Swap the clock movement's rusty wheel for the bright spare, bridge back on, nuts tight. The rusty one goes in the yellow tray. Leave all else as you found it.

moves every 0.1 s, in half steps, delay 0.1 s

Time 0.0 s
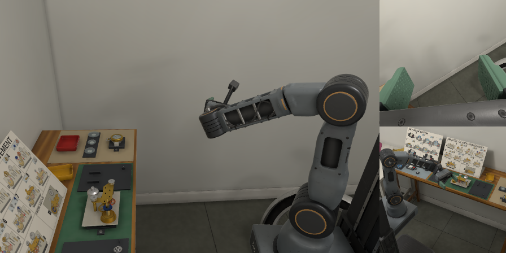C529 R539614494529516594595509469094e589568409

hold
B501500497
B504500490
B509500479
B514500468
R499500502 B518499458
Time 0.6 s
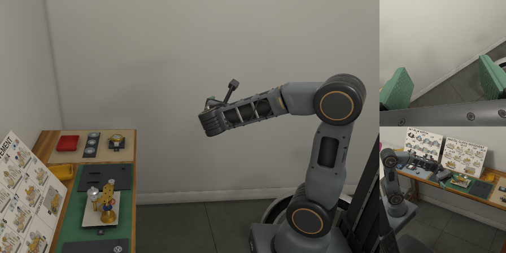C529 R540614496533516593593509466094e587568409

B521499450
B524499443
R500500500 B527498437
B530498430
B533498425
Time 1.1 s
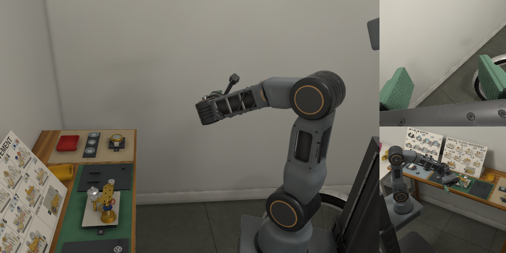C529 R547614510551516584584509447094e576568414

B534498423
B534497419
R502500501 B535497418
B535497420
B534497423
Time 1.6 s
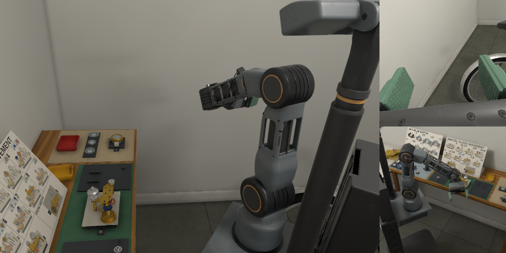C529 R562614525574516565565509424094e562568425

B532497426
B530498431
B528498437
B526498442
R500500500 B522498449
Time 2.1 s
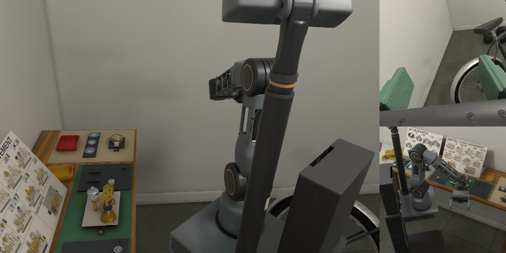C529 R578614535589516543543509410094e551568438

B518499459
B514499469
B510499478
B505499486
R498500499
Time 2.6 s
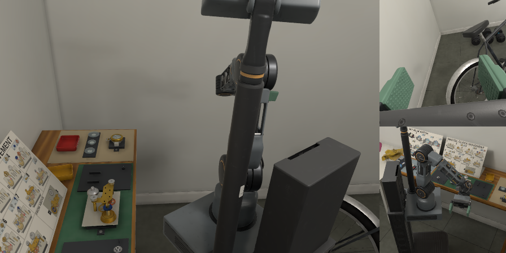C529 R586614538593516532531509405094e547568447

hold
hold
hold
R488504505509498509500 B500500500
R472510511518498518500
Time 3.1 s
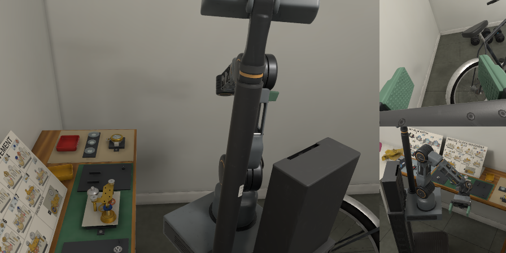C529 R586614538593516532531510405094e547568447

R454518515528498529500
R439526519539498539500
R419530520548500553500
R402534518551504563500
R390536515553510569500
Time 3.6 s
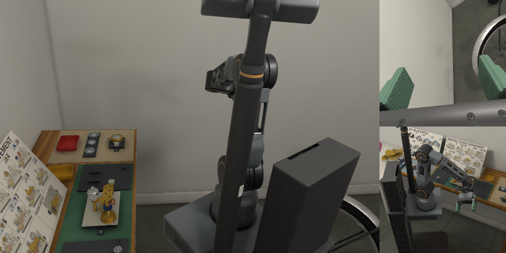C529 R567621543581539543517556419094e546568447

R382540509551514572500
R377540502547518577500
R375540492542524578500
R372538484534530579500
R368538477530534579500
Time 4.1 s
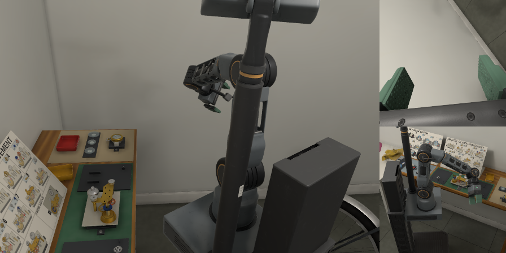C529 R537631543557563552461577449094e545568447

R368540469524538579500
R368538460517542578500
R370538452511546577500
R372538443507550577500
R375536436499554575500
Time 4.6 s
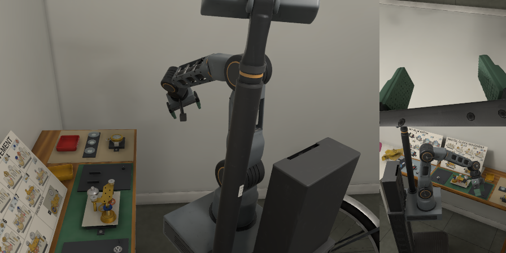C529 R499642532520584550404527493094e542568449

R380536432493554572500
R382536426488556570500
R386536419482560567500
R391534413476562562500
R396534408471562559500
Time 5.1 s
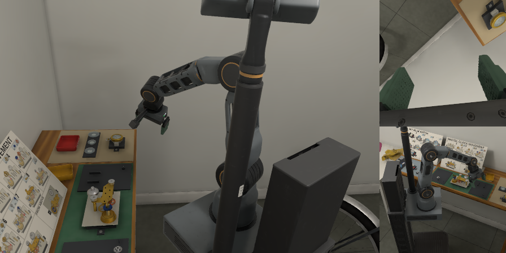C529 R467651511488592538417470546094e537569450

R402534405465564557500
R408534401461564552500
R415532400458564549500
R423532402456562543500
R439528412458554535500
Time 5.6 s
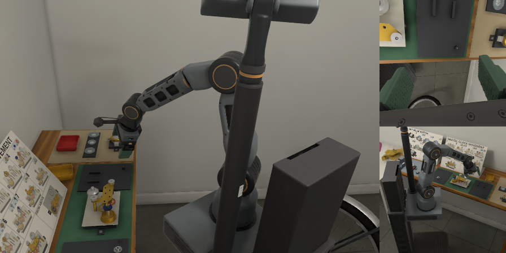C529 R445659488464590523470465589094e531570450

R451522427463544526500
R465516445471534519500
R477512462480524514500
R490508479489512508500
hold
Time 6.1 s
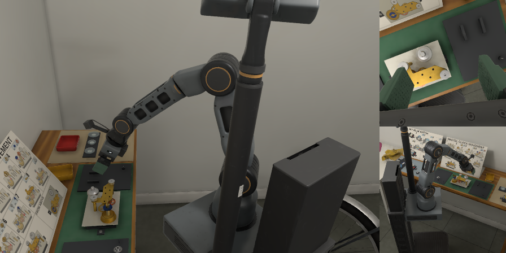C529 R435663472452587513507489599094e525571449

hold
hold
R508514502496500485460
R514530503491502469460
R518540504489502459460
R520542505489502454460
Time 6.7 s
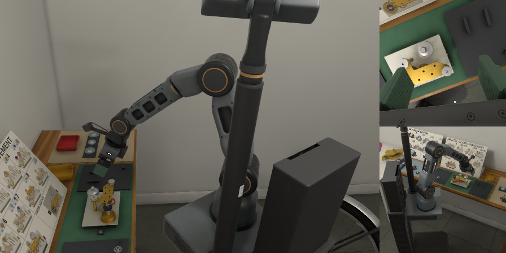C529 R436667472461592510507492599091e522572450

R522544504489502454460
R521546503489502459464
R514544503492502471500
R508540502495500484500
R504534500
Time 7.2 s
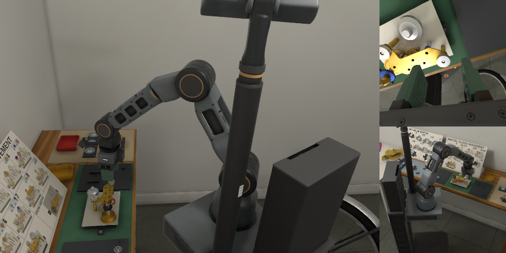C529 R441679473498600500507500600042e507580455

R502526501
R500514500
hold
hold
R500500500
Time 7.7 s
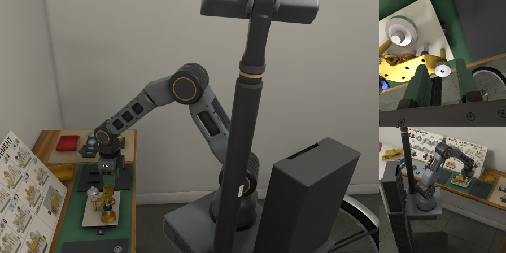C529 R441684473500600500506500600037e505581456

R500502500
R500508500
R502514501
R502510501
R500504500
hold
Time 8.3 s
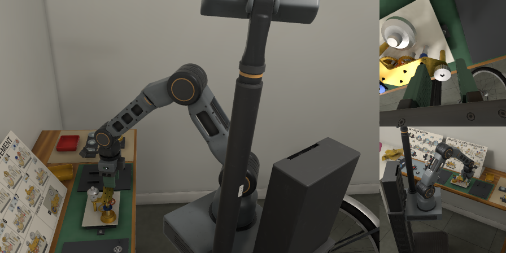C529 R441686473500600500506500600037e504582456

R500500500500500500463
hold
hold
hold
hold
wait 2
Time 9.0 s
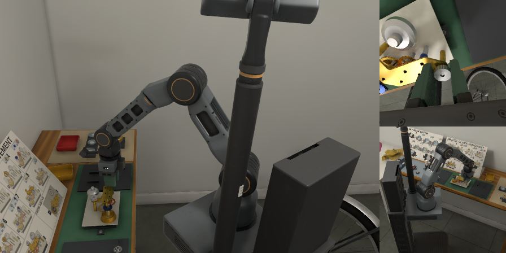C529 R441686473500600500506500600022e504582456

hold
R500500500500476500500
R500500500500432500500
R500500500500398500500
R500498500500388500500
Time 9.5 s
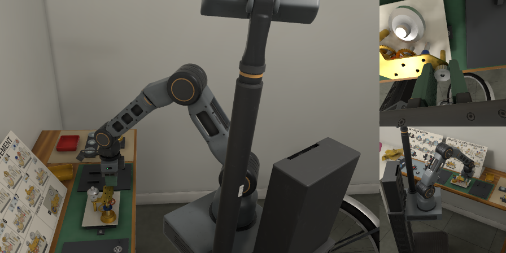C529 R441686473500600500474500597021e504582456

R500498500500388500500
R500500500500386500500
R500500500500386500500
R500498500497388501500
R500498500497388501500
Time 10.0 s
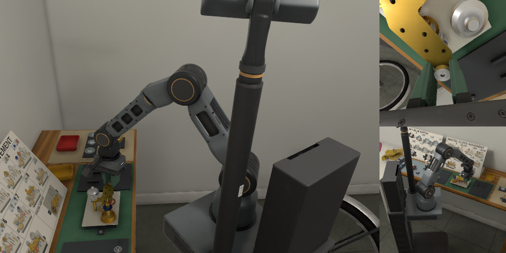C529 R441686474500600500403500526021e504582456

R501498498500388500500
R501498498500386500500
R501498498500386500500
R501498498500388500500
R503498499500388500500
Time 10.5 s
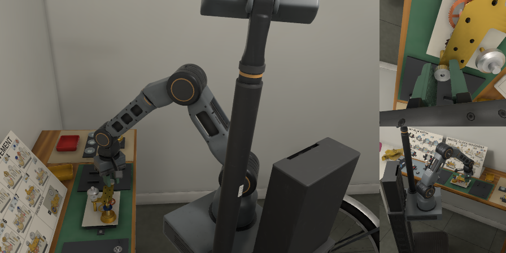C529 R441686474500600500437500422021e504582456

R503498499498388499500
R503498499498386499500
R502498501498386499500
R502498501497388501500
R502498501497388501500
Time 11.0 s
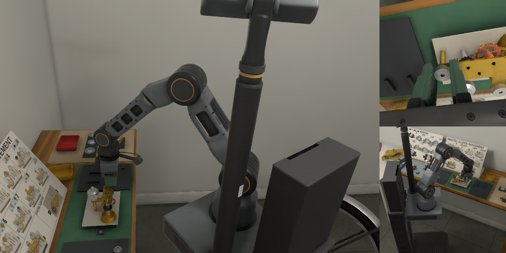C529 R441686473500600500536500407021e504582456

R502500501500388500500
R502500501500386500500
R502500501500386500500
R502500501500386500500
R502500501500388500500
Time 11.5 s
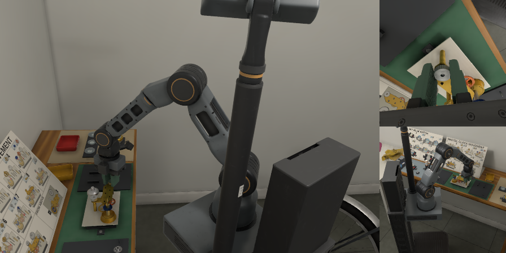C529 R441686473500600500597500475021e504582456

R502500501500388500500
R502500501499388502500
R500500500499388502500
R499500502499386502500
R499500502500412500510
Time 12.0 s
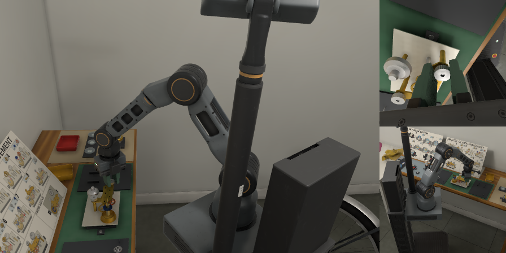C529 R441686473500600500571500571021e504582456

R499500502500456500500
hold
hold
hold
hold
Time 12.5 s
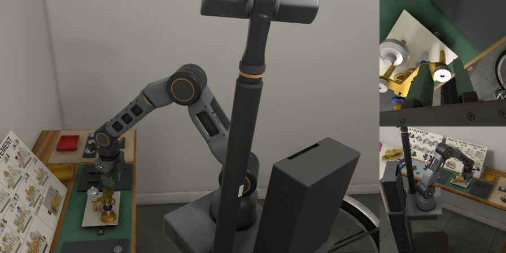C529 R441686474500600500547500588031e504582456

R501498498500526500500
R500498500500570500500
R500500500500602500500
R500500500500612500500
R500500500500612500500
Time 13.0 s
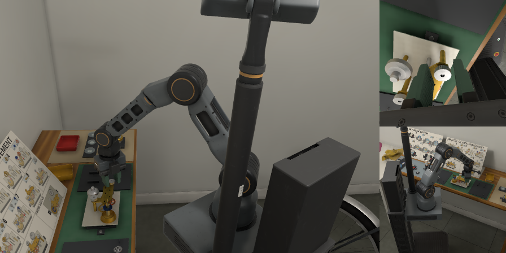C529 R441686473500600500586500551031e504582456

R500500500500612500500
R500500500500612500500
R500500500501612498500
R500500500501614498500
R500500500500614500500
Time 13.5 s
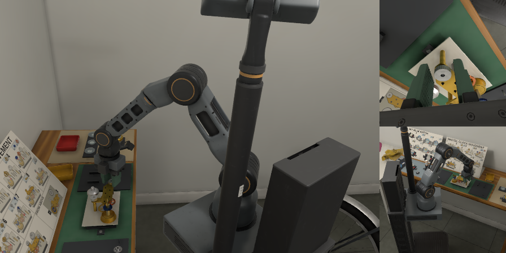C529 R441686473500600500582500443031e504582456

R502500501500612500500
R502500501500612500500
R500500500500612500500
R500500500501612498500
R500500500501612498500
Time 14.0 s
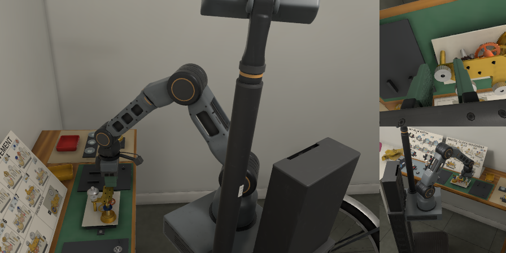C529 R441686473500600500492500400031e504582456

R500500500500614500500
R500498500500614500500
R500498500500612500500
R500500500500612500500
R500500500501614498500
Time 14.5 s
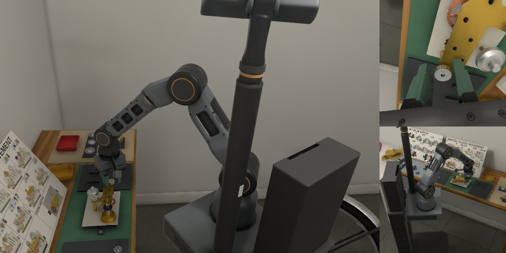C529 R441686473500600500410500457031e504582456

R500500500501614498500
R500500500500612500500
R500500500500586500500
R500500500500544500500
R500500500
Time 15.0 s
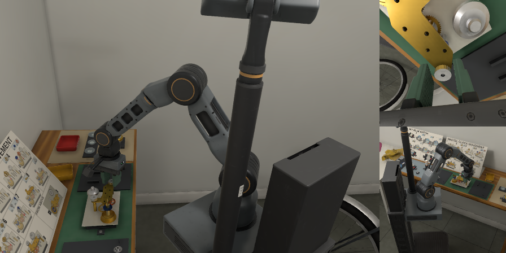C529 R441686473500600500407500537031e504582456

hold
R500500500500498500469
R500500500
hold
hold
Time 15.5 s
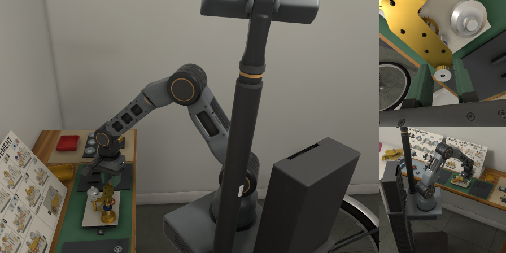C529 R441686473500600500407500537031e504582456

hold
hold
hold
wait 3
R502500501500454500500
R502500501500408500500
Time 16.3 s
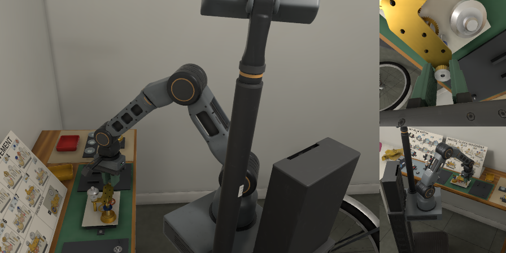C529 R441686473500600500403500525022e504582456

R502500501500388500500
R500500500500388500500
R500500500499388502500
R500500500499388502500
R500500500499386502500
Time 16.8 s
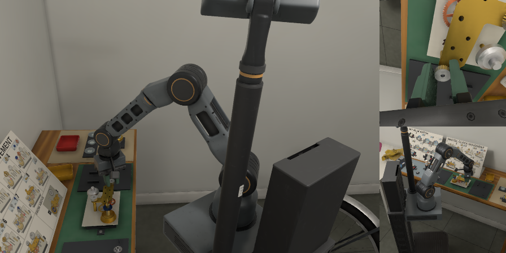C529 R441686473500600500422500437022e504582456

R500500500499386502500
R500500500500388500500
R500500500498388499500
R500500500498388499500
R500500500500386500500
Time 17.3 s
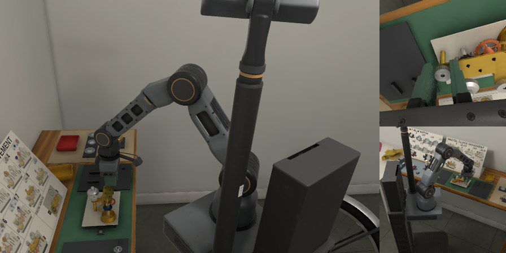C529 R441686473500600500526500403022e504582456

R500500500499386502500
R500500500497388501500
R500500500500388500500
R500500500500386500500
R500500500500386500500
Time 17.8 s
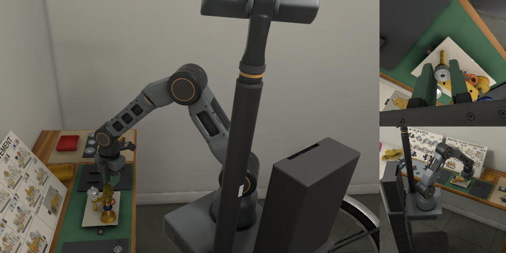C529 R441686473500600500597500474022e504582456

R500500500500388500500
R500500500500388500500
R500500500500386500500
R500500500500386500500
R500500500498396499510
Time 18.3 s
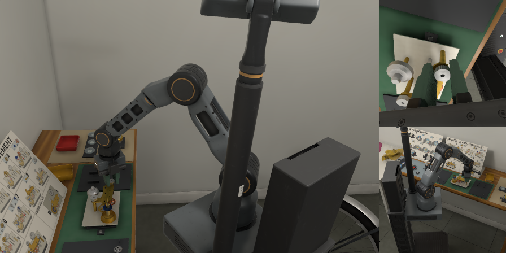C529 R441686473500600500578500563022e504582456

R500500500498434499500
R500500500500476500500
hold
hold
hold
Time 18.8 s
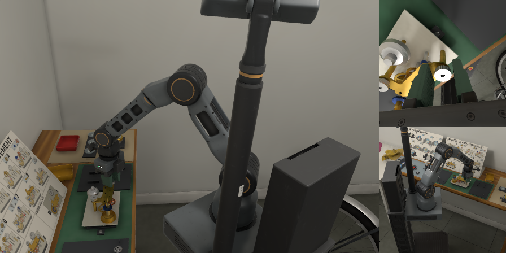C529 R441686473500600500547500588032e504582456

R502500501500508500500
R502500501500546500500
R500500500500588500500
R500500500500608500500
R500500500500612500500
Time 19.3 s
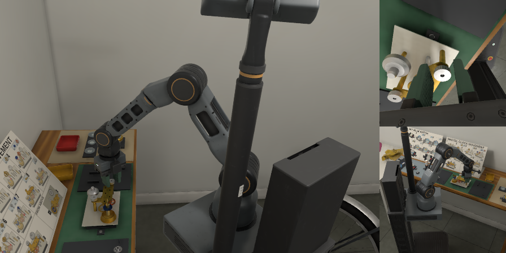C529 R441686473500600500580500560032e504582456

R500498500500614500500
R500498500500614500500
R500500500501612498500
R500500500501612498500
R500500500501612498500
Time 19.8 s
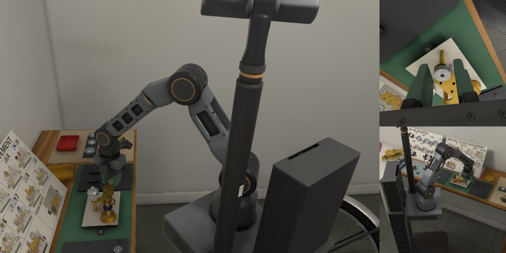C529 R441686473500600500592500461032e504582456

R500500500500612500500
R500500500500612500500
R500500500500612500500
R500500500501614498500
R500500500501614498500
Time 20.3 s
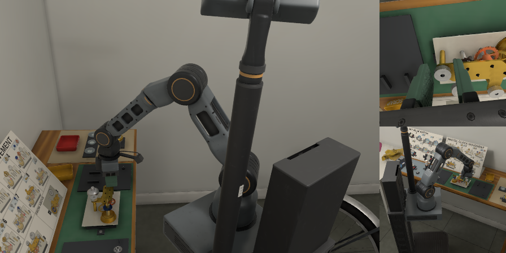C529 R441686473500600500513500401032e504582456

R500500500500612500500
R500500500500612500500
R502500501501612498500
R500500500501612498500
R500500500502612501500
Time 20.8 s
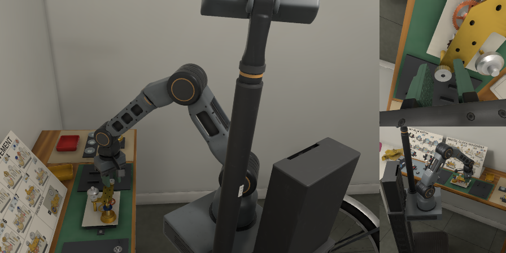C529 R441686473500600500420500439032e504582456

R500500500502614501500
R500500500500614500500
R500500500500604500500
R500500500500566500500
R500498500500524500500
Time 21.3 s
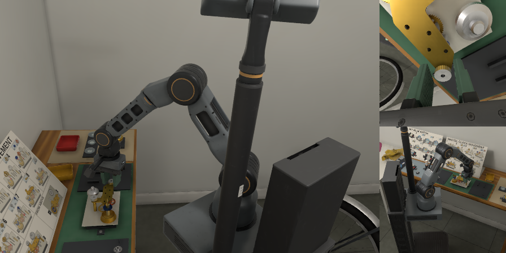C529 R441686473500600500406500533032e504582456

hold
R500500500500500500468
hold
hold
hold
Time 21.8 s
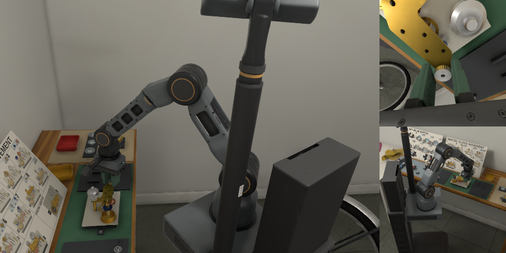C529 R441686473500600500407500537023e504582456

hold
hold
R502500501500492500500
R502500501500454500500
R502500501500412500500
R502500501500390500500
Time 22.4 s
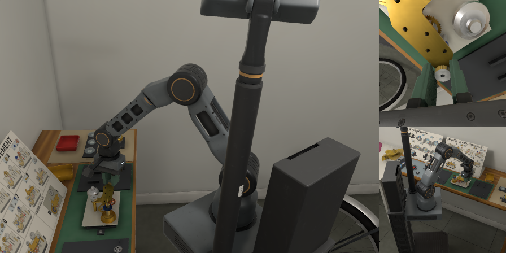C529 R441686473500600500403500524022e504582456

R500500500500386500500
R500500500500388500500
R500500500498388499500
R500500500498386499500
R500500500499388502500
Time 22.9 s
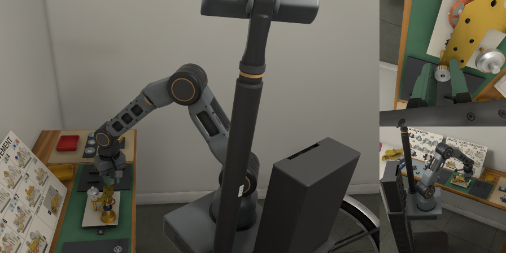C529 R441686473500600500429500429022e504582456

R500500500499388502500
R500500500498386499500
R500500500498386499500
R500500500497388501500
R500500500499388502500
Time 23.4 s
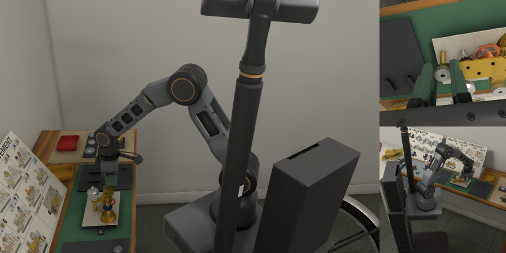C529 R441686473500600500536500407022e504582456

R500500500500386500500
R500500500500386500500
R500500500500388500500
R500500500500388500500
R500500500500386500500
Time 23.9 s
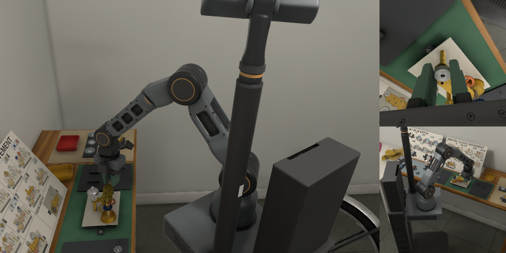C529 R441686474500600500597500474022e504582456

R500500500498386499500
R500500500498388499500
R500500500499388502500
R500500500499394502510
R500500500500434500509
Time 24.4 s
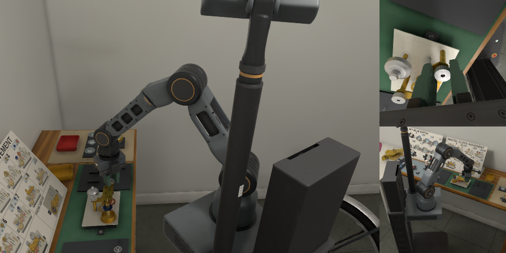C529 R441686473500600500571500571022e504582456

R500500500500476500500
hold
hold
hold
hold
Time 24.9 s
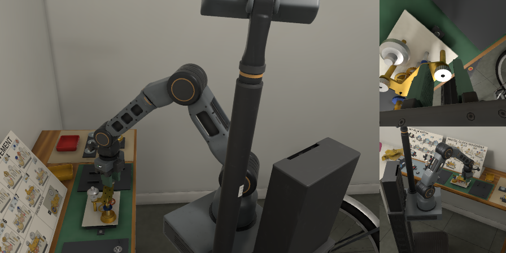C529 R441686473500600500547500588031e504582456

hold
R502500501500546500500
R502500501500592500500
R500498500500612500500
R500498500500612500500
R500500500500614500500
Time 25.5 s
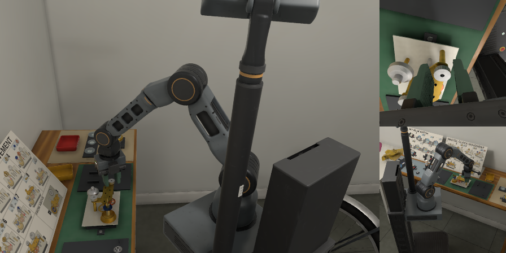C529 R441686474500600500591500542031e504582456

R500500500500614500500
R500500500501612498500
R500500500501612498500
R500500500500612500500
R500500500500614500500
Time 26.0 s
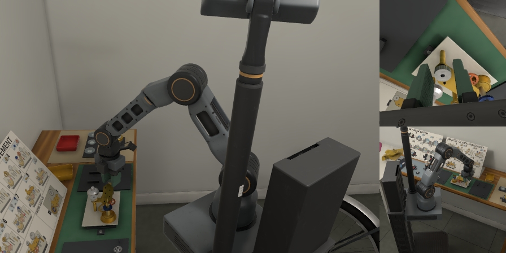C529 R441686473500600500582500443031e504582456

R500500500500612500500
R500500500501612498500
R500500500501612498500
R500500500500614500500
R500500500500614500500
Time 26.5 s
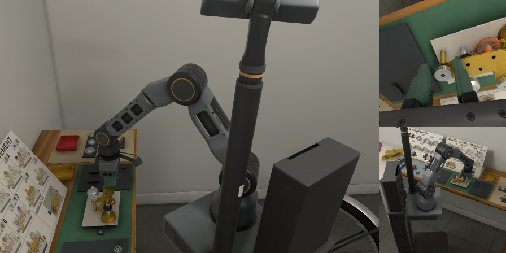C529 R441686473500600500492500400031e504582456

R500500500500612500500
R500500500500612500500
R500500500501612498500
R502500501501612498500
R500500500500614500500
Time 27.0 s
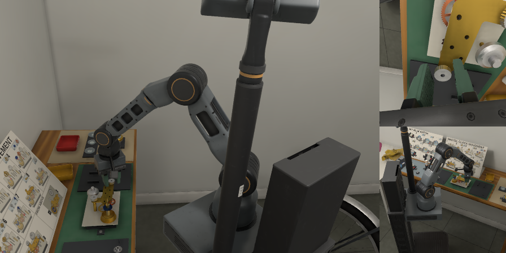C529 R441686473500600500410500457031e504582456

R500500500502614501500
R500500500500606500500
R500500500500566500500
hold
hold
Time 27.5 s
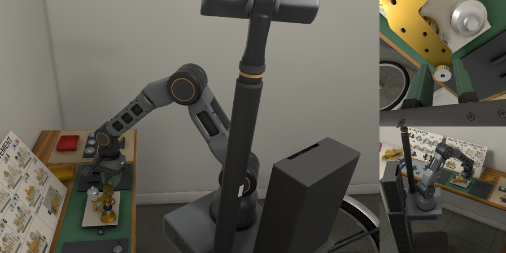C529 R441686474500600500407500537031e504582456

R500498500500500500469
hold
R500500500
hold
hold
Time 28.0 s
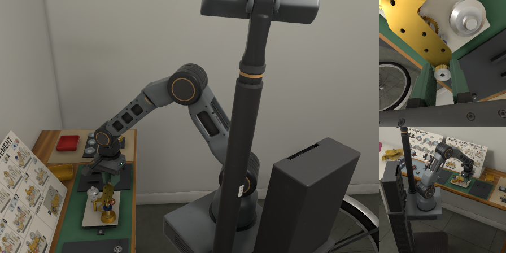C529 R441686473500600500407500537022e504582456

hold
R500500500500492500500
R500500500500454500500
R500500500500412500500
R500500500500392500500
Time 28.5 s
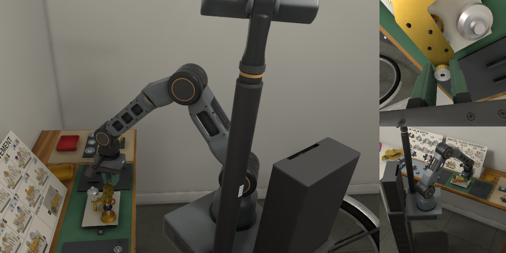C529 R441686474500600500400500505022e504582456

R500500500500386500500
R500500500500386500500
R500498500500388500500
R500498500498388499500
R500498500498386499500
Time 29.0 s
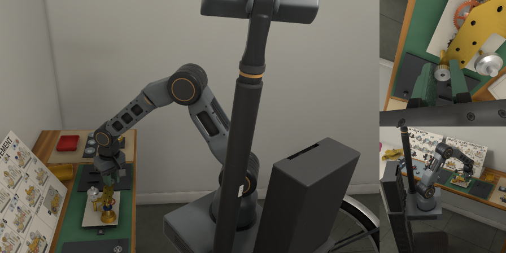C529 R441686473500600501437500422022e504582456

R502498501499386502500
R502498501499388502500
R502498501500388500500
R502496501498388499500
R502496501498388499500
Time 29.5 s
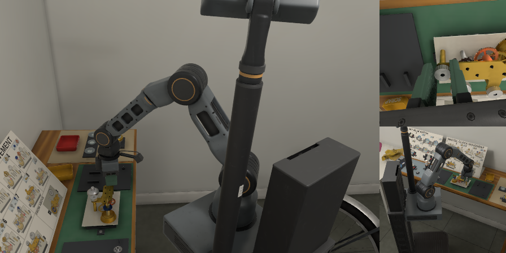C529 R441686473500600500536500407022e504582456

R502496501500388500500
R500496500500386500500
R500496500500386500500
R500496500499388502500
R500496500499388502500
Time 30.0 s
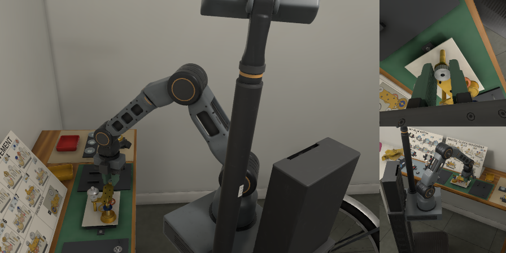C529 R441686473500600500599500485022e504582456

R500494500500388500500
R500494500500386500500
R500494500499386502500
R502500501500396500500
R502502501500434500500
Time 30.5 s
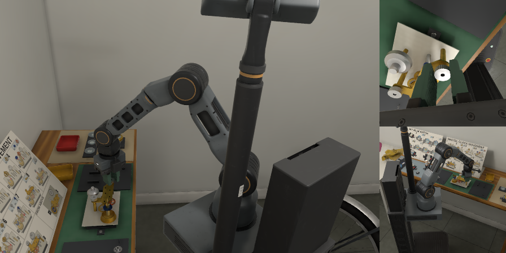C529 R441685473500600500556500583022e504582456

hold
hold
hold
R500488500500518500500
R500476504500540500500
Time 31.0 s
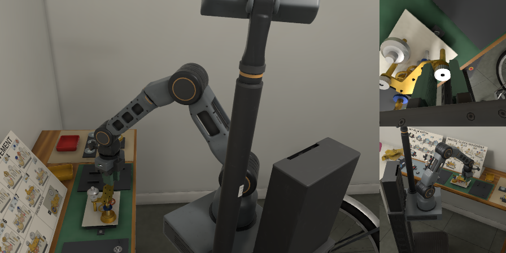C529 R441684473500600500551500586022e505581455

R498474517500564500500
R497480534500582500500
R496490549499594497500
R497498561501600498500
R497504561500602500500
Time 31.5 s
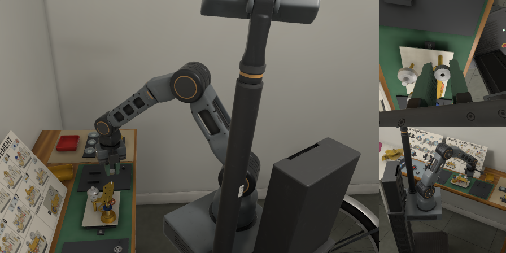C529 R441680482500600500593500535022e506581458

R496510554500602500500
R496520545501602498500
R498532535503602499500
R498544521502602501500
R499552511500602500500
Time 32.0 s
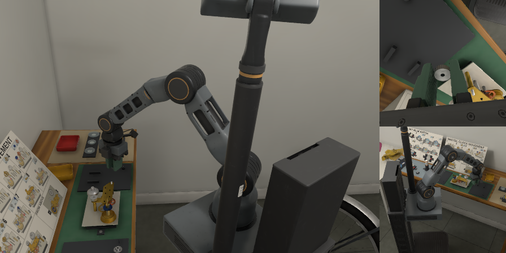C529 R440685494500600500583500444022e502585464

R500556504500596500500
R502554501501588498500
R503544499500568500500
R500534500502546501500
R500528500500524500500
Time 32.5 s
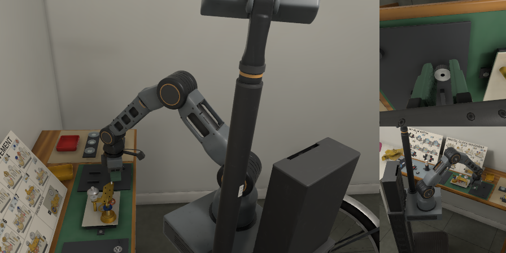C529 R440700495500600500518500402022e496592468

R500522500500508500510
R500512500
hold
hold
hold
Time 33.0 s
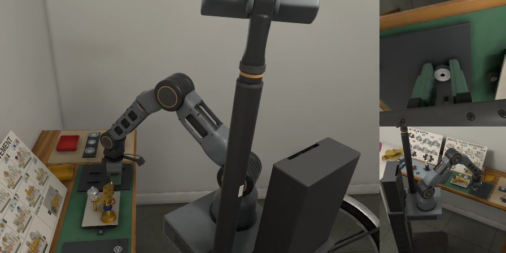C529 R440703495500600500514500401030e495594469

hold
R500500500
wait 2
R500484500500520500500
R500466500500542500500
R500446500500564500500
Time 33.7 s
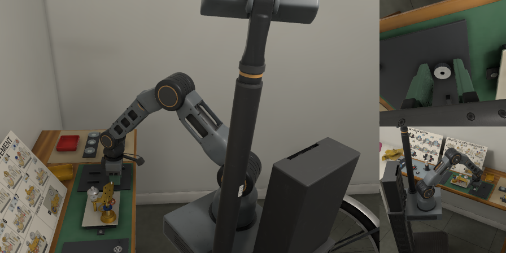C529 R440699495500600500500500400032e496592468

R500432500500582500504
R499424497500596500500
R498424490500602500500
R494436477501604498500
R493454461499606497500
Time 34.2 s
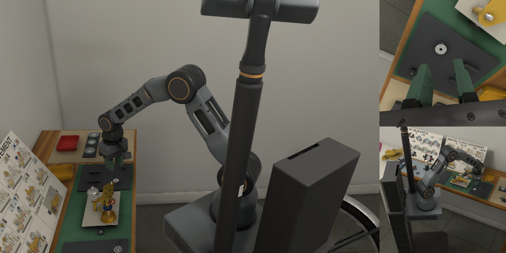C529 R440682493500600500430500429032e503585464

R491474442498606499500
R487488427500606500500
R484496419500606500500
R483498416500606500500
R486500415500606500500
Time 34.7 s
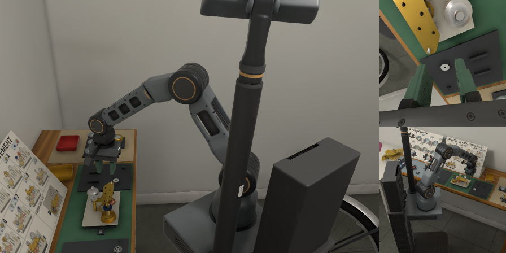C529 R436677473500600500404500528036e505581455

R486500415500604500500
R484502419500602500500
R485504426500598500500
R489518445500584500500
R494530468500564500500
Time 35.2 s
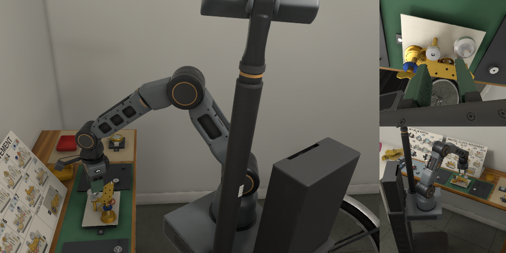C529 R432677454500600500456500590036e503582448

R498536486498546499500
R502532496498530499500
R502520501500516500500
hold
hold
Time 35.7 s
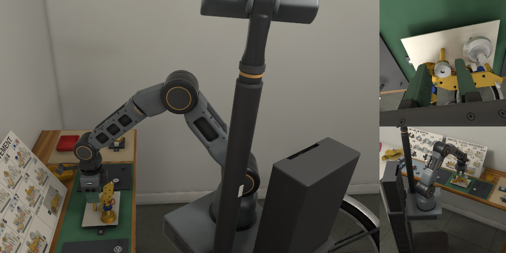C529 R432685451500600500486500599036e499584447

hold
R500504500
R498510499500500500464
hold
hold
hold
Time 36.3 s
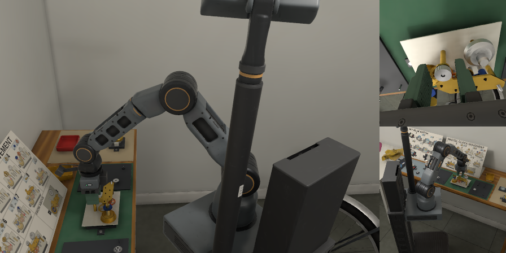C529 R431686451500600500486500599036e498585447

hold
hold
R500500500
hold
R500500500500492500500
R500500500500452500500
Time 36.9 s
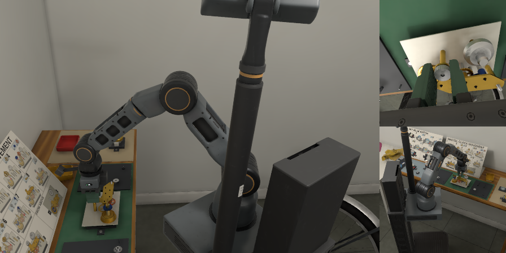C529 R431686451500600500485500599022e498585447

R500500500500410500500
R500500500499392502500
R500500500499388502500
R500500500500386500500
R500500500500388500500
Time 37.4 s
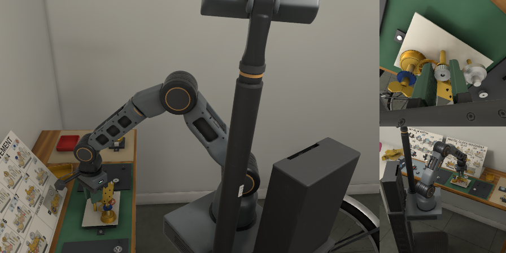C529 R431686451500600500411500545022e498585447

R500500500498388499500
R500500500498386499500
R500500500500386500500
R500500500500386500500
R500500500500388500500
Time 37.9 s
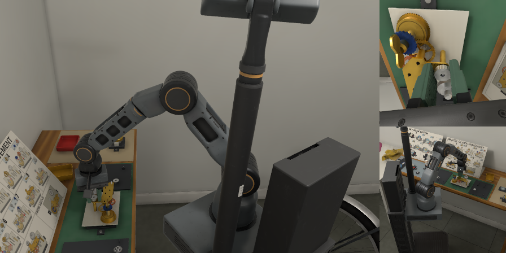C529 R431686451500600500416500445022e498585447

R500500500498388499500
R500500500498388499500
R500500500500386500500
R500500500499386502500
R500500500497388501500
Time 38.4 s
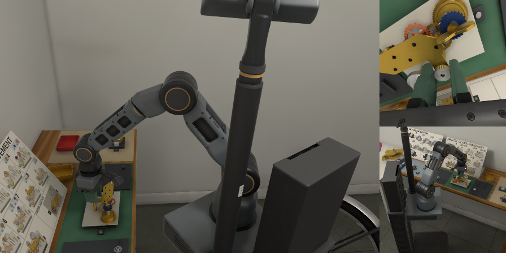C529 R431686451500600500506500400022e498585447

R500500500498388499500
R500500500500388500500
R500500500500388500500
R500500500498386499500
R500500500498386499500
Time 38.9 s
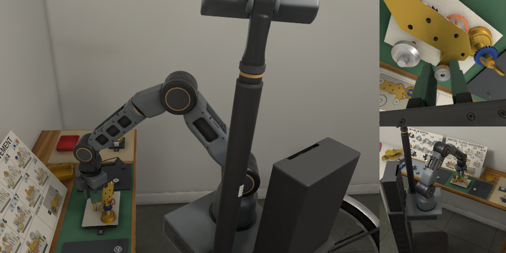C529 R431686451500600500589500455022e498585447

R500500500497388501500
R500500500499388502500
R500500500500386500500
R500500500500386500500
R500500500500388500500
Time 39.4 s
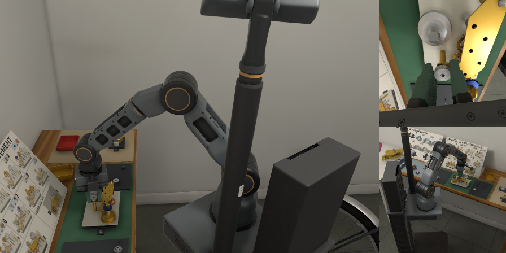C529 R431686451500600500589500545022e498585447

R500500500500388500500
R500500500500394500510
R500500500500434500509
R500500500498476499500
hold
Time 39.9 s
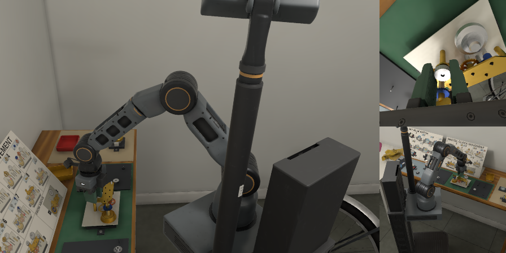C529 R431686451500600500528500596022e498585447

hold
hold
R500500500500508500500
R500500500502546501500
R500500500502588501500
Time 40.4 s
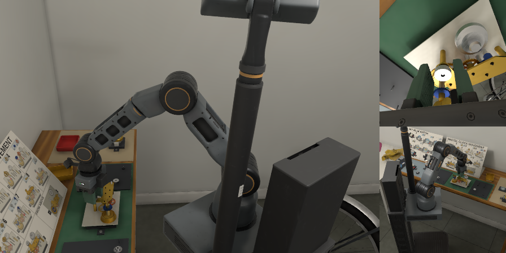C529 R431686451500600500541500591031e498585447

R502500501500608500500
R502500501500612500500
R500500500500614500500
R500500500500612500500
R500500500500612500500
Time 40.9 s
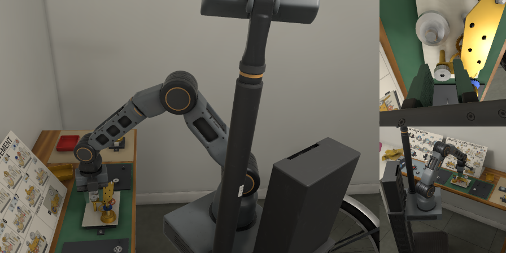C529 R432686451500600500599500512031e498585447

R500500500501612498500
R500500500501612498500
R500500500500612500500
R500498500502614501500
R500498500501614498500
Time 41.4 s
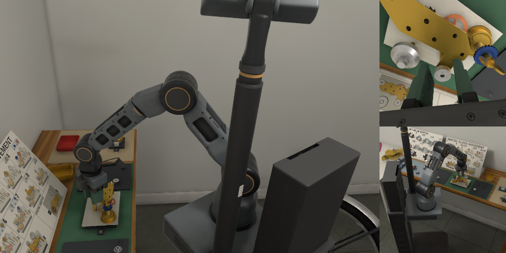C529 R432686451500600500560500420031e499585447

R500500500500612500500
R499502502500612500500
R500500500500614500500
R500500500500614500500
R500500500500612500500
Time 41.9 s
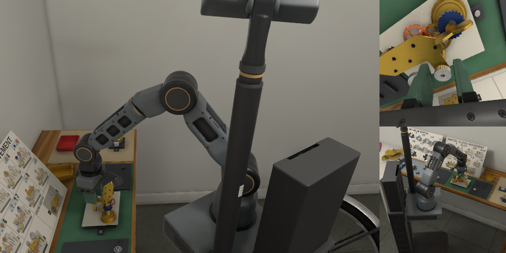C529 R431686451500600500461500408031e498585447

R500500500501612498500
R500500500501614498500
R500500500500612500500
R502498501500612500500
R502498501500606500500
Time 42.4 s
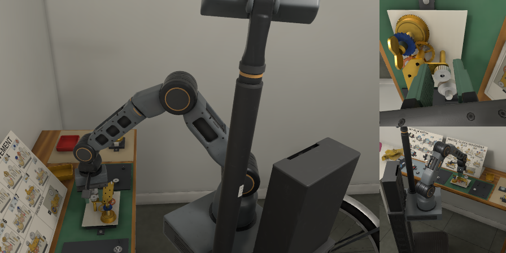C529 R431686451500600500401500488031e498585447

R500500500500566500500
R500500500500524500500
R500500500
R500500500500500500469
hold
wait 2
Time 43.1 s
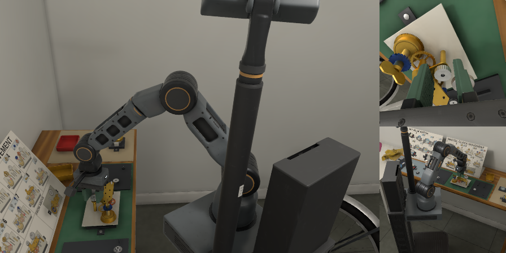C529 R431686451500600500402500518031e498585447

hold
hold
hold
hold
R500500500500452500500
R500500500500406500500
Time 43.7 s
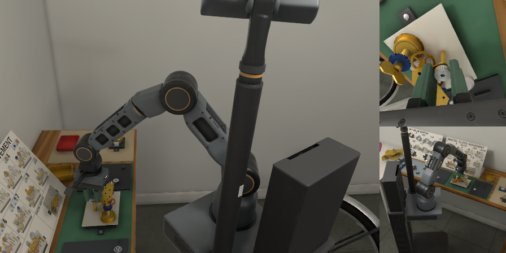C529 R431686451500600500401500514022e498585447

R500500500500390500500
R500500500500388500500
R500500500499388502500
R500500500499388502500
R500500500500386500500
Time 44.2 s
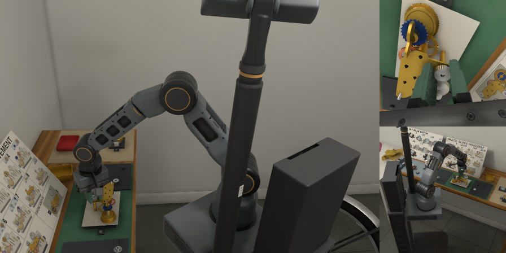C529 R431686451500600500437500422022e498585447

R500500500500386500500
R500500500500388500500
R500500500498388499500
R500500500498386499500
R500500500497386501500
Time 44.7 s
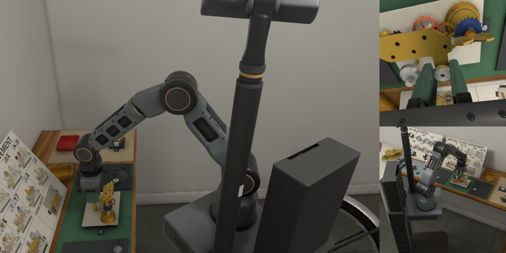C529 R431686451500600500526500403022e498585447

R500500500497388501500
R500500500500388500500
R500500500500388500500
R500500500500388500500
R500500500500388500500
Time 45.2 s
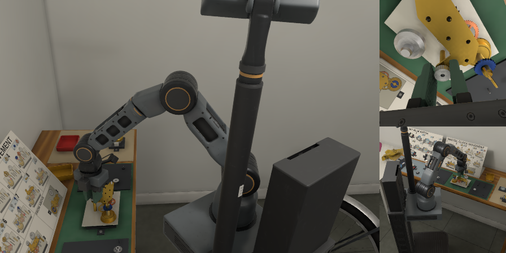C529 R431686451500600500599500484022e498585447

R500500500498386499500
R500500500498386499500
R500500500500386500500
R500500500499388502500
R500500500499396502510
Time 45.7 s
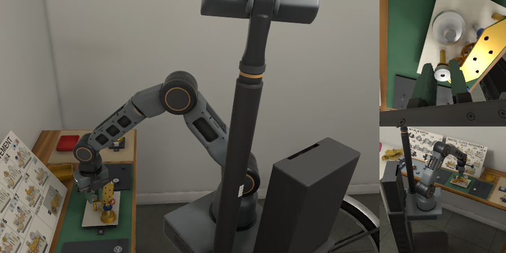C529 R431686451500600500563500578022e498585447

R500500500500434500500
R500500500500474500500
hold
hold
hold
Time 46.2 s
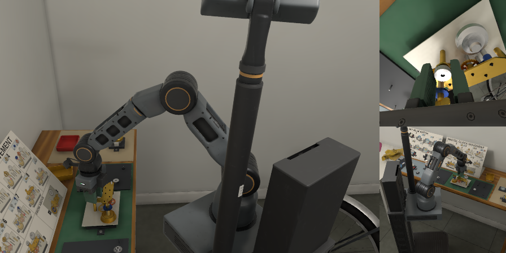C529 R431686451500600500527500596032e498585447

R500500500500508500500
R500500500500548500500
R500500500500588500500
R502498501500608500500
R502498501500612500500
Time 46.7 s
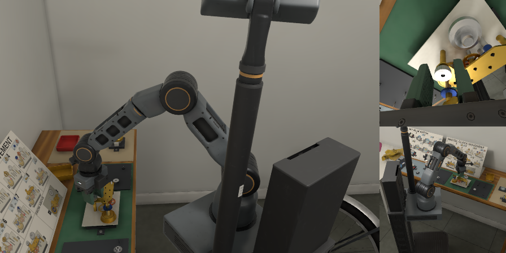C529 R431686451500600500557500582032e498585447

R500500500500614500500
R500500500500614500500
R500500500500612500500
R500500500501612498500
R500500500501612498500
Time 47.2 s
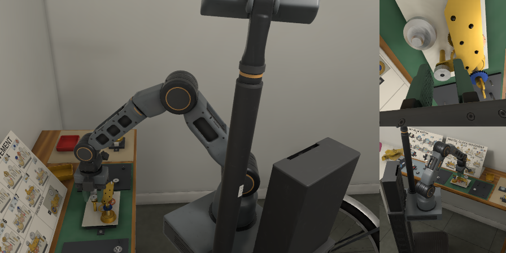C529 R432686451500600500598500481032e499585447

R500500500500614500500
R500500500500614500500
R499500502500612500500
R499500502501612498500
R500500500501612498500
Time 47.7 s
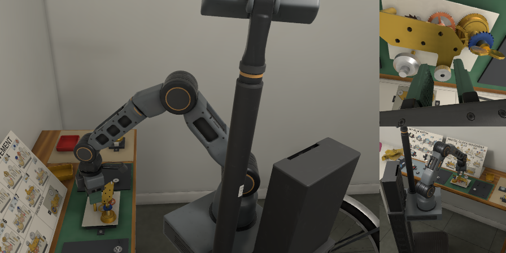C529 R431686451500600500542500409032e499585447

R501500498500612500500
R500500500502614501500
R502500501500614500500
R500500500500612500500
R500500500500612500500
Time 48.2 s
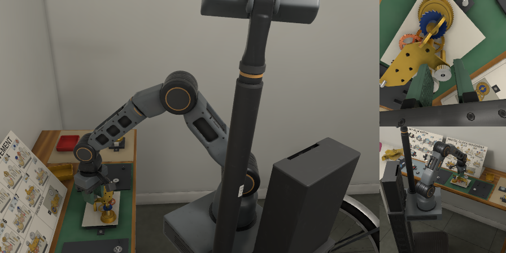C529 R432686451500600500434500425032e499585447

R500498500501612498500
R500500500501614498500
R500500500500606500500
R500500500500566500500
R500498500500524500500
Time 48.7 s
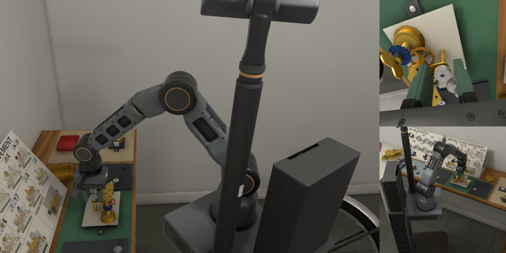C529 R431686451500600500401500513032e498585447

R500500500
R500500500500500500468
hold
hold
hold
hold
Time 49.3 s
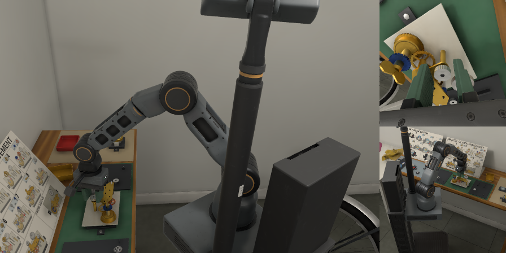C529 R431686451500600500402501518023e498585447

hold
R500500500500492500500
R500500500500452500500
R500500500499412502500
R500500500499392502500
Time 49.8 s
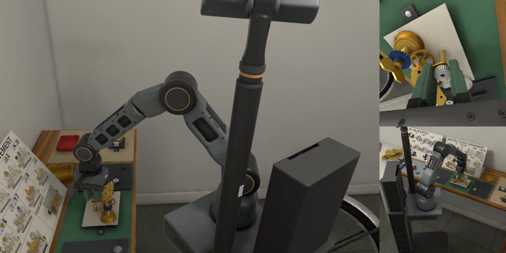C529 R431686451501600500400501503021e498585447

R500500500499388502500
R500500500500388500500
R500500500500388500500
R500500500499386502500
R500500500499386502500
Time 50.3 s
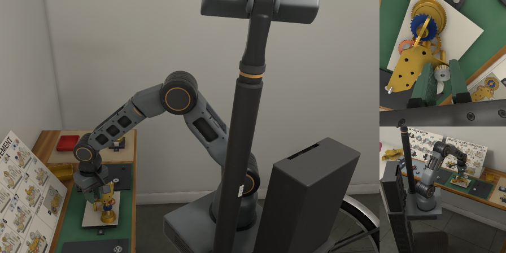C529 R431686451500600500454500411021e498585447

R500500500500388500500
R500500500498388499500
R500500500498386499500
R500500500500386500500
R500500500500388500500
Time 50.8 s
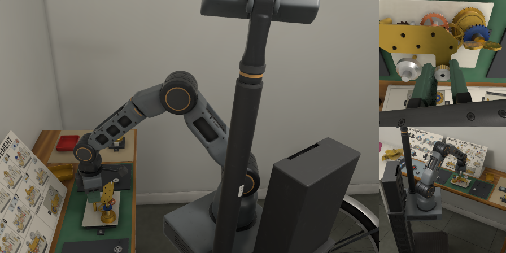C529 R431686451500600500555500416021e498585447

R500500500498388499500
R500500500498386499500
R500500500497386501500
R500500500499388502500
R500500500500388500500
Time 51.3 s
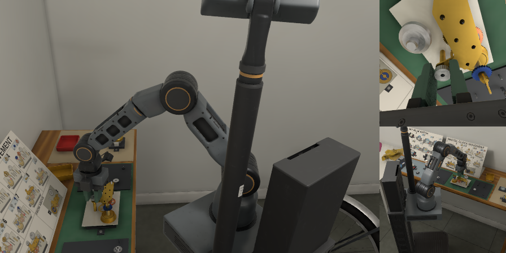C529 R431686451500600500600500505021e499585447

R500500500500388500500
R500500500500386500500
R500500500500386500500
R500500500500396500510
R500500500500434500500
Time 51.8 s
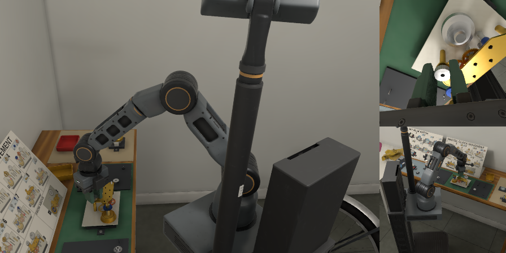C529 R431686451500600500554500584021e499585447

hold
R500500500500496500500
hold
hold
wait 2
R500500500500546500500
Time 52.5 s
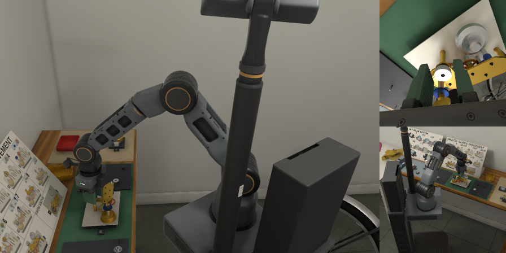C529 R431686451500600500528500596031e499585447

R500500500500592500500
R500500500500612500500
R502500501500612500500
R502500501500612500500
R500498500500614500500
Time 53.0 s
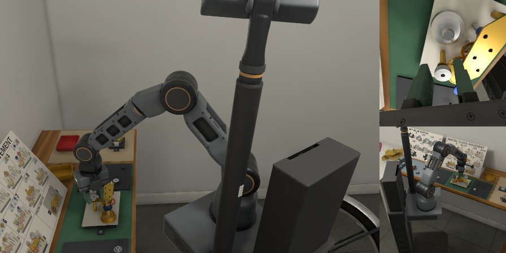C529 R432686451500600500586500552031e499585447

R500500500500614500500
R500500500500612500500
R500500500501612498500
R500500500501612498500
R500500500500612500500
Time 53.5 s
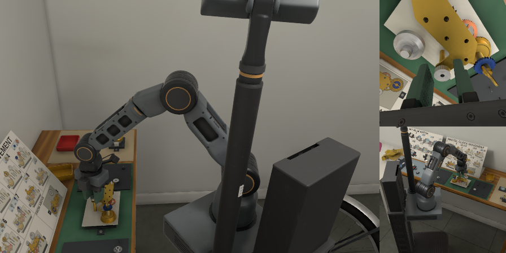C529 R432686451500600500587500451031e499585447

R500500500500614500500
R500500500500614500500
R500500500501612498500
R500500500501612498500
R500500500500612500500
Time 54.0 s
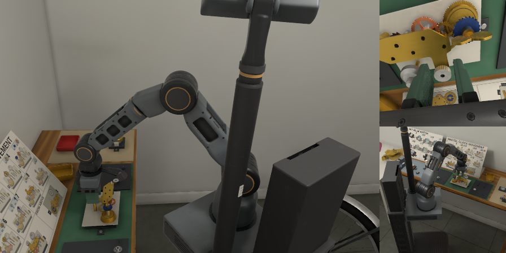C529 R431686451500600500491500400031e498585447

R500500500500612500500
R502498501500614500500
R500498500501614498500
R500500500501612498500
R500502500502612501500
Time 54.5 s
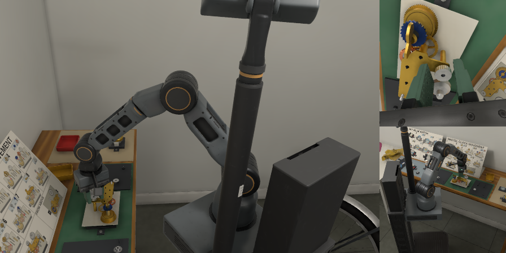C529 R432686451500600500414500449031e499585447

R500500500502604501500
R500498500500566500500
R500500500500526500500
hold
R500500500500500500469
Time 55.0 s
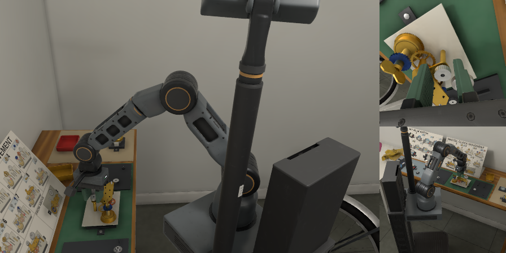C529 R431686451500600500402500518031e499585447

hold
hold
hold
hold
hold
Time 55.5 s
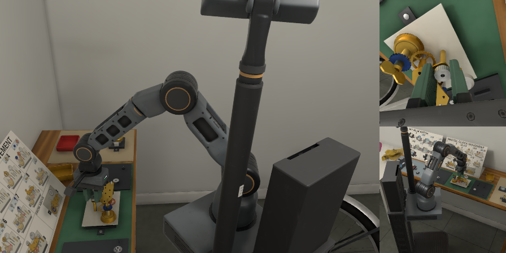C529 R431686451500600500402500518022e498585447

R500500500500492500500
R500498500500452500500
R500498500500410500500
R500498500500392500500
R500498500498388499500
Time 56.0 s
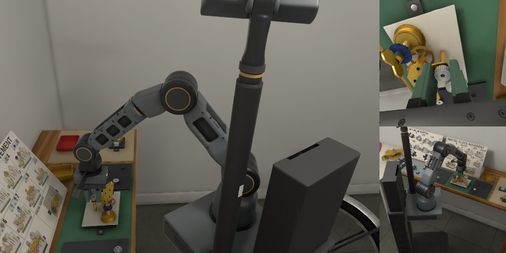C529 R431686451500600500401500484021e499585447

R500498500497386501500
R500498500499386502500
R500498500499388502500
R500496500500388500500
R500496500500388500500
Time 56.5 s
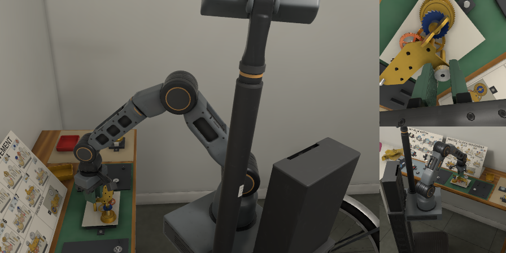C529 R431686451500600500464500407021e499585447

R500496500500386500500
R500496500500386500500
R500496500498388499500
R500496500498388499500
R500496500500388500500
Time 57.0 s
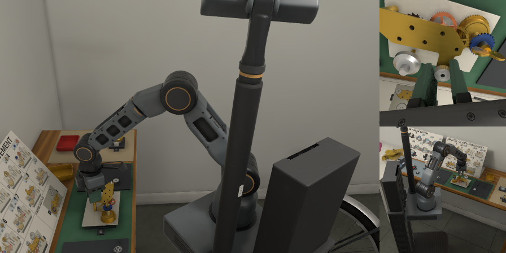C529 R431686451500600500563500422021e499585447

R500494500499388502500
R500494500497386501500
R500494500500386500500
R500494500500386500500
R500494500499388502500
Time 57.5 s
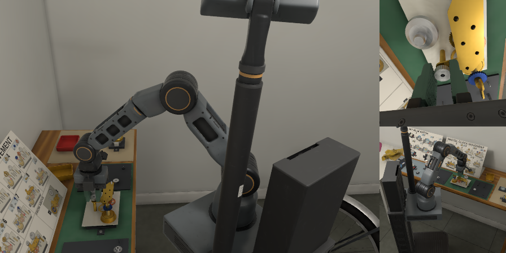C529 R431686451500600500599500516021e499585447

R500494500499388502500
R500492500500388500500
R502498501500394500500
R502502501500434500500
R502502501500476500500
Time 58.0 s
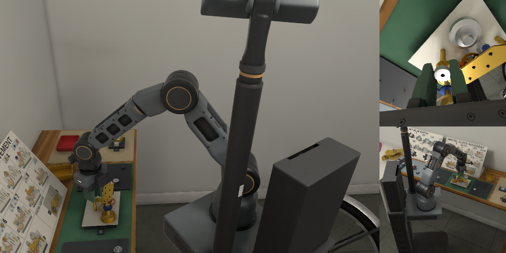C529 R431685451500600500532500595021e499584447

hold
hold
R500482500500508500500
R501466507500516500500
R504468533500526500500
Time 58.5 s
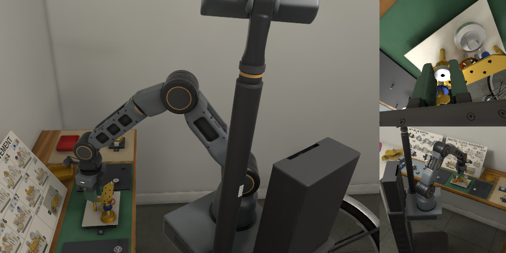C529 R431684451500600500530500595021e500584447

R508480566498534499500
R511492595498540499500
R513498609500544500500
R514500616503546499500
R512500620503548499500
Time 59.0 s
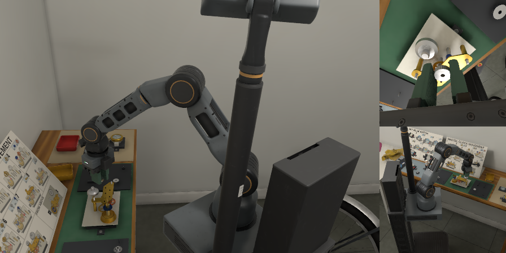C529 R434679470500600499559501581021e503583454

R514502621500548500500
R513506618500550500500
R512532602503554499500
R509560580503556499500
R505578545502548501500
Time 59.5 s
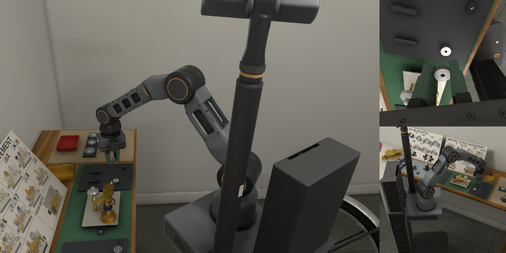C529 R438681501500600499589500546021e501588468

R502580514500538500500
R500564500500526500500
R500548500500516500500
R502532501502508501500
R501524498502502501511
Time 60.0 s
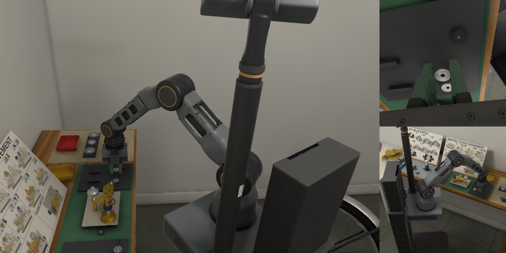C529 R438699507500600499599500515021e495597474

R499514497500500500500
hold
hold
hold
hold
R500482500
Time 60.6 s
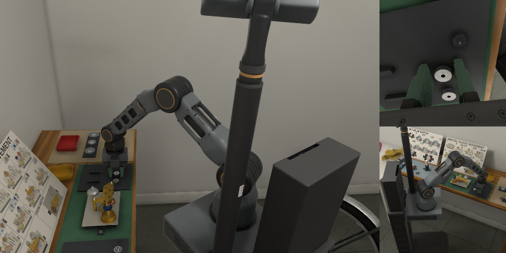C529 R438703507500600500599500514032e494598475

R500460500
R500436500
R502422496500500500510
R501416476
R503420448
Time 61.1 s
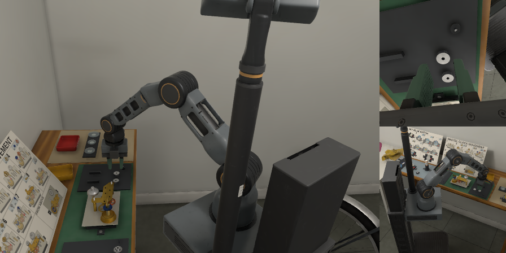C529 R438688506500600500599500514032e500590470

R505448413
R507480392
R507498383
R506500385
R506500394
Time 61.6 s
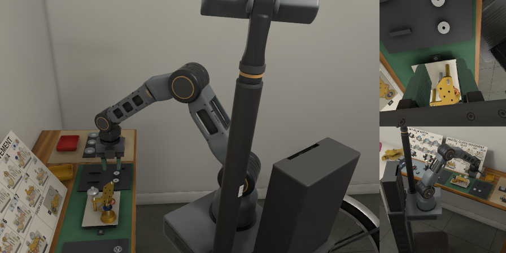C529 R439679483500600500599500514042e505582459

R505504409
R503516435
R502526461
R502532483
R501530494
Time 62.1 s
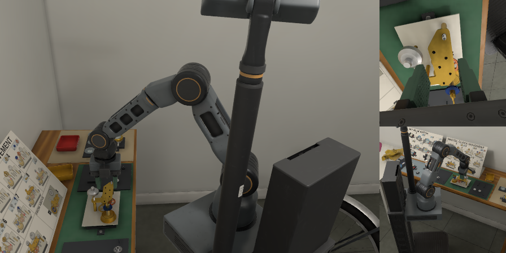C529 R440682462500600500599500514042e506580451

R500518500
hold
hold
hold
R500506500
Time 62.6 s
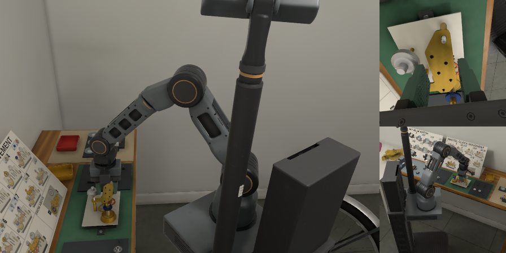C529 R440686462500600500599500514042e504581451

R500512500
R500514500
R500512500500500500460
R500508500500500500460
R500502500500500500460
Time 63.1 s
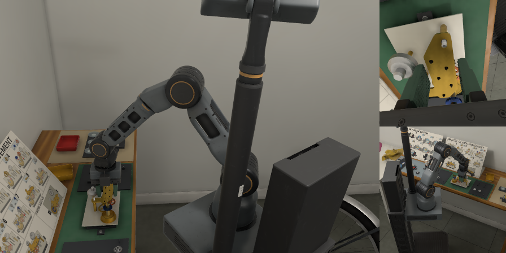C529 R440689462500600500599500514042e502582451

hold
R500500500500500500461
hold
R500498500
R500488500
R500476500
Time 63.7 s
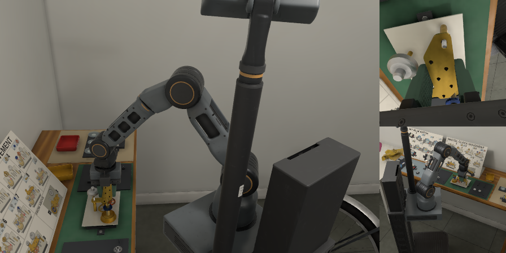C529 R440689462500600500599500514034e503582451

R500464500
R497458505
R483462530
R465472558
R447488585
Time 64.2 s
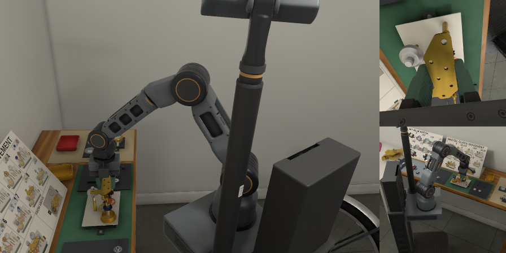C529 R439680464500600500599500514034e506580451

R439496601
R434500610
R435506609
R442534594
R455564574
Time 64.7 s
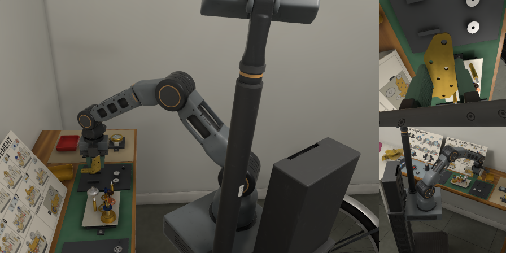C529 R422679493500600500599500514034e491596466

R475580541
R491580513
R498564499
R501544498
R501530498
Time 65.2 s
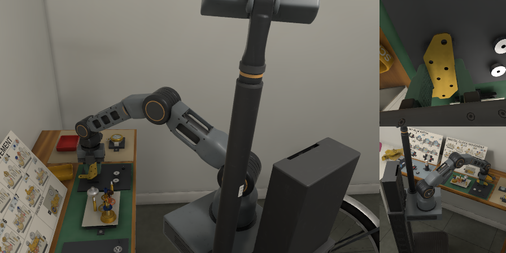C529 R417698501500600500599500514034e485608471

R501522498500500500510
R501514498
R500504500
hold
hold
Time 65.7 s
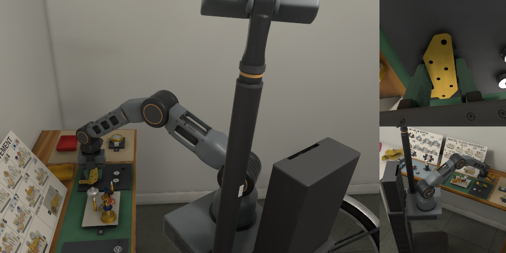C529 R417702500500600500599500514044e484610471

hold
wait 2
R500480500500512500500
R500456500500526500500
R500430500500542500500
R501416498500554500475
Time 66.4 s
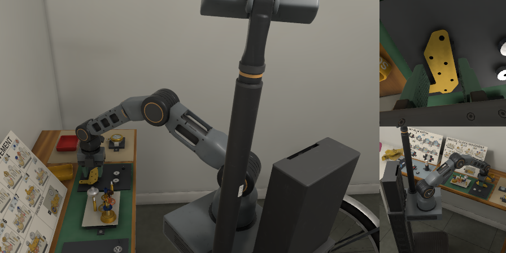C529 R417696500500600500600500501044e486605470

R511416487500564500500
R524428469500570500500
R544456443501572498500
R560482425501572498500
R570496412500572500500
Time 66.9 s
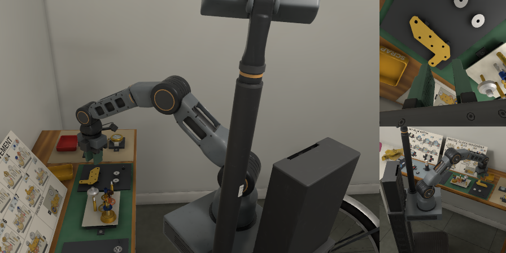C529 R422679494500600500586500448024e493594465

R573500411500572500500
R570500412498570499500
R564502420498564499500
R548512439499548497500
R533524460499532497500
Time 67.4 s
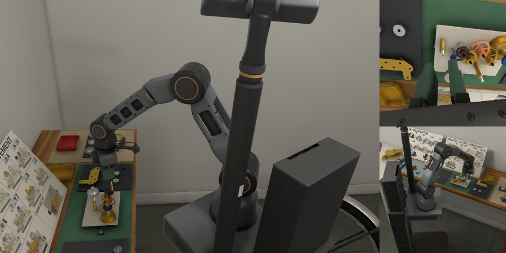C529 R440679471499600500537501407019e507580454

R516532481500516500500
R505532494500506500500
R501520498
hold
R500500500
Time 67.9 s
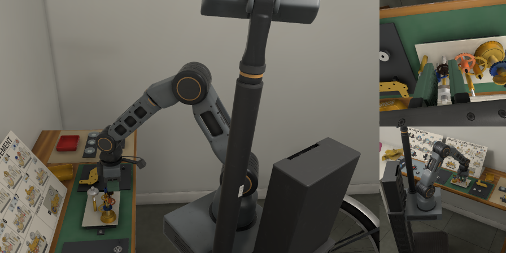C529 R445685465500600500523500403019e507580452

hold
R499502502
R500508500
R500516500
R500520500
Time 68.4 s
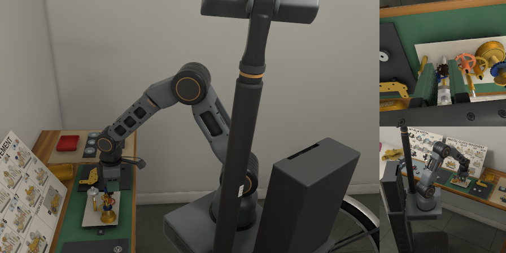C529 R445686465500600500523500403019e506580452

R500518500500500500481
R502510501
hold
R500500500
hold
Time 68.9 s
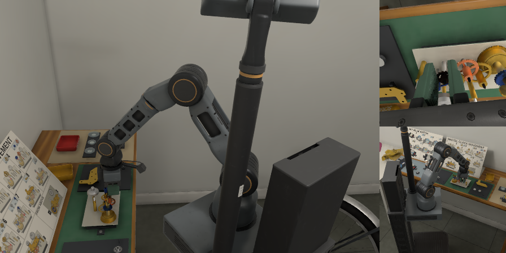C529 R445690465500600500523500403011e504581453

hold
R500498500
R500486500
R500472500
R500458500
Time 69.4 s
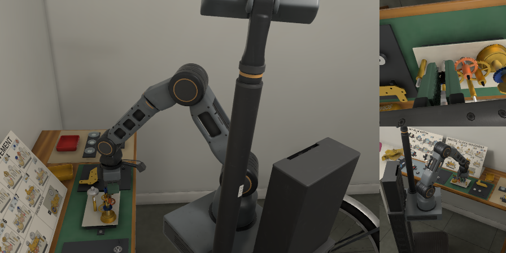C529 R445687465500600500523500403011e506580452

R500446500
R500436500
R496434504499500502500
R472444524501504507500
R446462547503508513500
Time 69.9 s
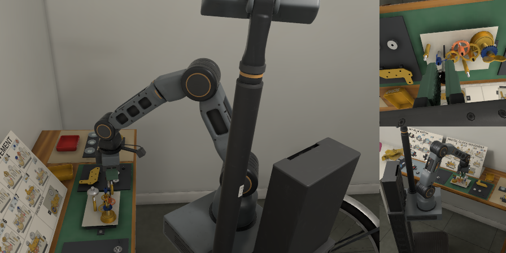C529 R442671467497600501522501402011e513576451

R423486567502512519500
R409504580502514523500
R402510586503516526500
R399512586500516527500
R399512586499514529500
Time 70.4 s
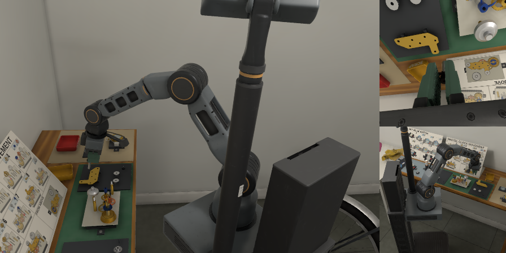C529 R419670488478598503508505400011e501585460

R402514586499514529500
R402526577497514528500
R405540562497514530500
R420556541496514527500
R439560519497512521500
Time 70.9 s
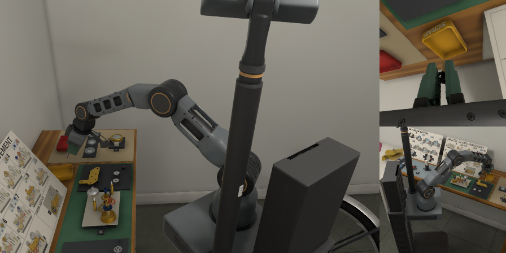C529 R394679506456590504495502400011e488603471

R459550506497508514500
R473536500499504511500
R487518500499502506500
hold
hold
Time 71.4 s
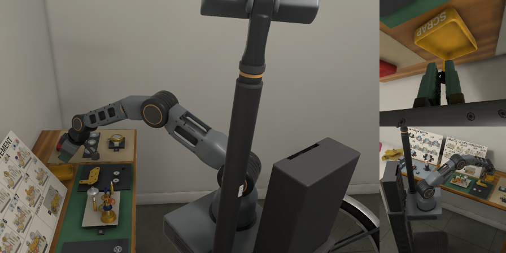C529 R387687507449586505491500400011e484611472

hold
R492518498
R486534497
R484542497
R487536498
R492528498
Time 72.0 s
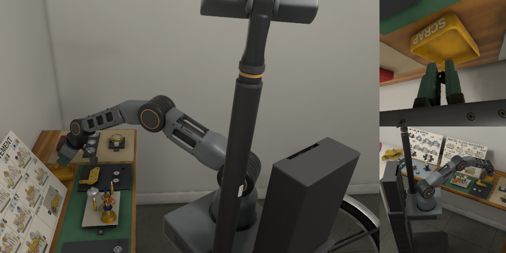C529 R385693507449586505491500400011e481616473

R496520500499500502516
R500512500
hold
R500500500
hold
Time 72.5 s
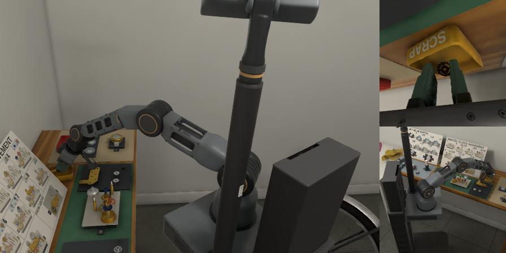C529 R384697506448586505491500400026e480619473

hold
hold
hold
hold
hold
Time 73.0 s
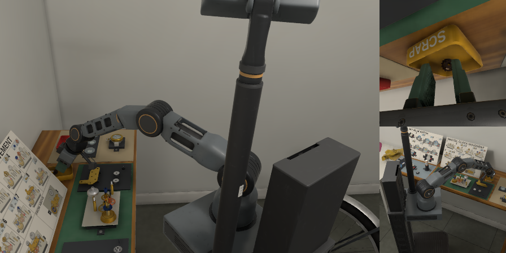C529 R384697506449586505491500400027e480619473

R512484499
R522464500
R535444502
R547434503501500498500
R563422500500500496500
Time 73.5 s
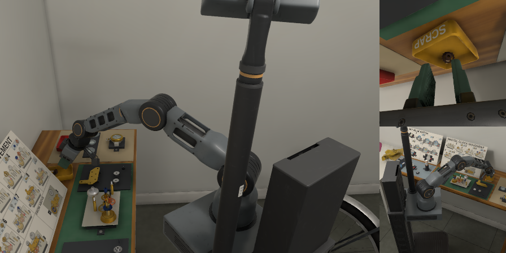C529 R388691506448586505491500400027e483611473

R576416491
R583434458500500496500
R586458424500498496500
R583478400498498495500
R580488392498500495500
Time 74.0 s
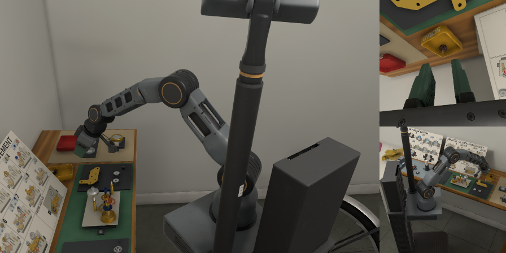C529 R410673495451587505491500400027e503584462

R577494389501500494500
R576494386501500494500
R576494386499498493500
R575496385497496492500
R574500382497492487500
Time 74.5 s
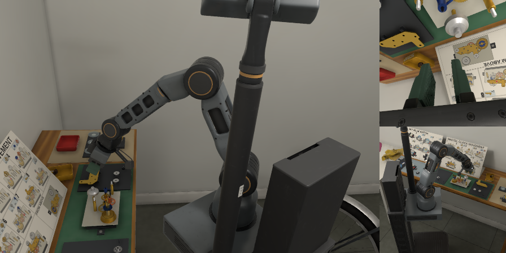C529 R429671468455589505491501400027e516575451

R572504382496490485497
R570506381496488480500
R569508378496484476500
R566510376498482472500
R565512378501480471500
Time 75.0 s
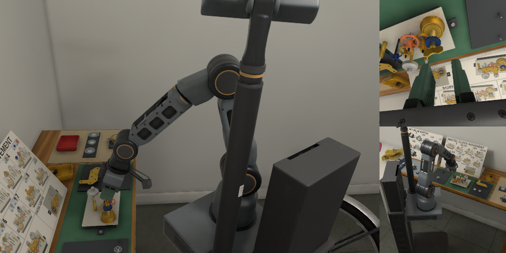C529 R450672434471596498503499400025e529570441

R559514389503480472500
R552520403503482472500
R535540435503484475500
R519556467503486479500
R509556487503490486500
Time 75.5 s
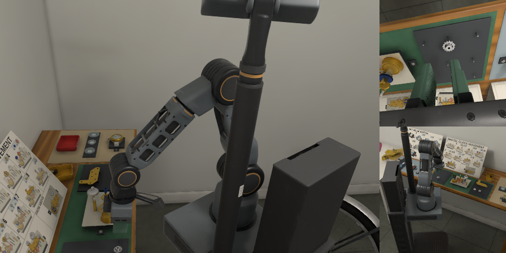C529 R462677411492600498517500401024e524572434

R504540496502492492500
R503520499502496496500
hold
hold
hold
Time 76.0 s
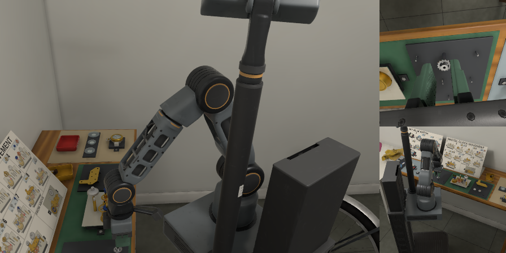C529 R463686409500600500523500403024e517575431

R497514501500500500495
R496526500
R496528498
R500524500
R500522500
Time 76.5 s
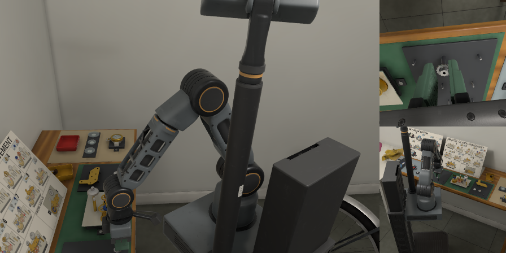C529 R462692409500600500523500403019e513577429

R500518500500500500481
R500510500
hold
hold
R502500501
R502484501
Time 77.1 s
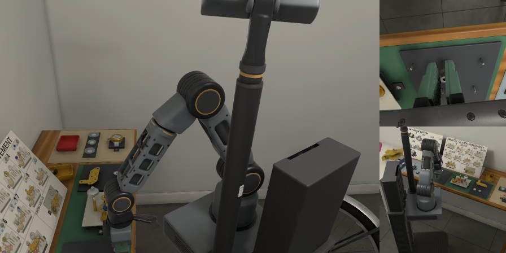C529 R462694409499600500523500403011e511578429

R500464500
R500444500
R499432502
R496418507
R493412519
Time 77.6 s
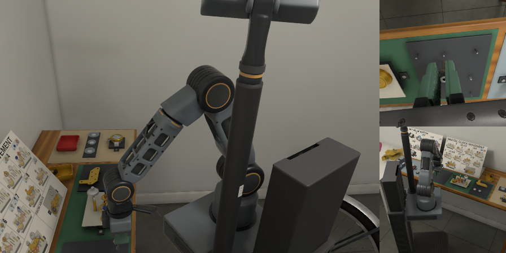C529 R462683409500600500523500403011e519574432

R482432556
R469466594
R461488615
R461498619500500500500
R461502619
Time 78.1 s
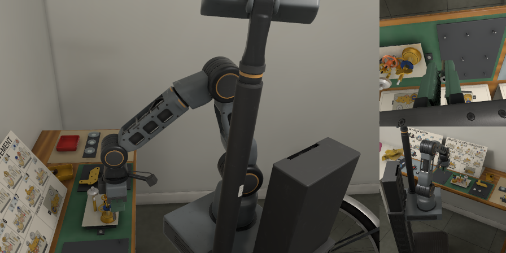C529 R456668430500600500523500403011e524571441

R461502619
R463502616
R467504607
R475514583
R482524560
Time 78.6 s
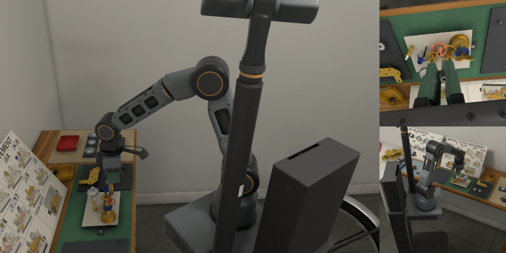C529 R447669457500600499523500403011e518574447

R489530530
R495530511
R500520500
R500508500
hold
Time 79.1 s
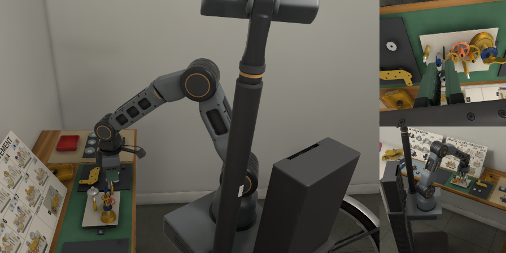C529 R445675465500600500523500403011e512576451

hold
R500506500
R500514500
R500518500
R500522500
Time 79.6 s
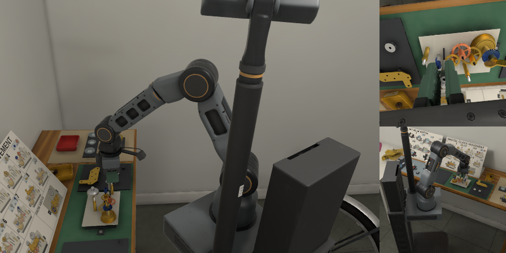C529 R444678465500600500523500403011e511577451

R500532500
R500540500
R500538500
R500532500
R500524500
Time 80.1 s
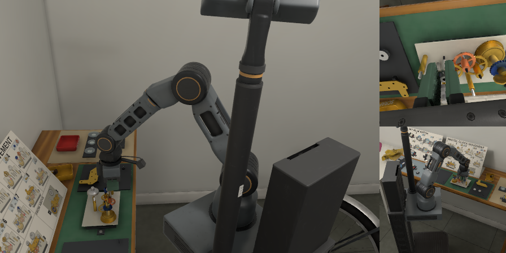C529 R444687465500600500523500403011e506580452

R500518500
R500510500
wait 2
R500502500500500500510
R500502500500500500508
hold
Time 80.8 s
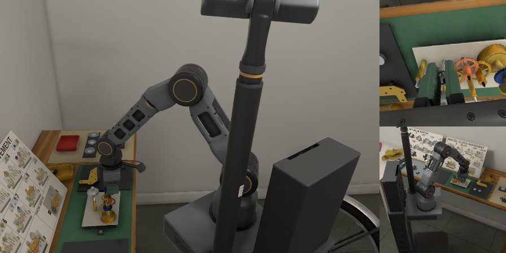C529 R444689465500600500523500403011e504581452

hold
R500500500
hold
R500488500
R500472500
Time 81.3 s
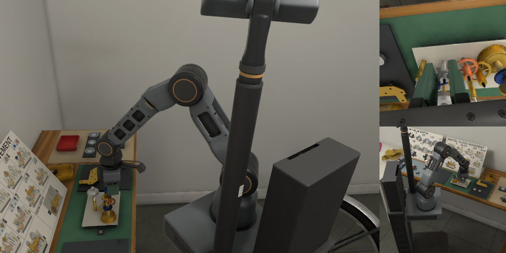C529 R444689465500600500523500403019e504581452

R497456505500488500500
R492444512500468500500
R475452532500452500527
R453476559500440500500
R437496578498434499500
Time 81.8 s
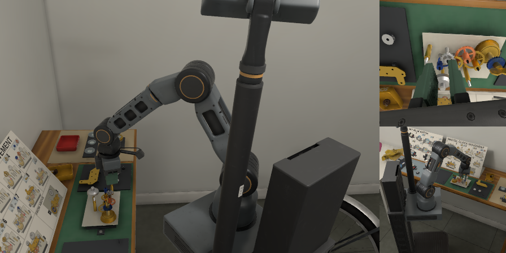C529 R441678470499600500547501412019e506580454

R432502587498432499500
R432500587500430500500
R433502585502430501500
R440512577501430503500
R451530563501432503500
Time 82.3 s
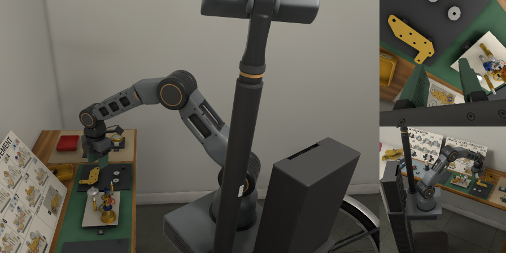C529 R425678491501600500588499452046e495591464

R466550541502434501500
R483568521500442500500
R495566506499454502500
R500550500501468503500
R501528498502482501500
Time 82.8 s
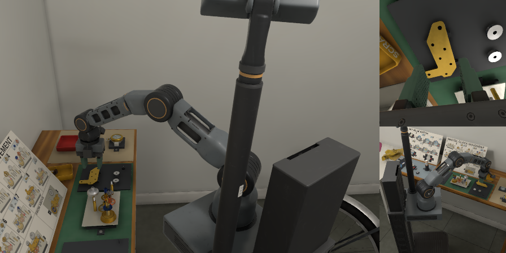C529 R417692501500600499600500508046e486605470

R501512498500492500500
hold
hold
hold
R500510500
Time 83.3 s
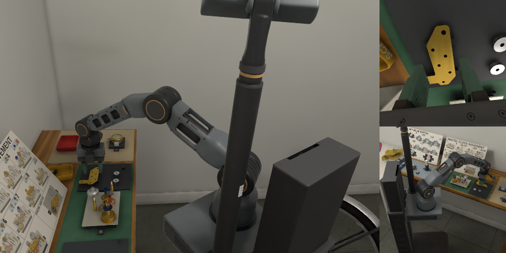C529 R417695501500600500599500514046e486606471

R500522500
R500528500
R500524500
R500520500
R500516500
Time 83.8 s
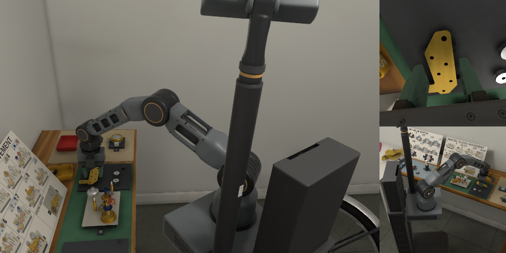C529 R417700501500600500599500514046e484608471

R500510500
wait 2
R502500501500500500460
R500500500500500500460
R500500500500500500460
hold
R500500500500500500460
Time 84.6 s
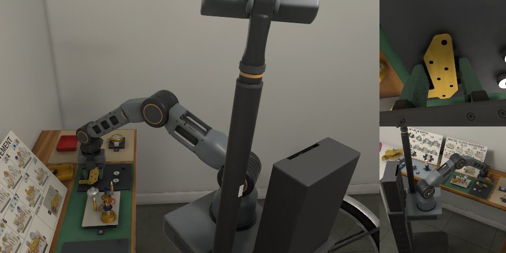C529 R417702501500600500599500514043e484610471

R500498500500500500466
R500496500
R500482500
R500464500
R500442500
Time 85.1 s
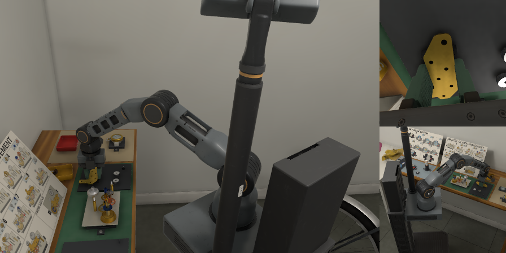C529 R417701501500600500599500514034e484609471

R502424496
R511412483
R523414462
R541444435
R554476413
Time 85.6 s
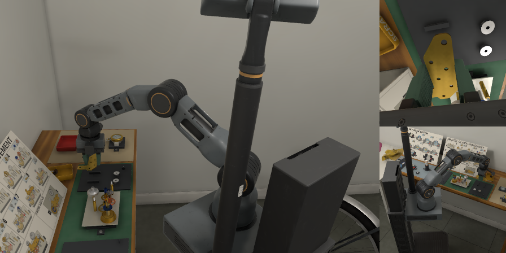C529 R419681497500600500599500514034e491597467

R559494402
R559498402
R557500408
R552502417
R541512435
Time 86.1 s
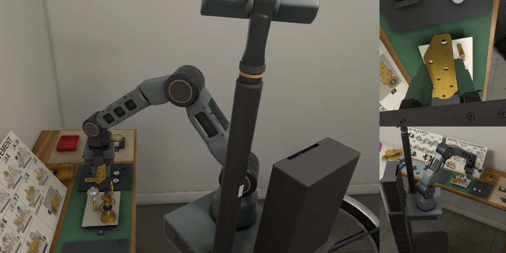C529 R436678470500600500599500514034e505581453

R526522457
R512528479
R504528493
R501518498
R500506500
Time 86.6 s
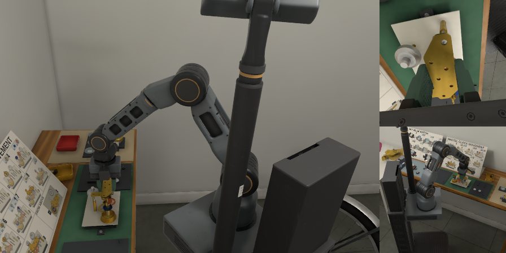C529 R440683462500600500599500514034e505581451

hold
hold
R499506502
R499512502
R499514502
R501514503
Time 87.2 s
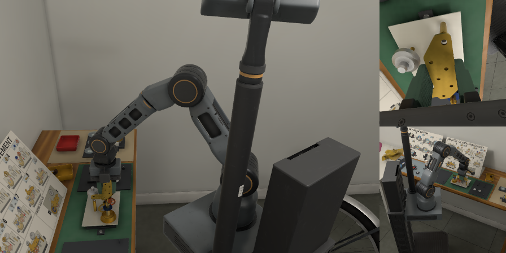C529 R440686462500600500599500514034e504581451

R502514501
R500512500
R500508500
hold
hold
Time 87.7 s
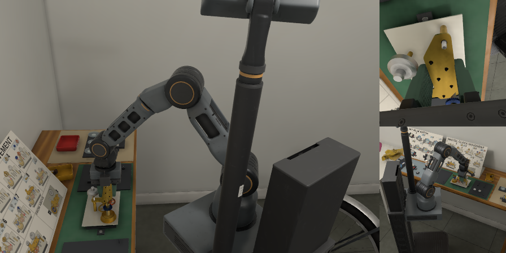C529 R440689462500600500599500514034e502583451

hold
R500500500500500500510
R500500500500500500508
hold
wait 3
R500490500
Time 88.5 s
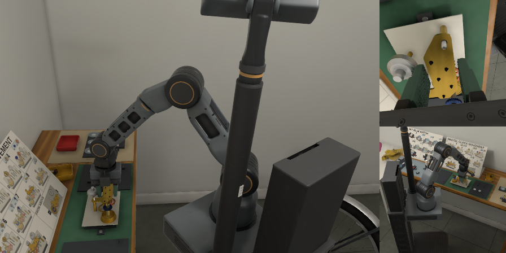C529 R440689462500600500599500514042e502583451

R500470500
R498456513500500500494
R498450535
R496462567
R494482598
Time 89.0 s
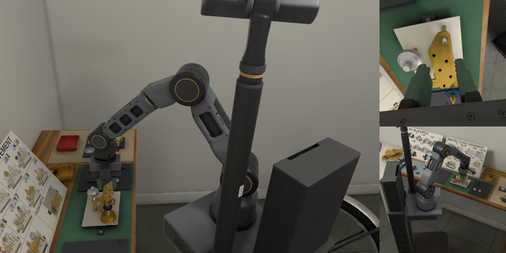C529 R440681465500600500599500514036e506580452

R493496619
R494500626
R494510620
R494528611
R496550585
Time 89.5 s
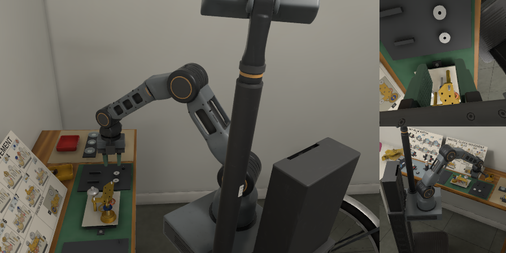C529 R439680498500600499599500514036e502587468

R498570544
R499570511
R498554499
R500532500
hold
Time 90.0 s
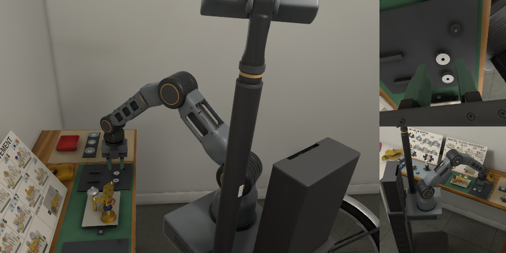C529 R438695507500600500599500514036e496595473

hold
hold
R501516498
R501530498
R500532500
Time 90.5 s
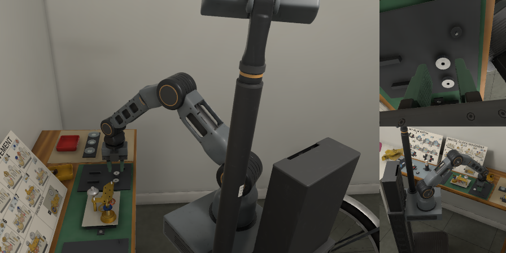C529 R438698507500600500599500514036e495596474

R500524500500500500464
R500514500
hold
hold
hold
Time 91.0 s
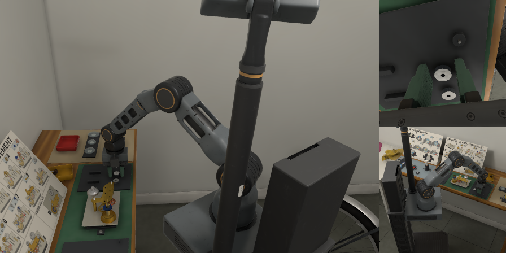C529 R438703507500600500599500514031e494598475

hold
R500496500
R500480500500494500500
R500460500500488500500
R500434500500476500500
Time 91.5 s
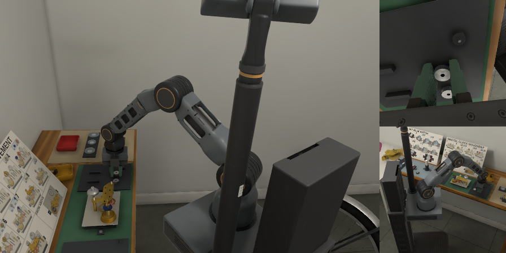C529 R438700507500600500599500517021e495596474

R500416496500464500500
R497408470500450500500
R493416438500440500500
R489448405500438500500
R487482386498444499500
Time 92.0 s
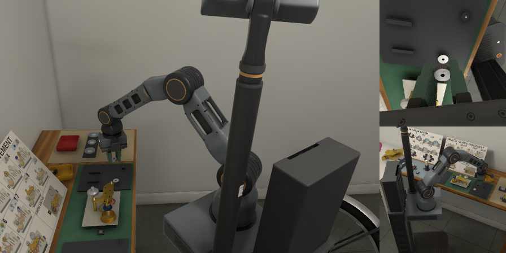C529 R437680500500600500586500551021e502587467

R485498377498446499500
R485500377499448502500
R487500378499450502500
R488502385498452499500
R488504403498460499500
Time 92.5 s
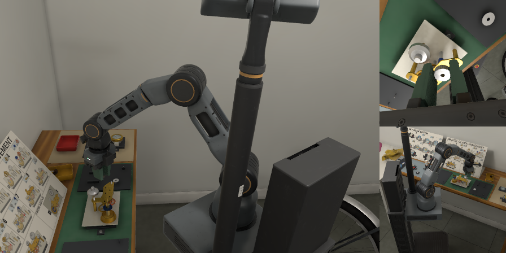C529 R433678465500600501546500589021e503582451

R491510424498468499500
R495520455499482502500
R499528484499494502500
R501520498
R499508502
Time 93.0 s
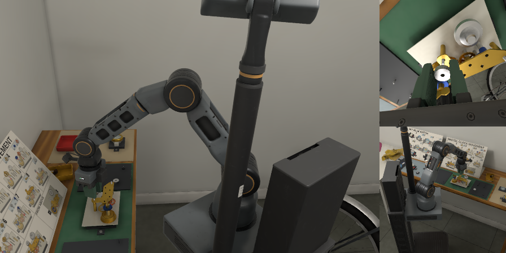C529 R432682451500600500527500596021e500583447

hold
hold
R499504502
R499508502
R500510500
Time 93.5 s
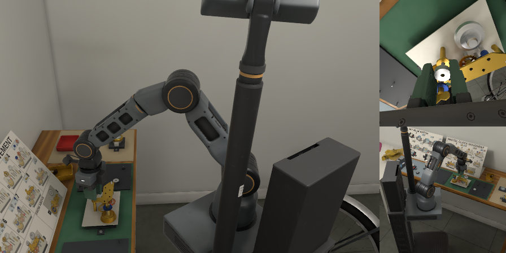C529 R431683451500600500528500596021e500584447

R500510500
R500510500
R500510500500508500500
R500506500500546500500
R500502500501588498500
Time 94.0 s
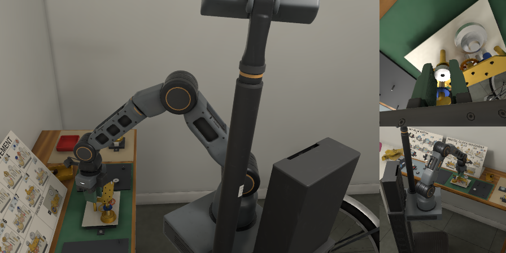C529 R431686451500600500541500591021e499585447

R499502502501610498500
R499502502500612500500
R499502502502612501500
R499502502503612499500
R499500502501612498500
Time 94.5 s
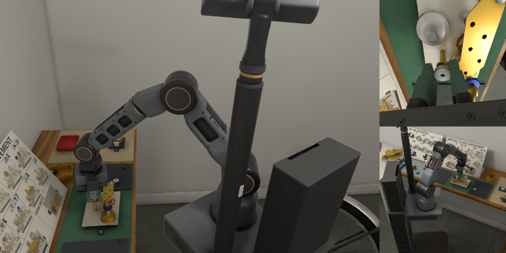C529 R431686451500600500597500522021e499585447

R500500500500614500500
R500500500500614500500
R500500500501612498500
R499500502501612498500
R499500502500614500500
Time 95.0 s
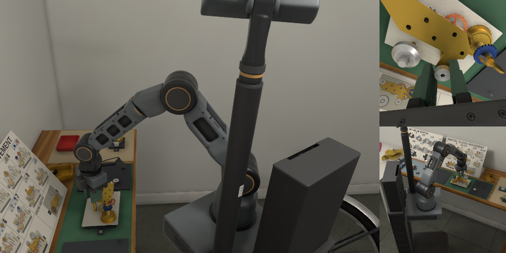C529 R431686451500600500568500427021e499585447

R500500500500614500500
R500500500500614500500
R500500500500612500500
R500500500501612498500
R500500500501612498500
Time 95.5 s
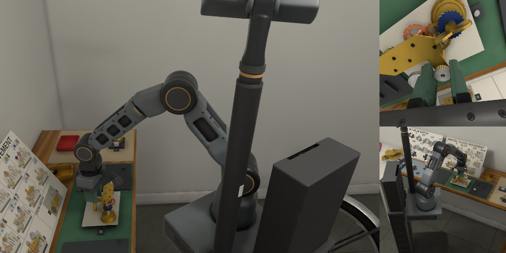C529 R431686451500600500461500408021e498585447

R500500500500612500500
R499500502502612501500
R499500502502614501500
R500500500501614498500
R500500500501612498500
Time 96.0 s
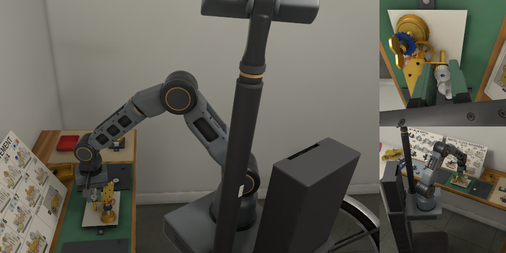C529 R431686451500600500401500488021e499585447

R500500500500612500500
R500500500500612500500
R500500500500614500500
R499500502501614498500
R499500502501614498500
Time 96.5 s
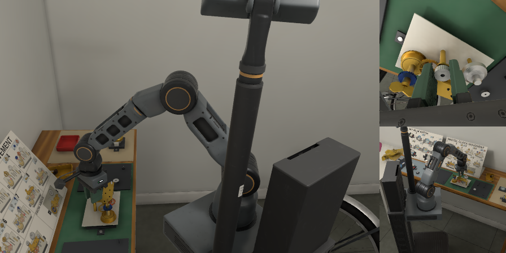C529 R431686451500600500432500573021e499585447

R499500502501606498510
R500500500500566500500
R500500500500524500500
hold
R500500500500492500500
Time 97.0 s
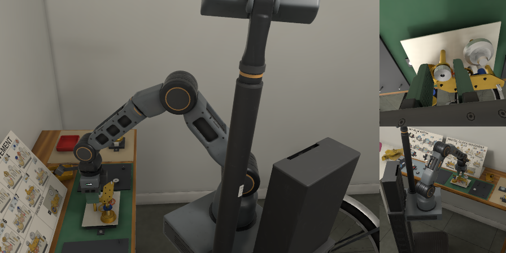C529 R431686451500600500486500599031e498585447

R500500500500452500500
R500500500500412500500
R500500500500392500500
R500500500500388500500
R500500500499386502500
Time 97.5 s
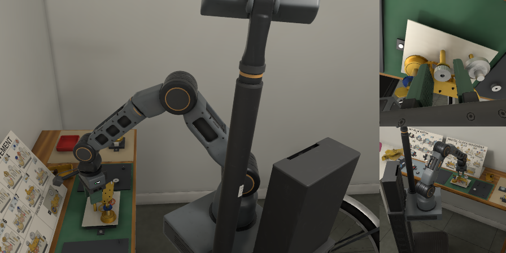C529 R431686451500600500430500571031e498585447

R500500500499386502500
R502500501500388500500
R502500501500388500500
R500500500498388499500
R499500502498388499500
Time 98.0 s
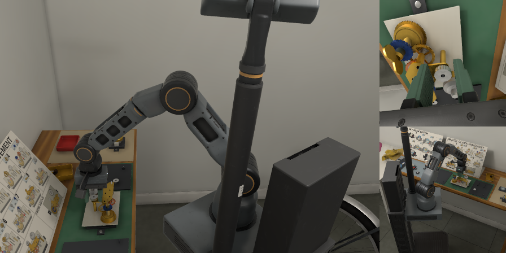C529 R432686451500600500403500474031e499585447

R499500502500386500500
R500500500500386500500
R501498498500388500500
R500500500499388502500
R500500500499388502500
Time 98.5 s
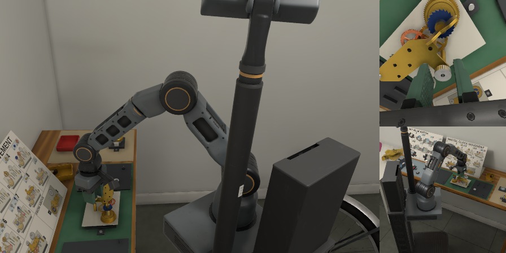C529 R431686451500600500484500401031e499585447

R500500500500388500500
R500500500500386500500
R500500500500386500500
R502500501500388500500
R500500500500388500500
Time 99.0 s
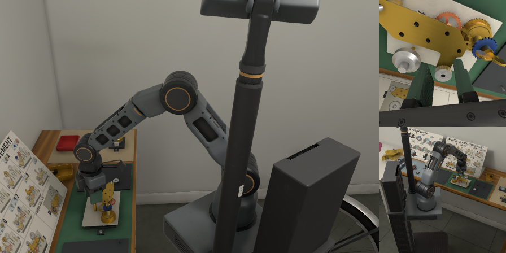C529 R431686451500600500578500437031e499585447

R500500500500388500500
R500500500500394500500
R500498500500434500500
R500498500500476500500
hold
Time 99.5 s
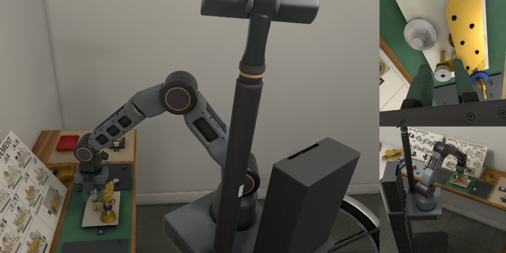C529 R431686451500600500600500503031e499585447

R500500500500500500469
hold
hold
hold
hold
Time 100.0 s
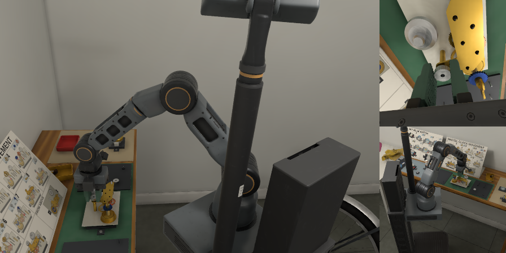C529 R431686451500600500600500503022e498585447

hold
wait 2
R500500500500546500500
R500500500500594500500
R500500500500612500500
R500500500500612500500
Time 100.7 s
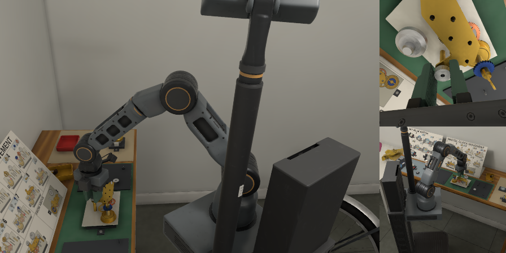C529 R431686451500600500587500451021e499585447

R500500500500612500500
R500500500500612500500
R499500502501612498500
R499500502501614498500
R499500502502614501500
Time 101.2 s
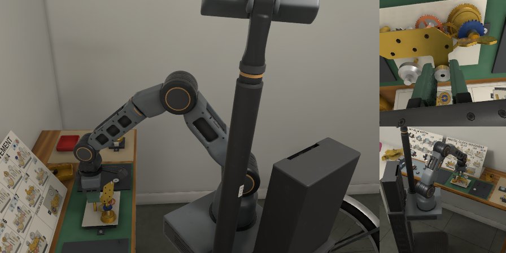C529 R431686451500600500512500401021e498585447

R499500502502614501500
R499500502500612500500
R499500502500612500500
R499500502501612498500
R499500502501614498500
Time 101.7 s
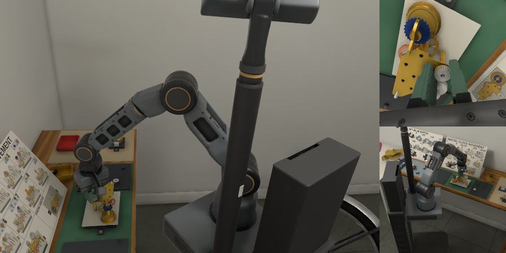C529 R431686451500600500420500440021e499585447

R499500502503612499500
R499500502503612499500
R499500502500612500500
R499500502500614500500
R499500502500614500500
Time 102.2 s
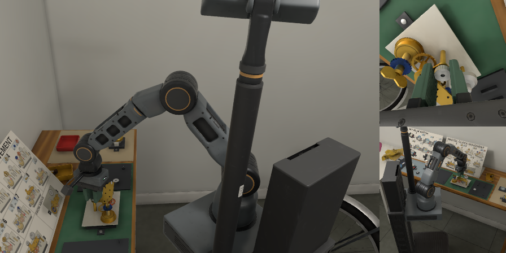C529 R431686451500600500413500549021e498585447

R499500502501612498500
R499500502501612498500
R499500502500604500510
R499500502500568500500
hold
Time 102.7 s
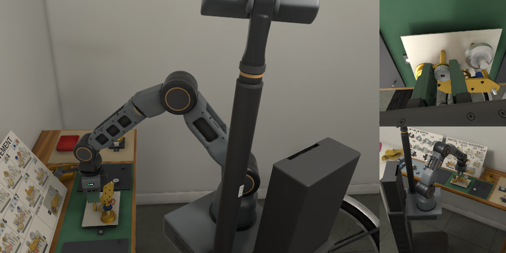C529 R431686451500600500485500599021e498585447

hold
hold
hold
R503500499500492500500
R503500499500454500500
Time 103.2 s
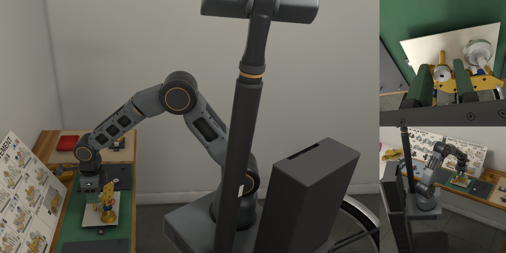C529 R431686452500600500484500599031e498585447

R500500500500412500500
R500500500500392500500
R500500500499388502500
R500500500499386502500
R500500500500386500500
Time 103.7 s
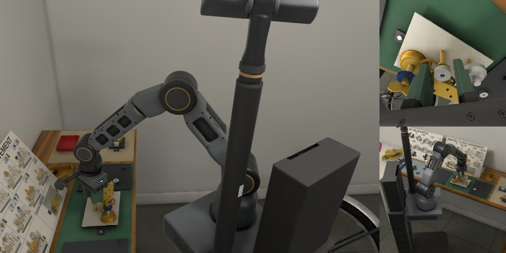C529 R431686451500600500411500546031e498585447

R500500500500386500500
R500500500500388500500
R500500500500388500500
R500500500498388499500
R500500500498386499500
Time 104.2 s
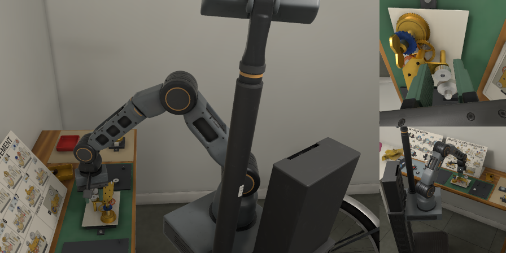C529 R431686451500600500416500446031e498585447

R500500500500388500500
R500500500500388500500
R500498500500388500500
R502498501499386502500
R502500501497386501500
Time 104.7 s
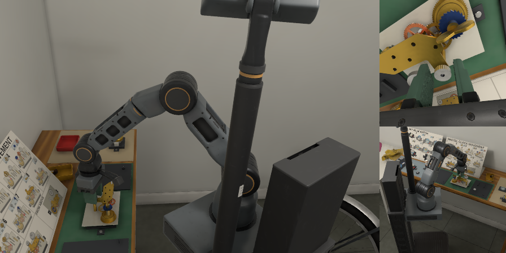C529 R431686451500600500495500400031e498585447

R500500500500388500500
R497500501500388500500
R500500500500388500500
R502500501500388500500
R500500500500386500500
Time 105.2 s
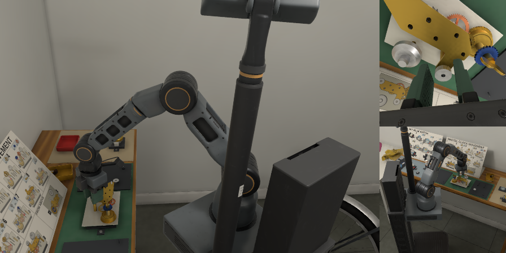C529 R431686451500600500584500445031e498585447

R500500500500394500500
R500500500500434500500
R500500500500476500500
hold
R500500500500500500469
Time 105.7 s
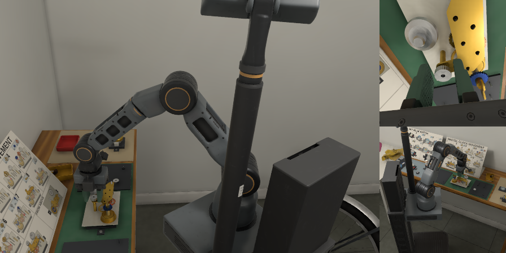C529 R431686451500600500600500503031e498585447

hold
hold
hold
hold
hold
R500500500500508500500
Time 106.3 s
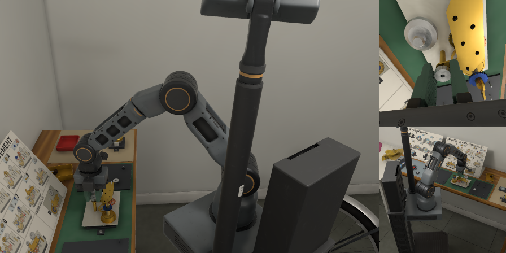C529 R431686451500600500600500503022e498585447

R500500500500546500500
R500500500500588500500
R500500500500608500500
R500500500500612500500
R500500500500614500500
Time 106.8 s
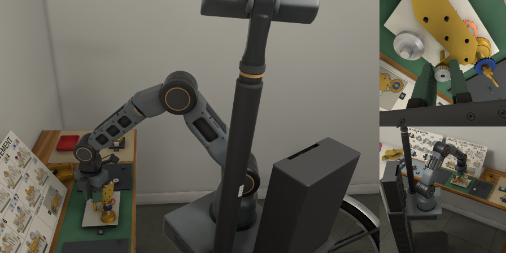C529 R432686451500600500582500443022e498585447

R500500500500614500500
R500500500500612500500
R499500502501612498500
R499500502501612498500
R499500502503614499500
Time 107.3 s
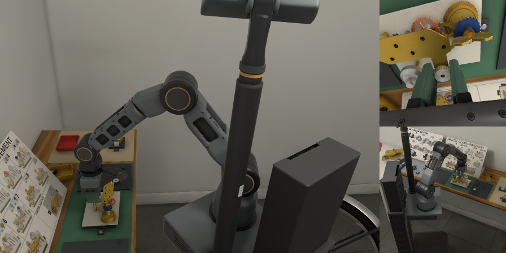C529 R432686451500600500491500400022e498585447

R499500502502614501500
R499500502502612501500
R499500502501612498500
R499500502501612498500
R499500502503614499500
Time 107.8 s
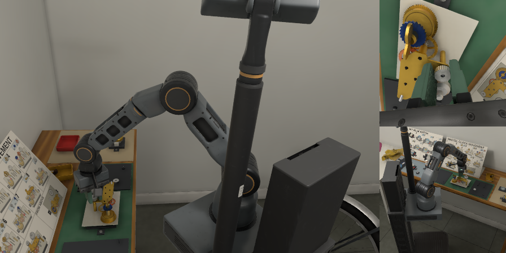C529 R431686451500600499409500458022e498585447

R499500502503614499500
R499500502500612500500
R499500502500612500500
R501500503501612498500
R501500503501614498500
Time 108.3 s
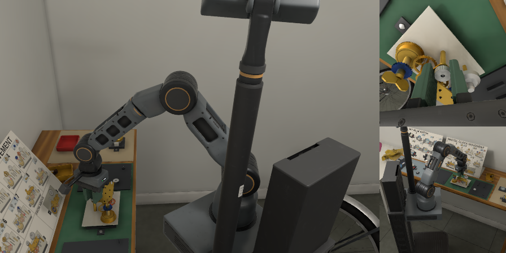C529 R431686451500600500418500557022e498585447

R501500503501614498500
R501500503500606500510
R502500501500566500509
R502500501501524498500
hold
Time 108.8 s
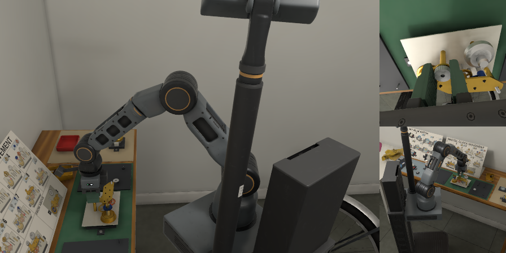C529 R431686451500600500486500599024e498585447

hold
hold
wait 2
R500500500500454500500
R500498500499406502500
R500498500499388502500
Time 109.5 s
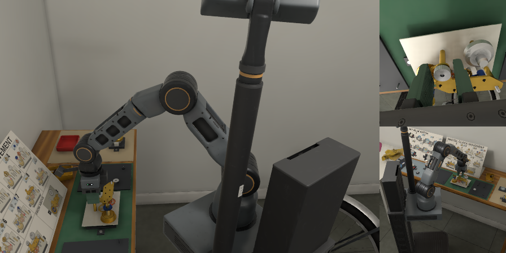C529 R432686451500600500474500596031e498585447

R500500500500388500500
R500500500500388500500
R500500500500388500500
R500500500500388500500
R500500500498386499500
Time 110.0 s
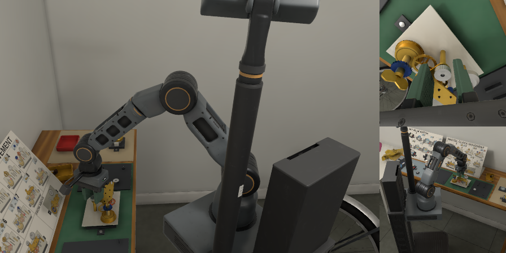C529 R431686451500600500403500526031e498585447

R499500502498386499500
R499500502500388500500
R500500500499388502500
R501500498498388499500
R502500501500388500500
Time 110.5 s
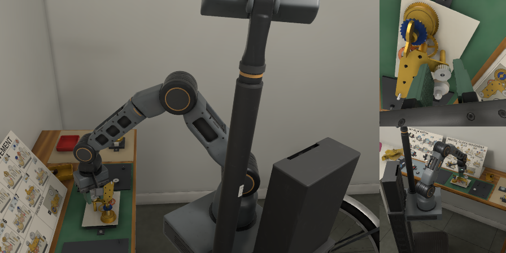C529 R431686451500600500437500422031e498585447

R500500500500388500500
R500500500500388500500
R500500500500388500500
R500500500498386499500
R500498500498386499500
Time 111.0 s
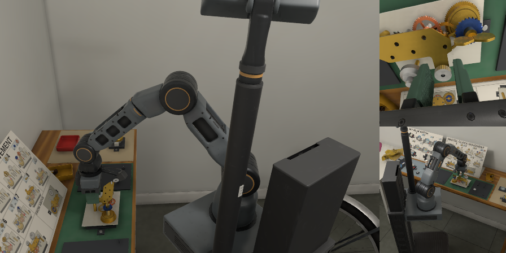C529 R431686451500600500535500406031e498585447

R500500500499388502500
R500500500499388502500
R502500501500388500500
R500500500500386500500
R500500500500386500500
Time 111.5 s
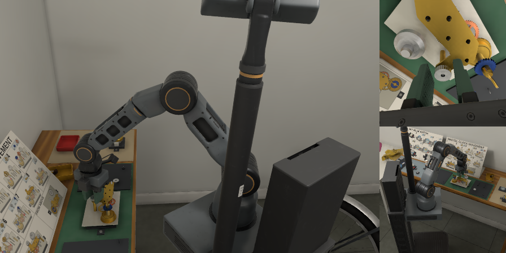C529 R431686451500600500599500484031e498585447

R500500500500396500500
R500500500500434500500
R500500500500476500500
hold
R500498500500500500469
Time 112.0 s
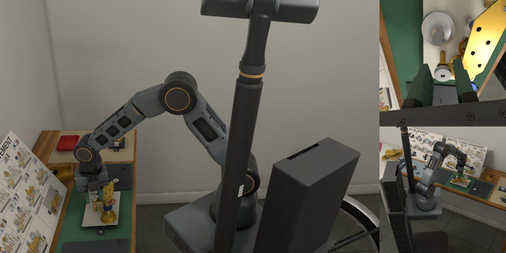C529 R431686451500600500590500544031e498585447

hold
hold
hold
hold
hold
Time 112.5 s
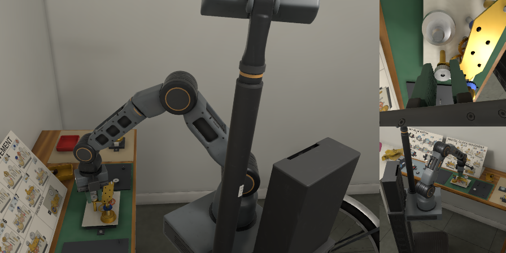C529 R431686451500600500590500544022e498585447

R500500500500508500500
R500500500500546500500
R500500500500588500500
R500500500500610500500
R500500500500612500500
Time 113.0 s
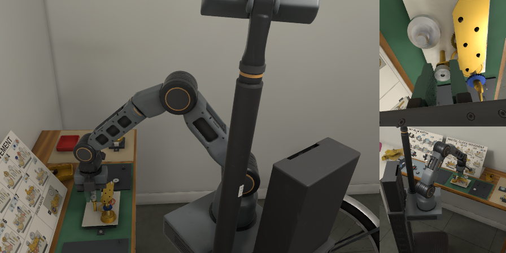C529 R431686451500600500600500501022e498585447

R500500500500612500500
R500500500500612500500
R500500500500614500500
R499500502500614500500
R499500502501612498500
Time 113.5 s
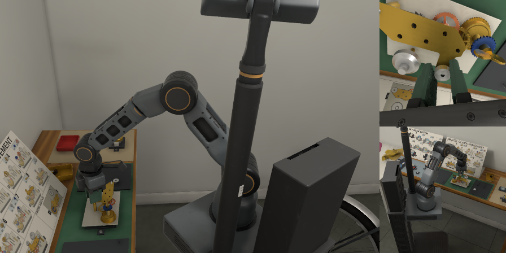C529 R431686451500600500542500409022e498585447

R499500502501612498500
R500500500500612500500
R500500500502614501500
R500500500503614499500
R499500502501612498500
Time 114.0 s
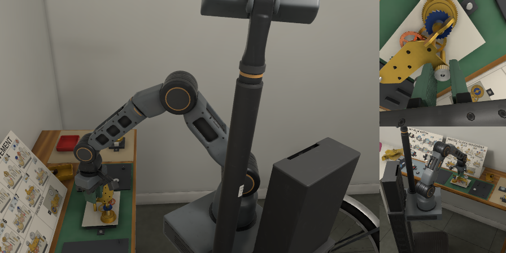C529 R431686451500600500442500418021e498585447

R499500502500612500500
R499500502502612501500
R499500502502614501500
R499500502500612500500
R499500502500612500500
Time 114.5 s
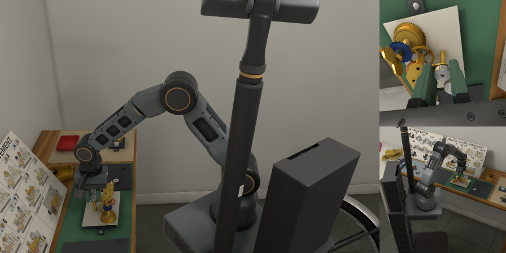C529 R431686451500600500400500498021e498585447

R499500502501614498500
R500500500501614498500
R500500500500614500500
R500500500502614501500
R499500502502608501500
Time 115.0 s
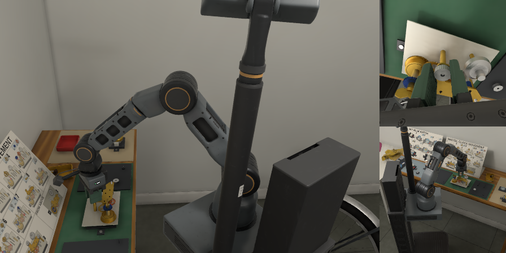C529 R432686451500600500447500585022e498585447

R500500500500568500500
R499500502500526500500
hold
hold
R499500502500502500510
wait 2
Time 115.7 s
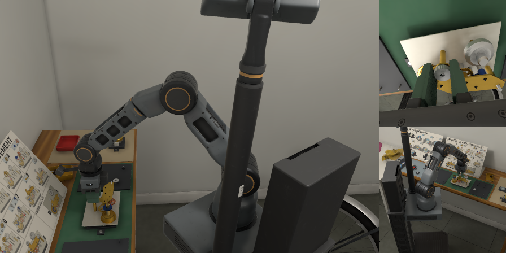C529 R432686451500600500486500599022e498585447

hold
hold
R500500500
R501498498500496500500
R500486500500482500500
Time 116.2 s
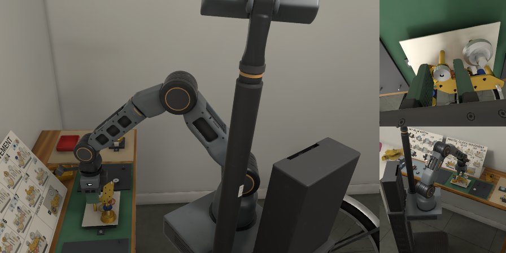C529 R431686452500600500486500599032e498585447

R501474503500464500500
R503466513500440500500
R506466525500422500504
R508478546500410500500
R512494566498402499500
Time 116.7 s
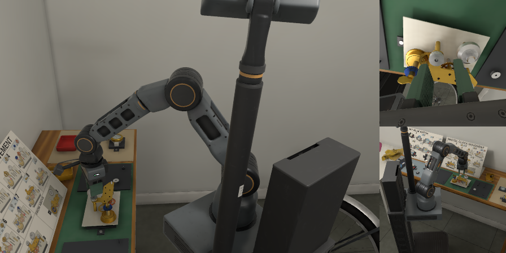C529 R432679455500600500440500580032e502582448

R514500576498398499500
R516500577500398500500
R516500577500398500500
R514500576500398500500
R512500575499398502500
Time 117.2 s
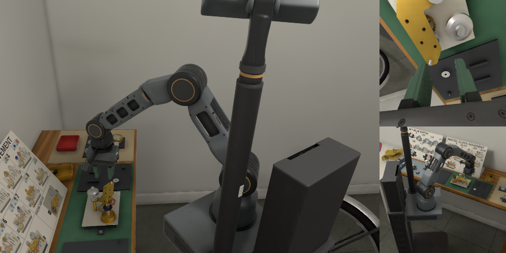C529 R436679478500600500401500490036e504582457

R513502573499400502500
R514508567502398501500
R512520557502398501500
R507536539500398500500
R504550524500400500500
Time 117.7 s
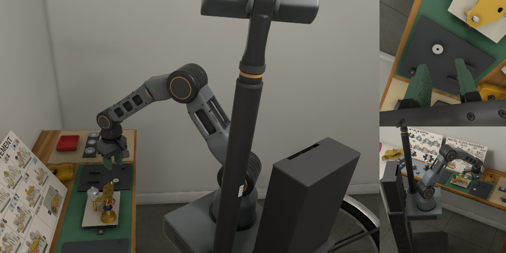C529 R440682493500600500442500419036e504584463

R502556510500410500500
R501556503500422500500
R500544500502440501500
R500528500502460501500
R501512498500480500500
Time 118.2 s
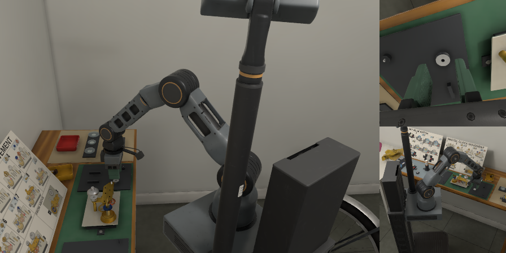C529 R440695495500600500512500401036e498591467

hold
hold
R502516501
R502530501
R500532500
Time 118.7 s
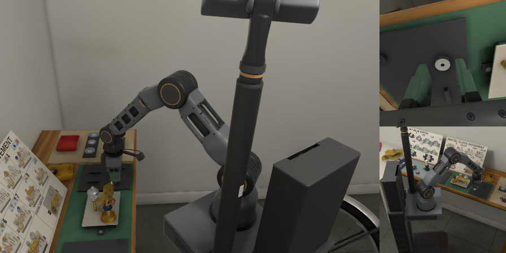C529 R440698495500600500514500401036e497591468

R500524500500500500464
R500514500
hold
R500500500
hold
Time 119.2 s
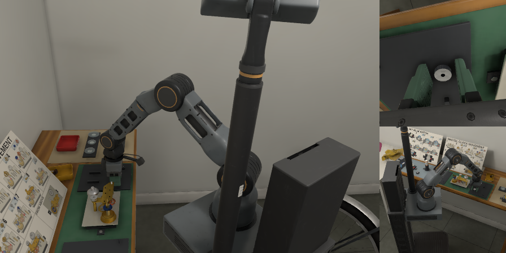C529 R440703495500600500514500401033e494594469

hold
hold
hold
R500496500500498500500
R500486500500488500500
R500474500499474502500
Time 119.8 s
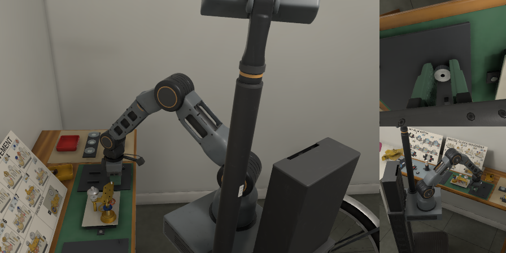C529 R440702495500600500515500401022e495594469

R500460500499450502500
R502452501500428500500
R500444500500412500500
R501442498500404500500
R501444494500402500500
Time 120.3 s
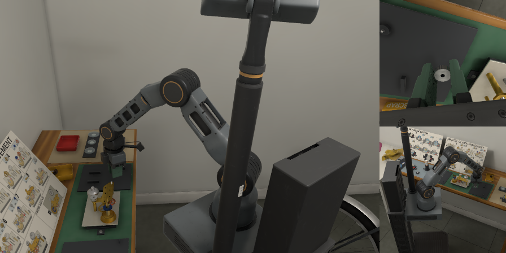C529 R440692495500600500562500422022e499589467

R499452488500402500500
R499460479500400500500
R502468470500400500500
R504478460500402500500
R503488453500402500500
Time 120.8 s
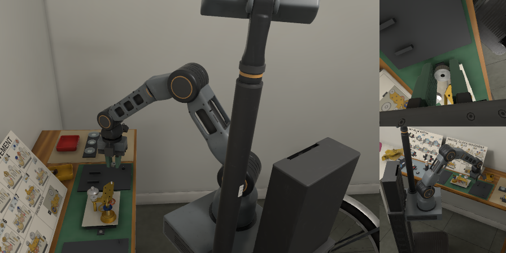C529 R440679489500600500599500511022e506582461

R504494446498402499500
R504500442498404499500
R503506448499414502500
R502512459499432502500
R503520477498460499500
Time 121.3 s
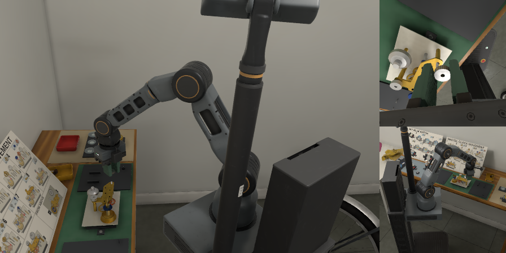C529 R441679475500600500557500582022e507580455

R500524491
R500518500500498500500
hold
hold
hold
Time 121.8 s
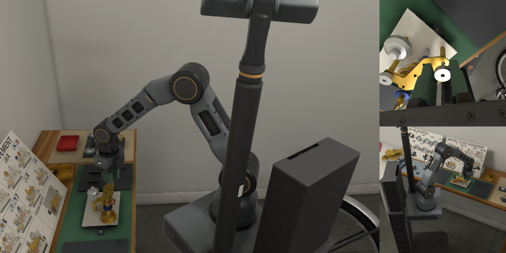C529 R441682473500600500547500588022e505581455

R500504500
R500508500
R500512500
R500512500
R500510500
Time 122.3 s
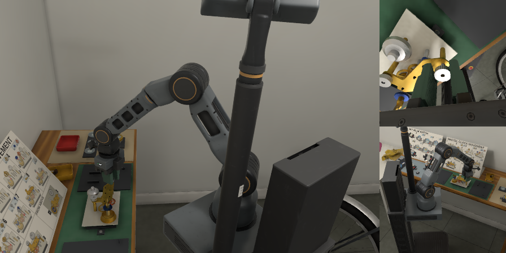C529 R441684473500600500547500588022e505581455

R500508500500506500500
R500506500500546500500
R500502500500588500500
R500502500500608500500
R500502500500614500500
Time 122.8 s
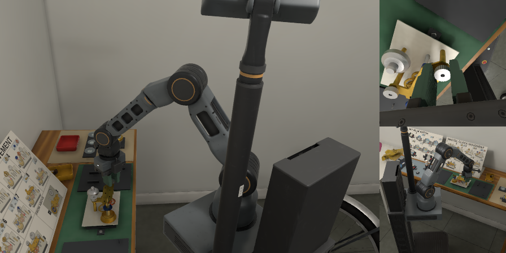C529 R441686473500600500573500568022e504582456

R500502500500614500500
R500502500501614498500
R500502500501614498500
R500502500501614498500
R500502500500612500500
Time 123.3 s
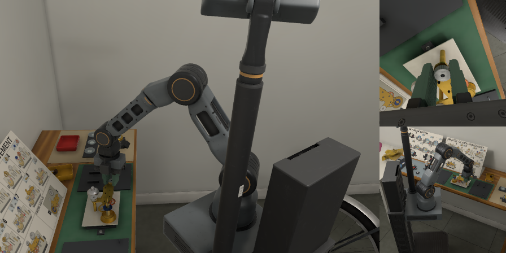C529 R441686473500600500596500471022e504582456

R500502500500612500500
R500502500501614498500
R500502500501614498500
R500502500500612500500
R500502500500614500500
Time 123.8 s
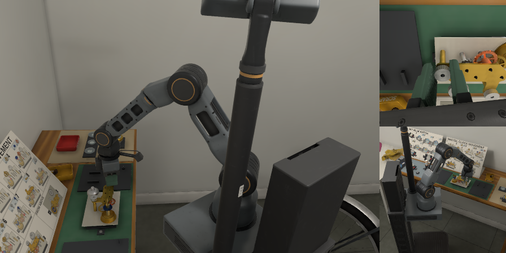C529 R441686473500600500513500401022e504582456

R500502500500614500500
R500502500500614500500
R500502500500614500500
R500502500501612498500
R500502500501612498500
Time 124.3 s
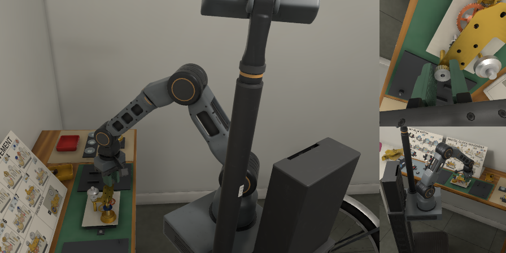C529 R441686473500600500427500432022e504582456

R500502500501614498500
R500502500500614500500
R500502500500612500500
R500502500501612498500
R500502500501614498500
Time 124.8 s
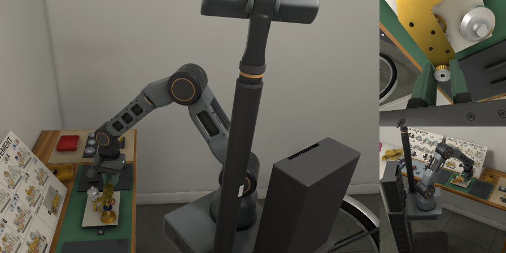C529 R441686473500600500404500529022e504582456

R500502500500614500500
R500502500500612500500
R500502500500612500500
R500502500500606500510
R500502500500568500500
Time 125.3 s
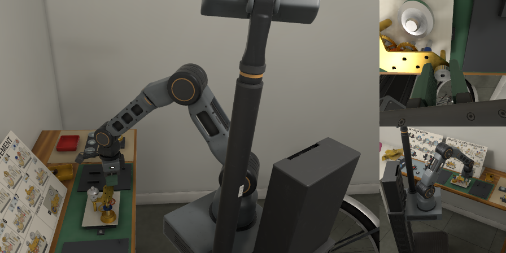C529 R441686473500600500477500597022e504582456

hold
hold
R500498500500492500500
R500498500500454500500
R499500502500412500500
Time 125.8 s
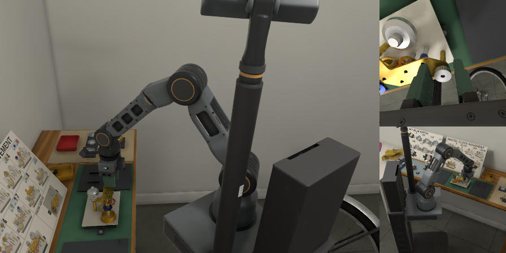C529 R441686473500600500501500600032e504582456

R500500500500390500500
R500500500500388500500
R500500500500388500500
R500500500500388500500
R500500500500386500500
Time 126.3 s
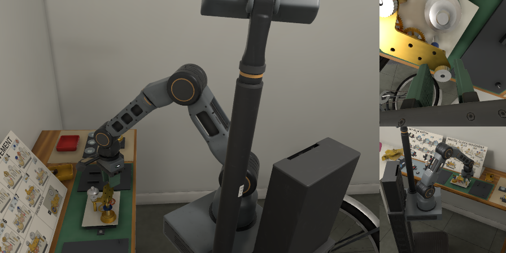C529 R441686473500600500416500554032e504582456

R500500500497386501500
R500500500498388499500
R502498501500388500500
R500498500500386500500
R500500500499388502500
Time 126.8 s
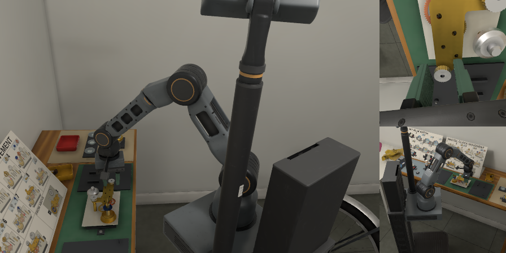C529 R441686473500600500411500454032e504582456

R500502500499388502500
R500500500500388500500
R500498500500386500500
R500500500500386500500
R502500501500388500500
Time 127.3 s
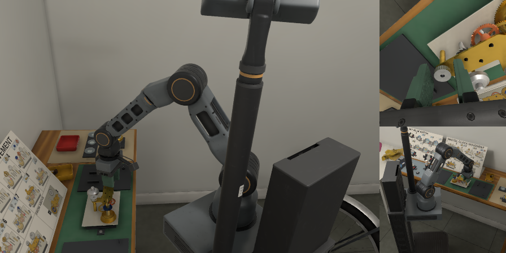C529 R441686473500600500495500400032e504582456

R500500500500388500500
R500500500500388500500
R500500500500388500500
R500500500500386500500
R500500500500394500500
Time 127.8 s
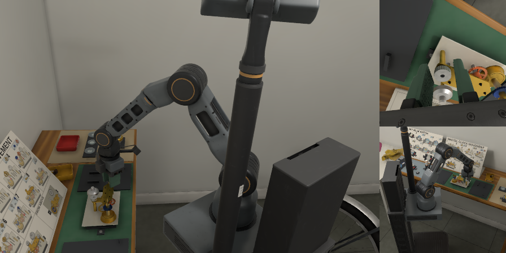C529 R441686473500600500578500437032e504582456

R500500500500434500500
R500500500500476500500
hold
R500500500500500500468
hold
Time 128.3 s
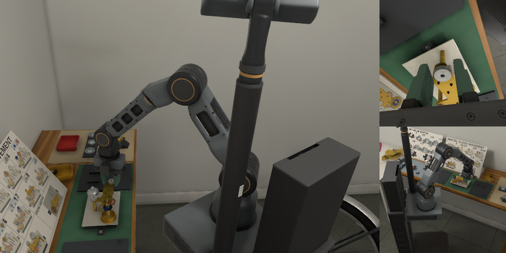C529 R441686473500600500599500483032e504582456

hold
hold
hold
hold
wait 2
R499498502500548500500
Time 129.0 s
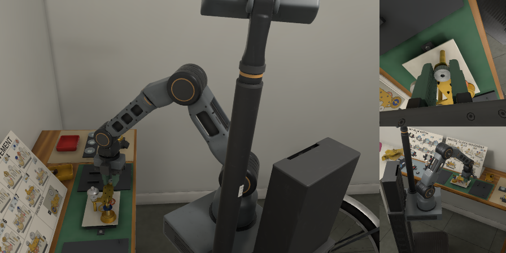C529 R441686473500600500599500483022e504582456

R499498502500594500500
R499498502500612500500
R500498500500612500500
R500498500500612500500
R500498500500612500500
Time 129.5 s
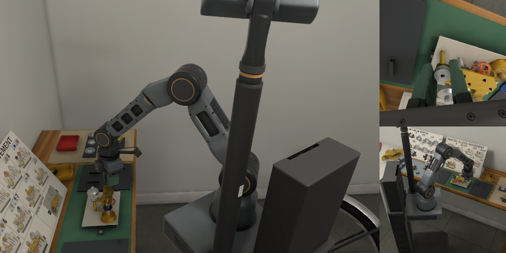C529 R441686473500600500542500409022e504582456

R502498501500612500500
R502498501500614500500
R502498501501614498500
R500498500501612498500
R500498500501612498500
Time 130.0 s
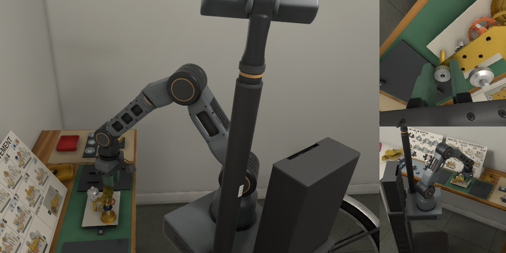C529 R441686473500600500443500418022e504582456

R500498500500614500500
R500498500500614500500
R500498500501612498500
R500498500501612498500
R500498500501612498500
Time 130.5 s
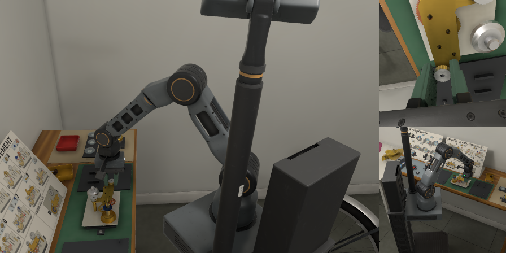C529 R441686474500600500400500508022e504582456

R500498500501614498500
R500498500501614498500
R500498500501612498500
R500498500500612500500
R500498500500614500500
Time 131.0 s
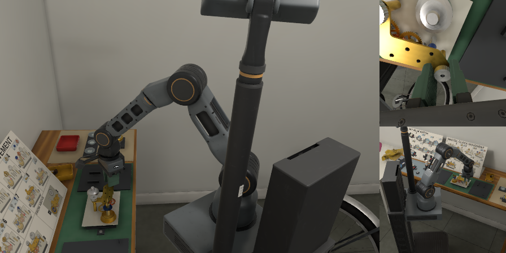C529 R441686473500600500457500590022e504582456

R500498500500606500510
R500498500500566500509
R500498500501524498500
hold
hold
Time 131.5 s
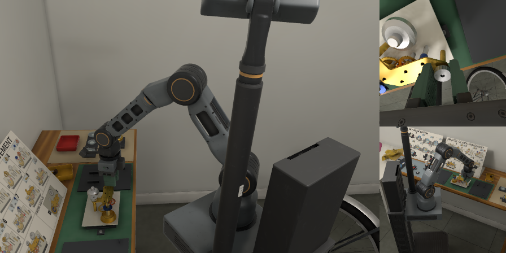C529 R441686473500600500507500600027e504582456

R500500500
R500502500500492500500
R500502500500454500500
R500500500499412502500
R500498500499390502500
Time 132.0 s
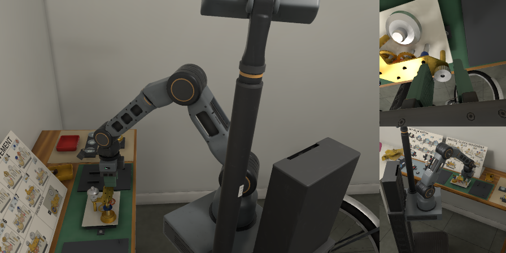C529 R441686473500600500474500596031e504582456

R502500501500388500500
R500500500500388500500
R500500500500388500500
R500500500500388500500
R500500500498386499500
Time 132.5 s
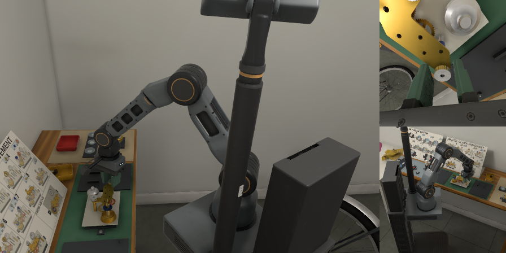C529 R441686473500600501403500526031e504582456

R500500500498386499500
R500500500499388502500
R502500501499388502500
R500500500500388500500
R500500500500386500500
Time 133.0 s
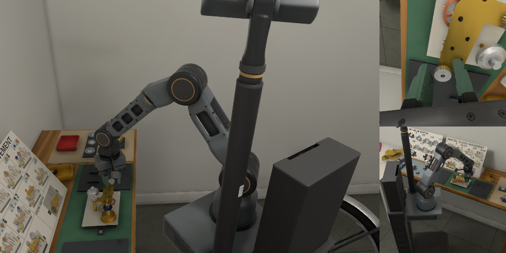C529 R441686473500600500429500430031e504582456

R500500500500386500500
R500498500500388500500
R500500500500388500500
R500500500500388500500
R500500500500388500500
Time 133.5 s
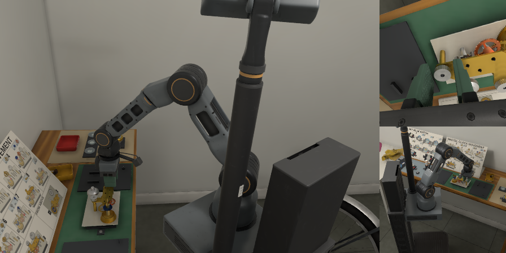C529 R441686473500600500516500401031e504582456

R500500500498386499500
R500500500498386499500
R501500503499388502500
R502498501499396502500
R500498500500434500500
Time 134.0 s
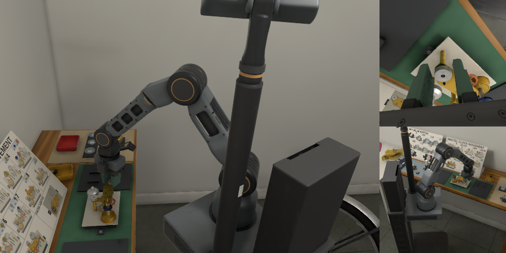C529 R441686474500600500596500472031e504582456

R498500499500474500500
hold
R502500501500500500469
hold
R500500500
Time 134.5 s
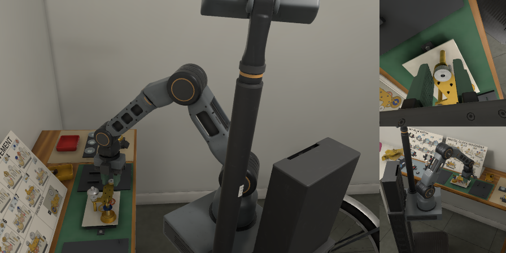C529 R441686474500600500599500483029e504582456

hold
hold
hold
R500500500500508500500
R500500500500548500500
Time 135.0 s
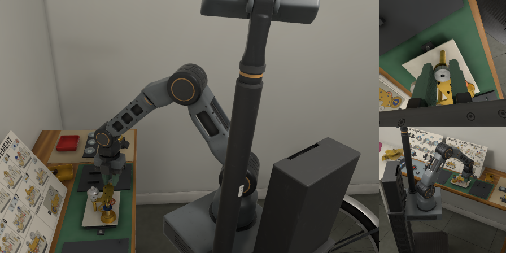C529 R441686474500600500598500482021e504582456

R500500500500590500500
R500500500500608500500
R500500500501612498500
R500500500501612498500
R500500500500612500500
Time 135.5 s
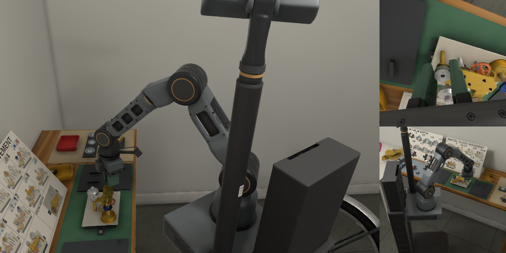C529 R441686473500600500552500414021e504582456

R500500500500614500500
R500500500500614500500
R500500500500612500500
R500500500501612498500
R500500500501612498500
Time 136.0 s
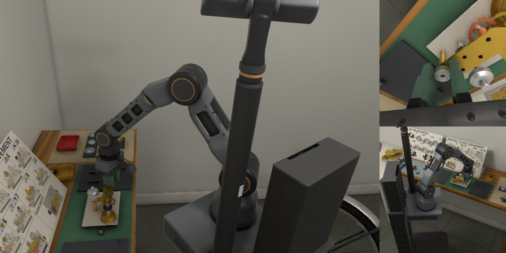C529 R441686473500600500443500418021e504582456

R500500500500612500500
R500500500502614501500
R499500502501614498500
R499500502501612498500
R500500500501612498500
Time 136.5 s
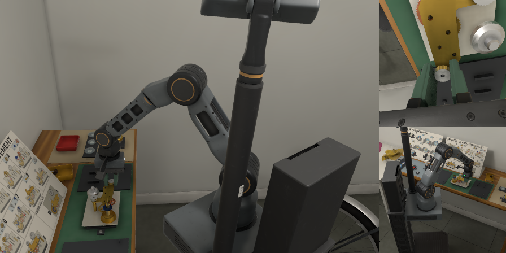C529 R441686473500600500400500498021e504582456

R500500500502612501500
R500500500500614500500
R500500500500614500500
R500500500501614498500
R500500500501612498500
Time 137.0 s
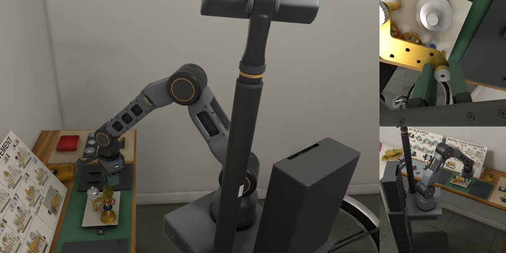C529 R441686473500600500448500586021e504582456

R500500500500604500510
R500500500500566500500
R500500500500526500500
hold
hold
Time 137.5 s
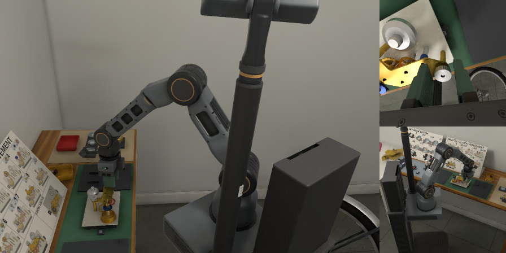C529 R441686473500600500507500600031e504582456

hold
R500500500500452500500
R502500501500406500500
R502500501500388500500
R500498500500388500500
R500498500500388500500
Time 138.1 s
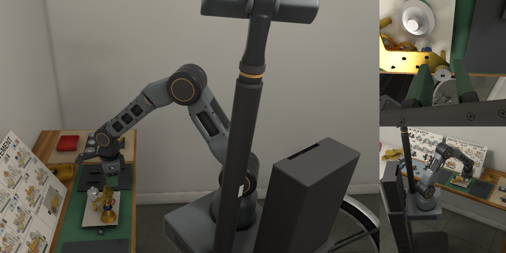C529 R441686473500600500445500584031e504582456

R500500500498388499500
R500500500498386499500
R499500502499388502500
R500500500499388502500
R500500500500388500500
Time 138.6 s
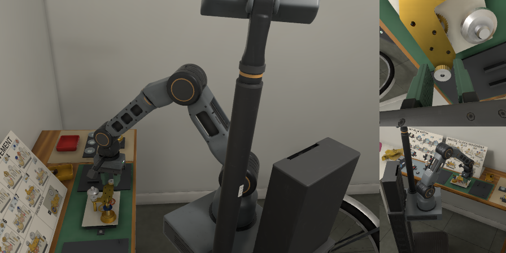C529 R441686473500600500400500505031e504582456

R500500500500386500500
R500500500500386500500
R500500500500388500500
R500500500500388500500
R500500500498388499500
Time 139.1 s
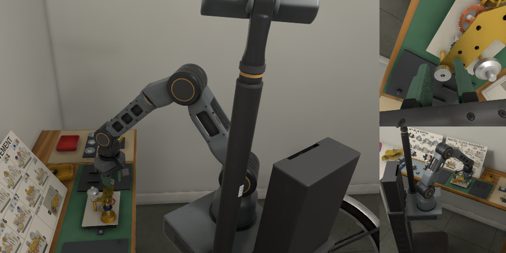C529 R441686473500600500446500416031e504582456

R500500500498388499500
R500500500500388500500
R502500501499386502500
R502500501499386502500
R500500500500388500500
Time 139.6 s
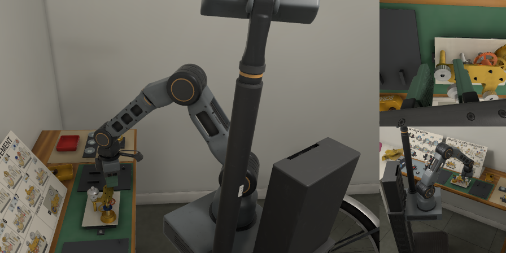C529 R441686473500600500545500411031e504582456

R498500499500388500500
R500500500500388500500
R502500501500386500500
R500498500500394500500
R500498500499434502500
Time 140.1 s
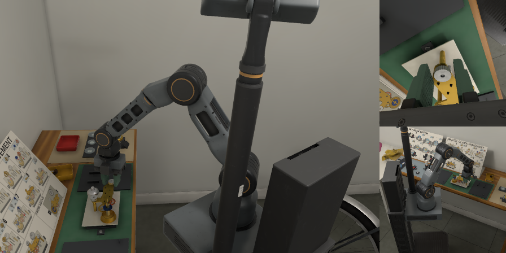C529 R441686473500600500600500505031e504582456

R500500500499476502500
hold
R500500500500500500469
hold
hold
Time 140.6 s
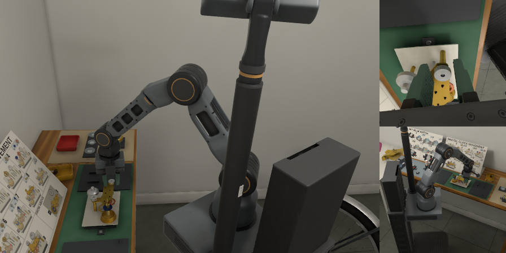C529 R441686473500600500597500525031e504582456

hold
hold
hold
R500500500501508498500
R500500500501546498500
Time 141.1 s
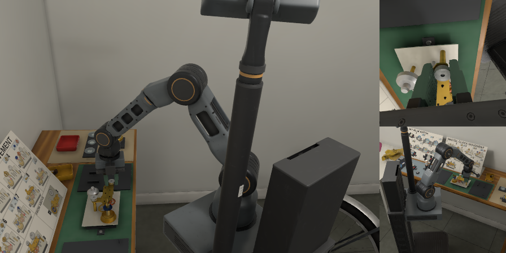C529 R441686473500600500597500522022e504582456

R500500500500588500500
R500500500500610500500
R500500500500614500500
R500500500500612500500
R500500500500612500500
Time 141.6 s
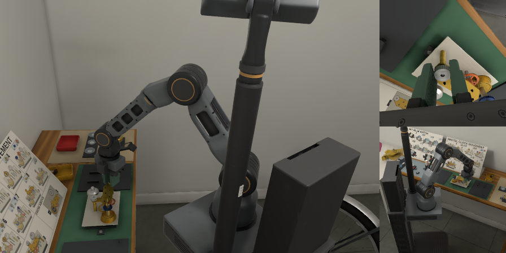C529 R441686473500600500576500435022e504582456

R500500500500614500500
R500500500501614498500
R500500500501612498500
R500500500500612500500
R500500500500614500500
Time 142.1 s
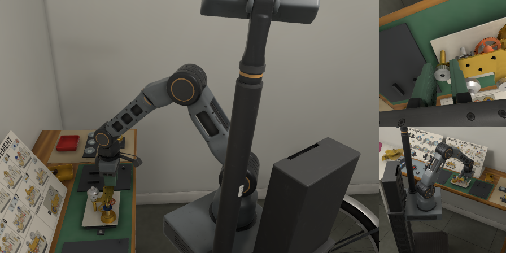C529 R441686473500600500481500402022e504582456

R500500500500612500500
R500500500500612500500
R500500500500612500500
R500500500501612498500
R500500500501614498500
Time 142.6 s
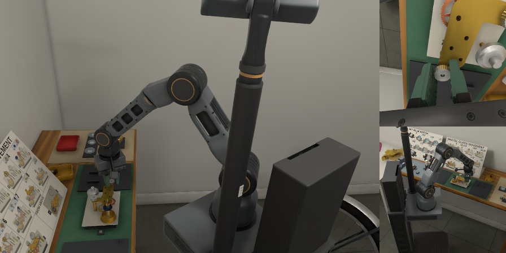C529 R441686473500600500406500467022e504582456

R500500500501614498500
R500500500501612498500
R500500500501612498500
R500500500500614500500
R500500500500614500500
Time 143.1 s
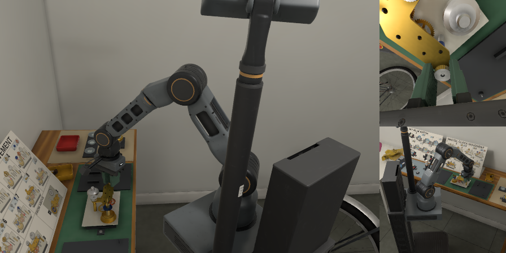C529 R441686473500600500417500556022e504582456

R500500500500614500500
R500500500501614498500
R500500500501606498500
R500500500500568500500
R500500500500528500500
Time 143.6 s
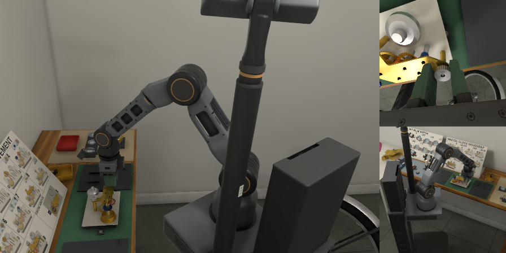C529 R441686473500600500504500600022e504582456

hold
hold
R500500500500500500510
hold
hold
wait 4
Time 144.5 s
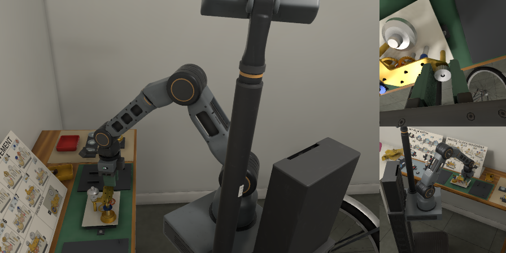C529 R441686473500600500507500600028e503582456

hold
R500496500
R500484500
R500466500501500503500
R499448502504500511500
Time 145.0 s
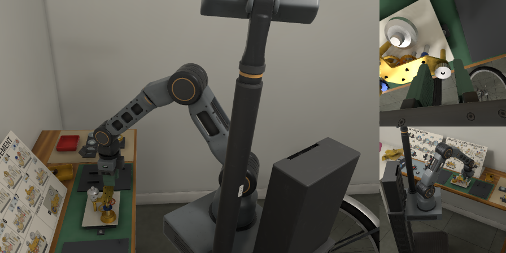C529 R441684473500600500507500600032e504582456

R502436501505500518540
R515438496507500526540
R531444491509500531540
R549452486509500531540
R559460484507500530540
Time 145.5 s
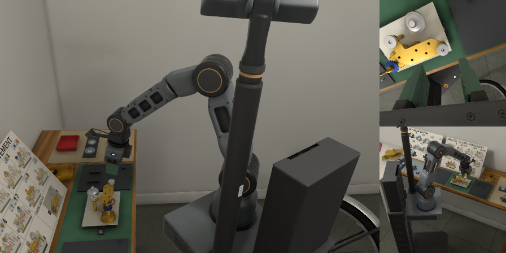C529 R447667472476597507507494600054e526571449

R559466484507500530540
R554470484507500526500
R541478489506500519500
R526484493505500513500
R513492497
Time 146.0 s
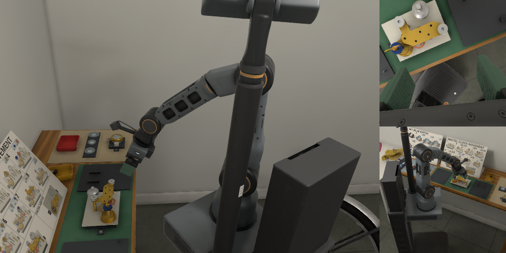C529 R460660468455589513509490599094e549568443

hold
hold
hold
hold
hold
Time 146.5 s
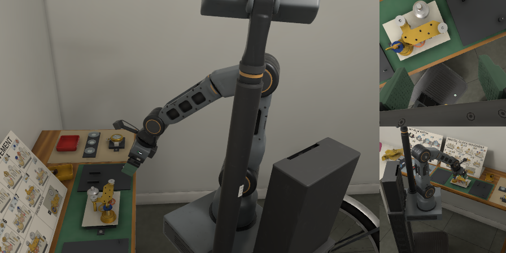C529 R460660468455588513509490599094e550568443

hold
hold
hold
hold
hold
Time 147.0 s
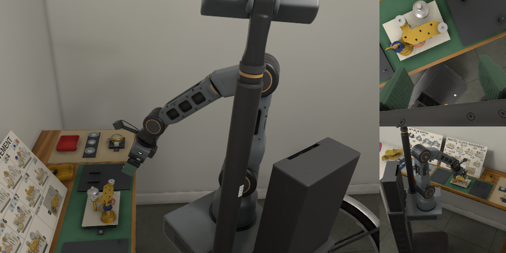C529 R460660468455588513509490599094e549568443

done
